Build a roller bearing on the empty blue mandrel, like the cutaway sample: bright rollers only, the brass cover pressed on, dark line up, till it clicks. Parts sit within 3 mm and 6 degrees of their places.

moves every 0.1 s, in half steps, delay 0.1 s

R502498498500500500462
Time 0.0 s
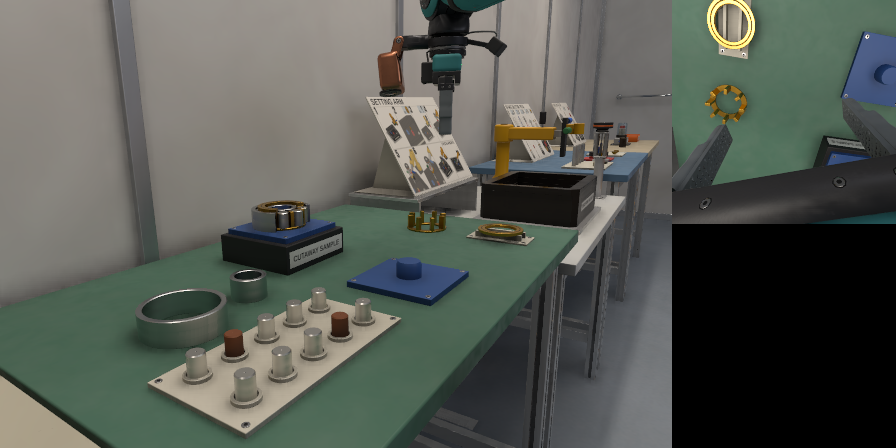C513 R546513472500600500478500403110

R490502490
R473510479
R447522460
R421532440
R403542426
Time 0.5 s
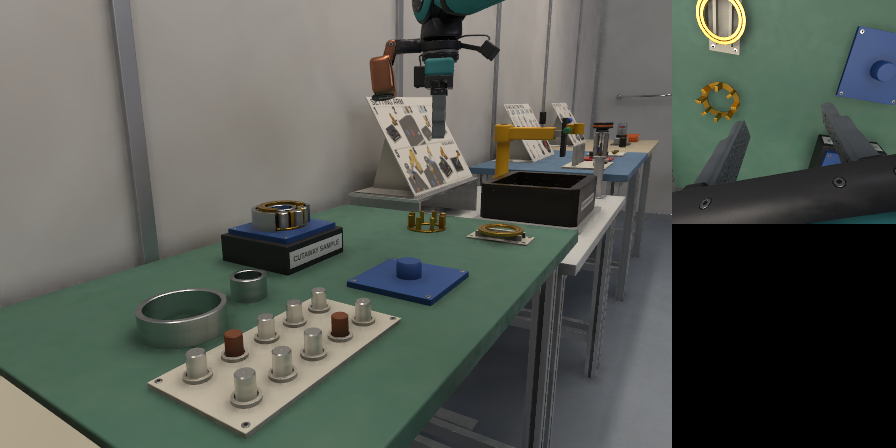C513 R541516469500600500478500403072

R392546420
R390548418
R390548418
R390550418
R390550418
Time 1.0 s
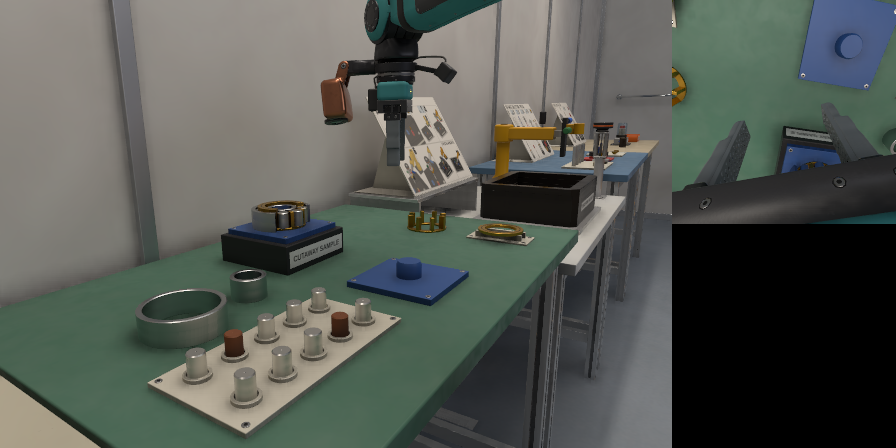C513 R519526453501600500478500403072

R390548418
R388548418
R388548418
R388550418
R388548418
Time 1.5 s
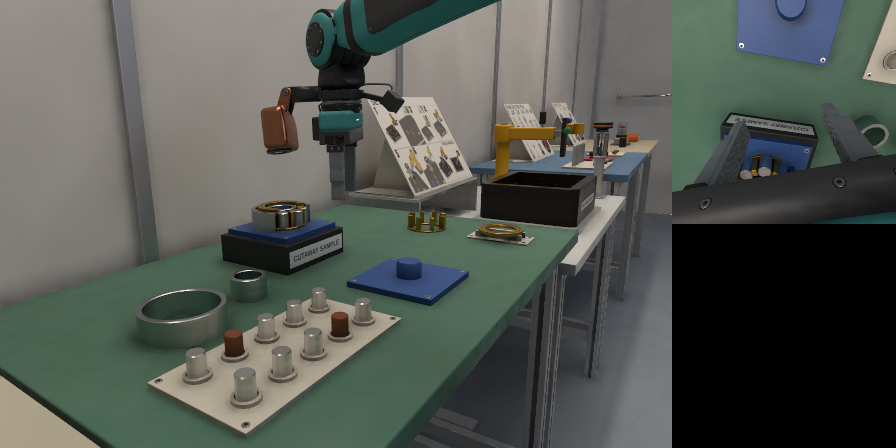C513 R496536437501600500478500403072

R387548416
R387546416
R390542418
R400542426
R414544436
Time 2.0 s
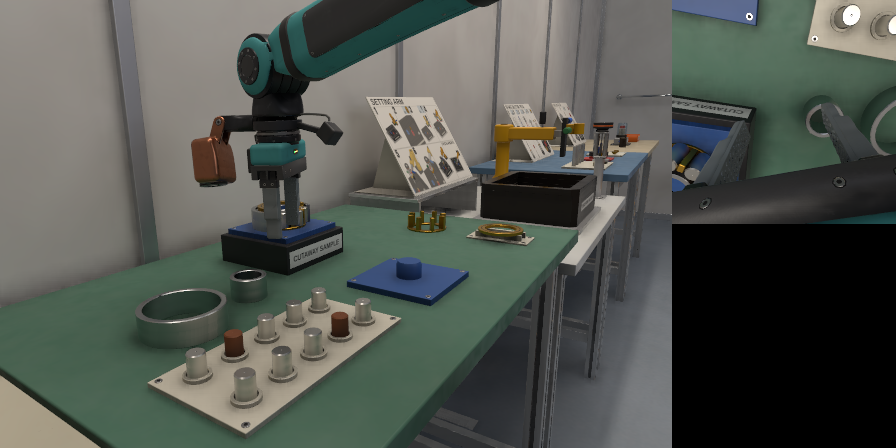C513 R474546420501600500478500403072

R438548453
R462548471
R483538485
hold
hold
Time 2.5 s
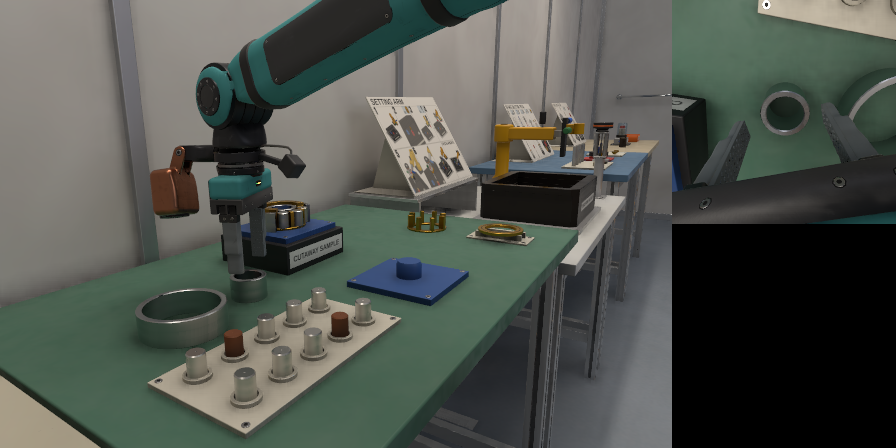C513 R463556413501600500478500403072

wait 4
R502494498
hold
hold
hold
R502500498
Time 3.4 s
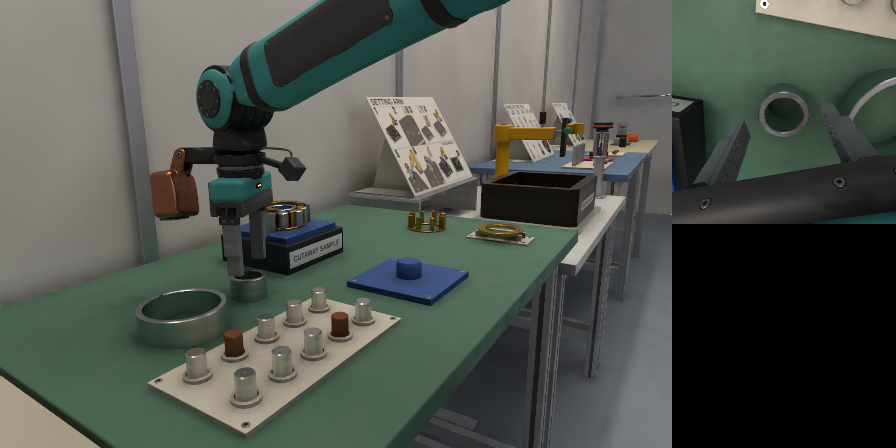C513 R463556413500600500478500403072

R502516498
R500532498
R500542498
R500538498
R502524498
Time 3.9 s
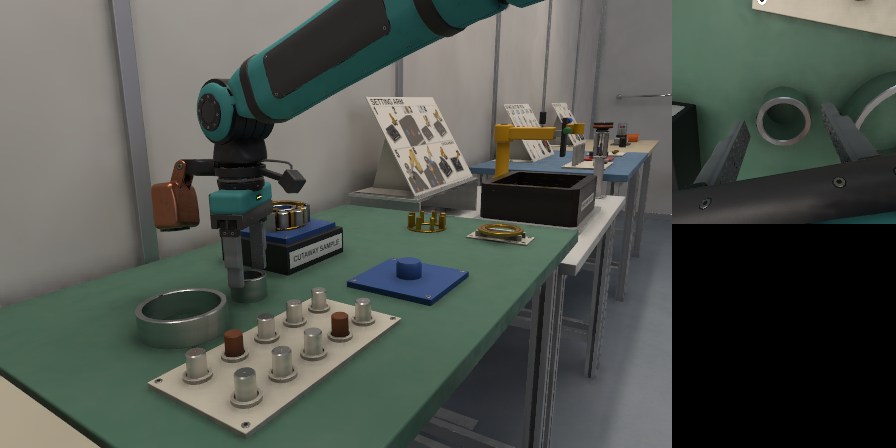C513 R463562413500600500478500403072

R502510498
hold
hold
hold
R502498500500500500460
R502498500500500500460
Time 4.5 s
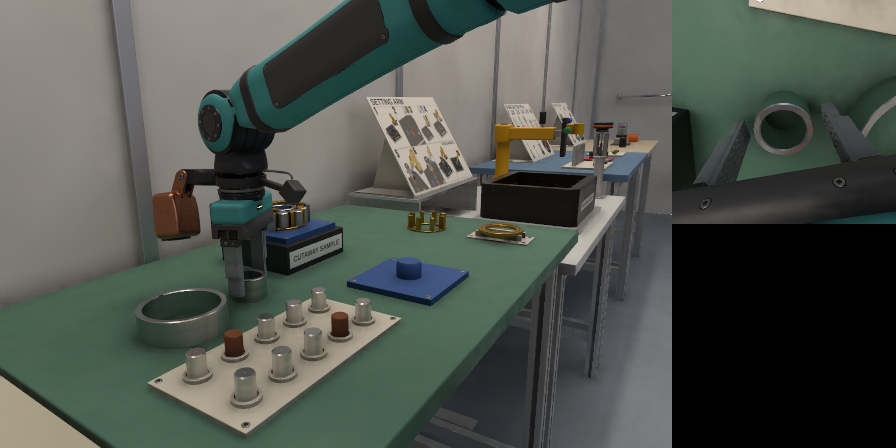C513 R463563413500600500478500403066

R502498498500500500460
R500498498500500500490
R500488498500500500490
R502470498500500500490
R508448498
R520430500
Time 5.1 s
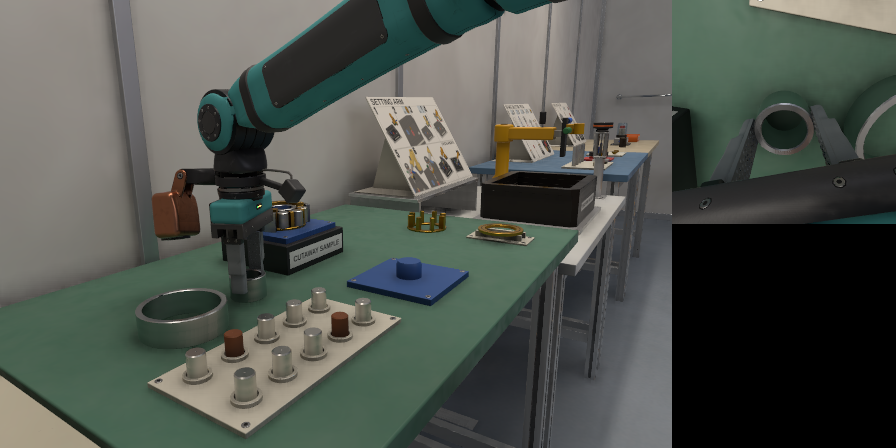C513 R463563413500600500478500403052

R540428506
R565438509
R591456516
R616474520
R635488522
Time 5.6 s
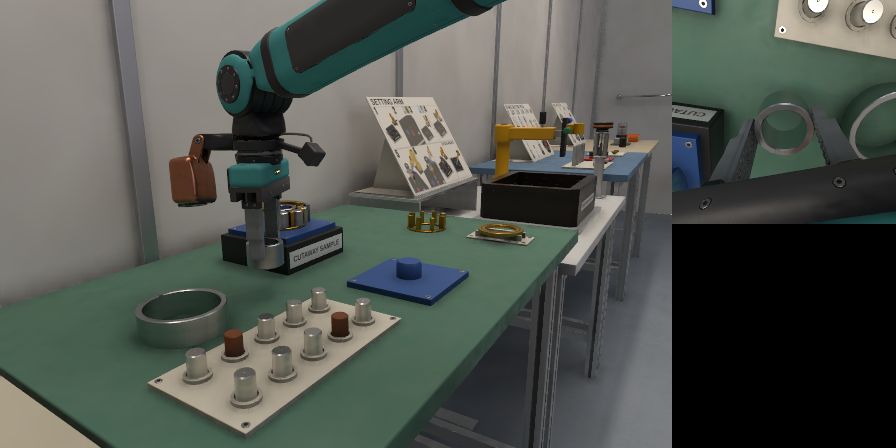C513 R474550415500600500478500403053

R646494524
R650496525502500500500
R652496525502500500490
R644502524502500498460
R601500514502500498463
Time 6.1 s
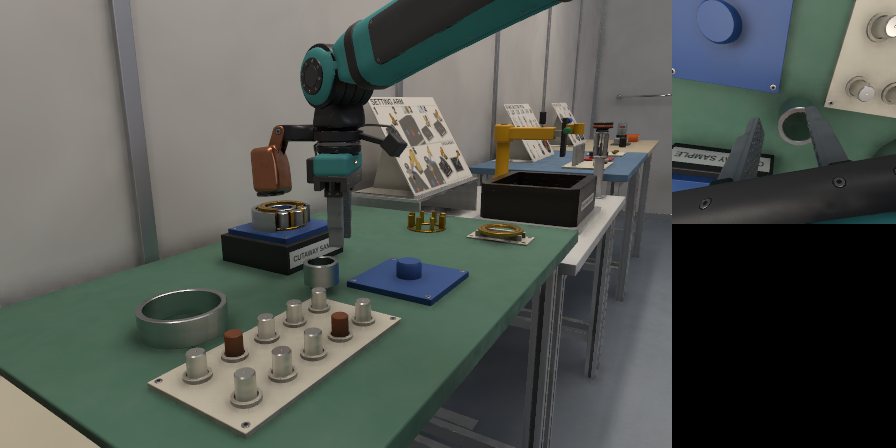C513 R500549420499600500478500403037

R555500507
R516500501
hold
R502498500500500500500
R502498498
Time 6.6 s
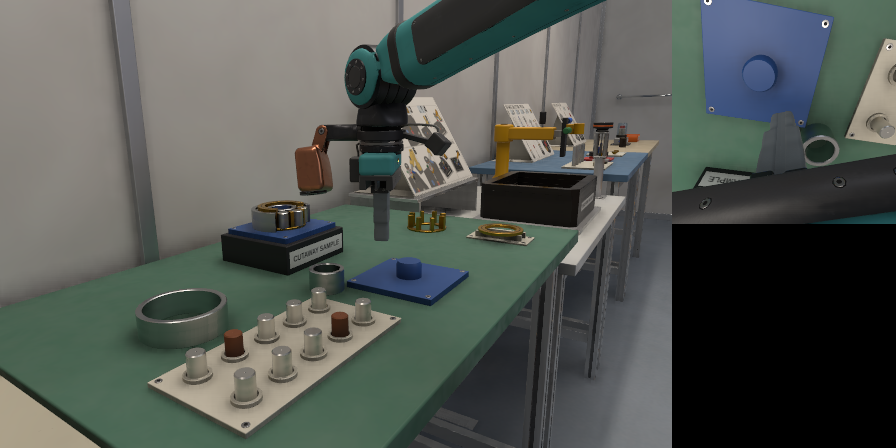C513 R512550422500600500478500403000

hold
R500498498500500500540
R487496496500500500540
R468496492500500500540
R438498488500500500540
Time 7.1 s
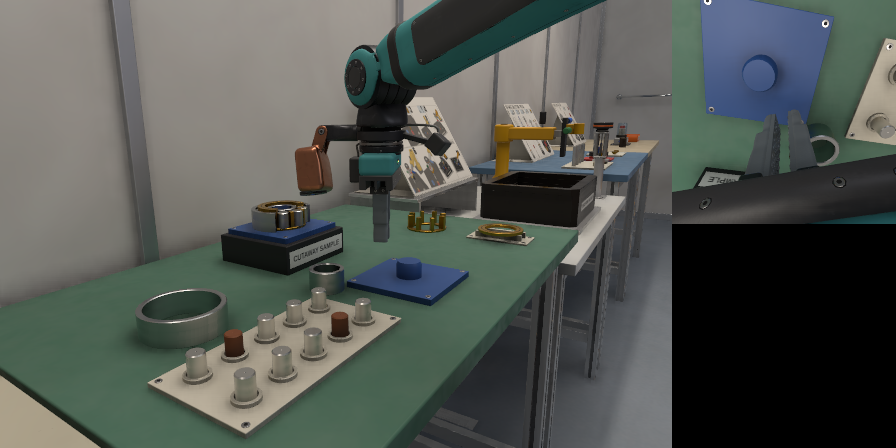C513 R511550422500600500478500403032

R413500483500500500532
R404508480
R411518481
R436528486500500502500
R464532491
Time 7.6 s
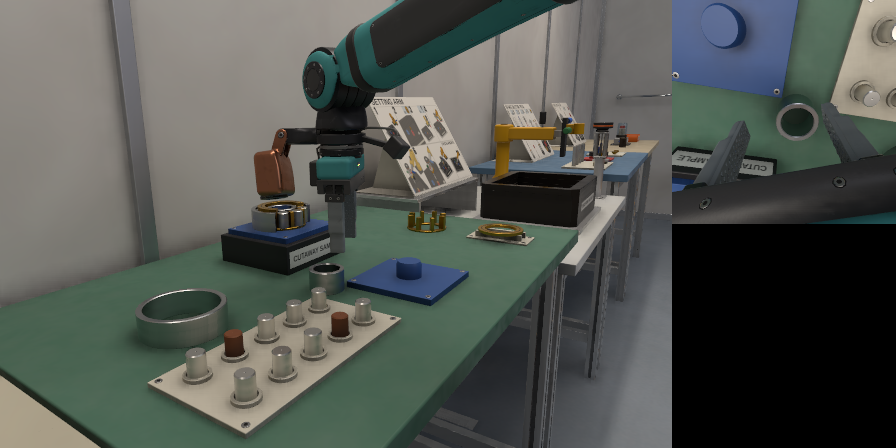C513 R496551419501600500478500403072

R485526495
hold
hold
hold
hold
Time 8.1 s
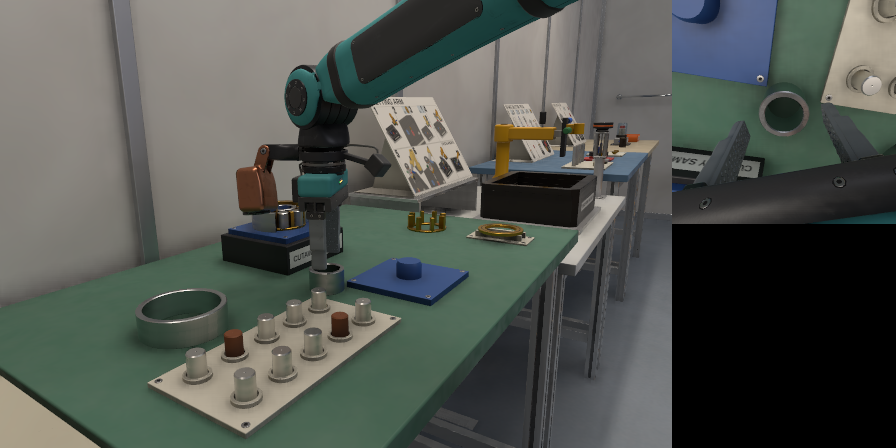C513 R491556418500600500478500403072

R500514498
R500532498
R500542498
R500538500
R502524498
hold
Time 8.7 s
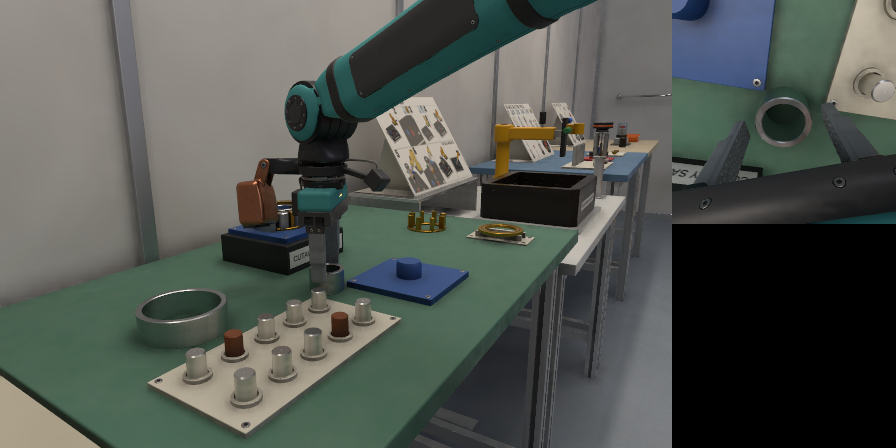C513 R491562419500600500478500403072

hold
hold
R502496498500500500460
R502496498500500500460
R502496498500500500460
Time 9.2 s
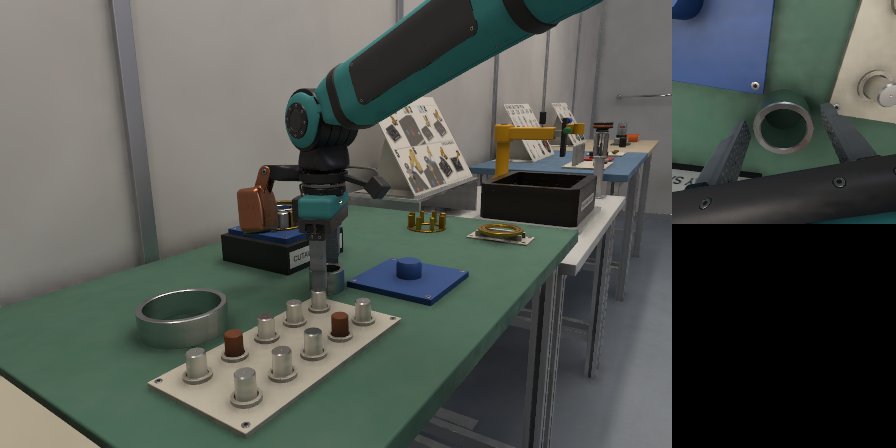C513 R491563418500600500478500403060

R502498498500500500490
R502494500500500500490
R502480500500500500490
R504464499
R510442500
R523432502
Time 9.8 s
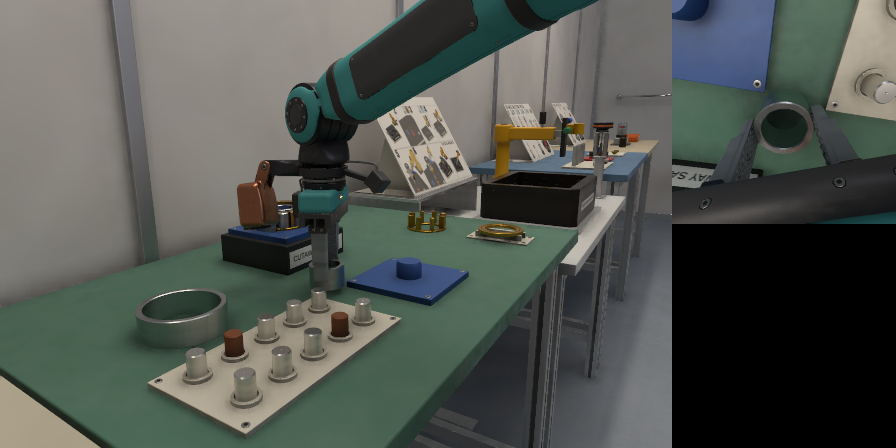C513 R491561419500600500478500403053

R544434505
R567446509
R593464514
R613480516
R622492518
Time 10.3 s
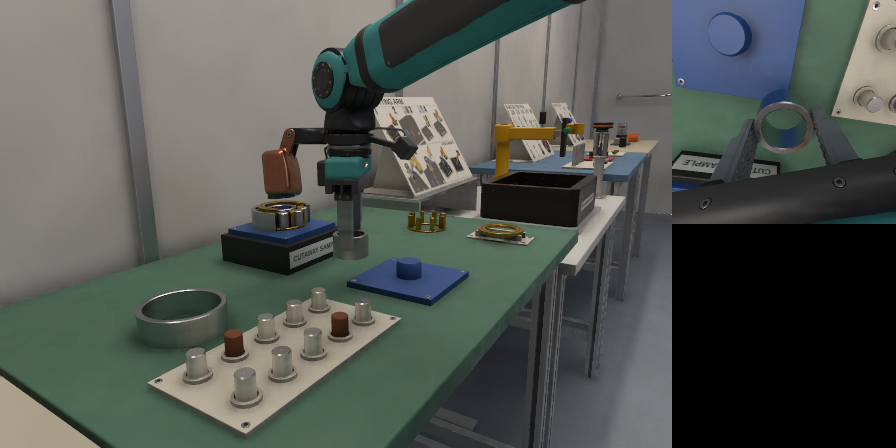C513 R503550421499600500478500403053

R620502519
R593512514
R563520510
R531516502
R514508499
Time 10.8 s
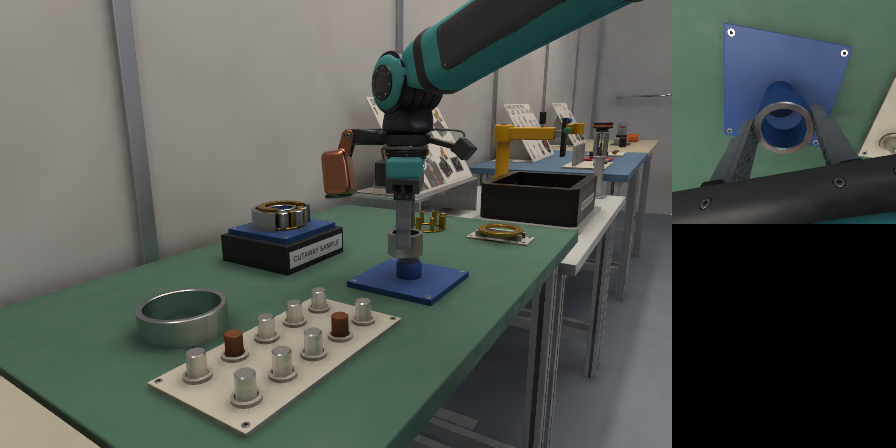C513 R522552424499600500478499403053

hold
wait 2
R502500500
R502504500
R502512500
R500520498
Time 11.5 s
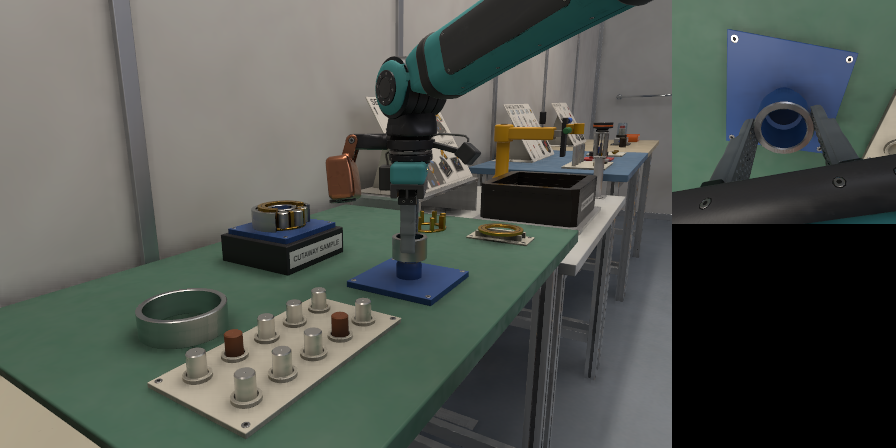C513 R523554424500600500478500403053

R500528498
R502532498
R502528498
R502520498
hold
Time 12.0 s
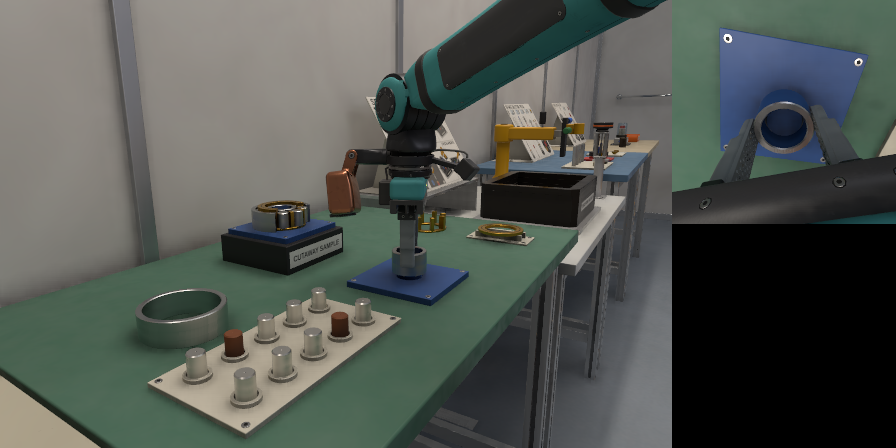C513 R523560424500600500478500403053

hold
hold
R502500498500500500540
R502500498500500500540
R502500498500500500540
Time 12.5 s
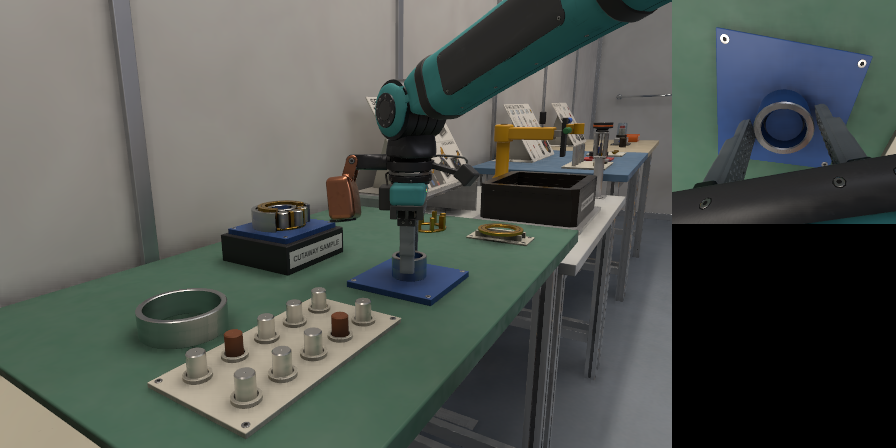C513 R523561424500600500478500403082

R502498498500500500524
hold
hold
R500488498
R500470498
R504458509
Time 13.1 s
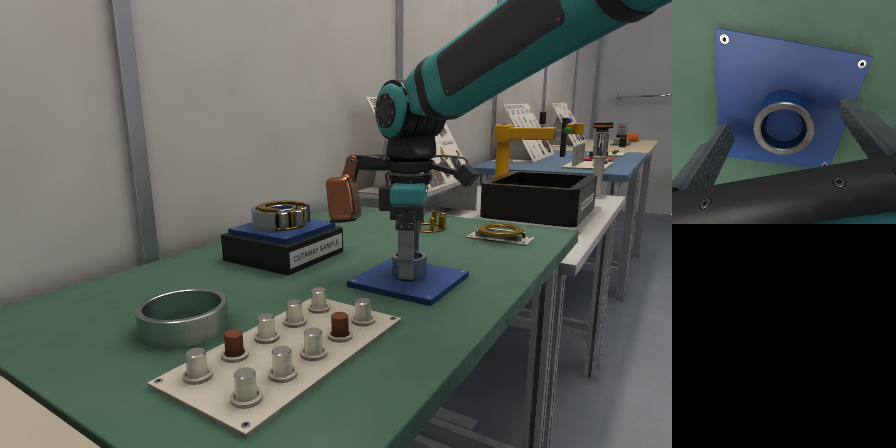C513 R523561424500600500478500403106

R510454529
R518464560500496500500
R527478593500490500500
R534488618500486500500
R537494631502482500500
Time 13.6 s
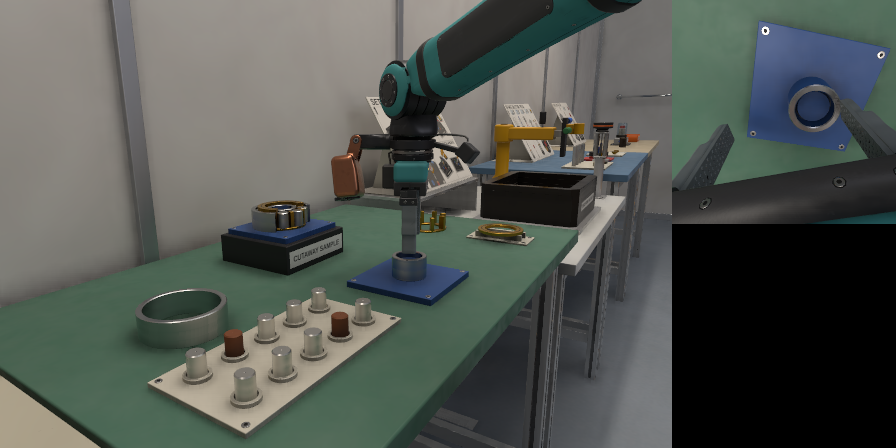C513 R526554434500600499481499402106

R537498635502482500500
R537498635502482500500
R540498637502482500500
R540498637502482500500
R540498637502482500500
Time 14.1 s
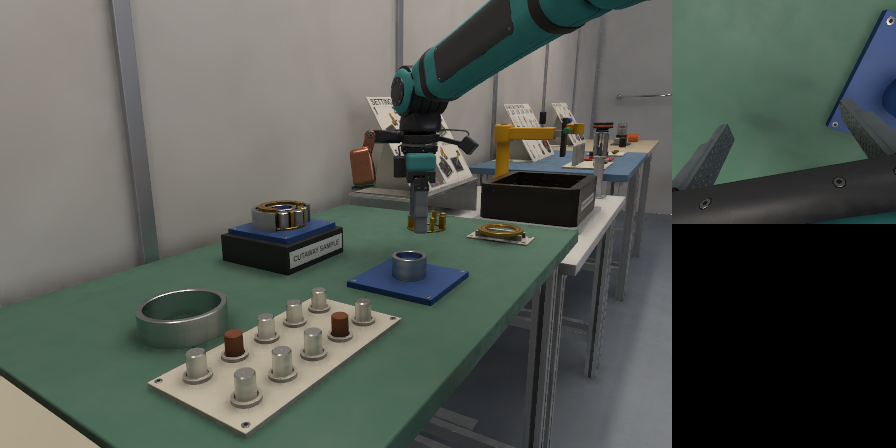C513 R533554463499600500493500400106

R537498635502482500500
R537498635502482500500
R537498635502480500500
R537498631500482500500
R535500626500484500500
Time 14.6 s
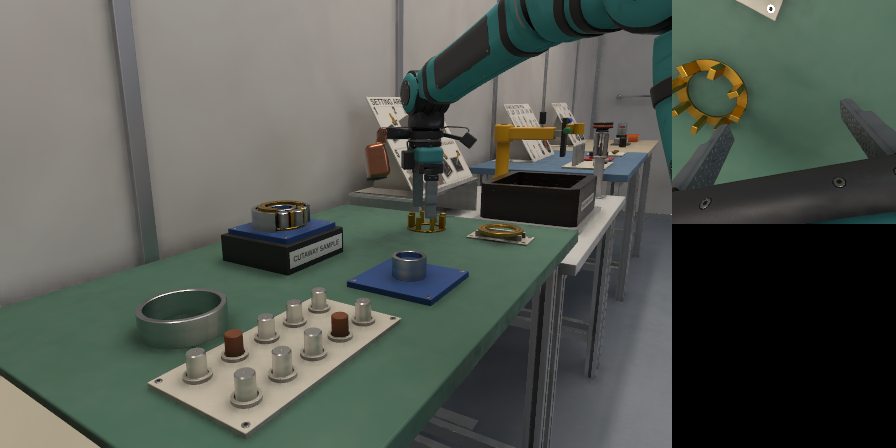C513 R541554493499600500508500400106

R529506606502488500500
R524512577
R515514546
R508508521
hold
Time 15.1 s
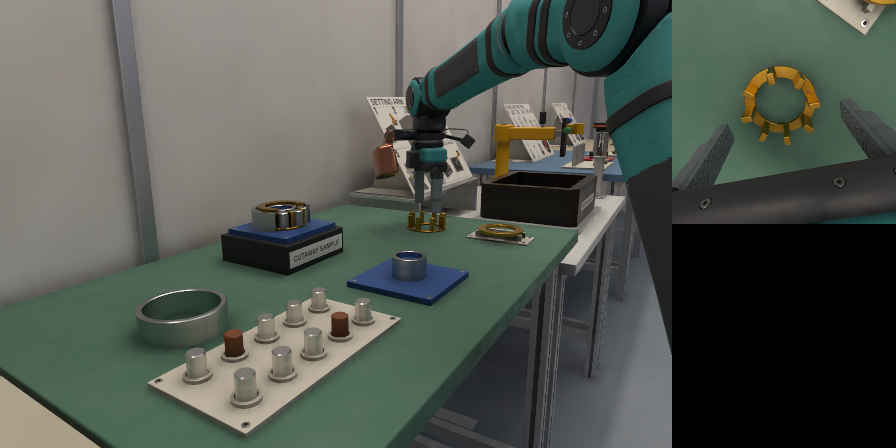C513 R545556509499600500513500401106

R502498500500500500500
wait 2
R500516498
R500534498
R500544498
R500540498
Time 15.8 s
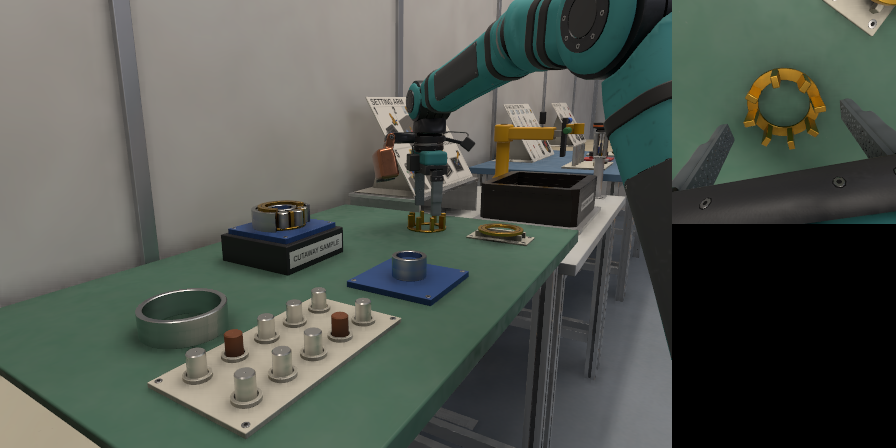C513 R545558509499600500513500401106

R502522498
R502510498
hold
hold
hold
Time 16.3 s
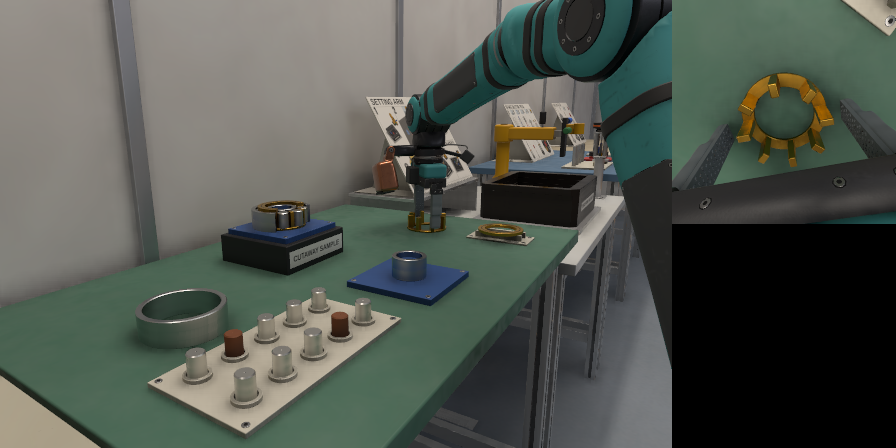C513 R545564509500600500513500401106

R502496498500502500460
R502496498500502500460
R502496498500500500460
R502498498500500500460
R502496498500500500490
R502496498500500500490
R502488498500500500490
R502472498
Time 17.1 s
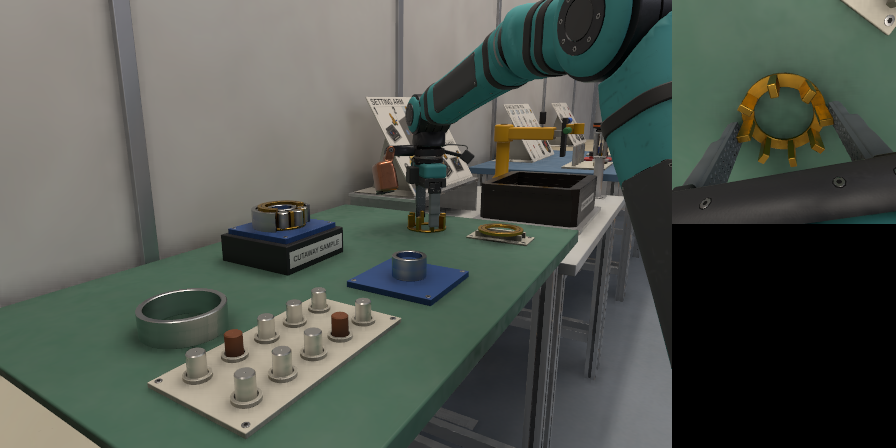C513 R545564509500600500512500401086

R499452494
R497432484500502500500
R494424471500504500500
R491428453500506500500
R484444432500510500500
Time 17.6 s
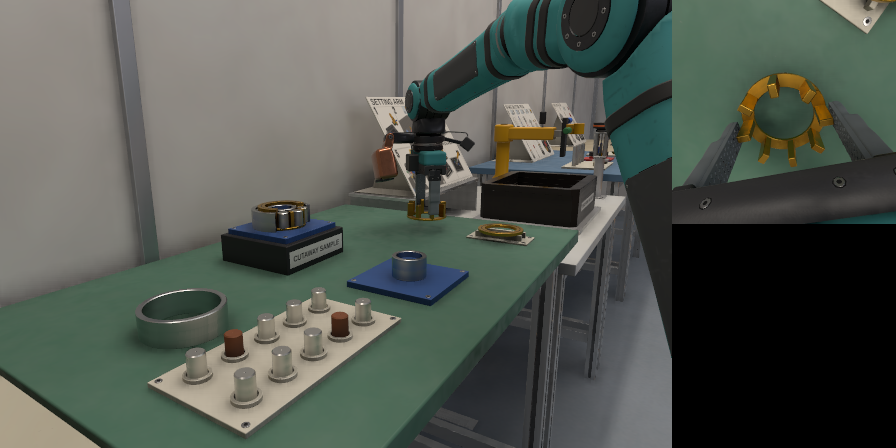C513 R544554507500600500511500401086

R478462411500512500500
R472476391500514500500
R469486376500514500500
R467490366500516500500
R466494360500516502500
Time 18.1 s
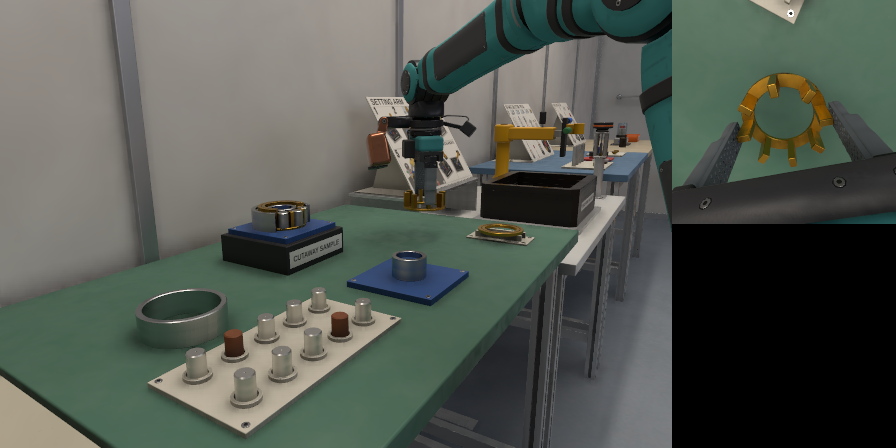C513 R540548490500600500504500400086

R466496360500518502500
R465496358500518502500
R466494360500518500500
R466494360498516500500
R466494360498516500500
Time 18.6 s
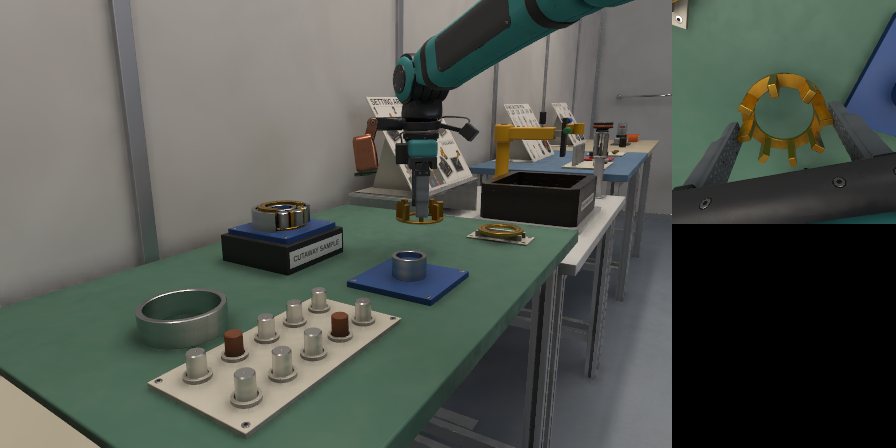C513 R533548462500600501491501400086

R466496360498516500500
R467498364500516500500
R468500370500514502500
R474506391500510502500
R480516422
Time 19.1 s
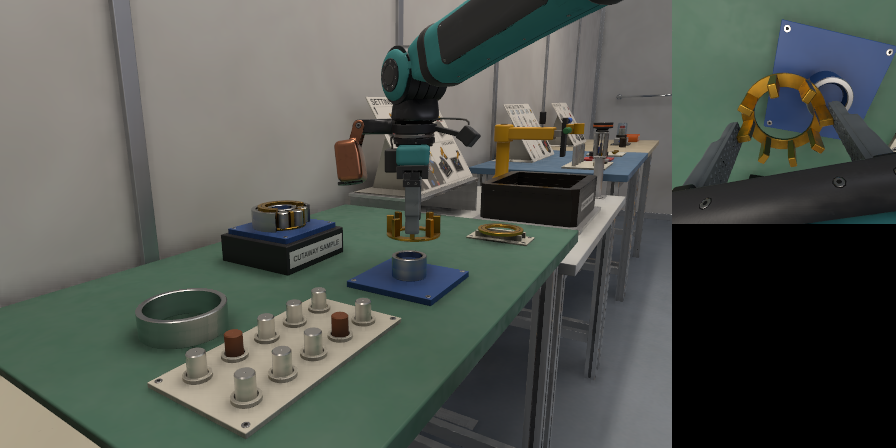C513 R525549432500600501479501402086

R489518455
R496512480498502500500
hold
hold
hold
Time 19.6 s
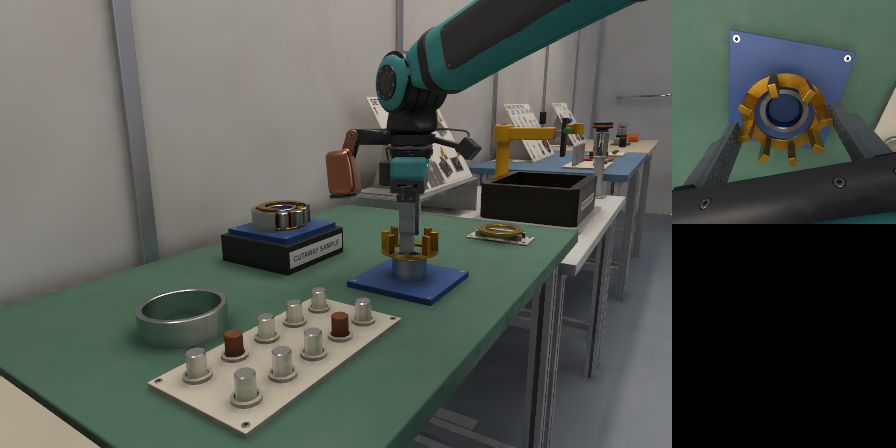C513 R523552424500600500477500403086

R500498498
R500504498
R500516498
R502526498
R502536498
R502538498
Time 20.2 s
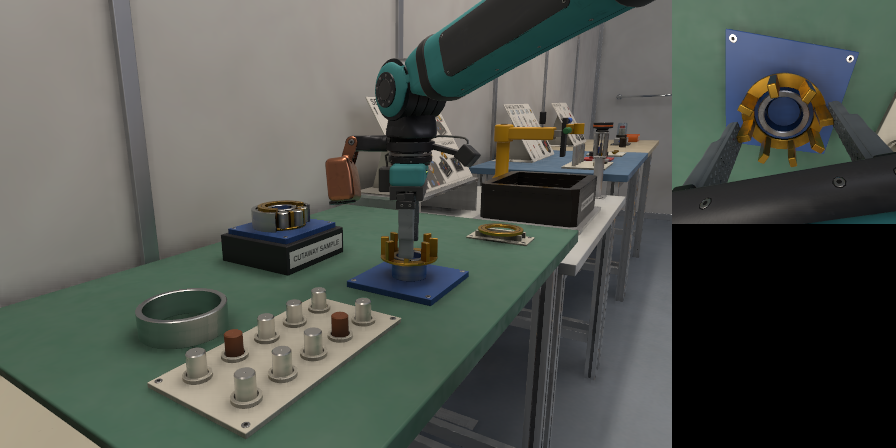C513 R523556424500600500477500403086

R502536498
R502526500
R502516498
hold
hold
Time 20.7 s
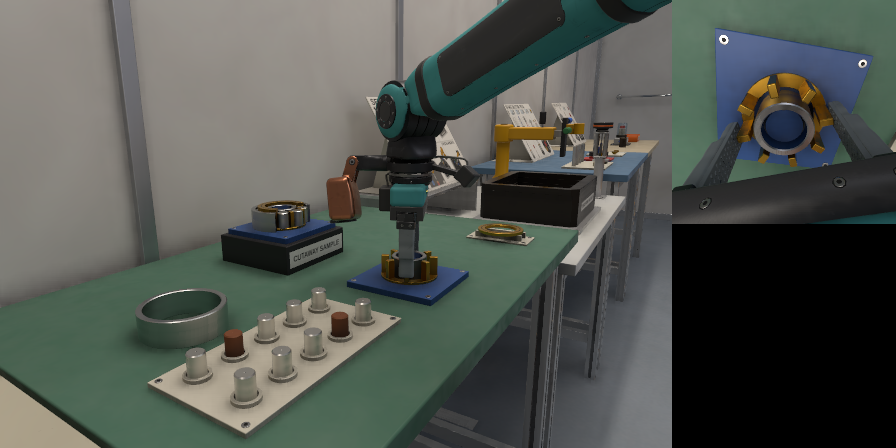C513 R523561424500600500477500403086

hold
R502500498500500500514
hold
hold
hold
R502486498
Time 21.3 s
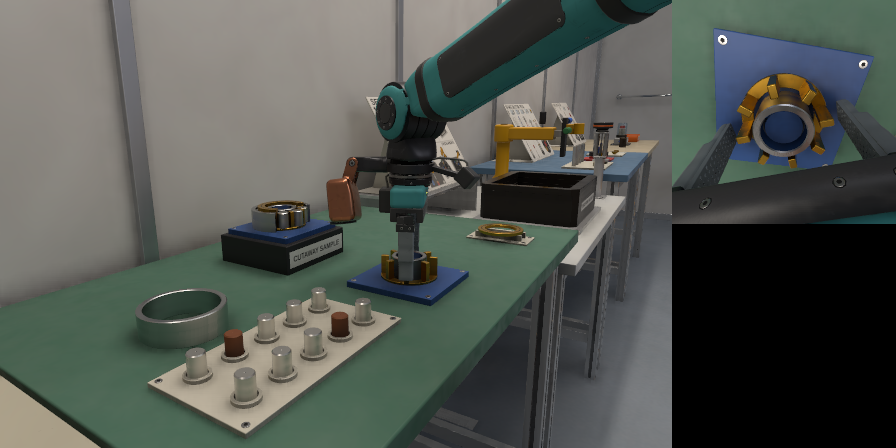C513 R523562424500600500477500403100

R502468498
R491454496
R471452487
R440460477500502500500
R407474466500504500500
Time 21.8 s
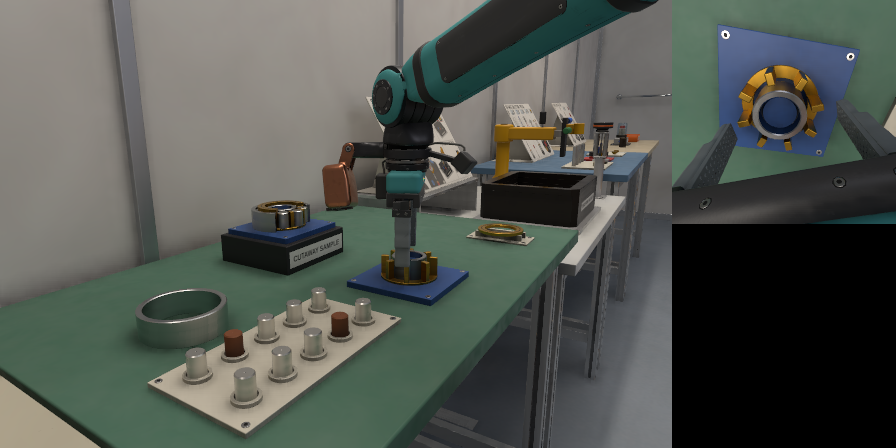C513 R521556423500600500477500403100

R385486458500506500500
R372494452500508500500
R368498451500508502500
R365498449500508502500
R366496451500508502500
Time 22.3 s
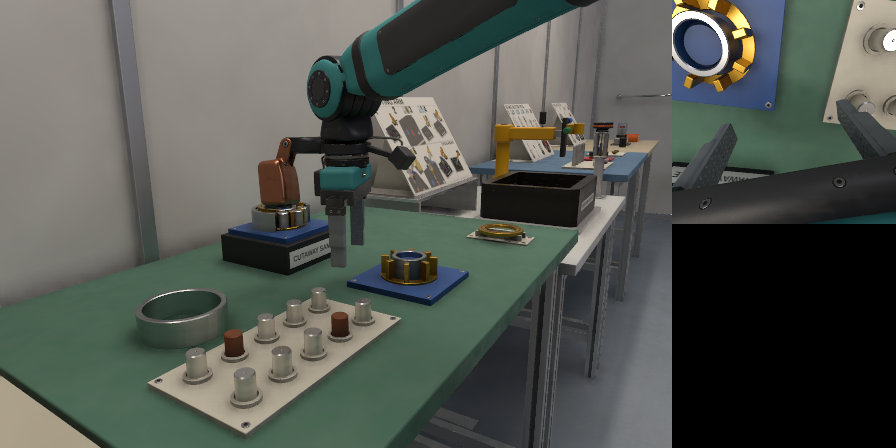C513 R494553414500600500472501404100

R366498451498508502500
R366498451498508502500
R365498449498508502500
R370498451500508502500
R376500453
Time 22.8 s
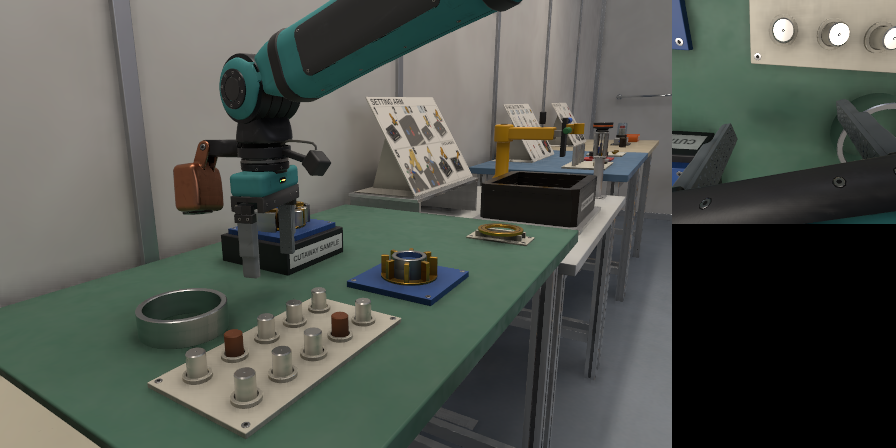C513 R470553405500600500467500406100

R396506462500504502500
R423512471
R453514481
R478510490
hold
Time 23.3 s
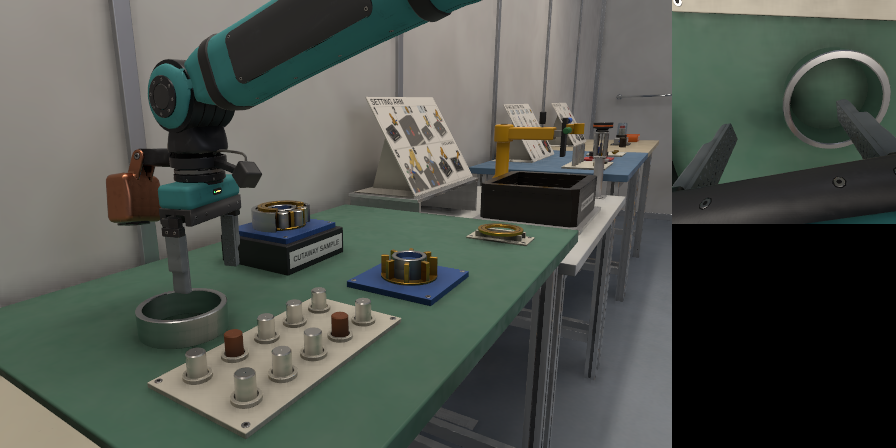C513 R452556399500600500465500406100

R500498498500502500500
hold
hold
hold
R500510498500500500460
R500524498500500500460
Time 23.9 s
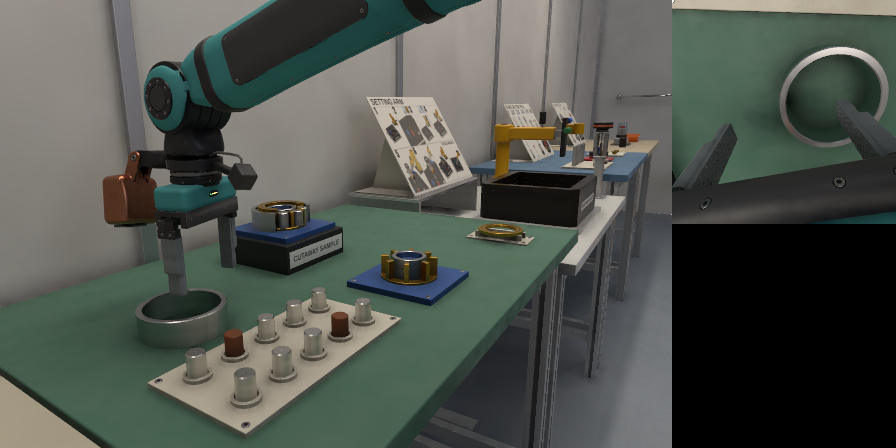C513 R451556399500600500464500407100

R500536498500500500460
R502540498500500500460
R502534498
R502528498
R502516500
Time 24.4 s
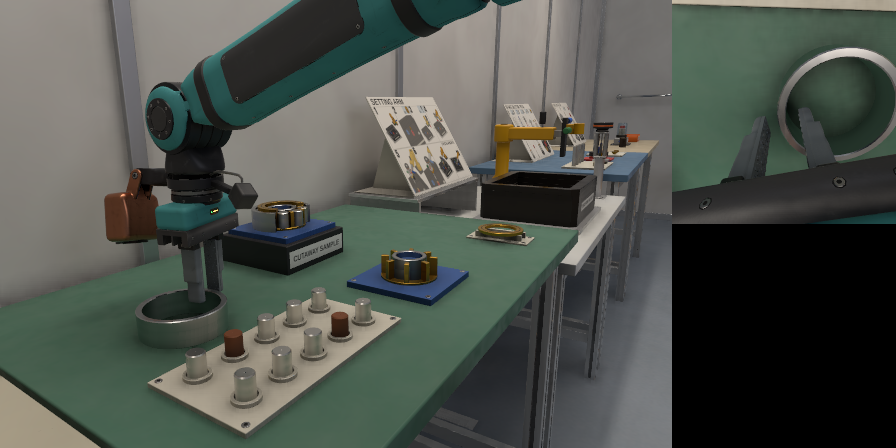C513 R451563399500600500464500407030

hold
hold
hold
hold
R502498498500500500470
hold
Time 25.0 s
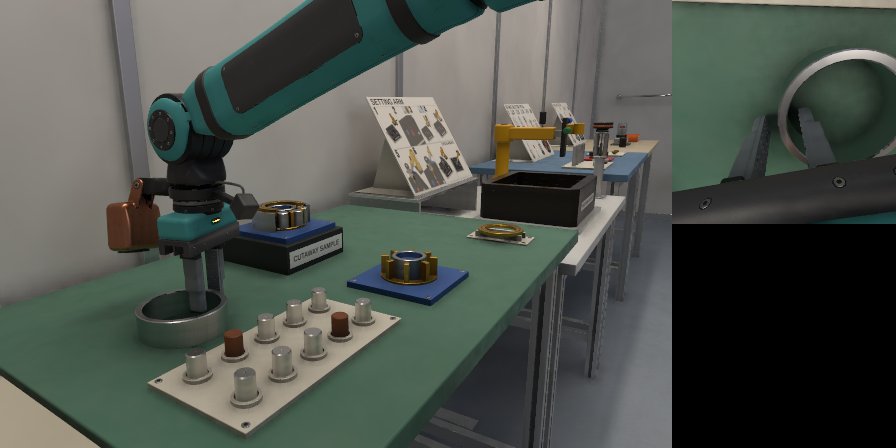C513 R451565399500600500464500407030

hold
hold
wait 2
R502488498
R502472498
R504450499
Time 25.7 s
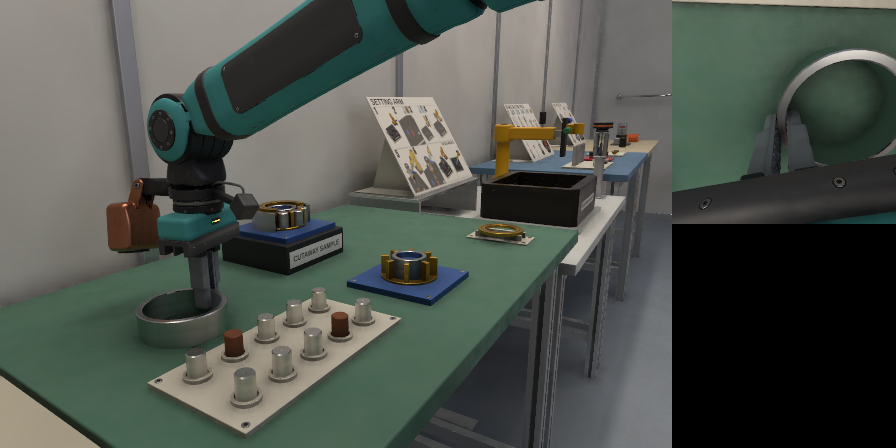C513 R451564399500600501464501407008

R508424500
R520410506498502502500
R533412512498504502500
R549424519498508502500
R562440524498508500500
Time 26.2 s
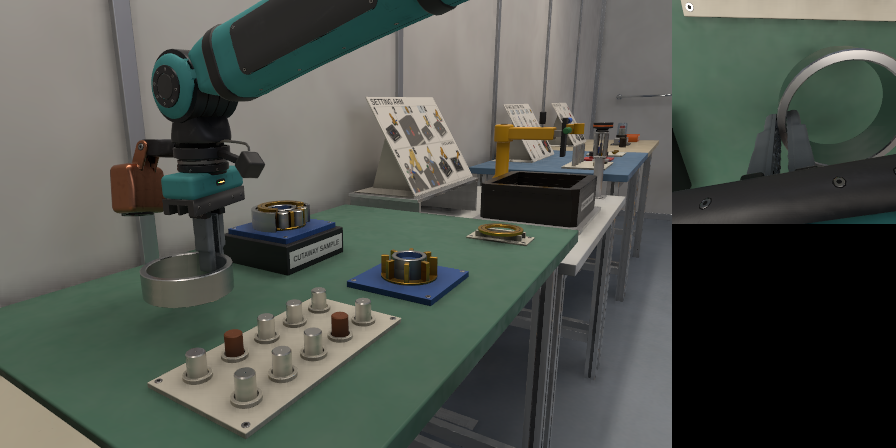C513 R456549401500600501463501407008

R576456532498508500500
R591468537498508500500
R607480544498510500500
R618488550498512500500
R625492553498512500500
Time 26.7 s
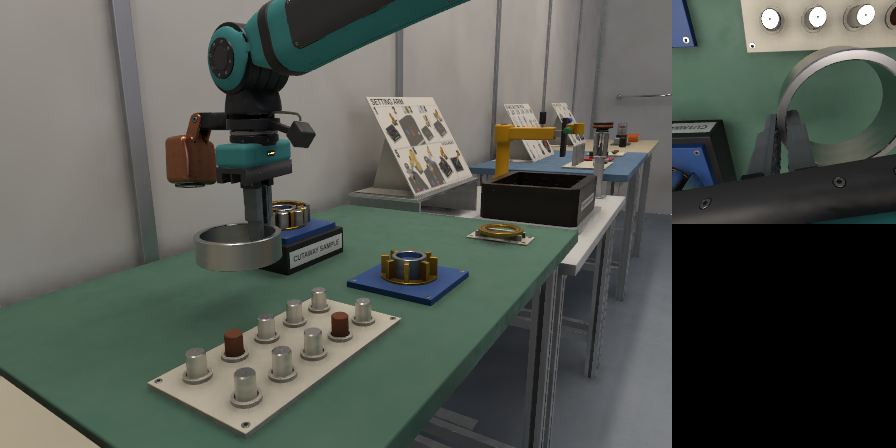C513 R474544409500600500457500410008

R629494554498512500500
R631494555500512500500
R631494555500512500500
R631494555500512500500
R631494555498512500500
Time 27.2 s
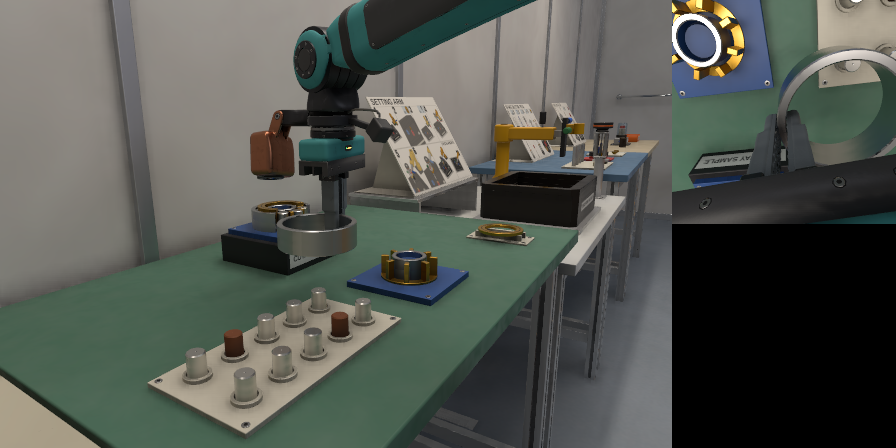C513 R500544421500600500450500414008

R631496555498512500500
R629496556498512500500
R618504550500512500500
R600516541
R571528529500506500500
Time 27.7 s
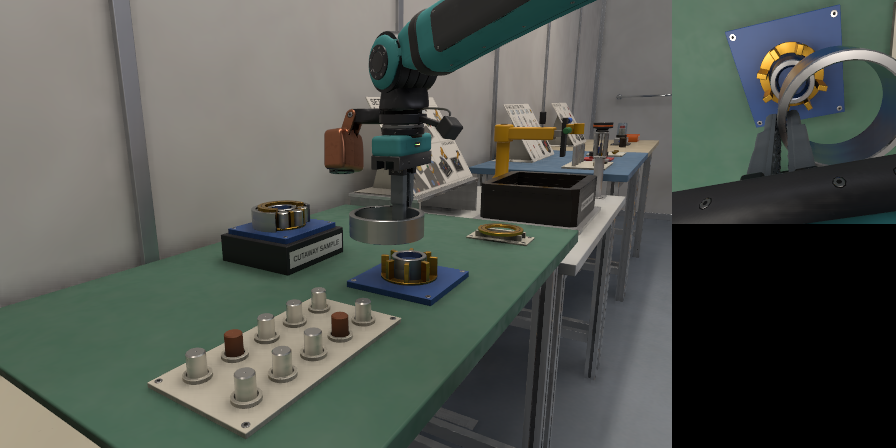C513 R525545432500600500443500418008

R544536518
R522532508
hold
hold
hold
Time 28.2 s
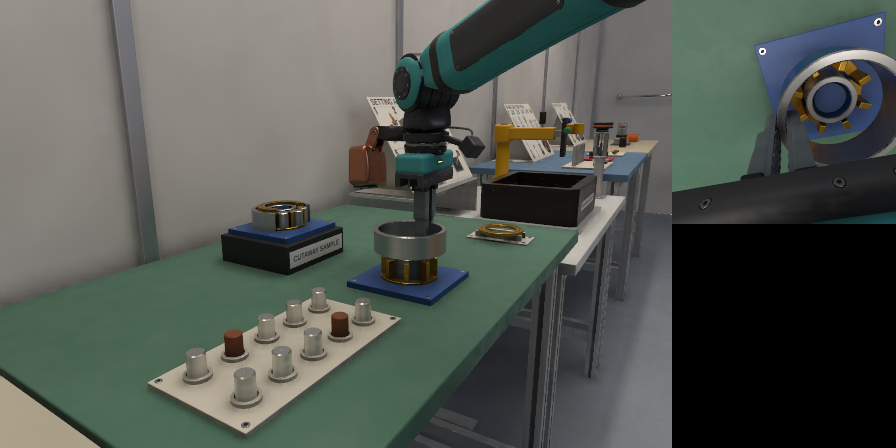C513 R531552435500600501442501419008

hold
R499498496496500503500
R499502496
R499510496
R500518498
R502524498498500502500
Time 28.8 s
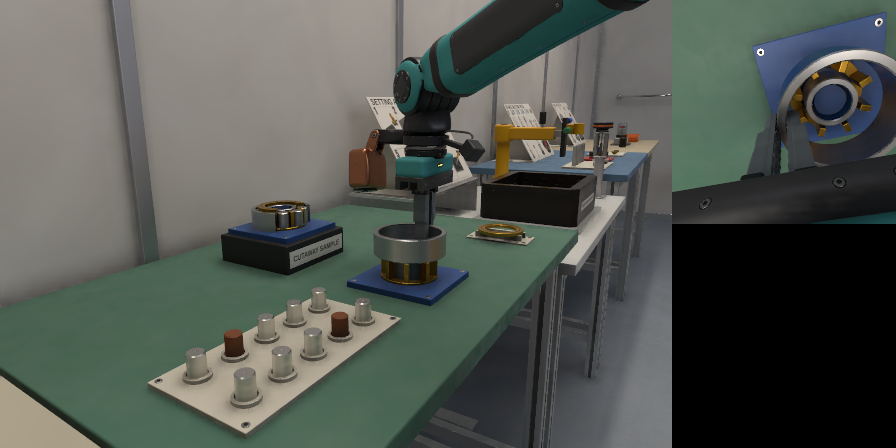C513 R530553435500600500442500419008

R502528498
R502528498
R502528498
R500524498
R500516498
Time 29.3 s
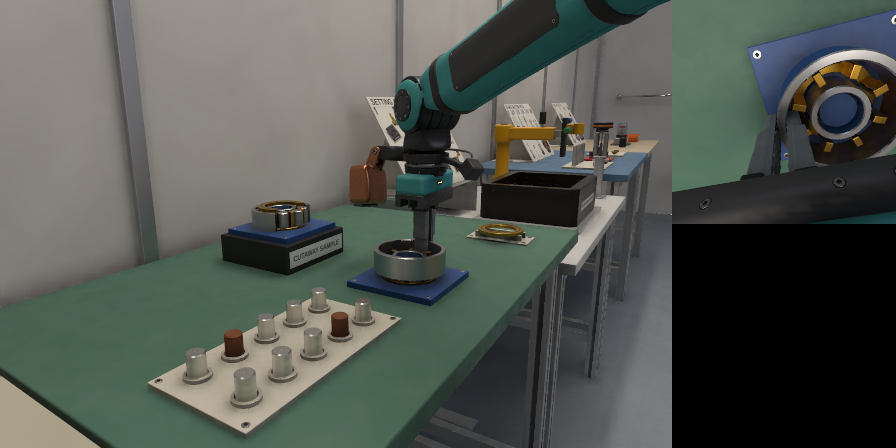C513 R530560435499600500442499419008

hold
R501500496
hold
hold
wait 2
R502500498500500500510
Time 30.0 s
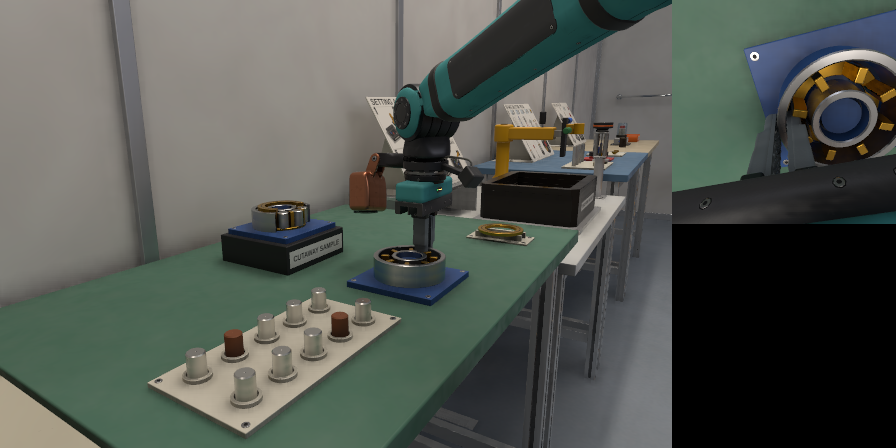C513 R530562435499600500442499419008

R502500498500500500504
hold
hold
R500486498
R502466498
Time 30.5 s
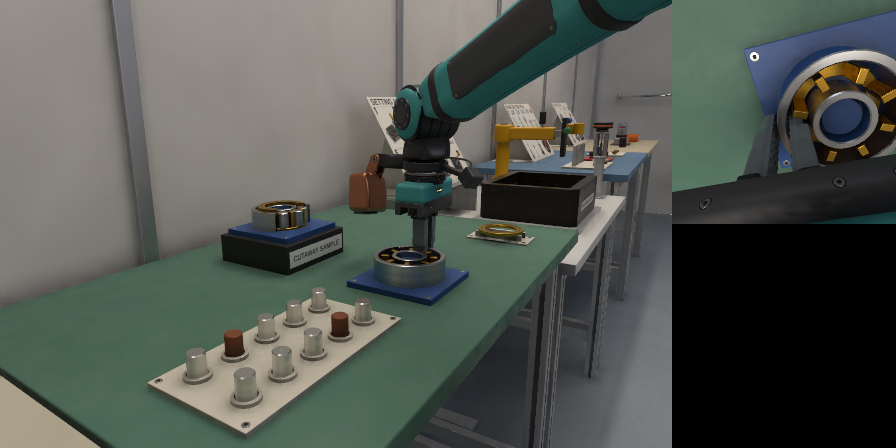C513 R530562435500600499442499419012

R502450498
R502444498
R502454498
hold
hold
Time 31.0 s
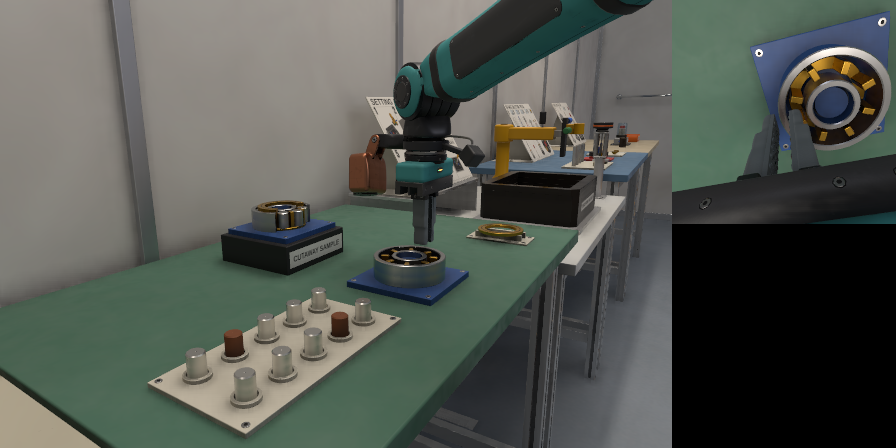C513 R530554434499600500442499419012

hold
hold
R490496482500500500522
R480496459
R461496426
R448496402
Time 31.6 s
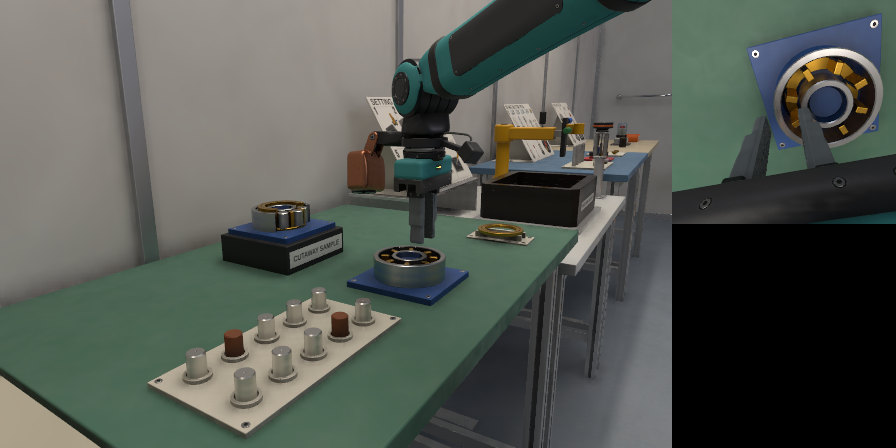C513 R529553432500600499442499419034

R438498384
R433498379
R432498375
R432498375500500502500
R434498376
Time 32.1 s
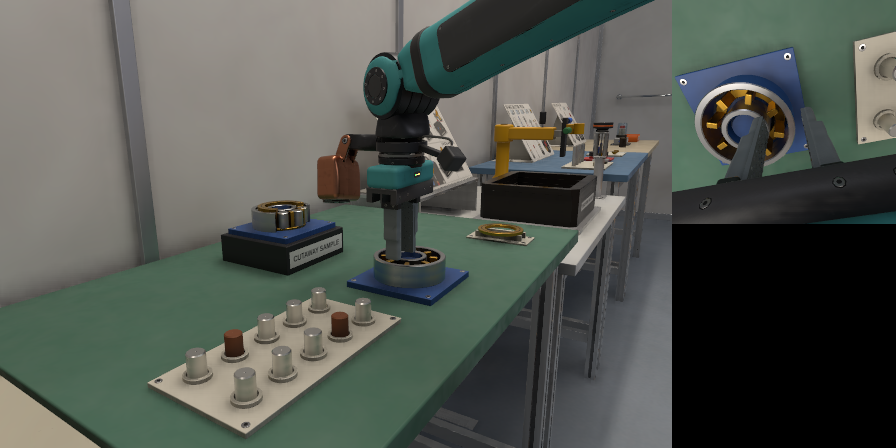C513 R516553408500600500442500419034

R437502380
R447514398
R458528423
R474536454
R487536476
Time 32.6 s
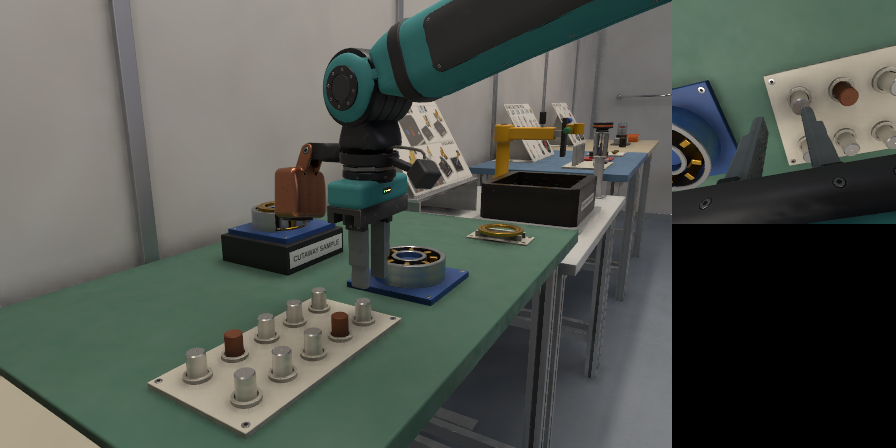C513 R504556388500600501442500419034

R498524490
hold
R502502500
hold
hold
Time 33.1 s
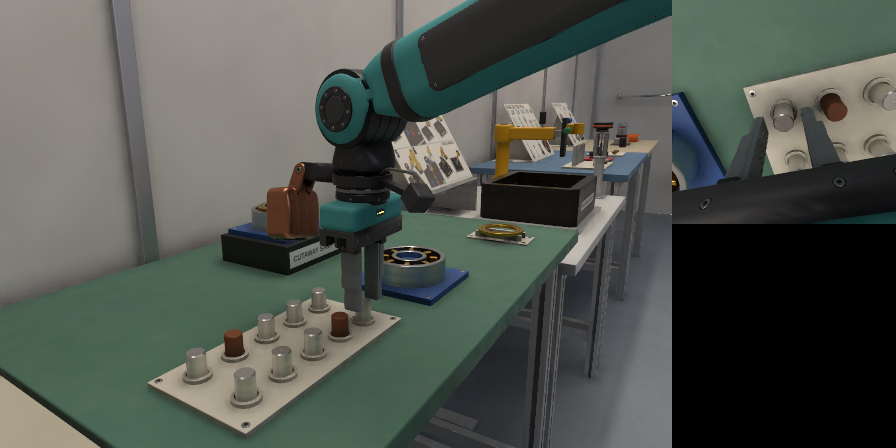C513 R503560386499600500442500419034

hold
R502498498500500500466
hold
hold
hold
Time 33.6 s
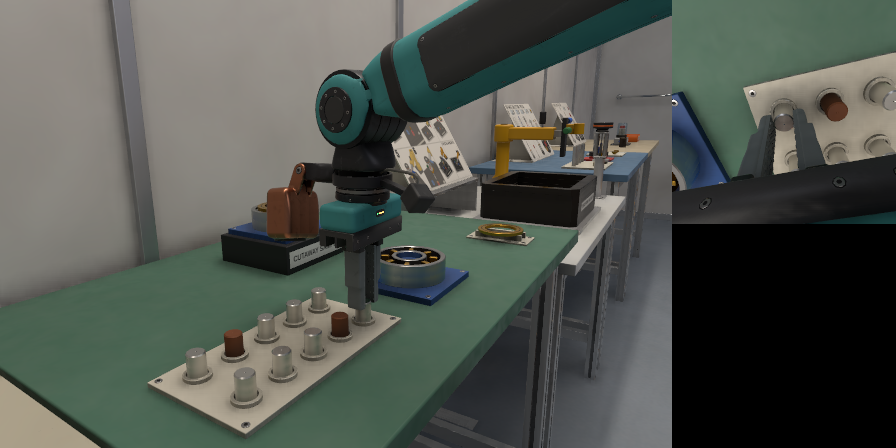C513 R503560386499600500442499419019

R502496500
R502482500
R502466502
R505444507504500497500
R510432518507500495500
R520432537511500492500
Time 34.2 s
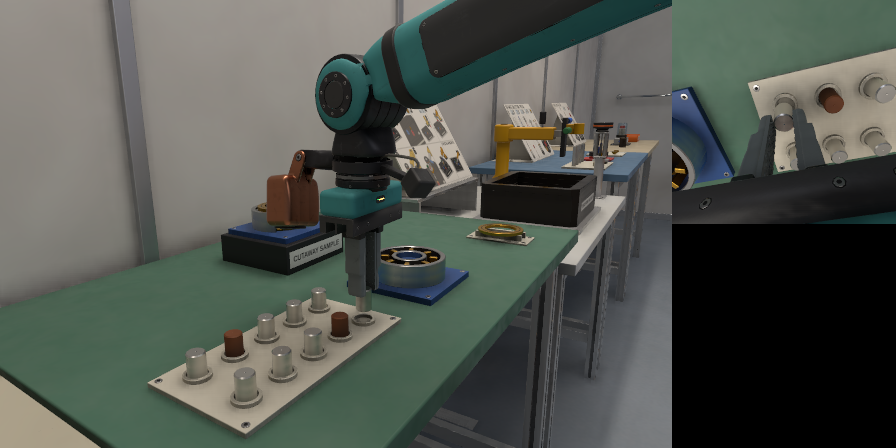C513 R504553387500600501442501419019

R527442556513500491500
R538462578513500491500
R546476597516500489500
R552490608516500489500
R555498609518500486500
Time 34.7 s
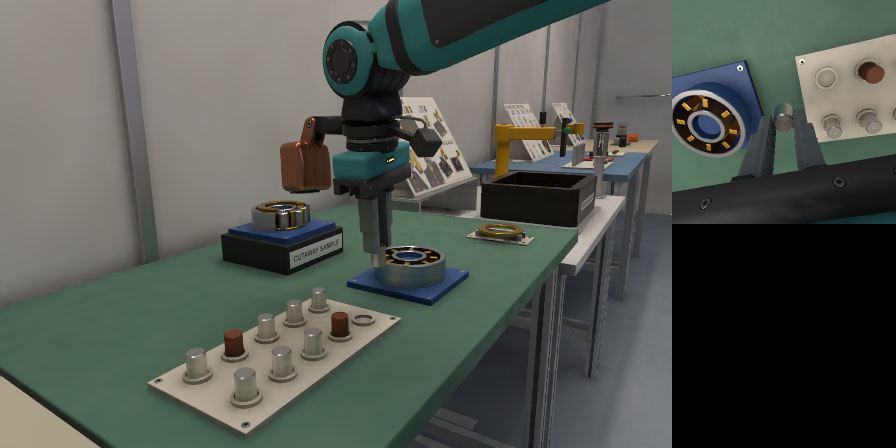C513 R510546400506599509442511419019

R547510591514500489500
R534516567511500492500
R520518537
R509514516
hold
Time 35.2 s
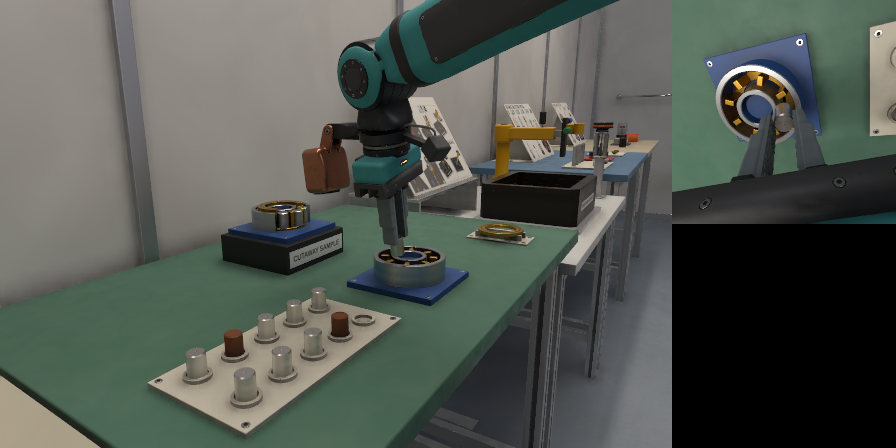C513 R517549416512598516443520420019

hold
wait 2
R499502496
R499506496
R499510494
R499510496498500502500
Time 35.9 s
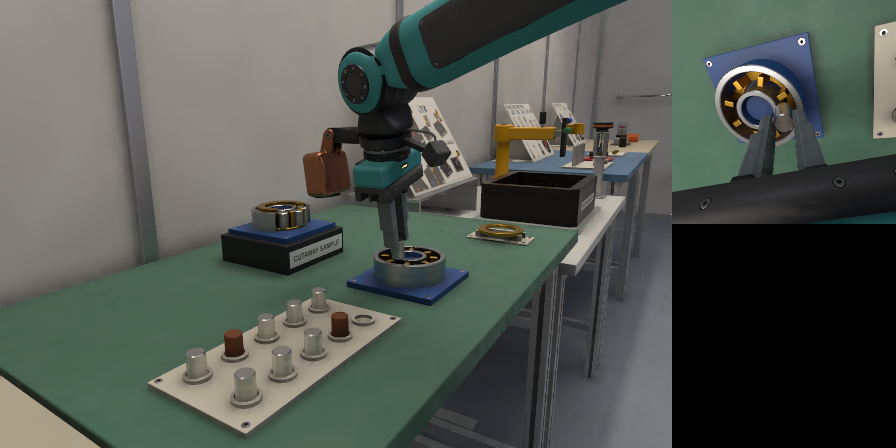C513 R517550416512598517443520420019

R502512498491500508500
R504512501484500513500
R504514501479500516500
R505516503478500515500
R504516501482500512500
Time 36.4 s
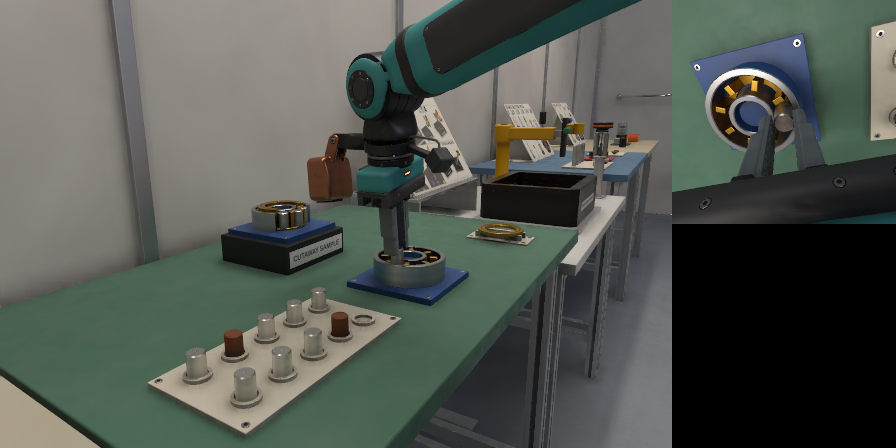C513 R517553416505600508442510419019

R504516501486500511500
R502512500
R502510500
R502504498498500500500
hold
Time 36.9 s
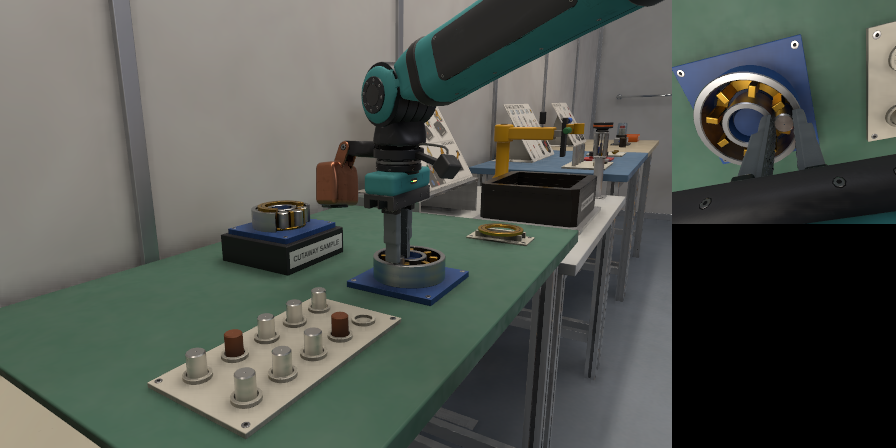C513 R518556417499600500442500419019

R502498498
hold
hold
R502498498500500500515
hold
hold
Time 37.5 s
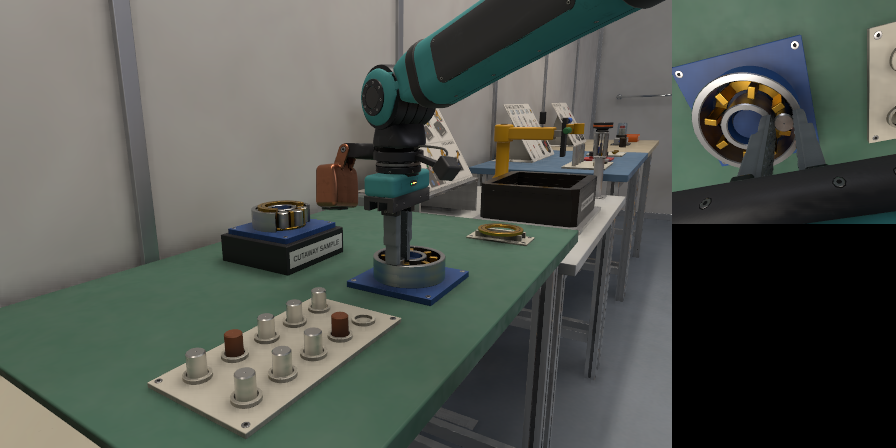C513 R518557417500600500442500419029

hold
R493492493
R480482484
R454476466
R425480444
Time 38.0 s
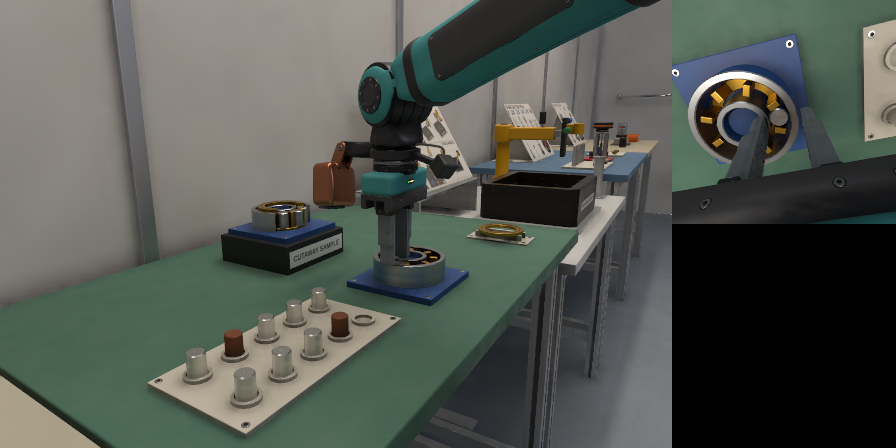C513 R515555415500600500442500419034

R400488426
R385494415
R390504418500500502500
R406516429
R433528448
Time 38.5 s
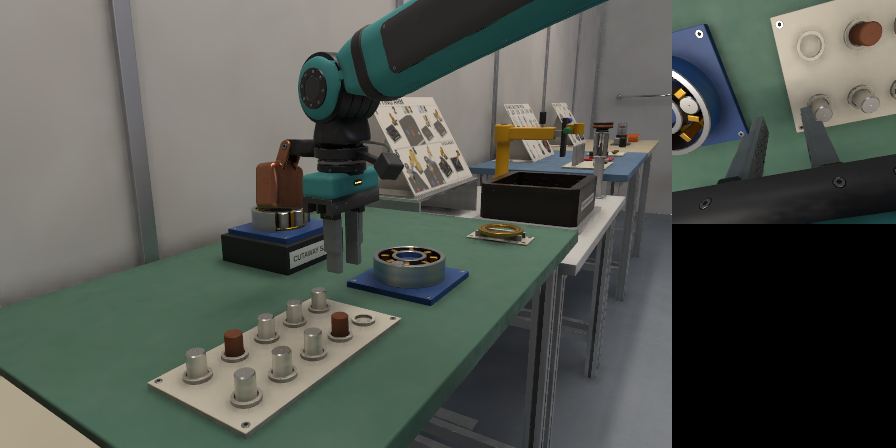C513 R496554401500600500442501419034

R462536471
R483532487
hold
hold
R502500498
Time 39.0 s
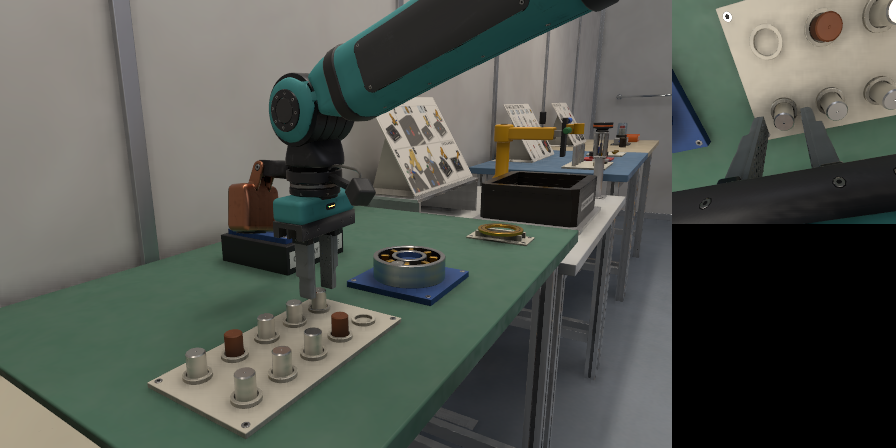C513 R489560396500600500442500419034

hold
hold
hold
R502498498500500500466
hold
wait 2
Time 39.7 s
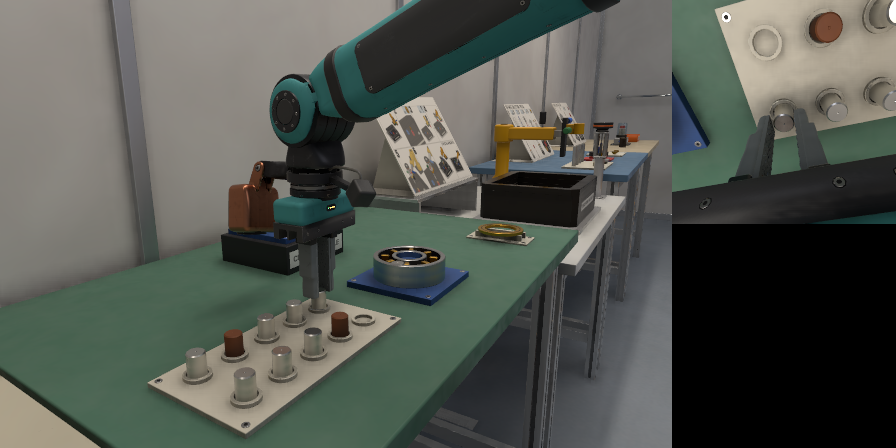C513 R489560396500600500442500419019

R502494500
R502482500
R502464500
R507444505498500502500
R516432511
R529434525495500503500
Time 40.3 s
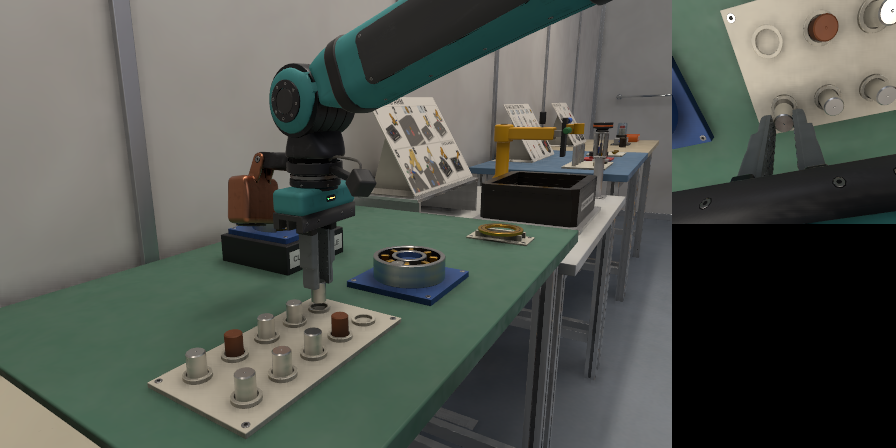C513 R490555397499600500442499419019

R544444536493500504500
R562462553491500506500
R577476566491500506500
R591488578489500508500
R597494585489500508500
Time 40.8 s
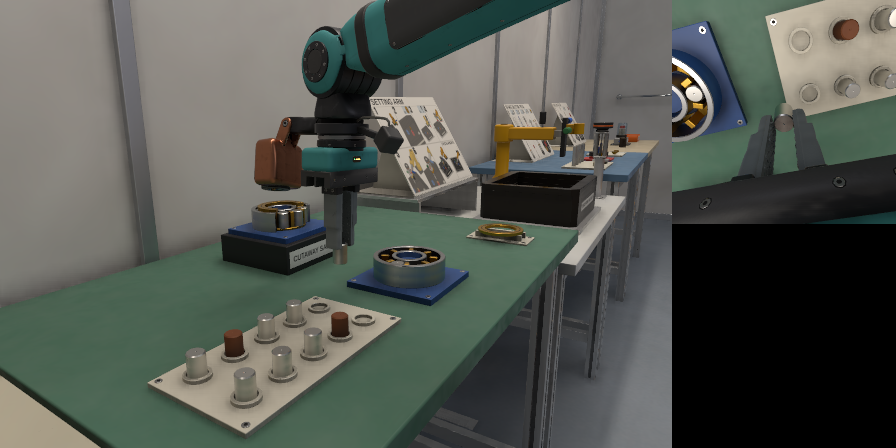C513 R498546405496600495442493419019

R601496588489500508500
R603498587489500506500
R601500586489500506500
R594502581491500506500
R575510567493500505500
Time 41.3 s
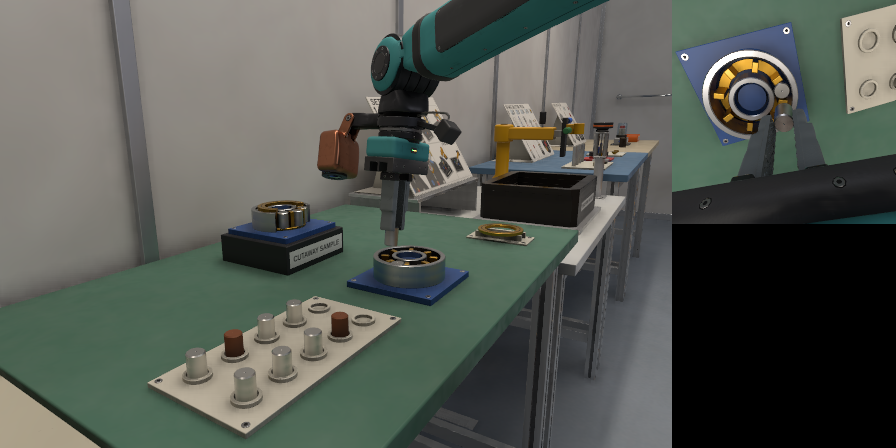C513 R518546422490599486443483420019

R554516546
R531518524
R514514509
hold
hold
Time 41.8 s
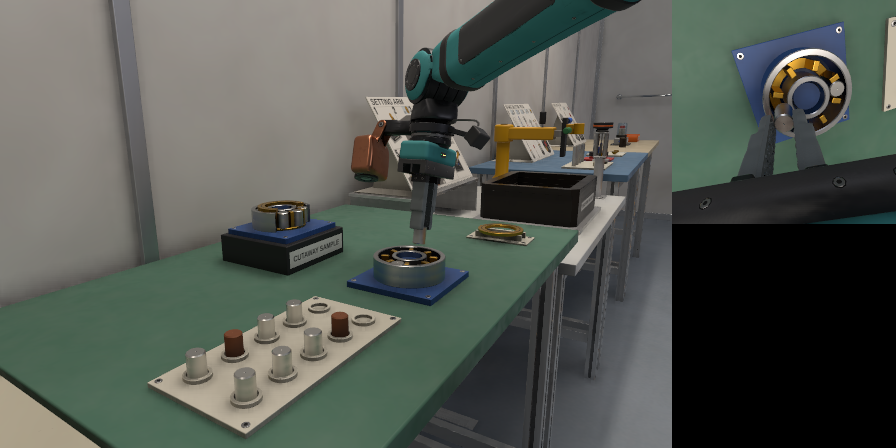C513 R529549432487598483443479420019

hold
R502498498
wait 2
R502502498
R502506500
R504508499
R504510501502500498500
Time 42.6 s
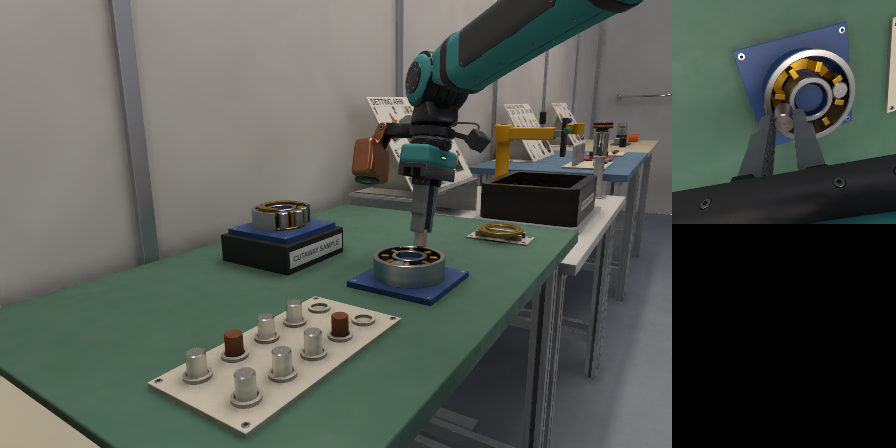C513 R529550432487598483443479420019

R504510499509500494500
R499512496516500489500
R499514494522500485500
R496514493524500485500
R499516494520500486500
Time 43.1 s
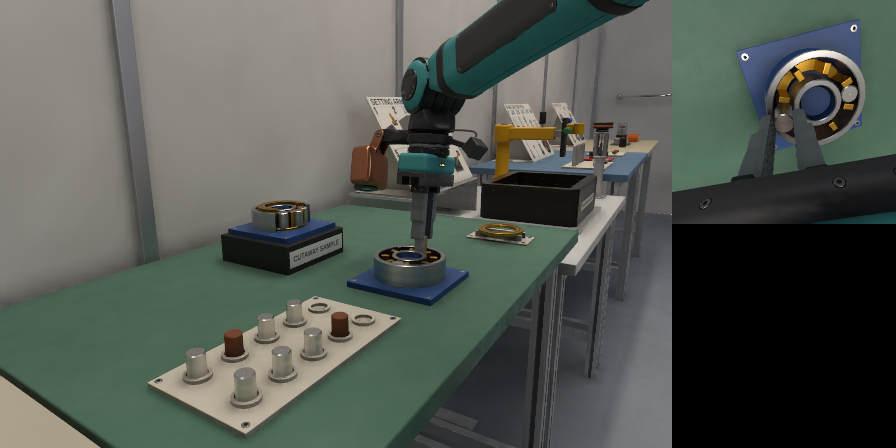C513 R529553432492599490442487419019

R499516496516500489500
R499512496
R502508498
hold
R502500498
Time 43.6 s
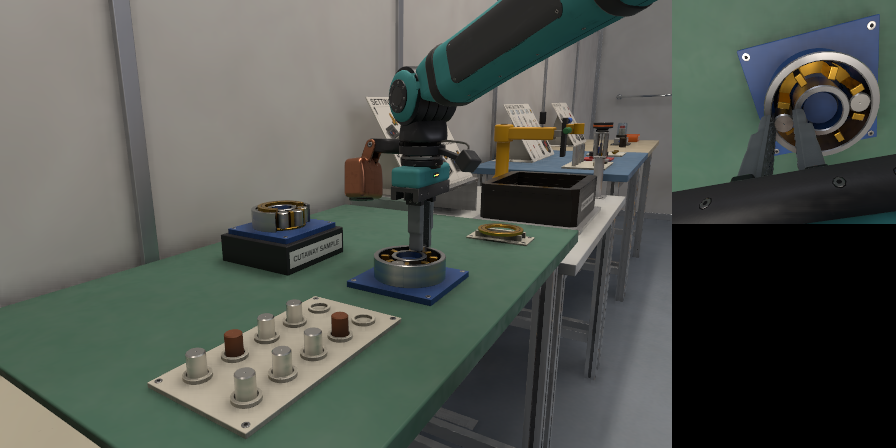C513 R529556432500600500442500419019

hold
hold
hold
R502498498500500500515
hold
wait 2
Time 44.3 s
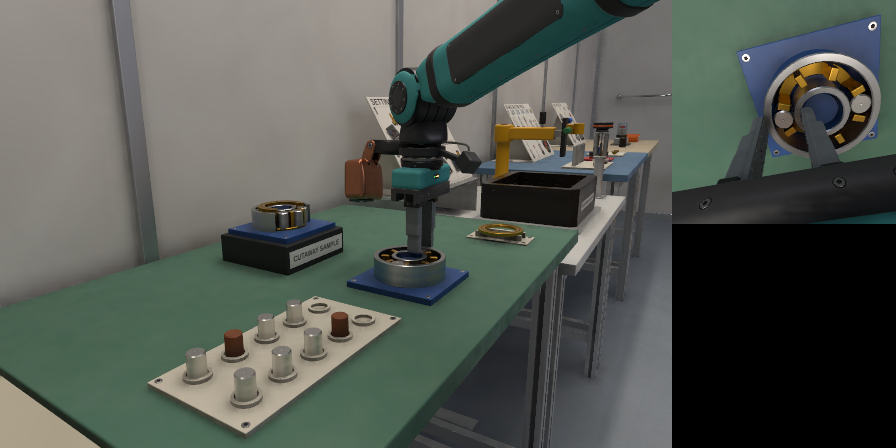C513 R529557432500600500442500419034

R499496496
R489488486500498500500
R474478473500492500500
R451478449500480500500
R428482427500468502500
R413492411500456502500
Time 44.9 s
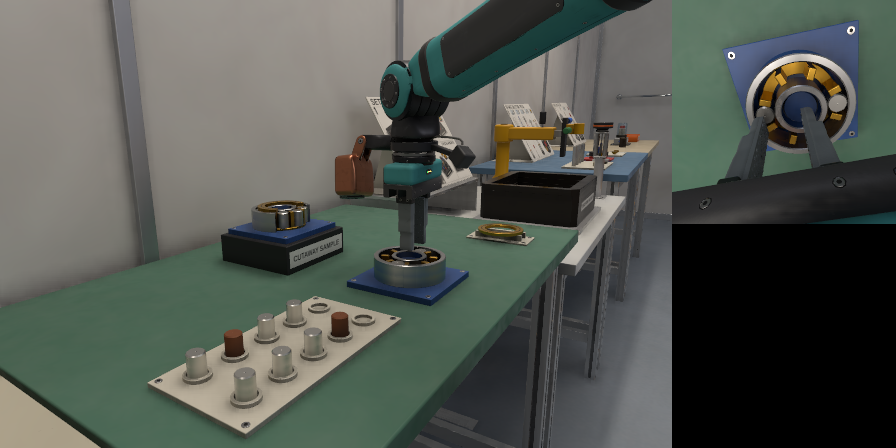C513 R524554427500600500447500415034

R406494407500452502500
R405496405500450500500
R405498405500450500500
R405498403500448500500
R405498403498448502500
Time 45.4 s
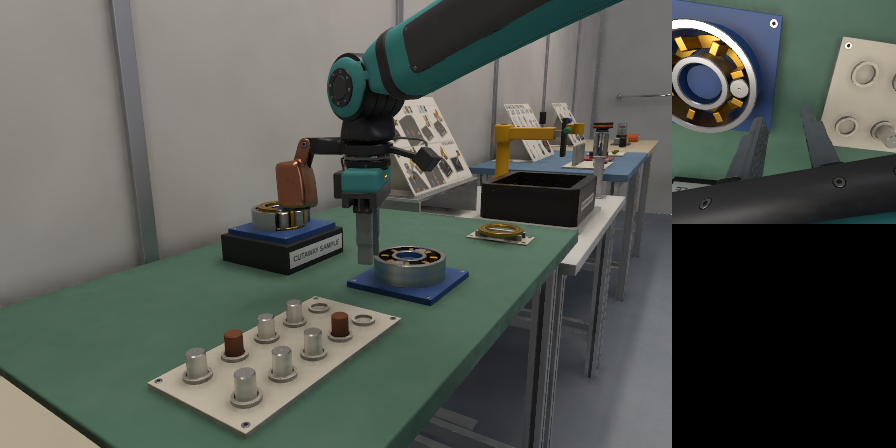C513 R505553408500600501478501403034

R403498403498448502500
R406502407498452502500
R416512417498460502500
R433524432498470502500
R456534456498482500500
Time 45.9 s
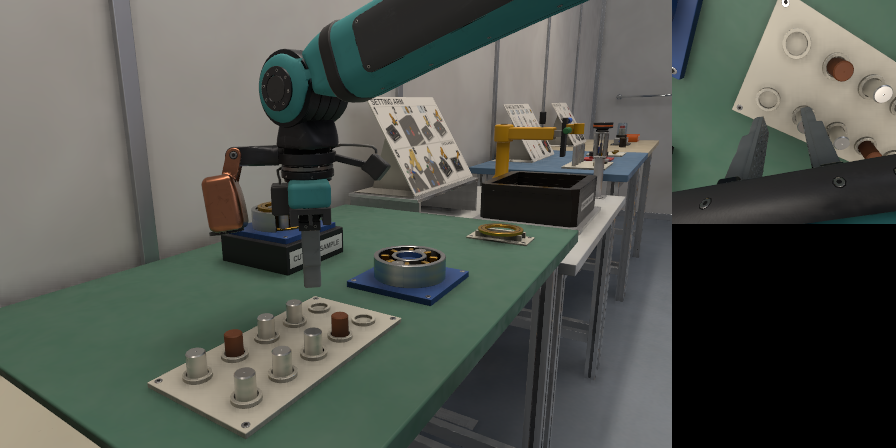C513 R485555389500600500513500401034

R479536476
R492526491500496500500
hold
hold
hold
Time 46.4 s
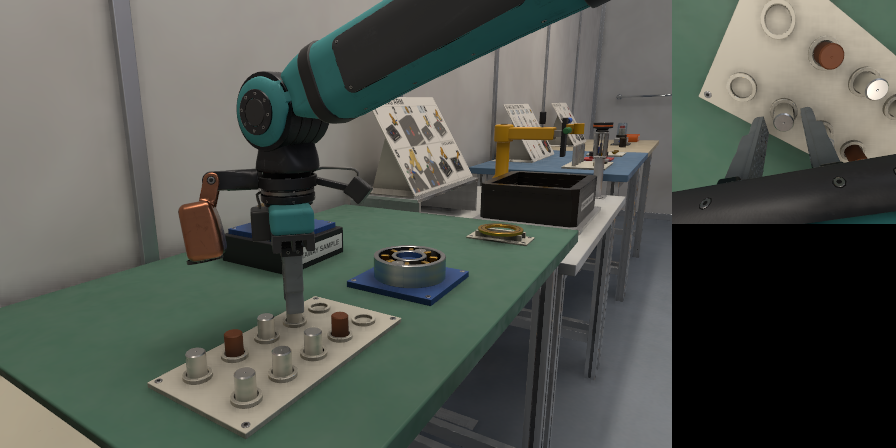C513 R482560386500600500517500402034

R502498498500500502466
hold
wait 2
R502496500
R502480500
R504462501
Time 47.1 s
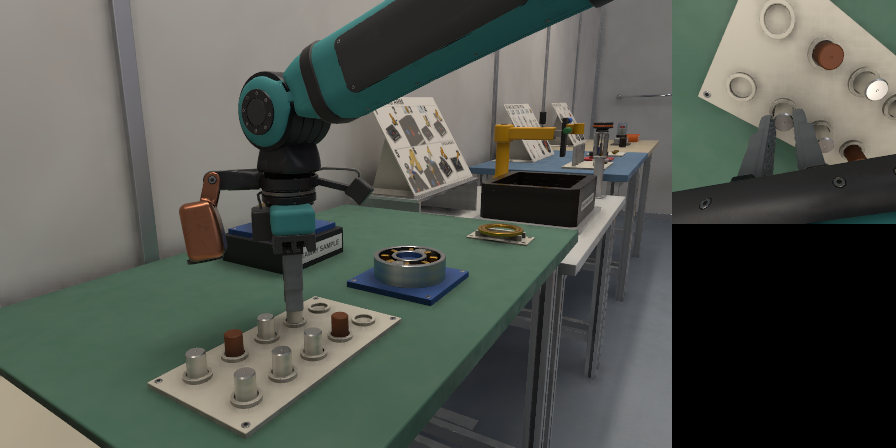C513 R482560386499600500517500402019

R511440506502500500500
R523428514504500501500
R542432526508500500500
R563444538511500502500
R586466554513500502500
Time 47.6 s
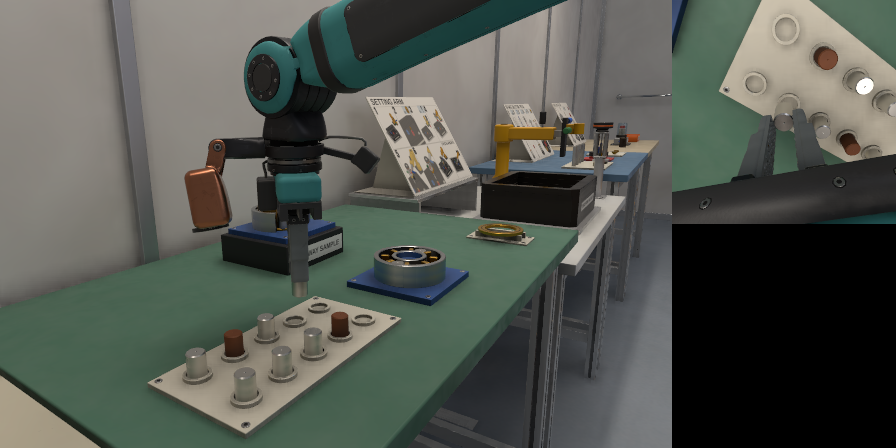C513 R486549389499600503517503402019

R605482567515500501500
R617490574517500503500
R624496579519500502500
R626498581519502502500
R624502577518502500500
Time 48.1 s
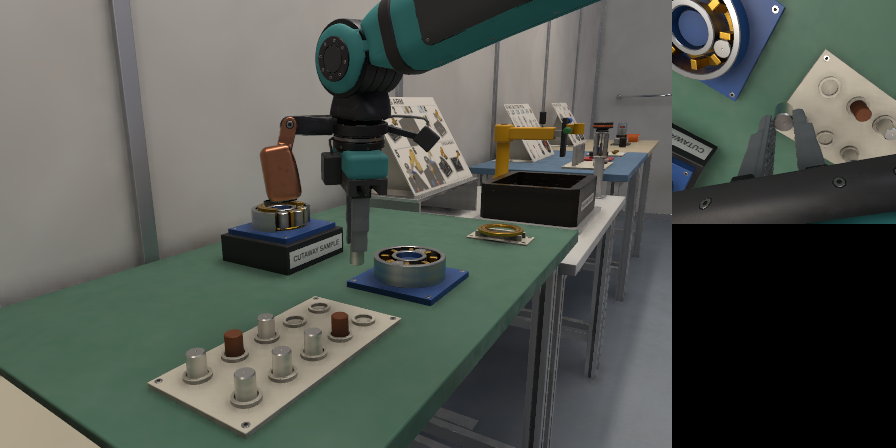C513 R505546401496599511517512402019

R603508565
R579516547510500500500
R546518527
R523516512
hold
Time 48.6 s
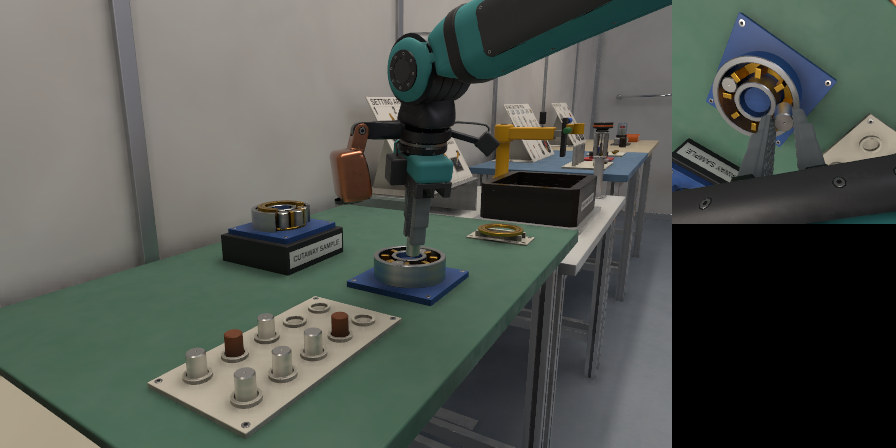C513 R524548414496598520516520403019

hold
hold
hold
R502502498
R500506498
R501510496500500498500
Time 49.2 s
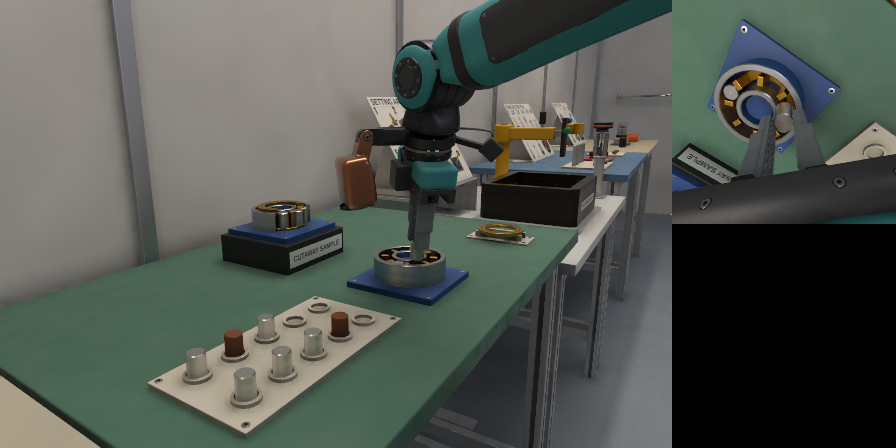C513 R525550414496598520517521404019

R501510496498500498500
R502510498489500498500
R500512502479500498500
R501514504475500497500
R501516504473500495500
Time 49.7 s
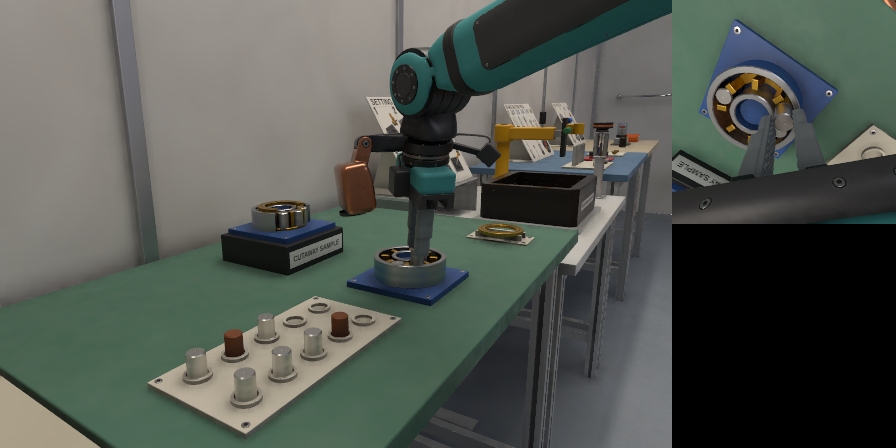C513 R525552414497599514517514403019

R503516504477500496500
R500516502481500498500
R500514500489500498500
R500512498
hold
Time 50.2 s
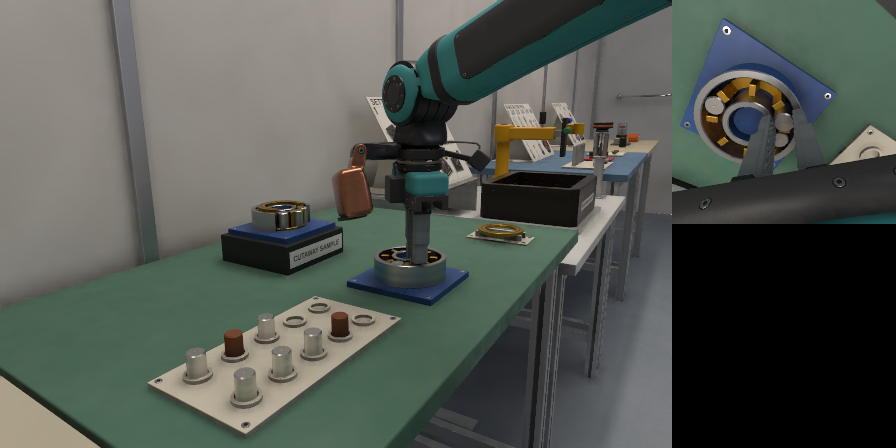C513 R524556415500600500517500401019

hold
hold
R502498498500500500515
hold
hold
hold
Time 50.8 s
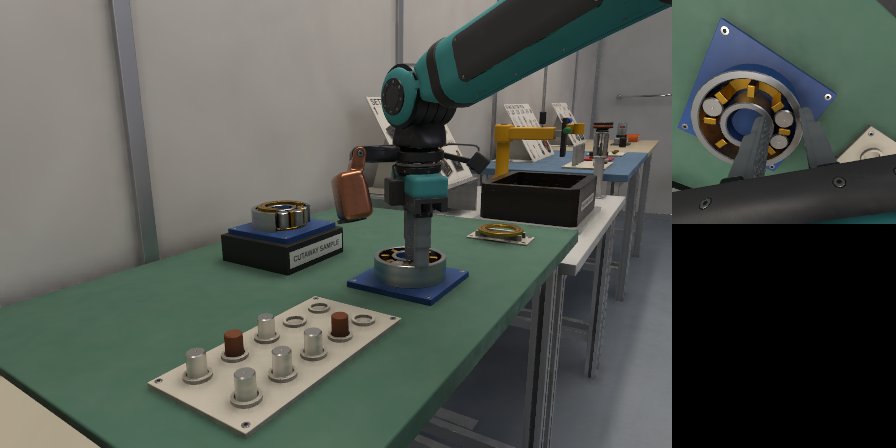C513 R524557415500600500517500401034

hold
R494488489
R485480475
R465478448
R448482423
R434490403
R426494395
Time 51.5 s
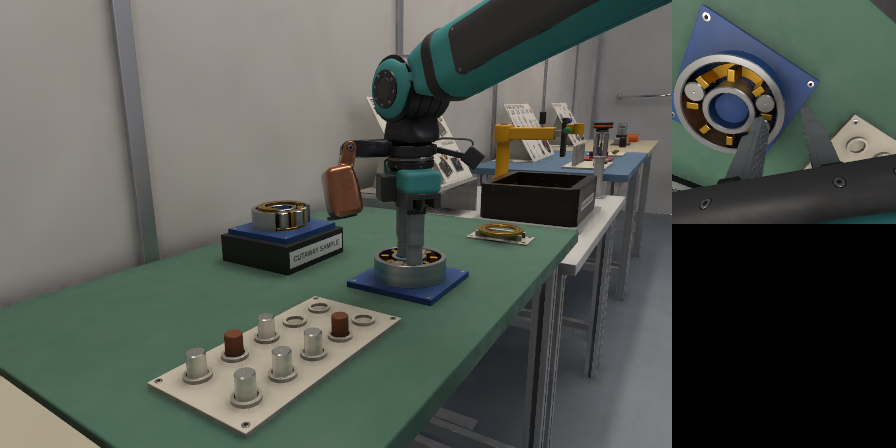C513 R520554409500600500517500401034

R423496391
R423498389498502502500
R423498389
R423498389
R423498391
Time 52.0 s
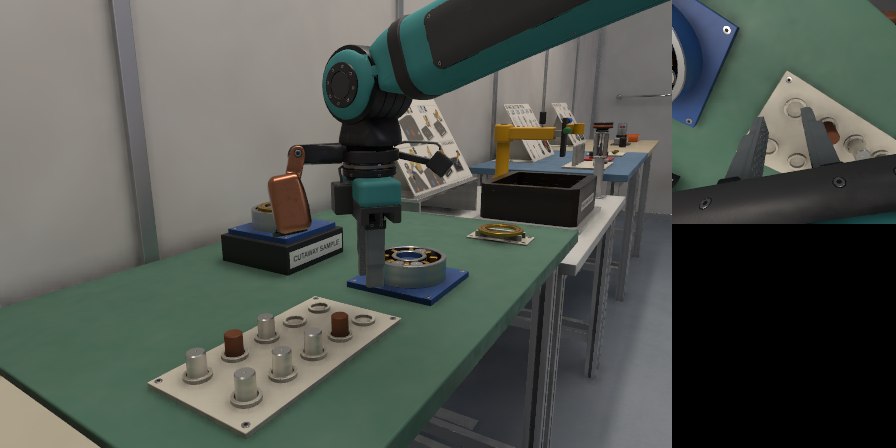C513 R503554385500600500516500401034

R426504396
R438516413
R454528434
R474534460
R488532480
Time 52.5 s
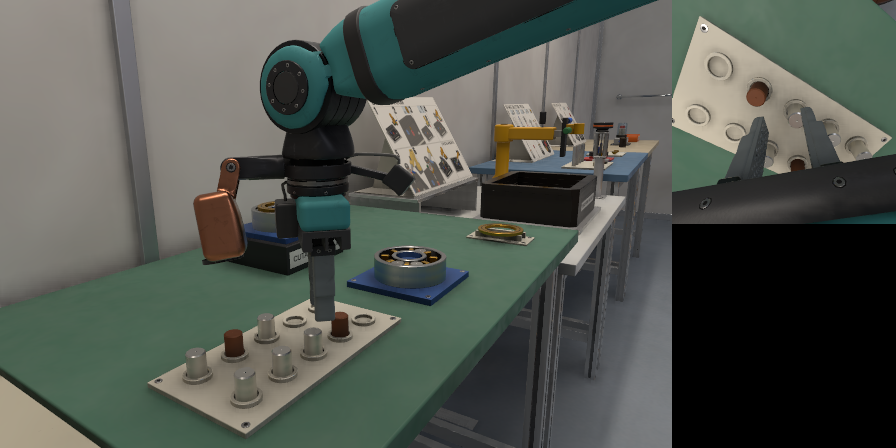C513 R491556368500600501516501401034

R496522493
hold
hold
hold
hold
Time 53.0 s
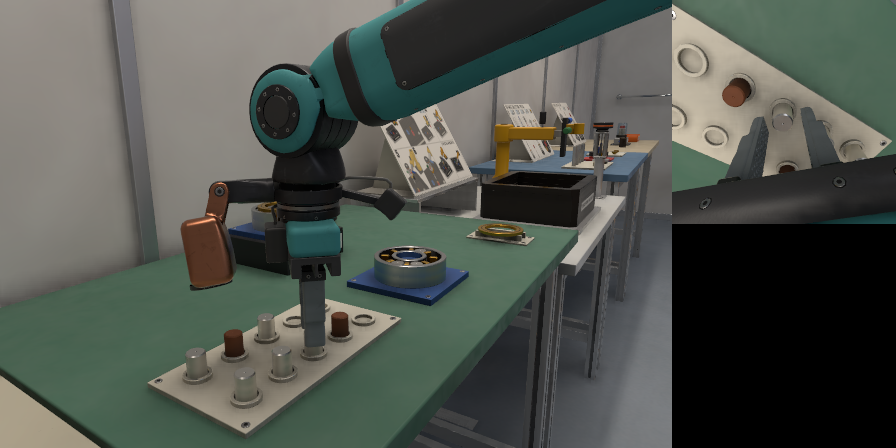C513 R489560365499600500516500401034

R502498500500500500466
hold
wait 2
R500488500
R502470500
R503450505
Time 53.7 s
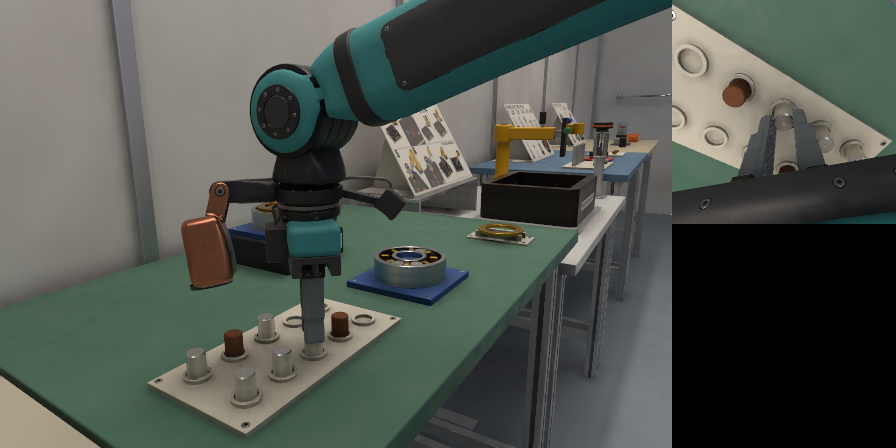C513 R489560366499600500516500401019

R509432515
R517430533496500499500
R529438555494500499500
R540456580491500498500
R551474602491500498500
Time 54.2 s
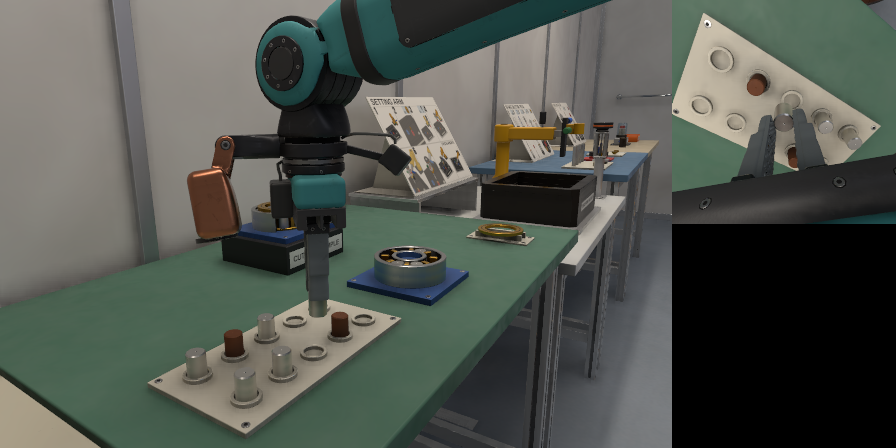C513 R491549370499600498516498401019

R558488617491500498500
R564494628489500498500
R568498633489500496500
R568498635489500496500
R568500635489500496500
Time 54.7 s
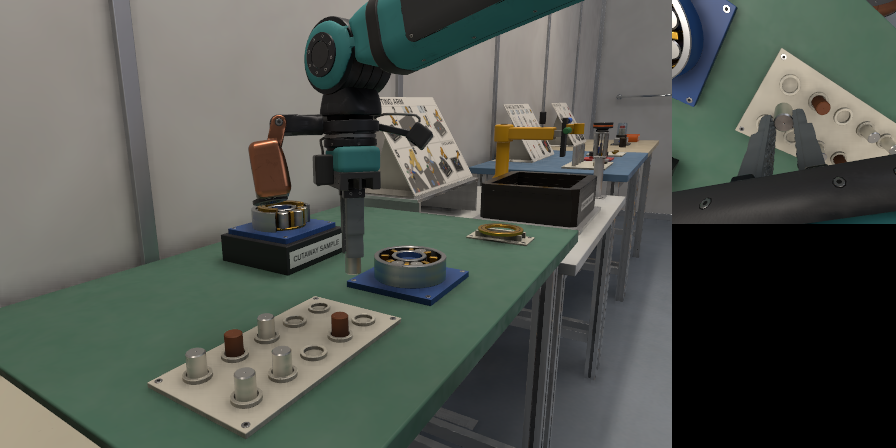C513 R503545396500599489516489402019

R568500635489500496500
R568500633489500496500
R565500632489500496500
R558506619
R547514595496500499500
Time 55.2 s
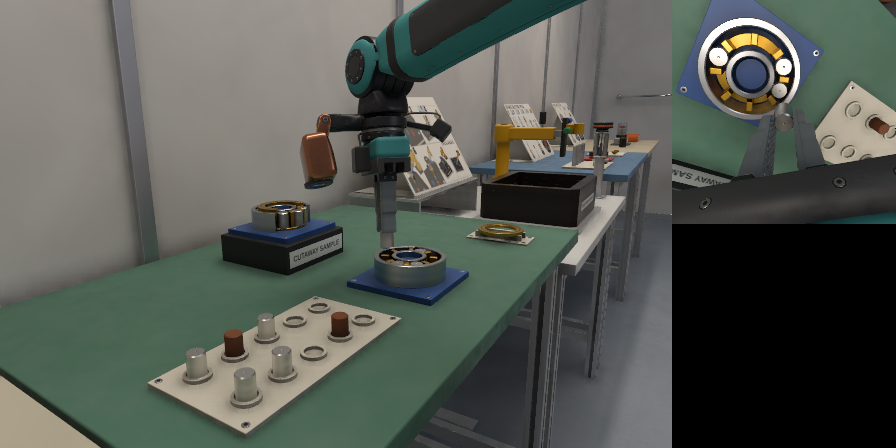C513 R515546420502598482516482403019

R533520563
R518518531
R509512513
hold
hold
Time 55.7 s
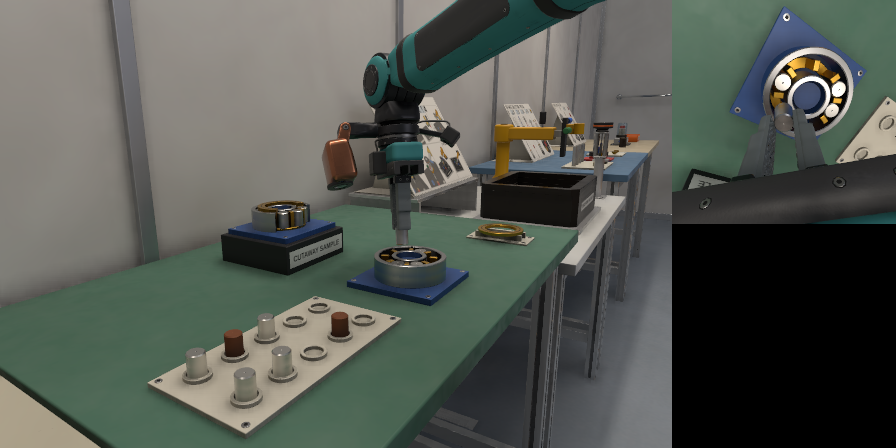C513 R521549434503598480516479403019

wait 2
R500500498
R500504500
R500508502
R500510502502500500500
R502510500511500502500
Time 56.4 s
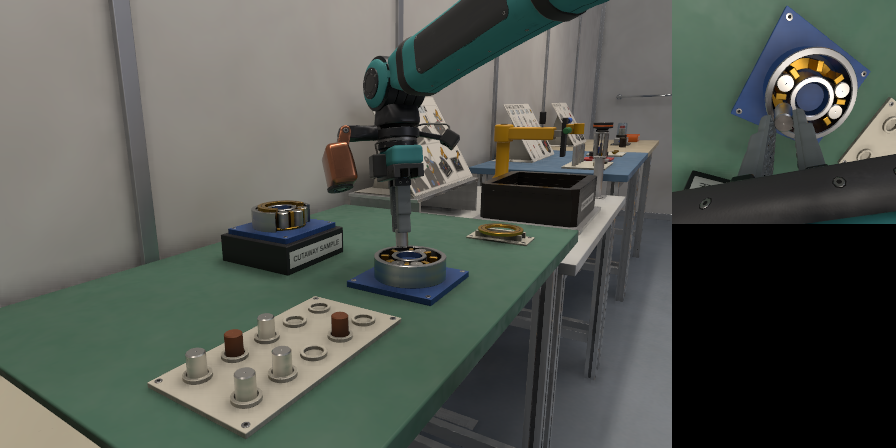C513 R521550434503598480516480403019

R502512498521500502500
R503512493527500505500
R503514493527500505500
R501516494523500504500
R501516494519500502500
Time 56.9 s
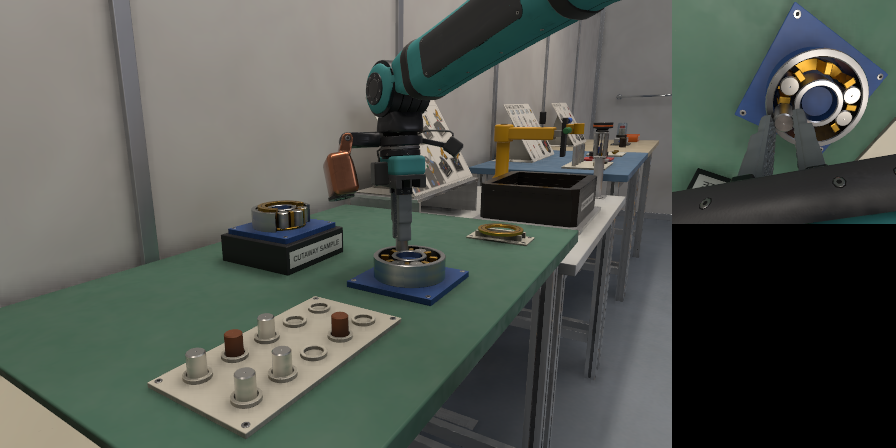C513 R522553434501600492516492402019

R501514496513500502500
R502508498
R502504498
hold
hold
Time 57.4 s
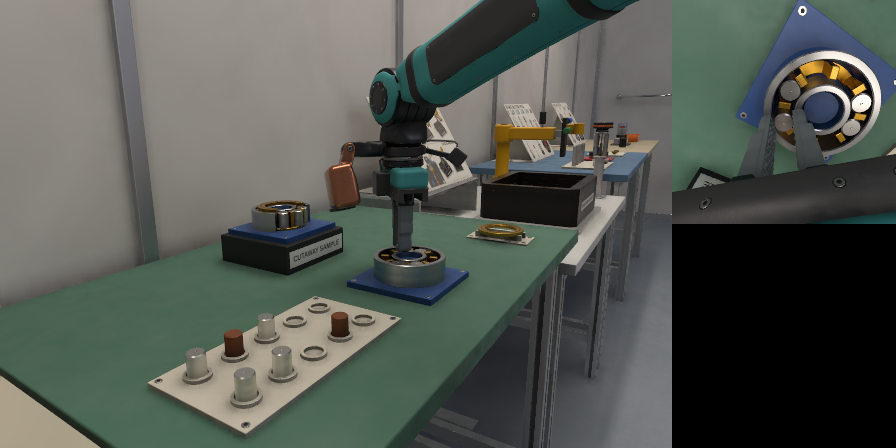C513 R521556434500600500516500401019

hold
R502498498500500500515
hold
hold
hold
R496492493
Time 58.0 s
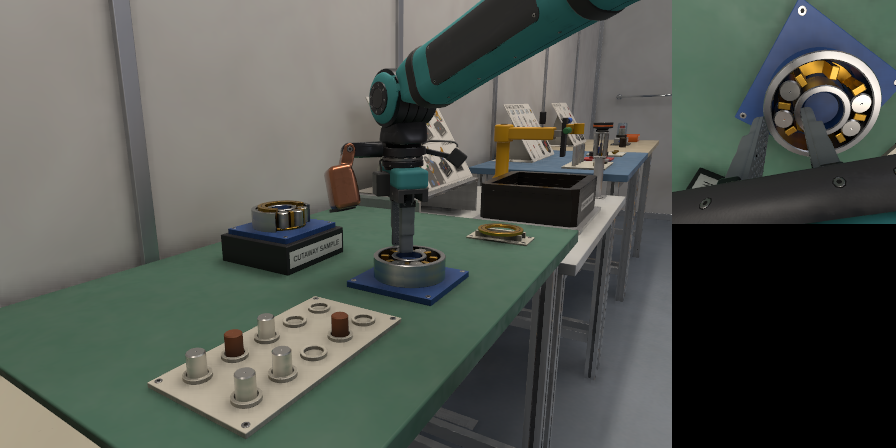C513 R521557434500600500516500401034

R488484482500498500500
R472478461500490500500
R450480435500480500500
R431486412500468502500
R421492400500462502500
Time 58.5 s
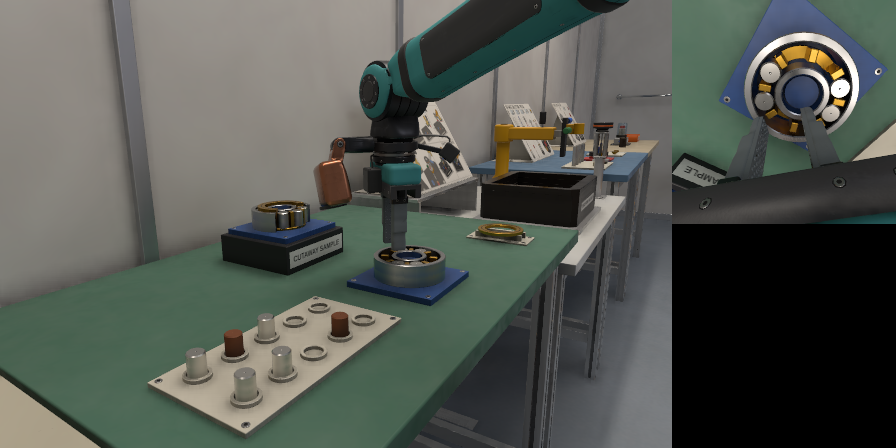C513 R516554427500600500522500402034

R416496395500456502500
R415498393498456500500
R413498391498454500500
R415496391498454500500
R414498389500454500500
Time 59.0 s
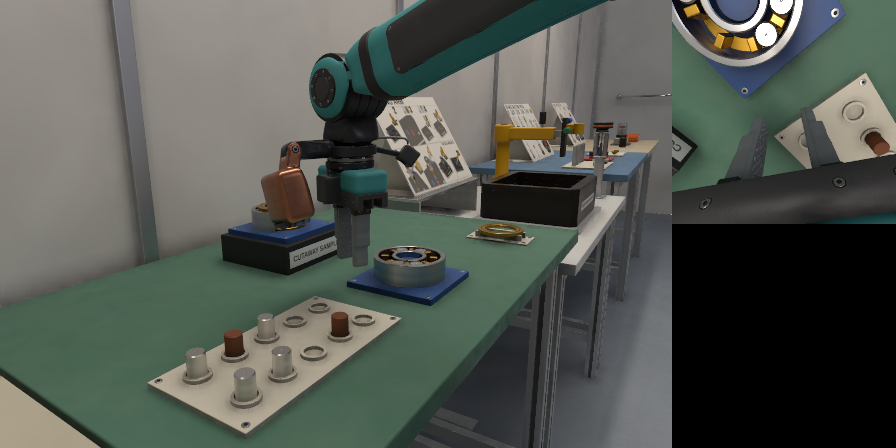C513 R497553404500600500553500415034

R415498391500454502500
R413500391498454502500
R416500395498456502500
R424508405498462500500
R440520422498472500500
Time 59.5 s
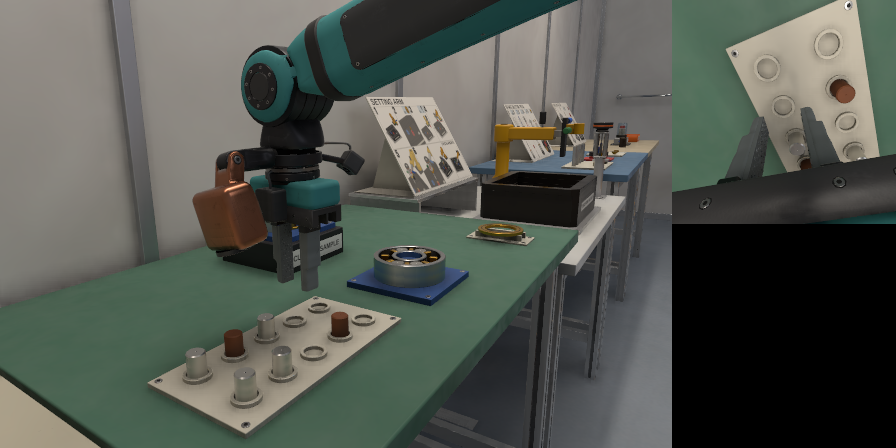C513 R482554385500600501575501434034

R458530445498484500500
R478536470
R491530487
R499518496
hold
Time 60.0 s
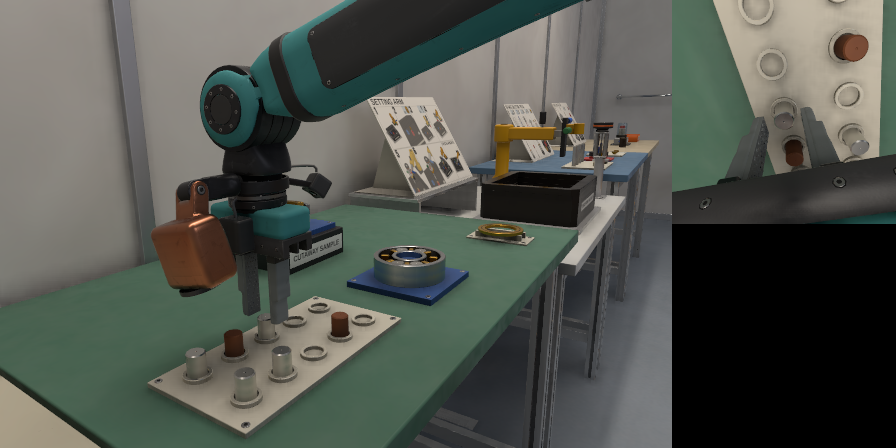C513 R475560376500600500581500441034

hold
hold
R502498500500500500466
hold
hold
hold
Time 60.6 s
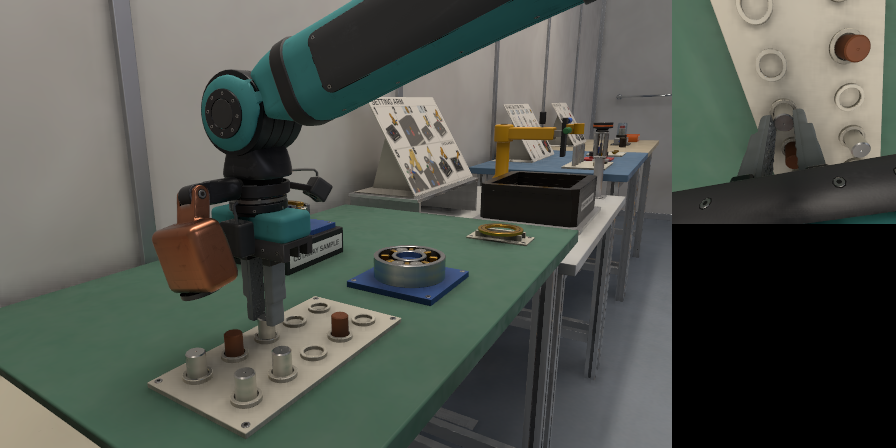C513 R475560376500600500581500441019

R500488498
R502472498
R507452503500500502500
R516434507
R528430519503500504500
R543438532505500505500
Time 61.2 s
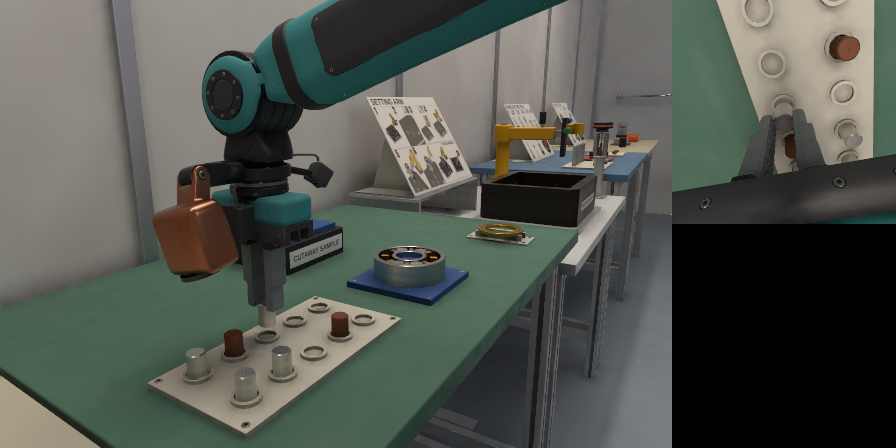C513 R476553377499600500581501441019

R564454546505500507500
R584472561505500507500
R598484572507500507500
R608492580508500509500
R613496584510500508500
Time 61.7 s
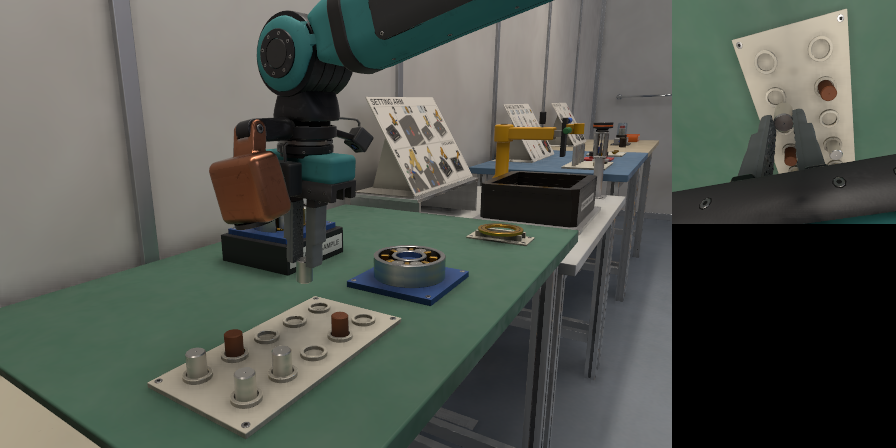C513 R488546386495600502581506441019

R617498585510500510500
R617500587510500508500
R619498586508500509500
R617498587508500509500
R615500583508500509500
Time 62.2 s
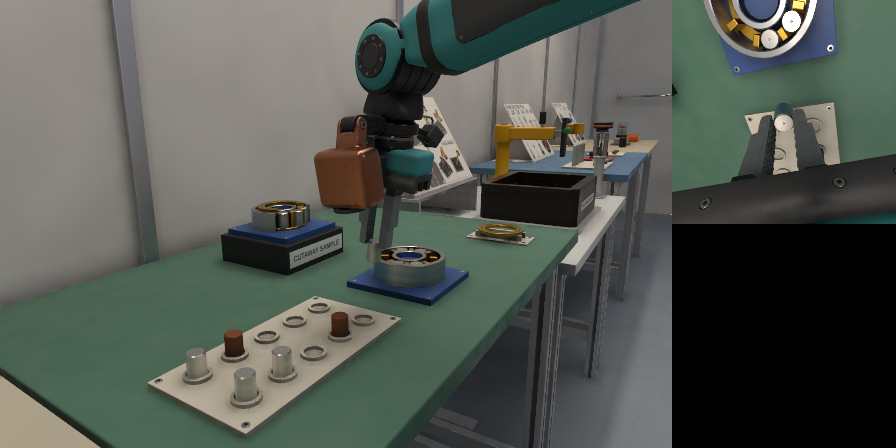C513 R513546405487599508580516442019

R602506573507502507500
R581514557
R555520538504502501500
R528518519
R512512508502500500500
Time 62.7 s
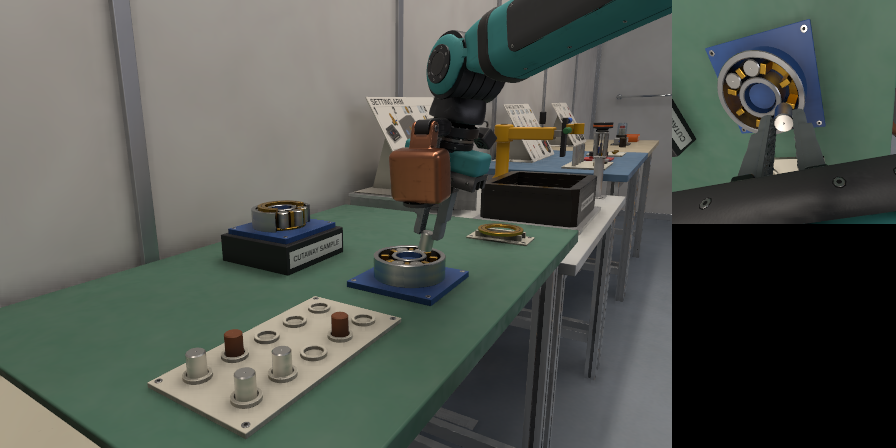C513 R530548418482598512579521443019

hold
hold
hold
hold
R501502496
R501506496
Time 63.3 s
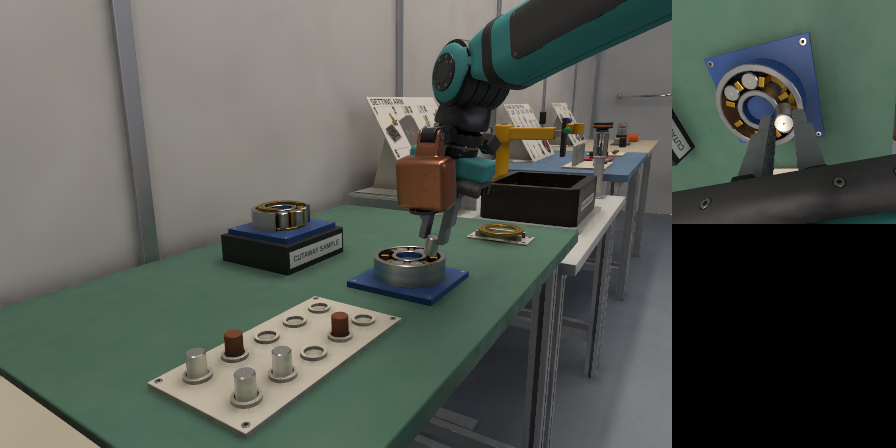C513 R531549419483598512579521443019

R503510495
R503510495498500498500
R504512497494500491500
R500512500489500484500
R498514502485500478500
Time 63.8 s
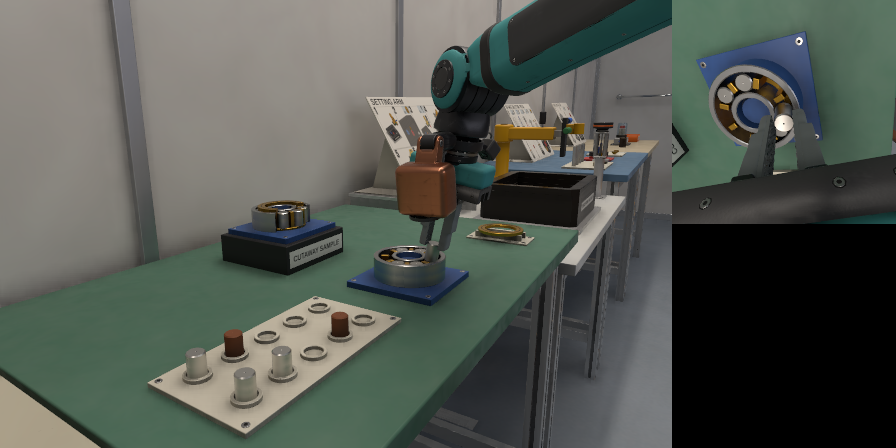C513 R531552418485598511580518442019

R498516502484500479500
R498518502486500480500
R498516500489500486500
R500514500494500491500
hold
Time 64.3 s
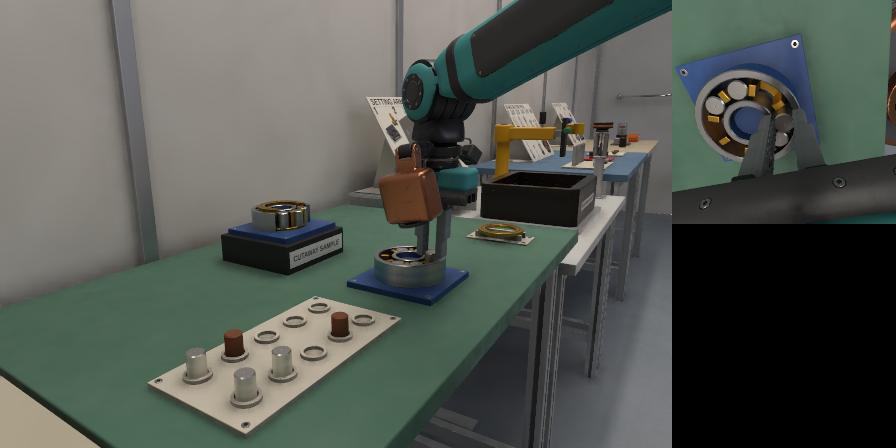C513 R530556419499600500581501441019

R502504498
hold
hold
R500500498500500500515
hold
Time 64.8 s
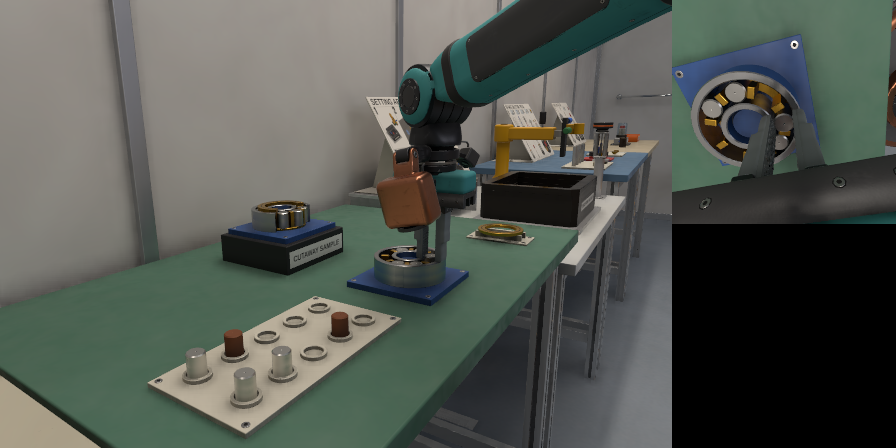C513 R531557419500600500581500441019

hold
R502500498
R501498496
R493488487
R480480471
R458478441
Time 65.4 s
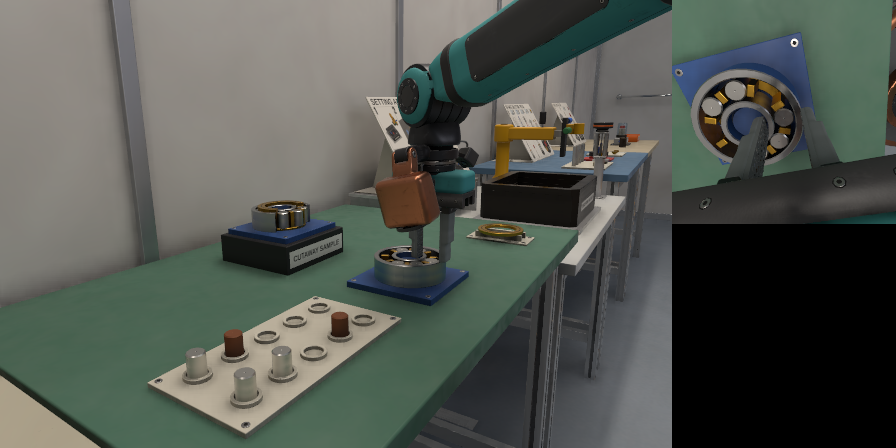C513 R530556418500600500581500441034

R438482415
R422490393
R414494387
R412496385
R411498383
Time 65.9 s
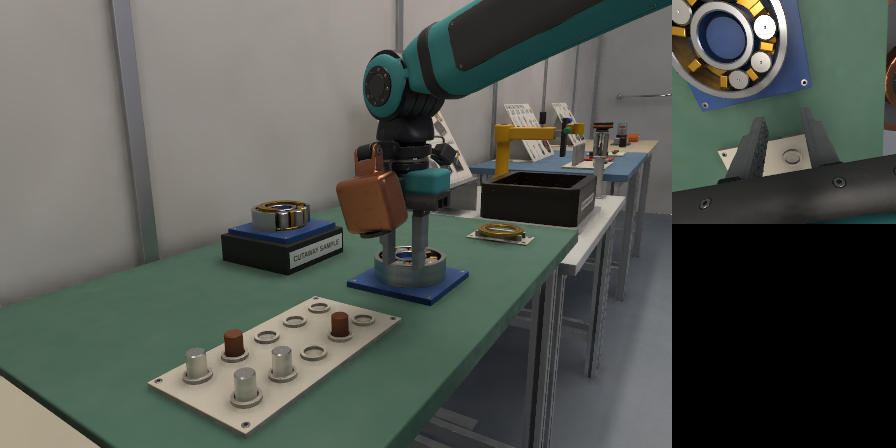C513 R516554401500600501581500441034

R411498383
R411498383
R411498383
R411498383
R413498383
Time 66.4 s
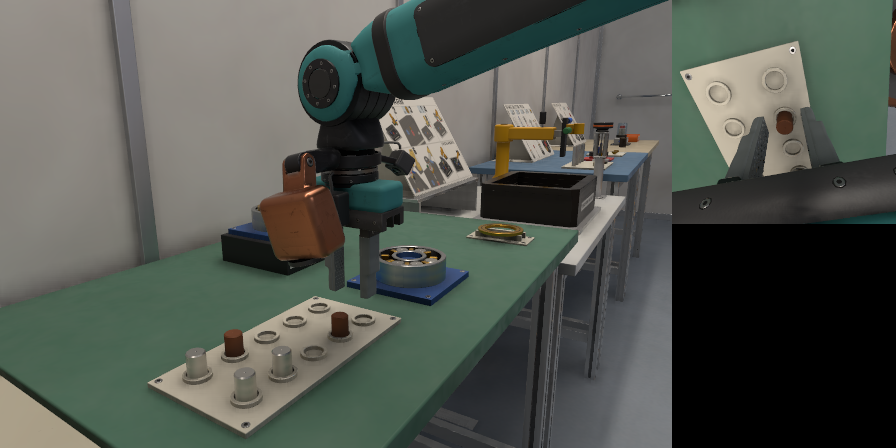C513 R498554377500600501581500441034

R416500388
R428512404
R442526424
R464536452
R483536475
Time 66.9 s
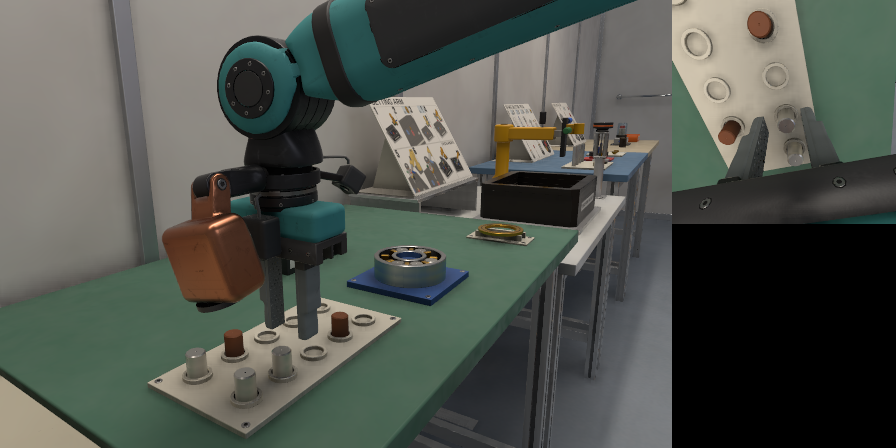C513 R483556357500600501581500441034

R496524491
R500512498
hold
hold
hold
hold
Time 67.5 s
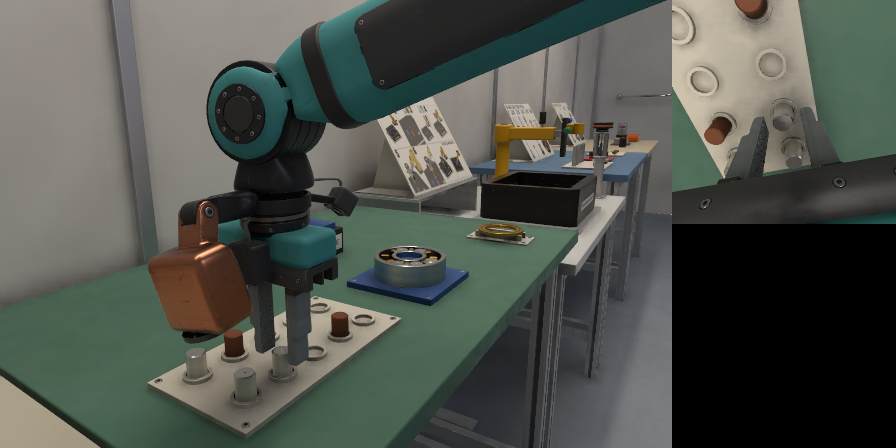C513 R482560355500600500581500441034

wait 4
R502498502500500500466
hold
hold
hold
R502490500
R502474500
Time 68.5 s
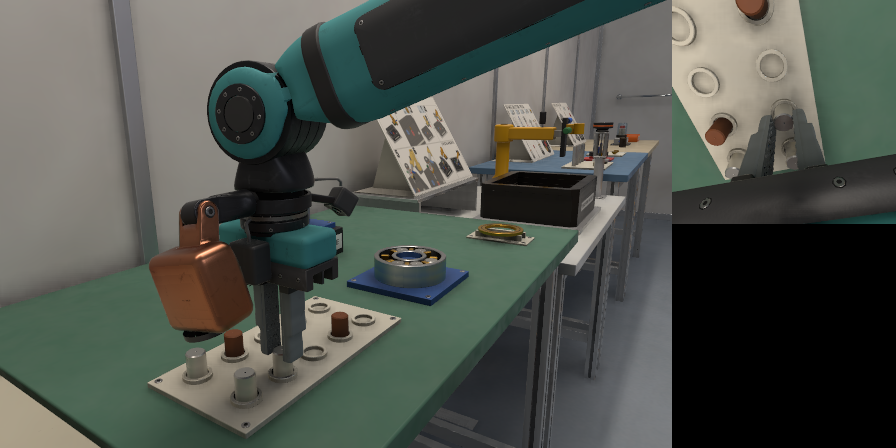C513 R482560356500600500581500441019

R503454504
R509434513
R516430529498500498500
R524436548497500496500
R534454569497500495500
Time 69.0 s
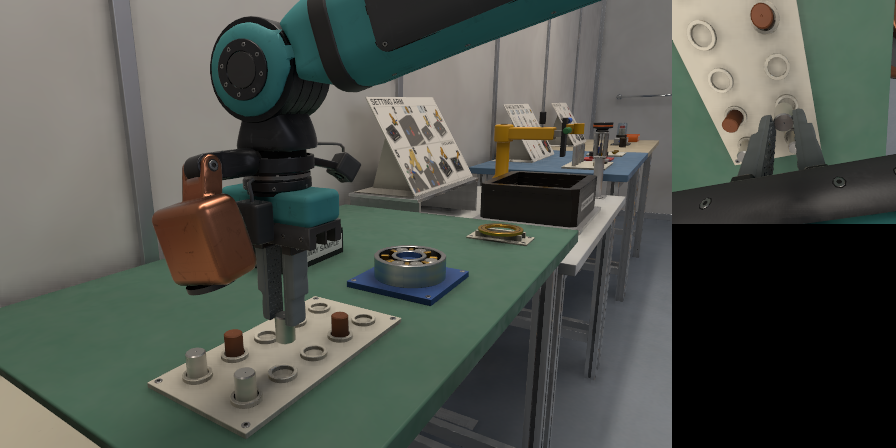C513 R483550358500600499581500441019

R543472591496500493500
R553486610496500491500
R557494621494500491500
R560498629494500489500
R561498631494500489500
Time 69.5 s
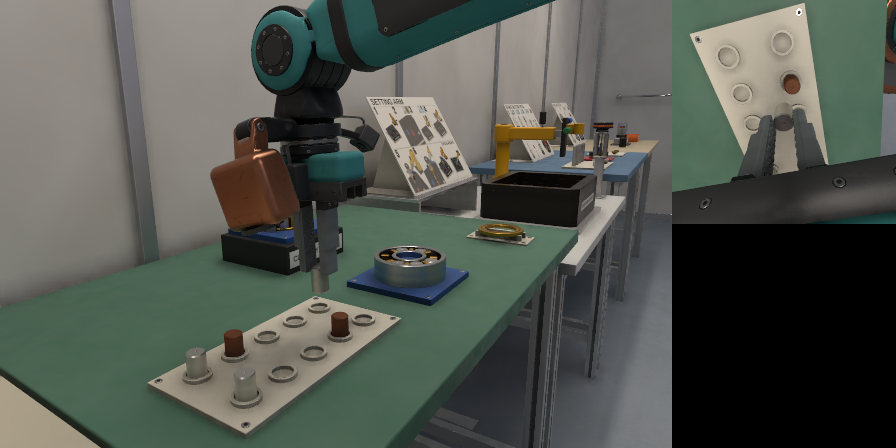C513 R493546381505600495581493442019

R561498633496500489500
R561500631496500491500
R561500631496500491500
R563498630496500491500
R562500628496500489500
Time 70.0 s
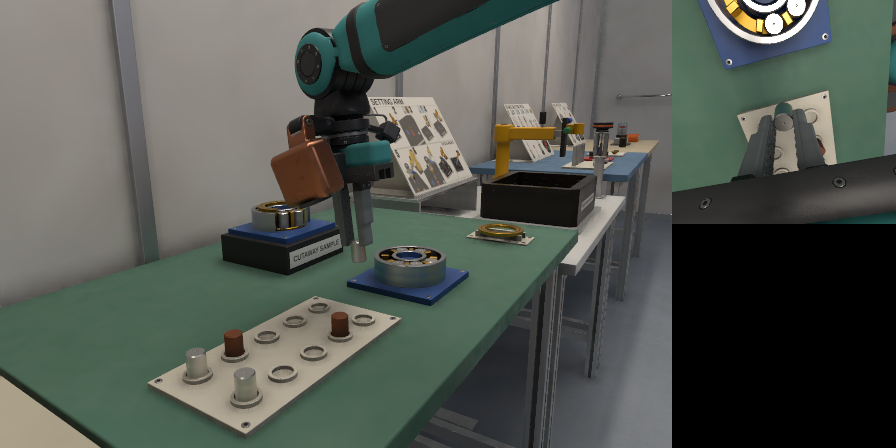C513 R504546405511599491580486442019

R560500625496500491500
R553506610496500491500
R540514586
R527518556
R513518526
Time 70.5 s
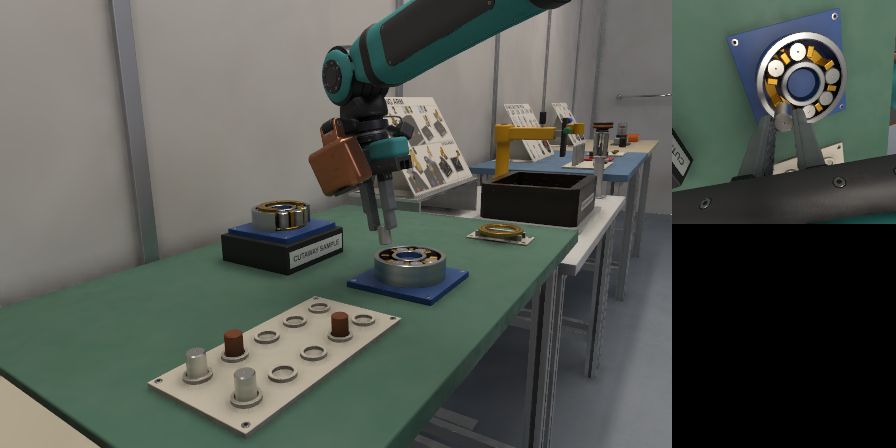C513 R514548429516598487579479443019

R506510509
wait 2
R502498498
hold
R502498498
hold
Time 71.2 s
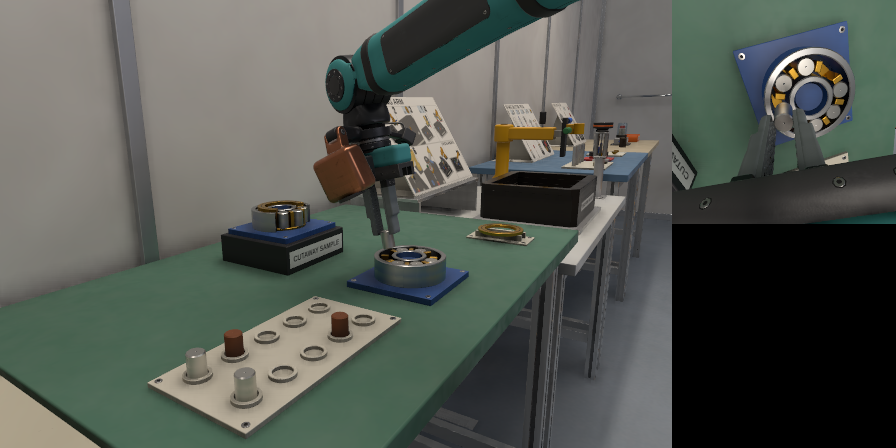C513 R515550430517598488579479443019

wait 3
R501496496
hold
hold
R502500498
R500504500
R498508500
R498508500503500504500
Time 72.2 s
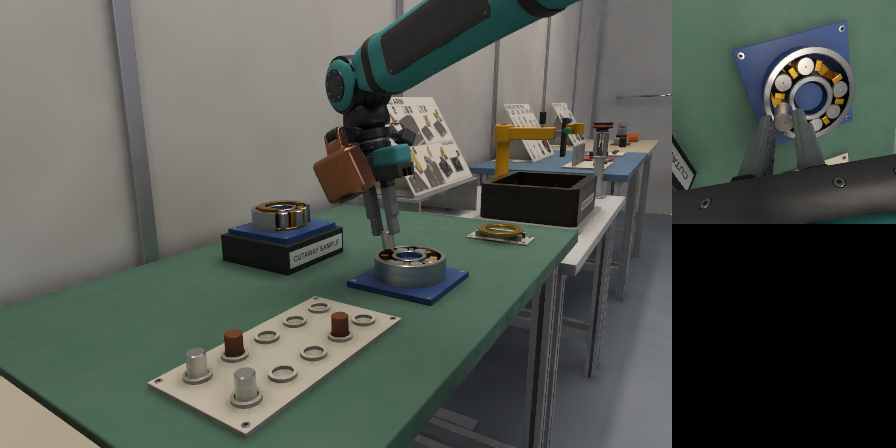C513 R515550430517598488579479443019

R500510498508500509500
R504510497511500516500
R505514495516500521500
R505514497517500523500
R505516495514500520500
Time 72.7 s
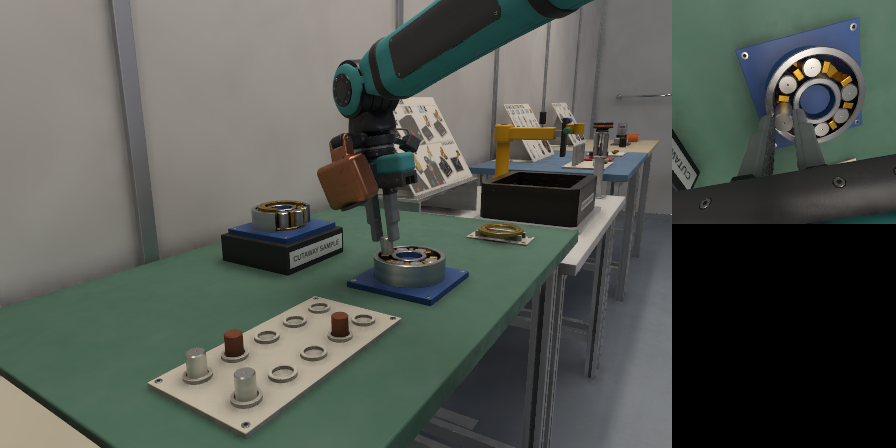C513 R515552430510599493580488442019

R505514497511500516500
R504514497
hold
R502504498
hold
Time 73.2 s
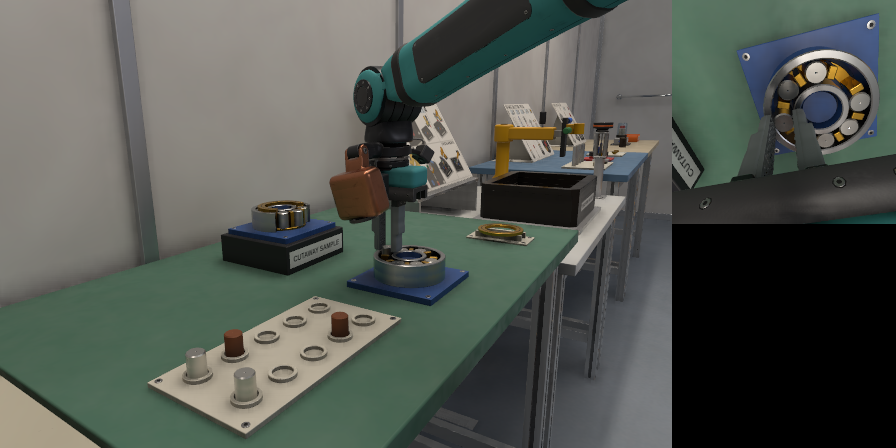C513 R515556430500600500581500441019

hold
hold
R502496498500500500515
hold
hold
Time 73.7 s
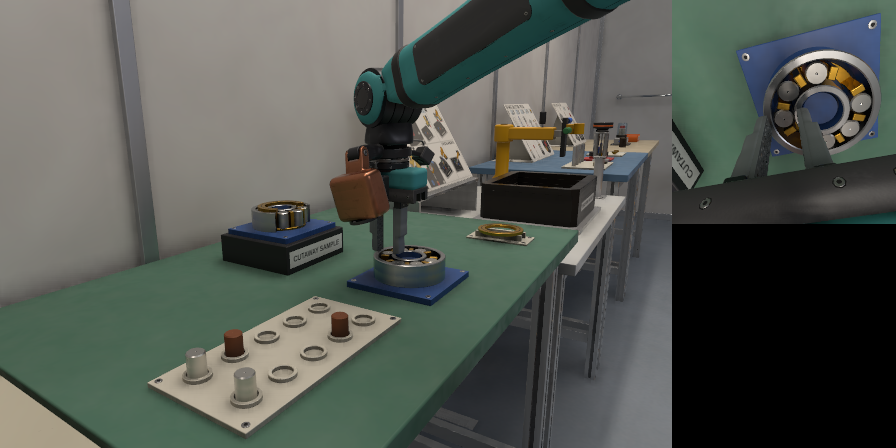C513 R516556430500600500581500441034

hold
R499496496
R493488483
R485480466500496500500
R470480433500488500500
R456486403500478500500
R443492379500470502500
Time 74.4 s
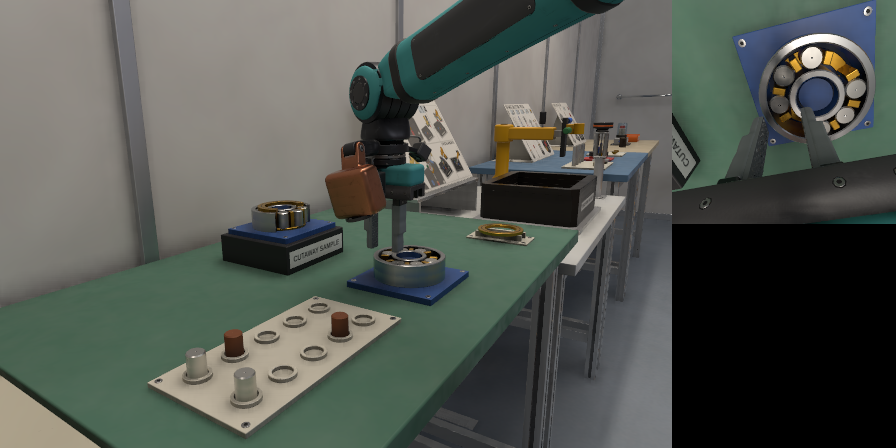C513 R513554425500600500582500443034

R439496367500464502500
R436496366500462502500
R436498366500460500500
R436498366498460500500
R436498364498460500500
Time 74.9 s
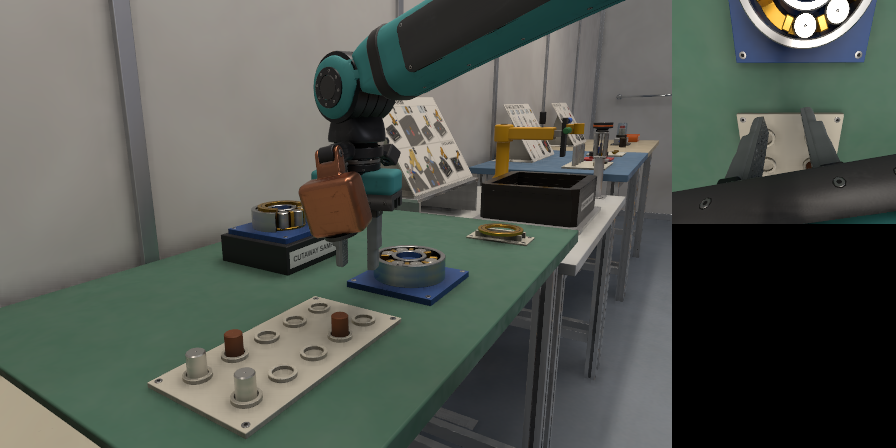C513 R501554400500600501593501464034

R436498364498460500500
R436498364498460500500
R436498366498460500500
R436498366498460502500
R436498366498460502500
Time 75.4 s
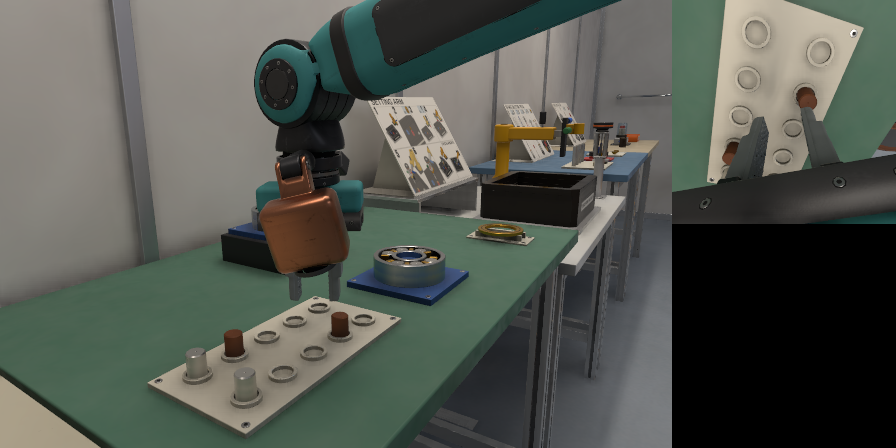C513 R488554373500600501600500491034

R437502370498462502500
R445512389498470500500
R458526411498480500500
R474536444
R488536470
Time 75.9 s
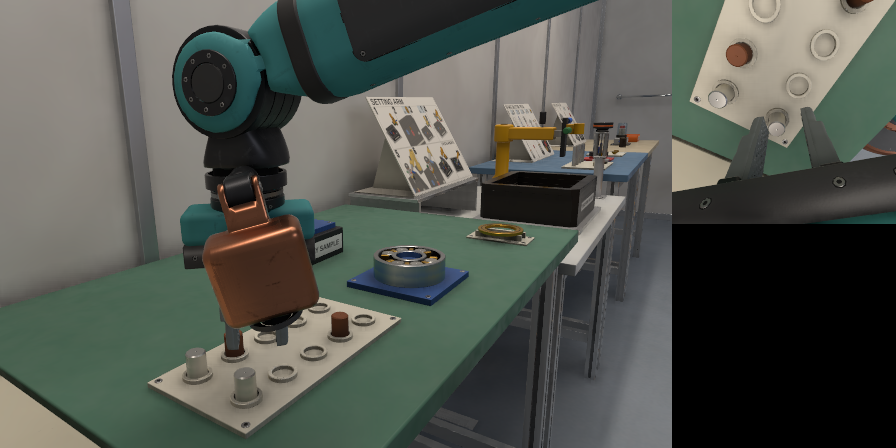C513 R475556347500600501599500516034

R496526491
hold
hold
hold
hold
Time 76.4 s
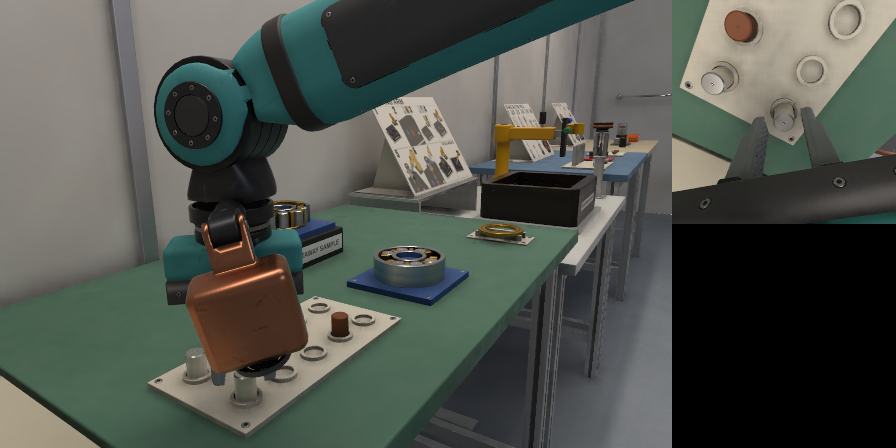C513 R474560345500600500599500516034

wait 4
R502498502500500500466
hold
hold
hold
R502488500
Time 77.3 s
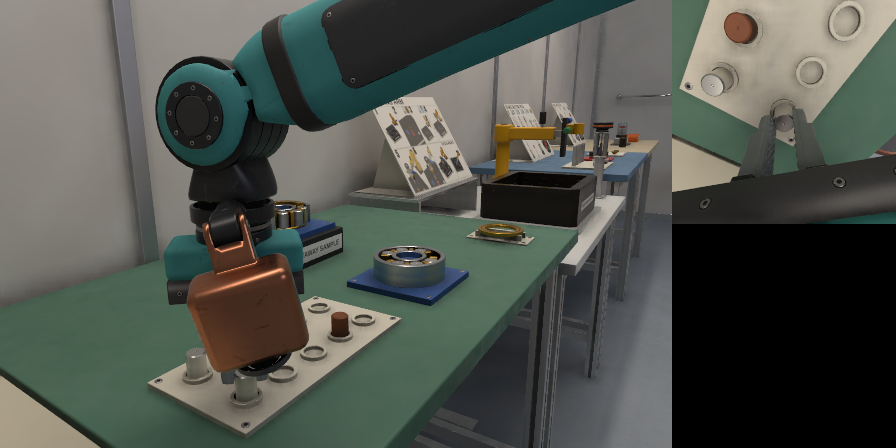C513 R474560346500600500599500516019

R502472500
R505450505
R509434515
R516430531500500498500
R528438549501500496500
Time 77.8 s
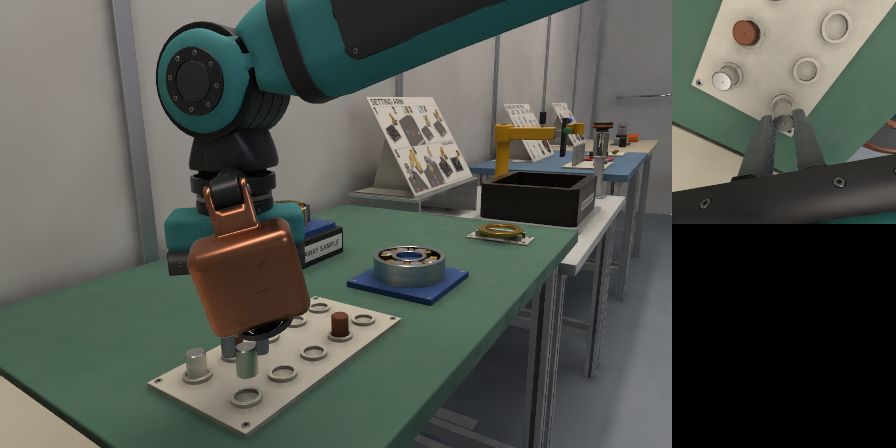C513 R475552347500600500599500517019

R539456574502500491500
R551474594502500491500
R559486613502500489500
R566494625502500489500
R569496631504500489500
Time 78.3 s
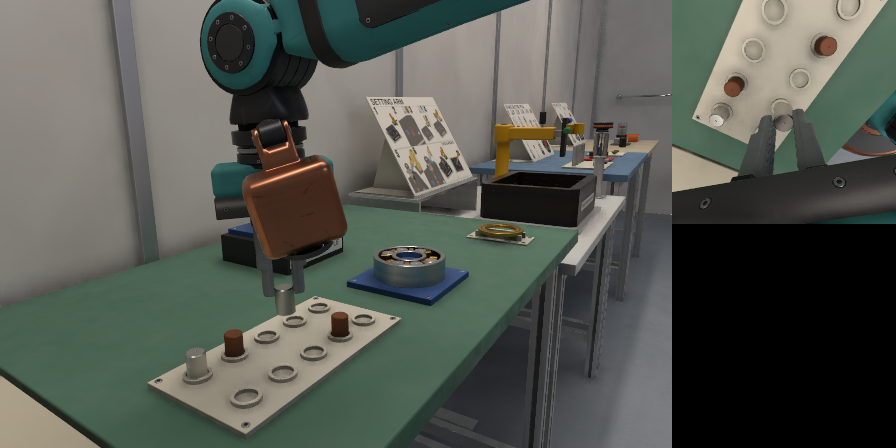C513 R484546364504600500598496517019

R570498635504500489500
R572498635504500487500
R572498635504500487500
R572500635504500487500
R572498635506500489500
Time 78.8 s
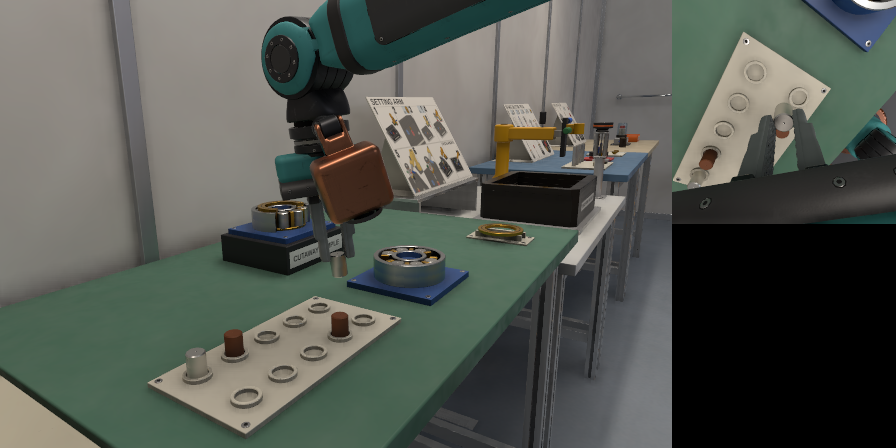C513 R499546393513599501598487517019

R571498633504500489500
R569500631504500489500
R562506616504502489500
R549514592
R533518561
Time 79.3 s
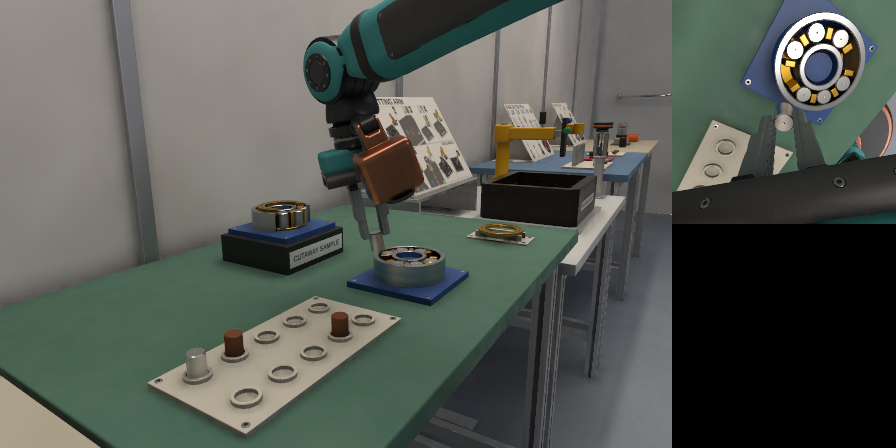C513 R511546417519598502597481516019

R518516531
R508512511
R502506502
hold
hold
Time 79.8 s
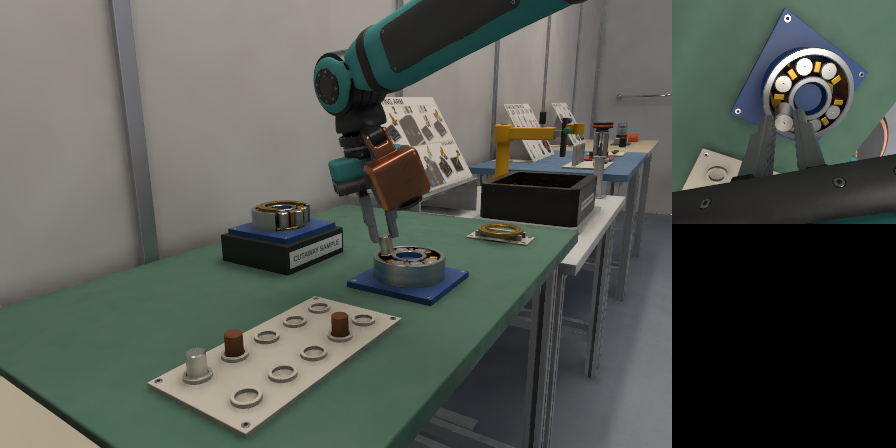C513 R514549423520598504597480516019

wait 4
R501496496
hold
hold
R499500496
R499502496
R497506496
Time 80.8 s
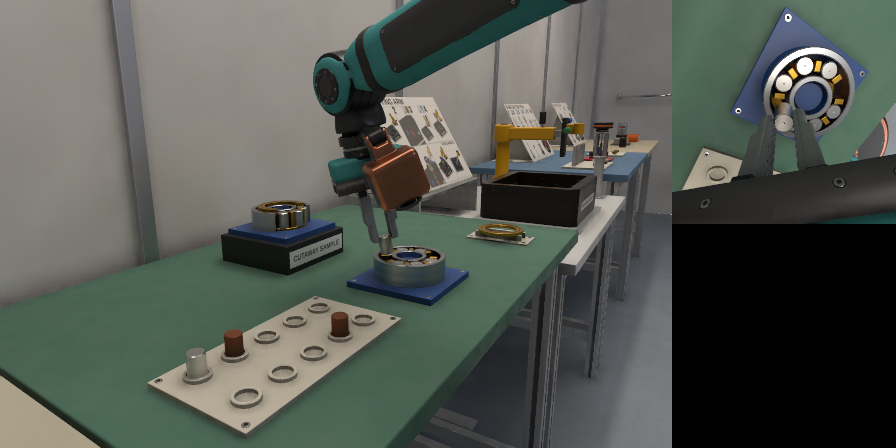C513 R513550422520598504597480516019

R498508498499500504500
R500510498498500513500
R504512499496500521500
R506514499497498525500
R506516499495498525500
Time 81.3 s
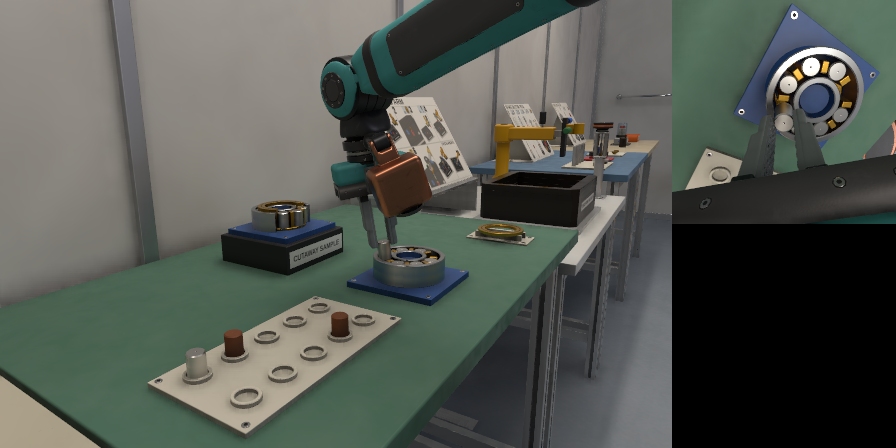C513 R513552422513599502598486516019

R506516499498500523500
R504514499498500519500
R504512497
R504508497
R502504498500500502500
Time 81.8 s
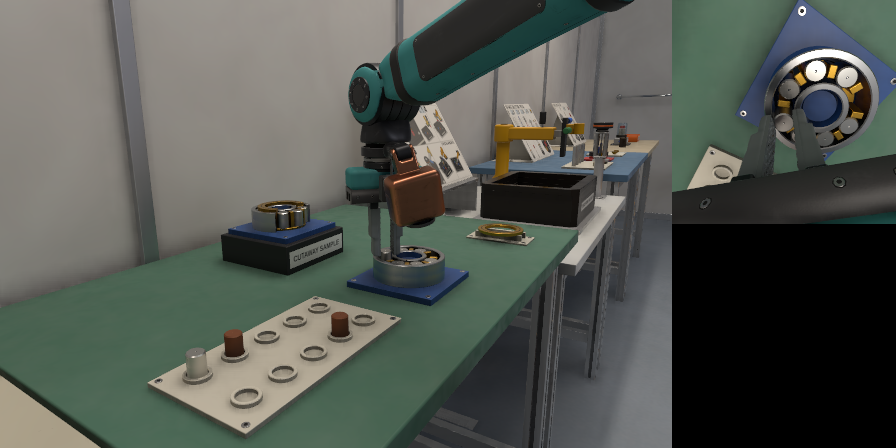C513 R514556423500600500599500517019

hold
hold
hold
R502496498500500500515
hold
hold
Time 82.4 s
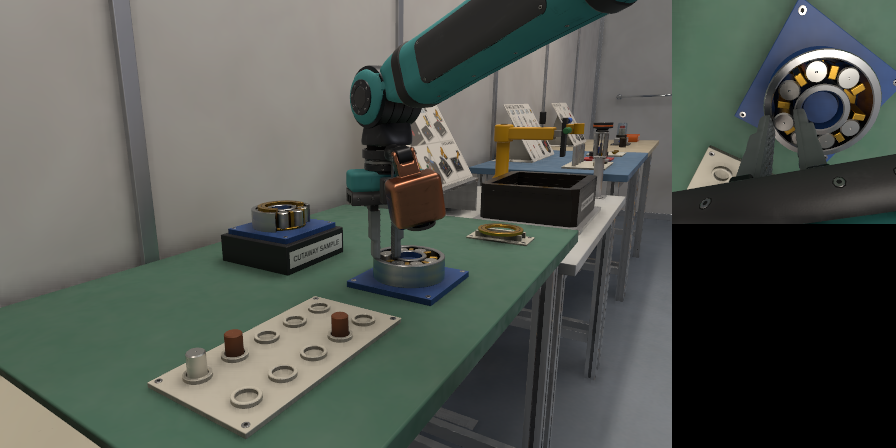C513 R514556423500600500599500517034

hold
R496494493500502500500
R488484482500504500500
R472480463500512500500
R458482443500524500500
R450488433500536500500
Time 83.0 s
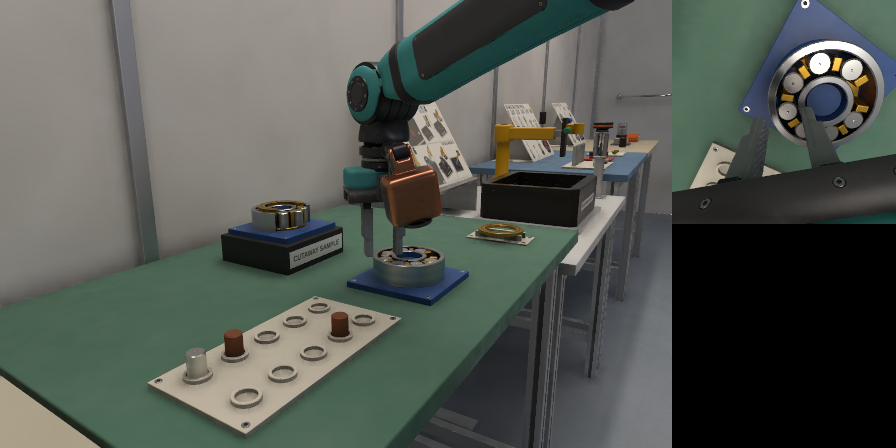C513 R512555420500600500599500515034

R447494429500544500500
R447496431500548502500
R447498431500548502500
R448498433498548502500
R448498433498548500500
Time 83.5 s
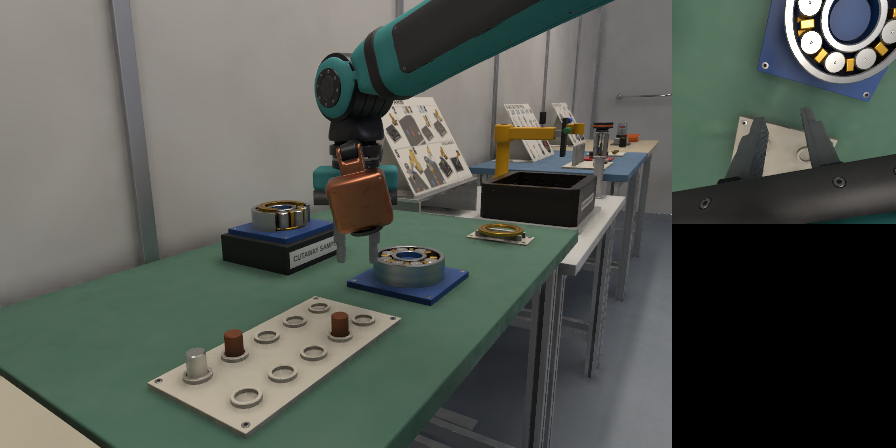C513 R500554406500600501598500482034

R450498433498548500500
R450498433498548502500
R450496433500548502500
R448496433500548502500
R448496433500548500500
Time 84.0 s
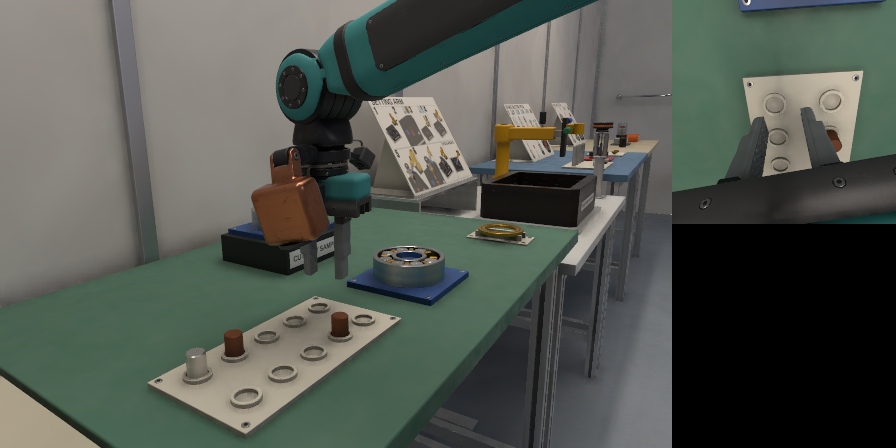C513 R491554394500600500588500453034

R448498433498548502500
R450498435498548502500
R450498435498548502500
R450498435498548500500
R448498433500548500500
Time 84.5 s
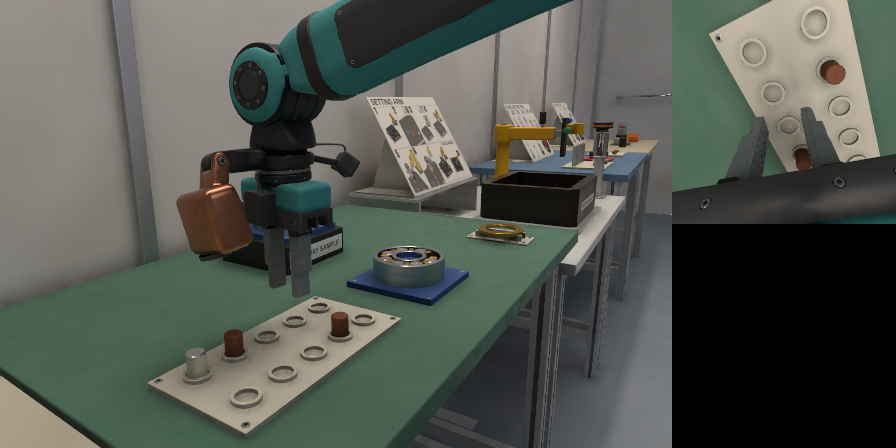C513 R480553380500600500567500426034

R448498433500548500500
R450496433500548502500
R450498433498548502500
R448500433498548502500
R448508435498544502500
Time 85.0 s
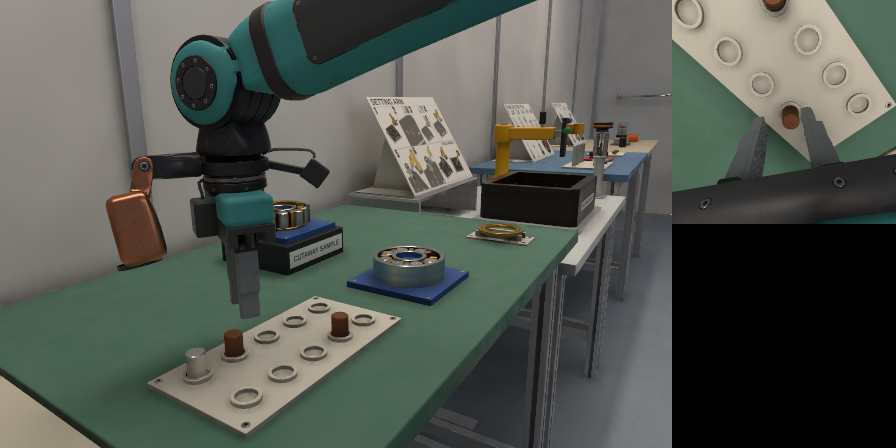C513 R470553367500600501538501408034

R451520438500534500500
R464530450500524500500
R480534469
R493530487
R499518496
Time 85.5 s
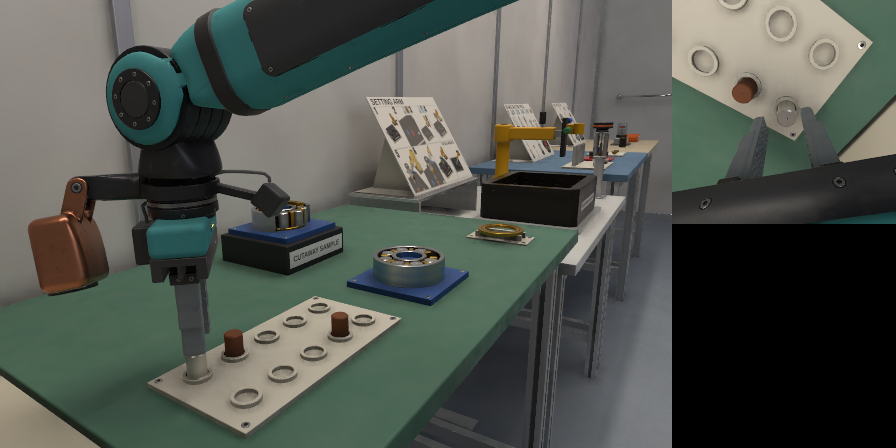C513 R460558356500600501516501401034

hold
hold
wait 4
R502498502
hold
hold
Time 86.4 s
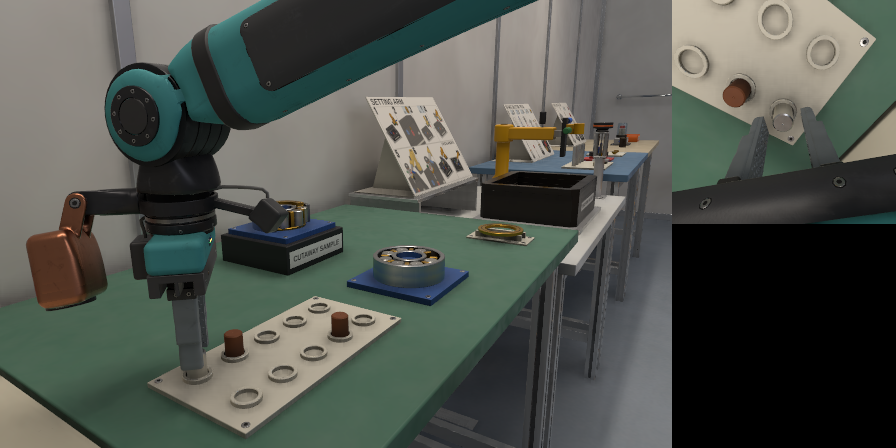C513 R460560356500600500515500401034

hold
hold
R502498500500500500466
hold
hold
hold
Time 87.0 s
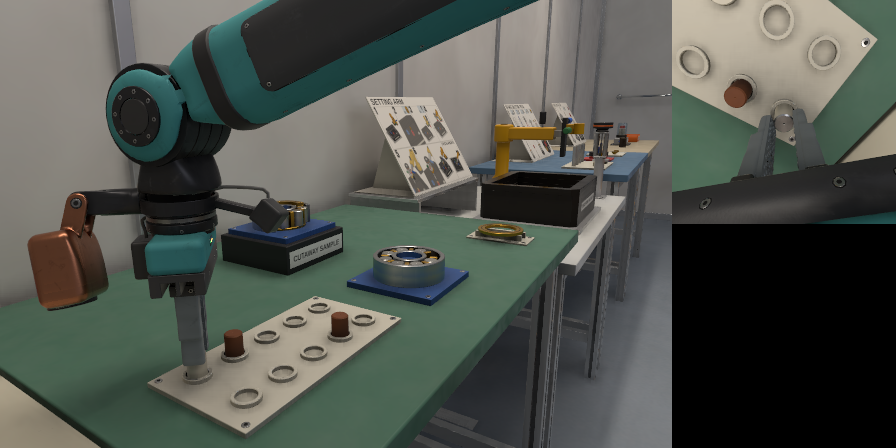C513 R460560356500600500515500401019

R502488500
R502472500
R505450503500502502500
R514434509498508502500
R527430521498516502500
R542438536496526503500
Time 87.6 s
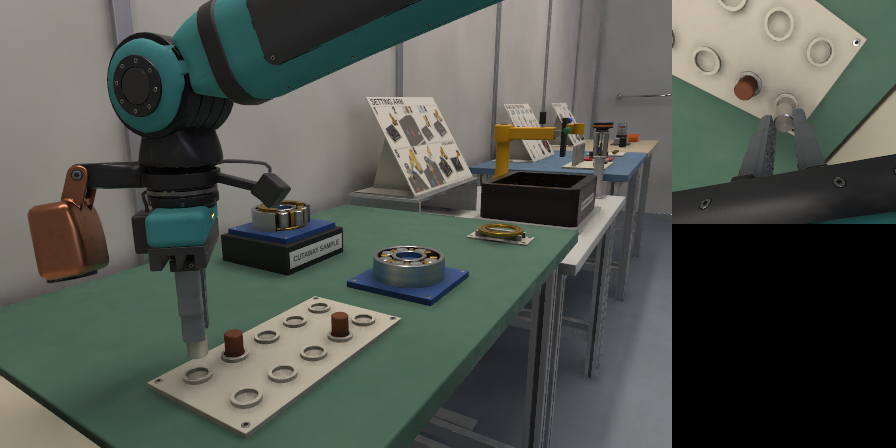C513 R461553357499600500513500401019

R557452550496536503500
R567472562495544503500
R575486567495548503500
R577494570495548503500
R577496570495548503500
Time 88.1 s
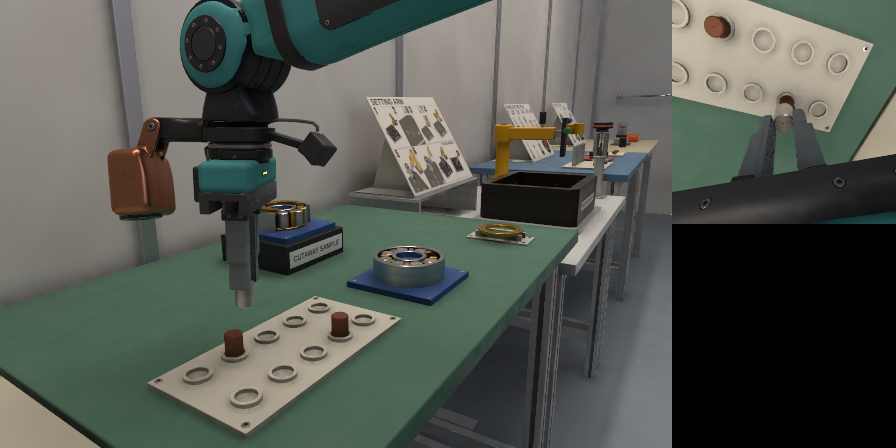C513 R475546369496600496483496402019

R578496572495548503500
R578498572495550505500
R578498572495550503500
R577500570495550503500
R577498570496548503500
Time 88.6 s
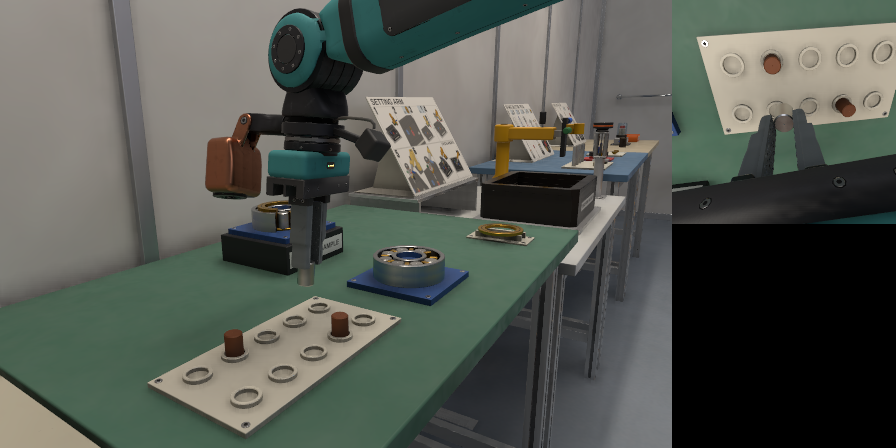C513 R488546382491599494453490412019

R578498572496548503500
R578496572497548505500
R578498572495550503500
R578498572495550503500
R578500572495550503500
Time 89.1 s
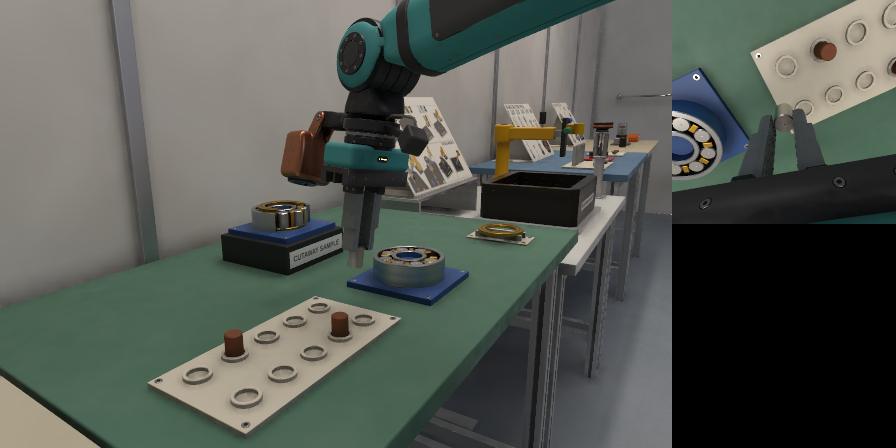C513 R504545397486599493426485434019

R576498573495548503500
R578498572496548503500
R578498574496548503500
R580498574496548503500
R583500577495546503500
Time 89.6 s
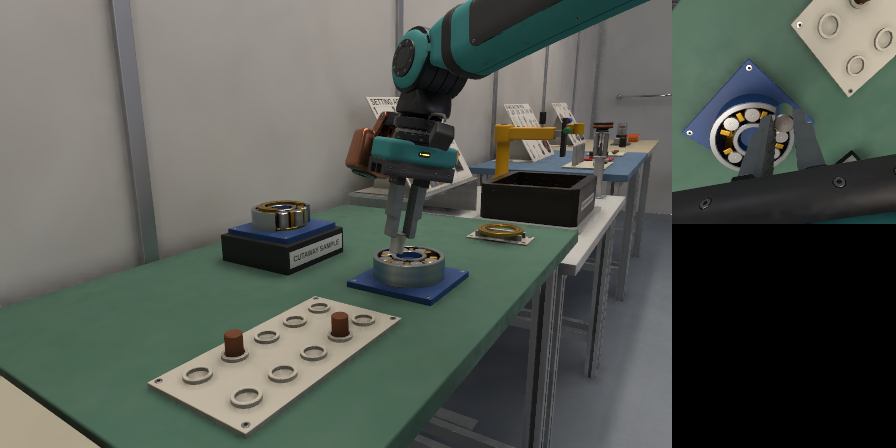C513 R519546412481598495409481463019

R578506572496538503500
R565514560496526501500
R545520542500514500500
R525518522
hold
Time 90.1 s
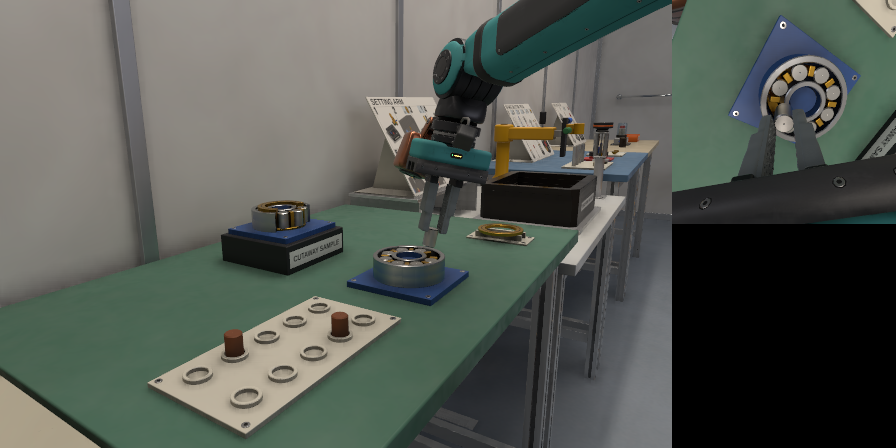C513 R533549425479598497404479485019

R502504500
R502500498500500500500
hold
hold
hold
hold
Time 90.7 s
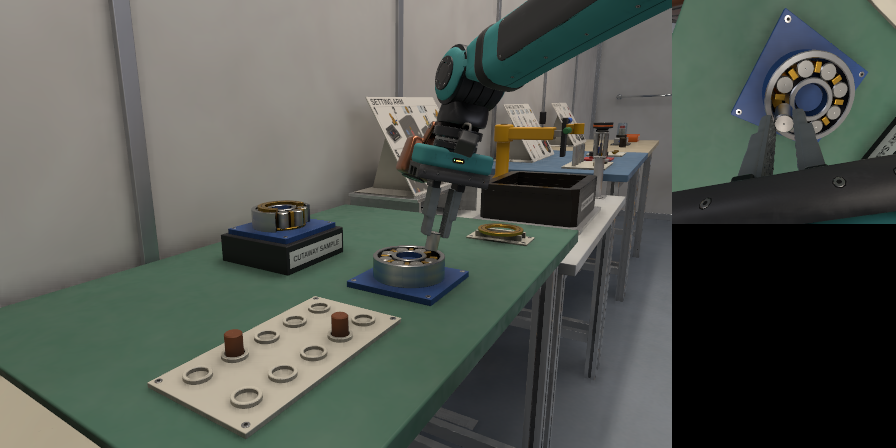C513 R533549426479598497403479485019

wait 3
R502500498
R504504497
R505506497
R506508499500500498500
R502510498502500489500
R498512498504500479500
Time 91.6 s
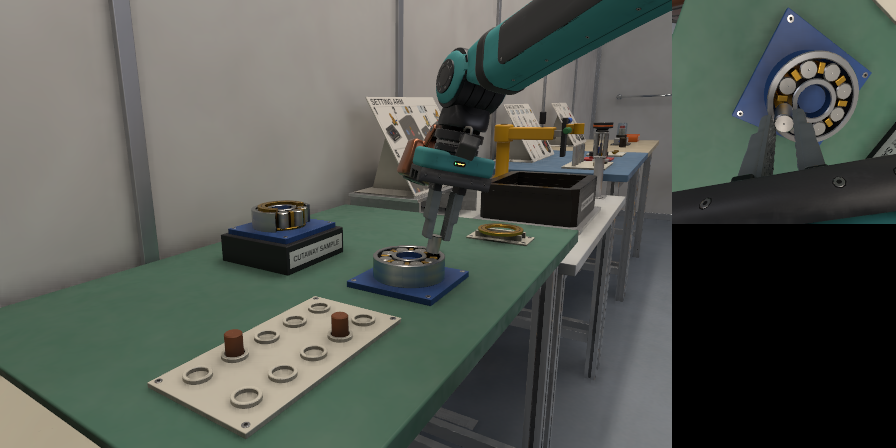C513 R533551426480598497403480485019

R495514497505500475500
R495516497505500475500
R498516498504500479500
R498516498503500483500
R500512498502500489500
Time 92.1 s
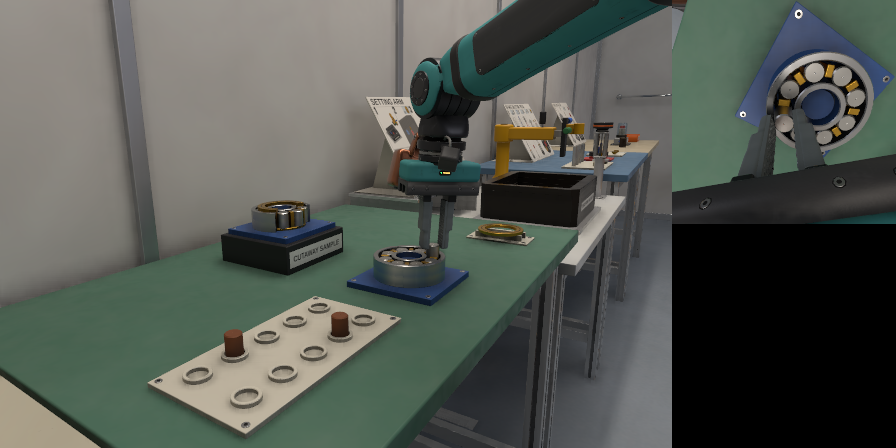C513 R532555426495600499401495485019

R500508498501500494500
R502504498
hold
hold
hold
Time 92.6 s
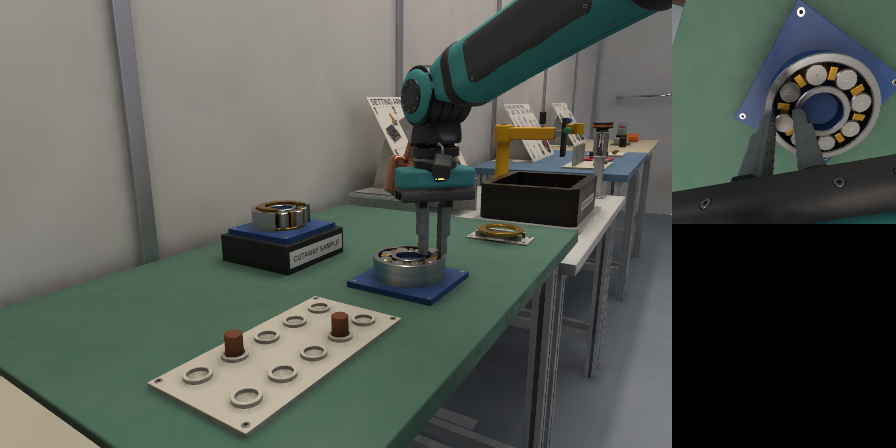C513 R532556426499600500401499484019

R502498498500500500540
R502498498500500500540
R502498498500500500540
R502498498500500500540
R502498498500500500539
hold
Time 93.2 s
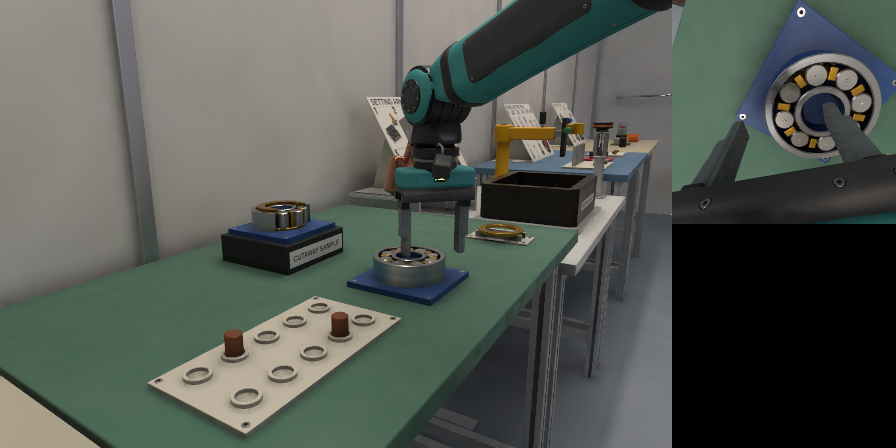C513 R532556426500600500401500484096

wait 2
R502496500
R510486508
R521478524
R543478553
R564484577
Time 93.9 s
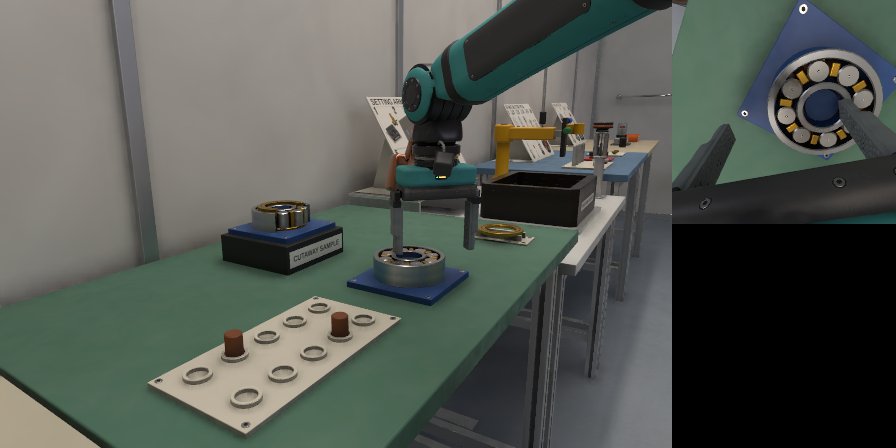C513 R534555428500600500401500484104

R580492596
R588494605
R589498609
R589498609502500500500
R589498611
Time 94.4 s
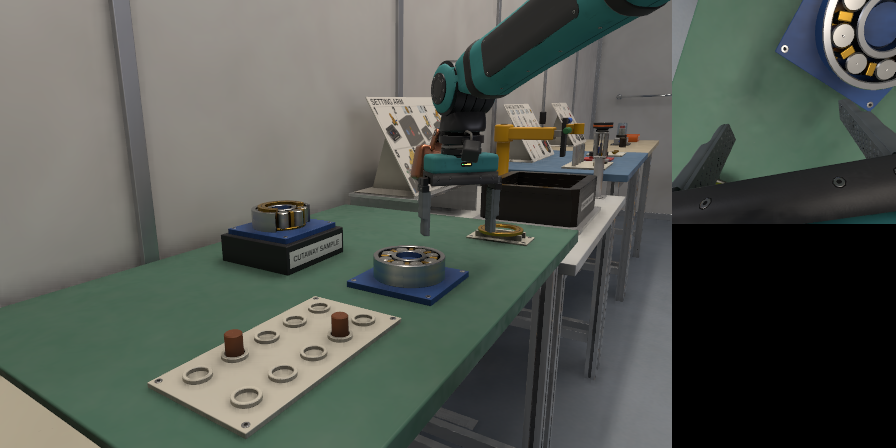C513 R548553445499600499401499484104

R591498608
R591498610
R589498609
R586500603
R578502594
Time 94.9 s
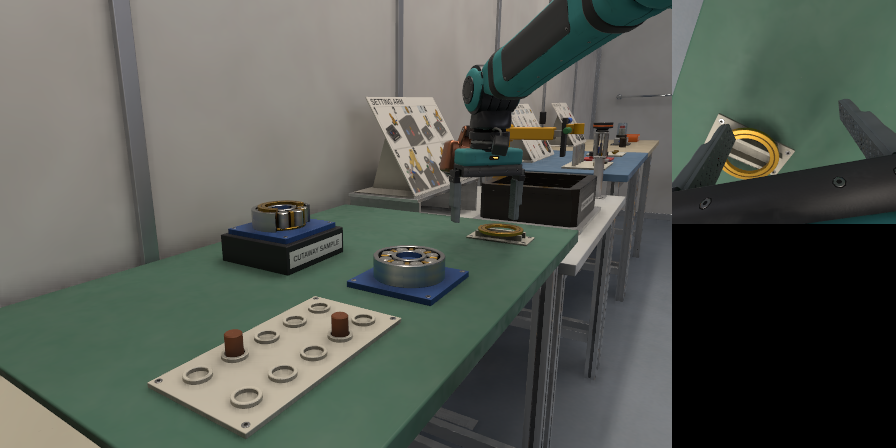C513 R566554468499600500401499484104

R562510573
R543514551
R524512526
hold
hold
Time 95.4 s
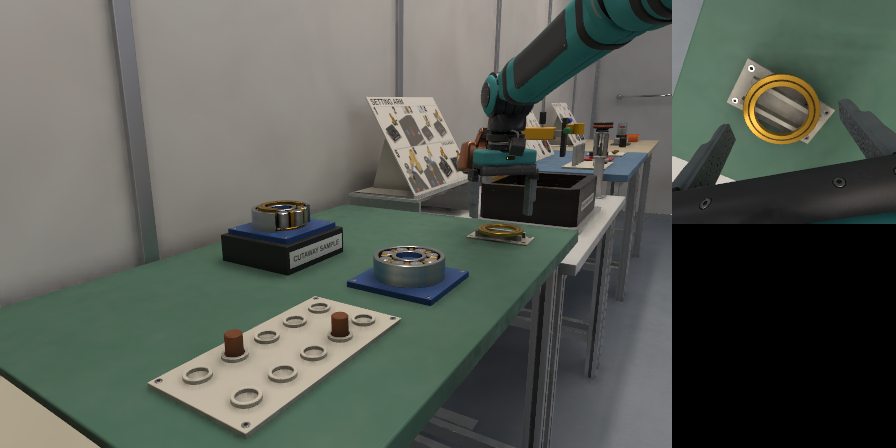C513 R577556483499600500401499484104

hold
R502514498
R500528498
R500538498
R500534500
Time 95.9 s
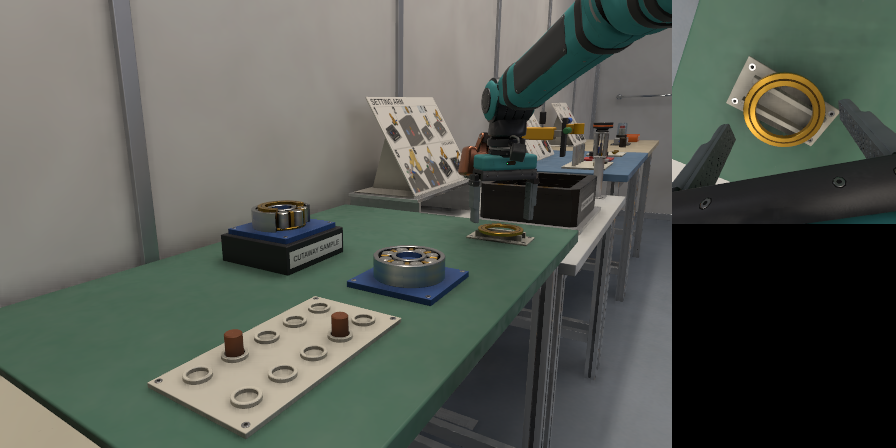C513 R578560483499600500401499484104

R502522498
R502510498
hold
hold
R502498498500500500460
R502498498500500500460
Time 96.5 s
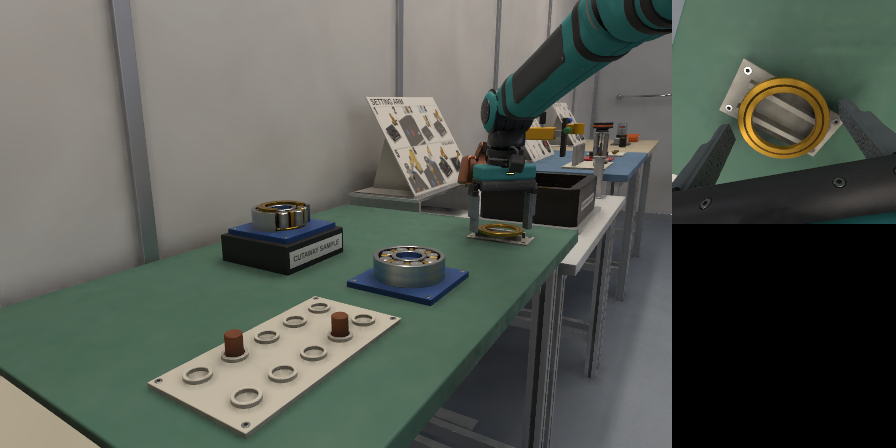C513 R578563483499600500401499484104

R502498498500500500460
R500496498500500500490
R500494498500500500490
R502480500500500500490
R502464498
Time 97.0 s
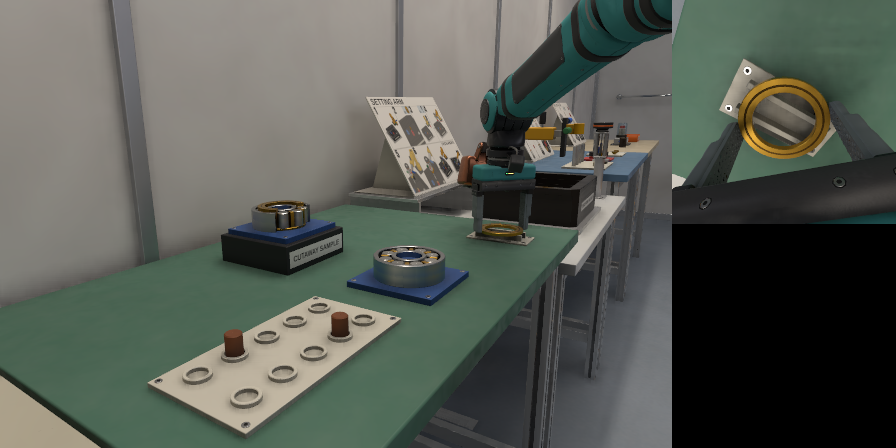C513 R578563483500600500401500484086

R494446489
R483436477
R465440460
R449454441
R429474422
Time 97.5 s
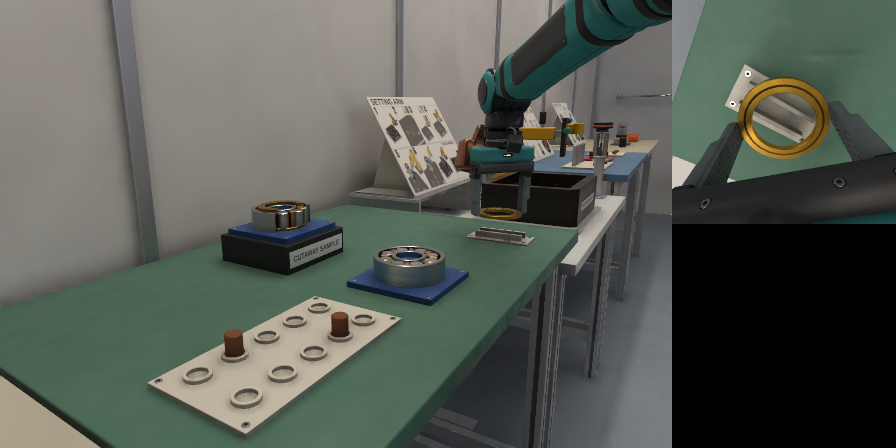C513 R573552478500600500401500484086

R416486407
R408492398
R405494395
R405496395
R405496395
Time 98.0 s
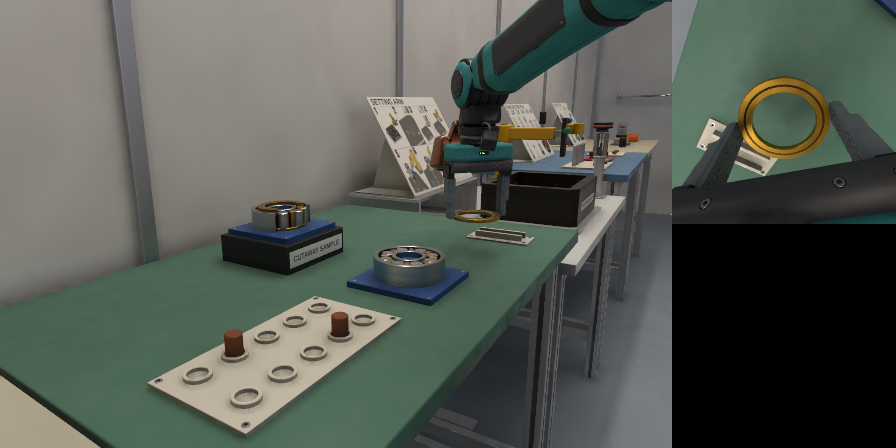C513 R557551461500600500401500484086

R405496395
R407496394
R405496395
R407496394
R410498398
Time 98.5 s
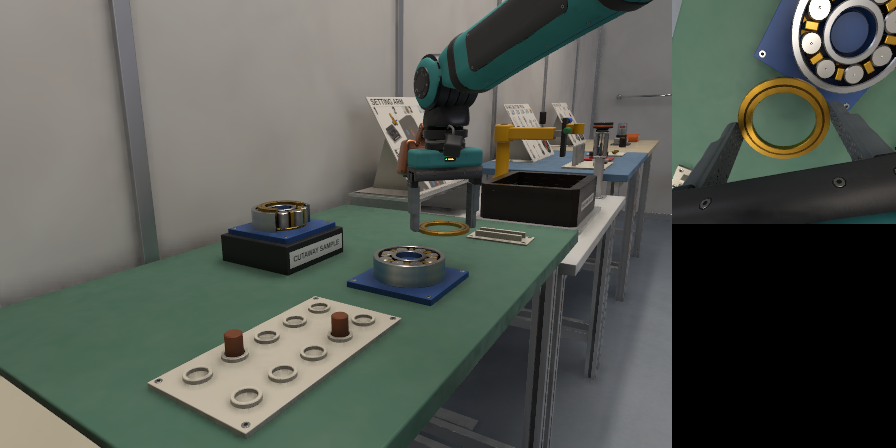C513 R538551440500600500401500484086

R418504406
R437512429
R458520453
R479516478
hold
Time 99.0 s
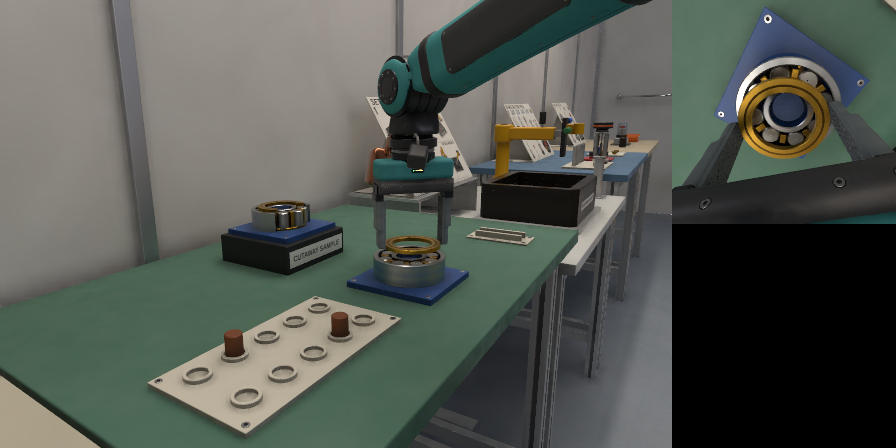C513 R524554425500600500401500484086

R499500496
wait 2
R501500496
R501504496
R501506496
R501506496
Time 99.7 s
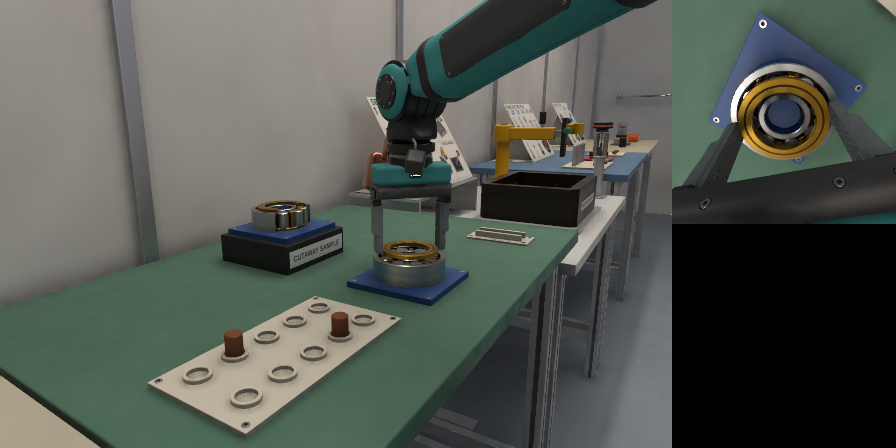C513 R523555424500600500401500484086

R502504498
hold
hold
hold
R502498498500500500510
R502498498500500500508
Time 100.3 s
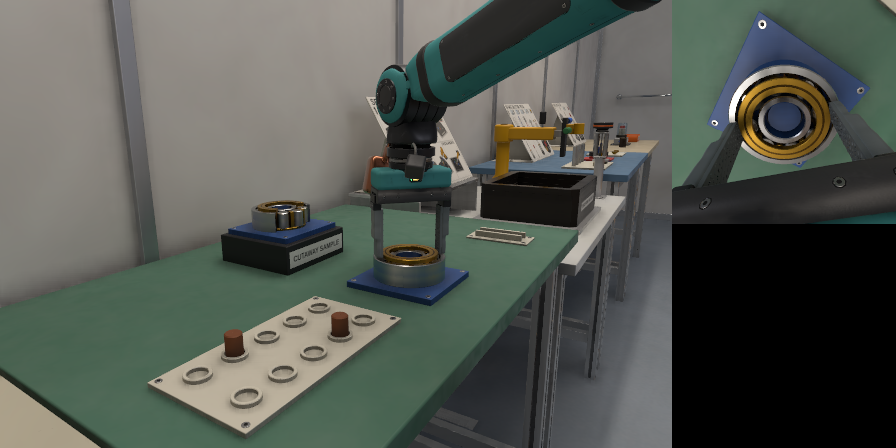C513 R523556424500600500401500484086

hold
hold
R500492498
R500484500
R502480500
R502484500
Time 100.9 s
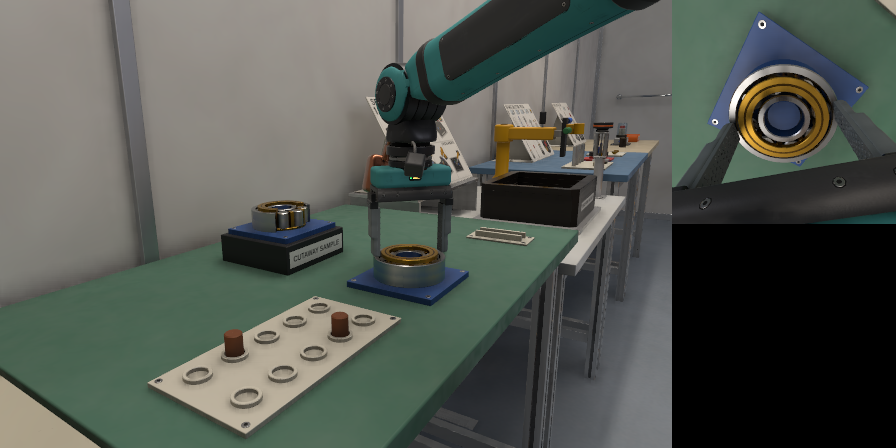C513 R523555424500600500401500484094

hold
hold
hold
R502496498500500500470
R502498498
hold
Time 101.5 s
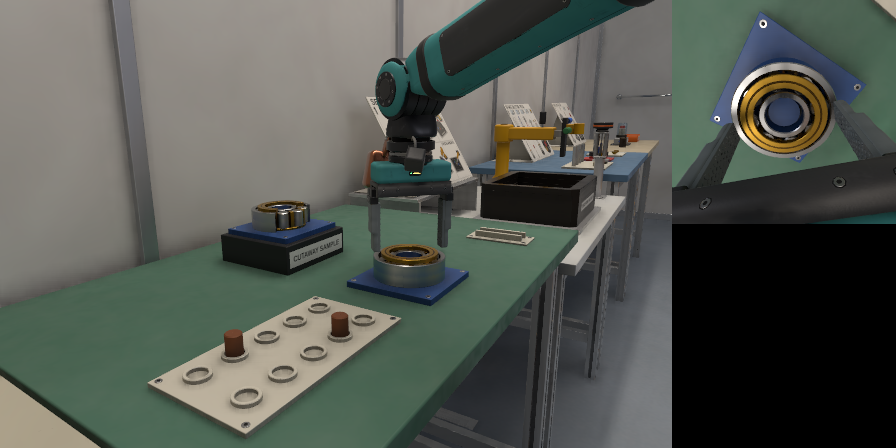C513 R523554424500600500401500484078

hold
hold
R502500498
R502504498
R502510498
R502516498
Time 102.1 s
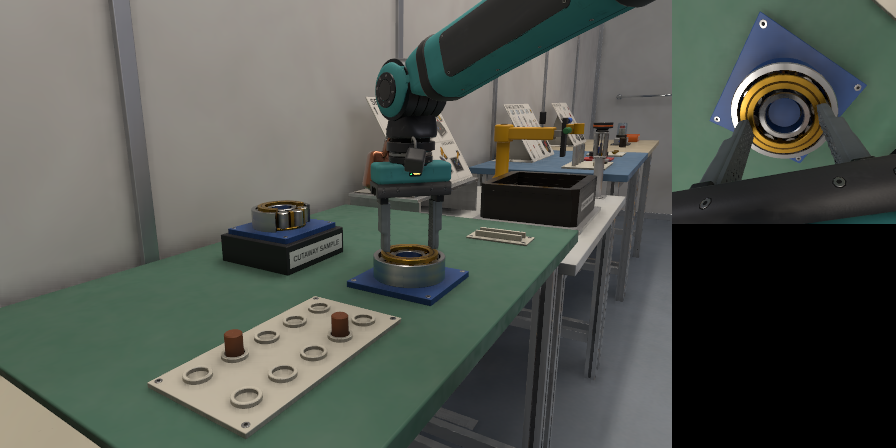C513 R523554424500600500401500484064

R502518498
R502520498
R500524498
R500526498
R499526496
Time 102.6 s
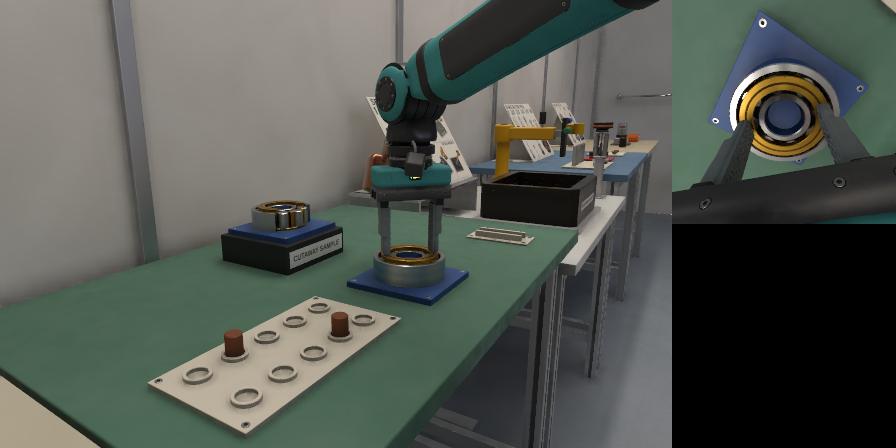C513 R523555424500600500401500484064

hold
R501516496
R502508498
R502498498
R501490496
hold
R501488496
R502492498
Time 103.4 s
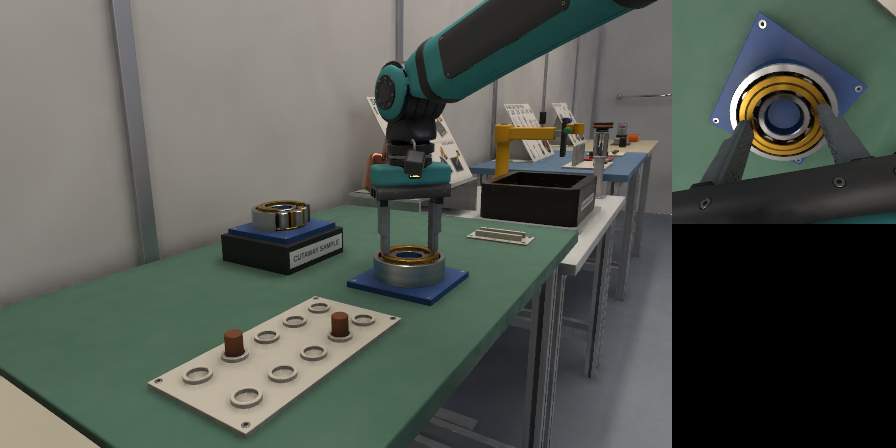C513 R523555424500600500401500484064

hold
hold
hold
R502498498500500502530
hold
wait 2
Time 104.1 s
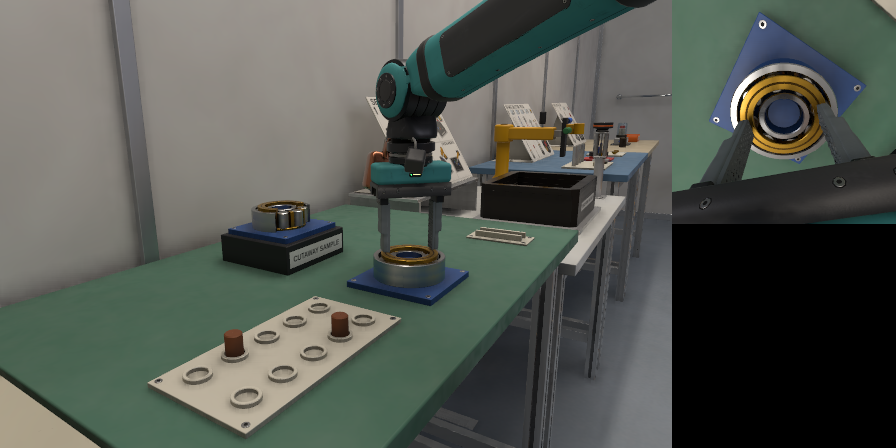C513 R523554424499600500401499484064

hold
hold
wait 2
R502498498
R502502498
R502506498
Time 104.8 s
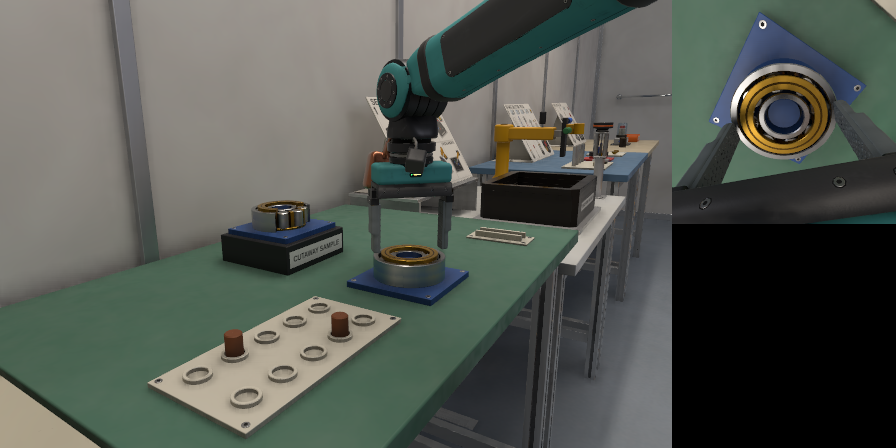C513 R523554424499600500401499484094

R502508498
R502508500
hold
hold
hold
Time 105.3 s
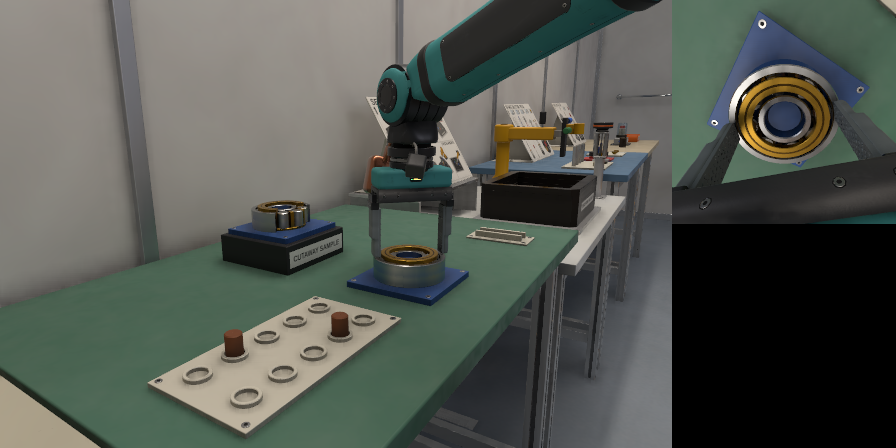C513 R523556424499600500401499484094

hold
R502496498502500500460
R502498498502500500460
R500498498500500500460
R502498498500500500490
R500496498500500500490
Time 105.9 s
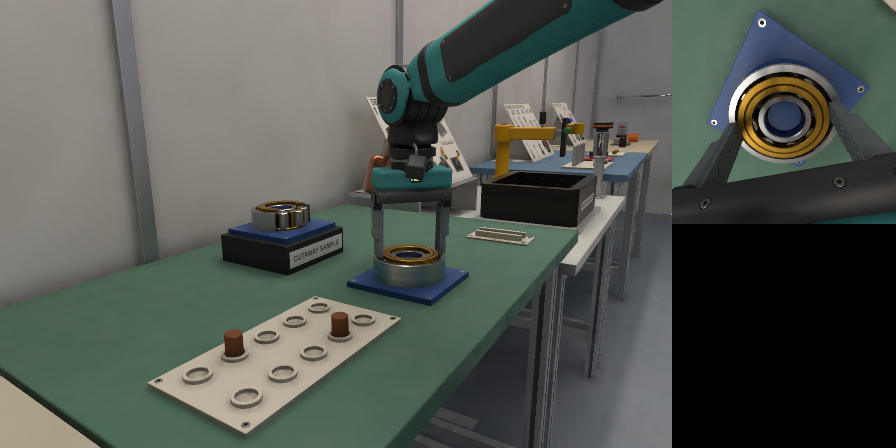C513 R523556424499600500401499484086

R500494498500500500490
hold
hold
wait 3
R500494498500500500518
hold
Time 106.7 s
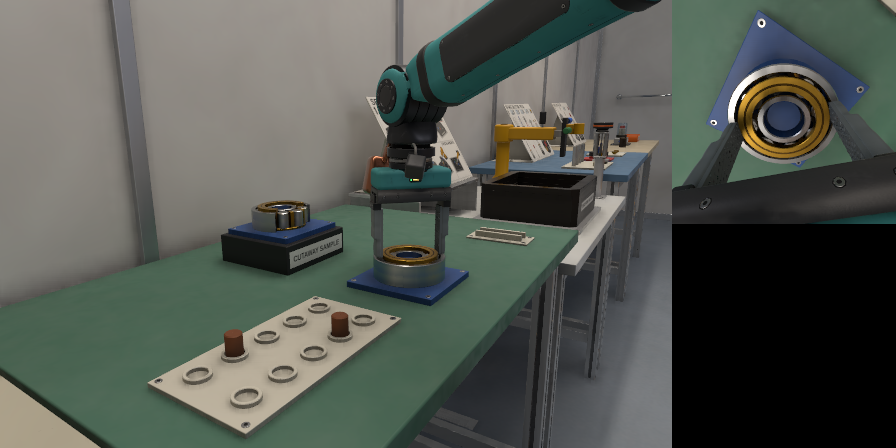C513 R523556424499600500401499484086

hold
hold
R502484498
R504460497
R504428497
R504402497
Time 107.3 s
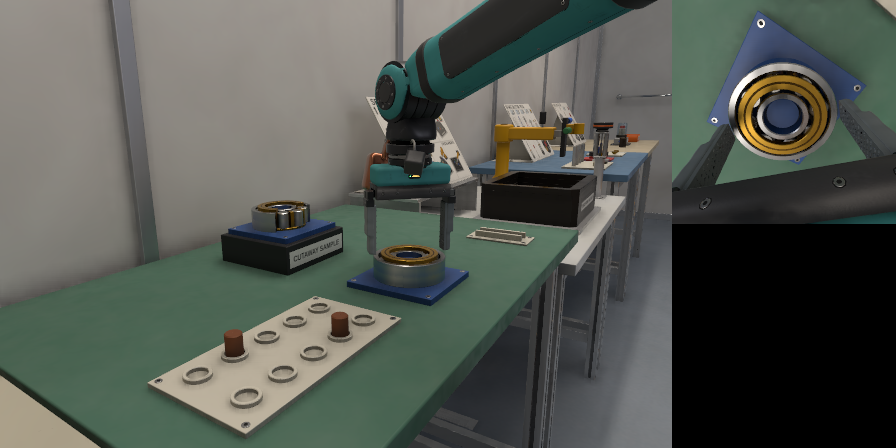C513 R523554424499600500401499484104

R502396498
R502410500
R502436498
hold
R502484498
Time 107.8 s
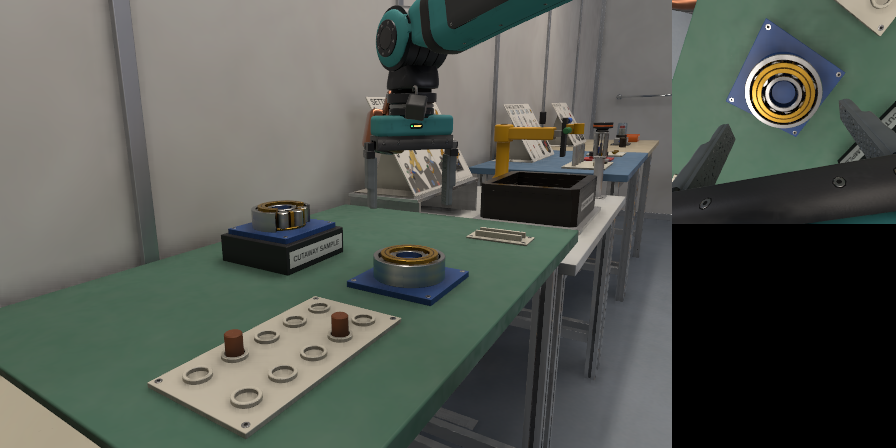C513 R523535424499600500401499484104

hold
hold
hold
hold
hold
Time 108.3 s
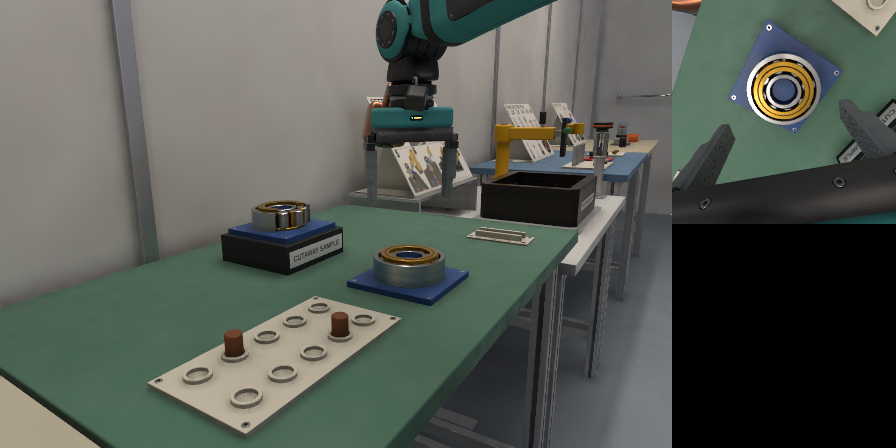C513 R523535424499600500401499484104

hold
hold
hold
hold
hold
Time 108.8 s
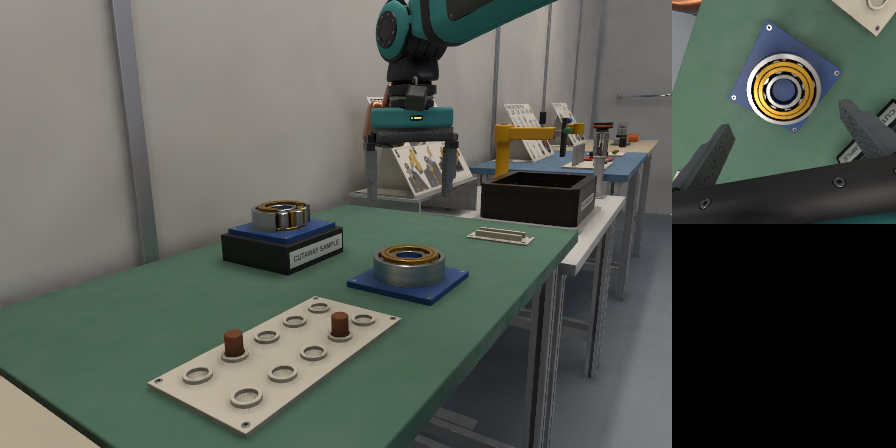C513 R523535424499600500401499484104

done
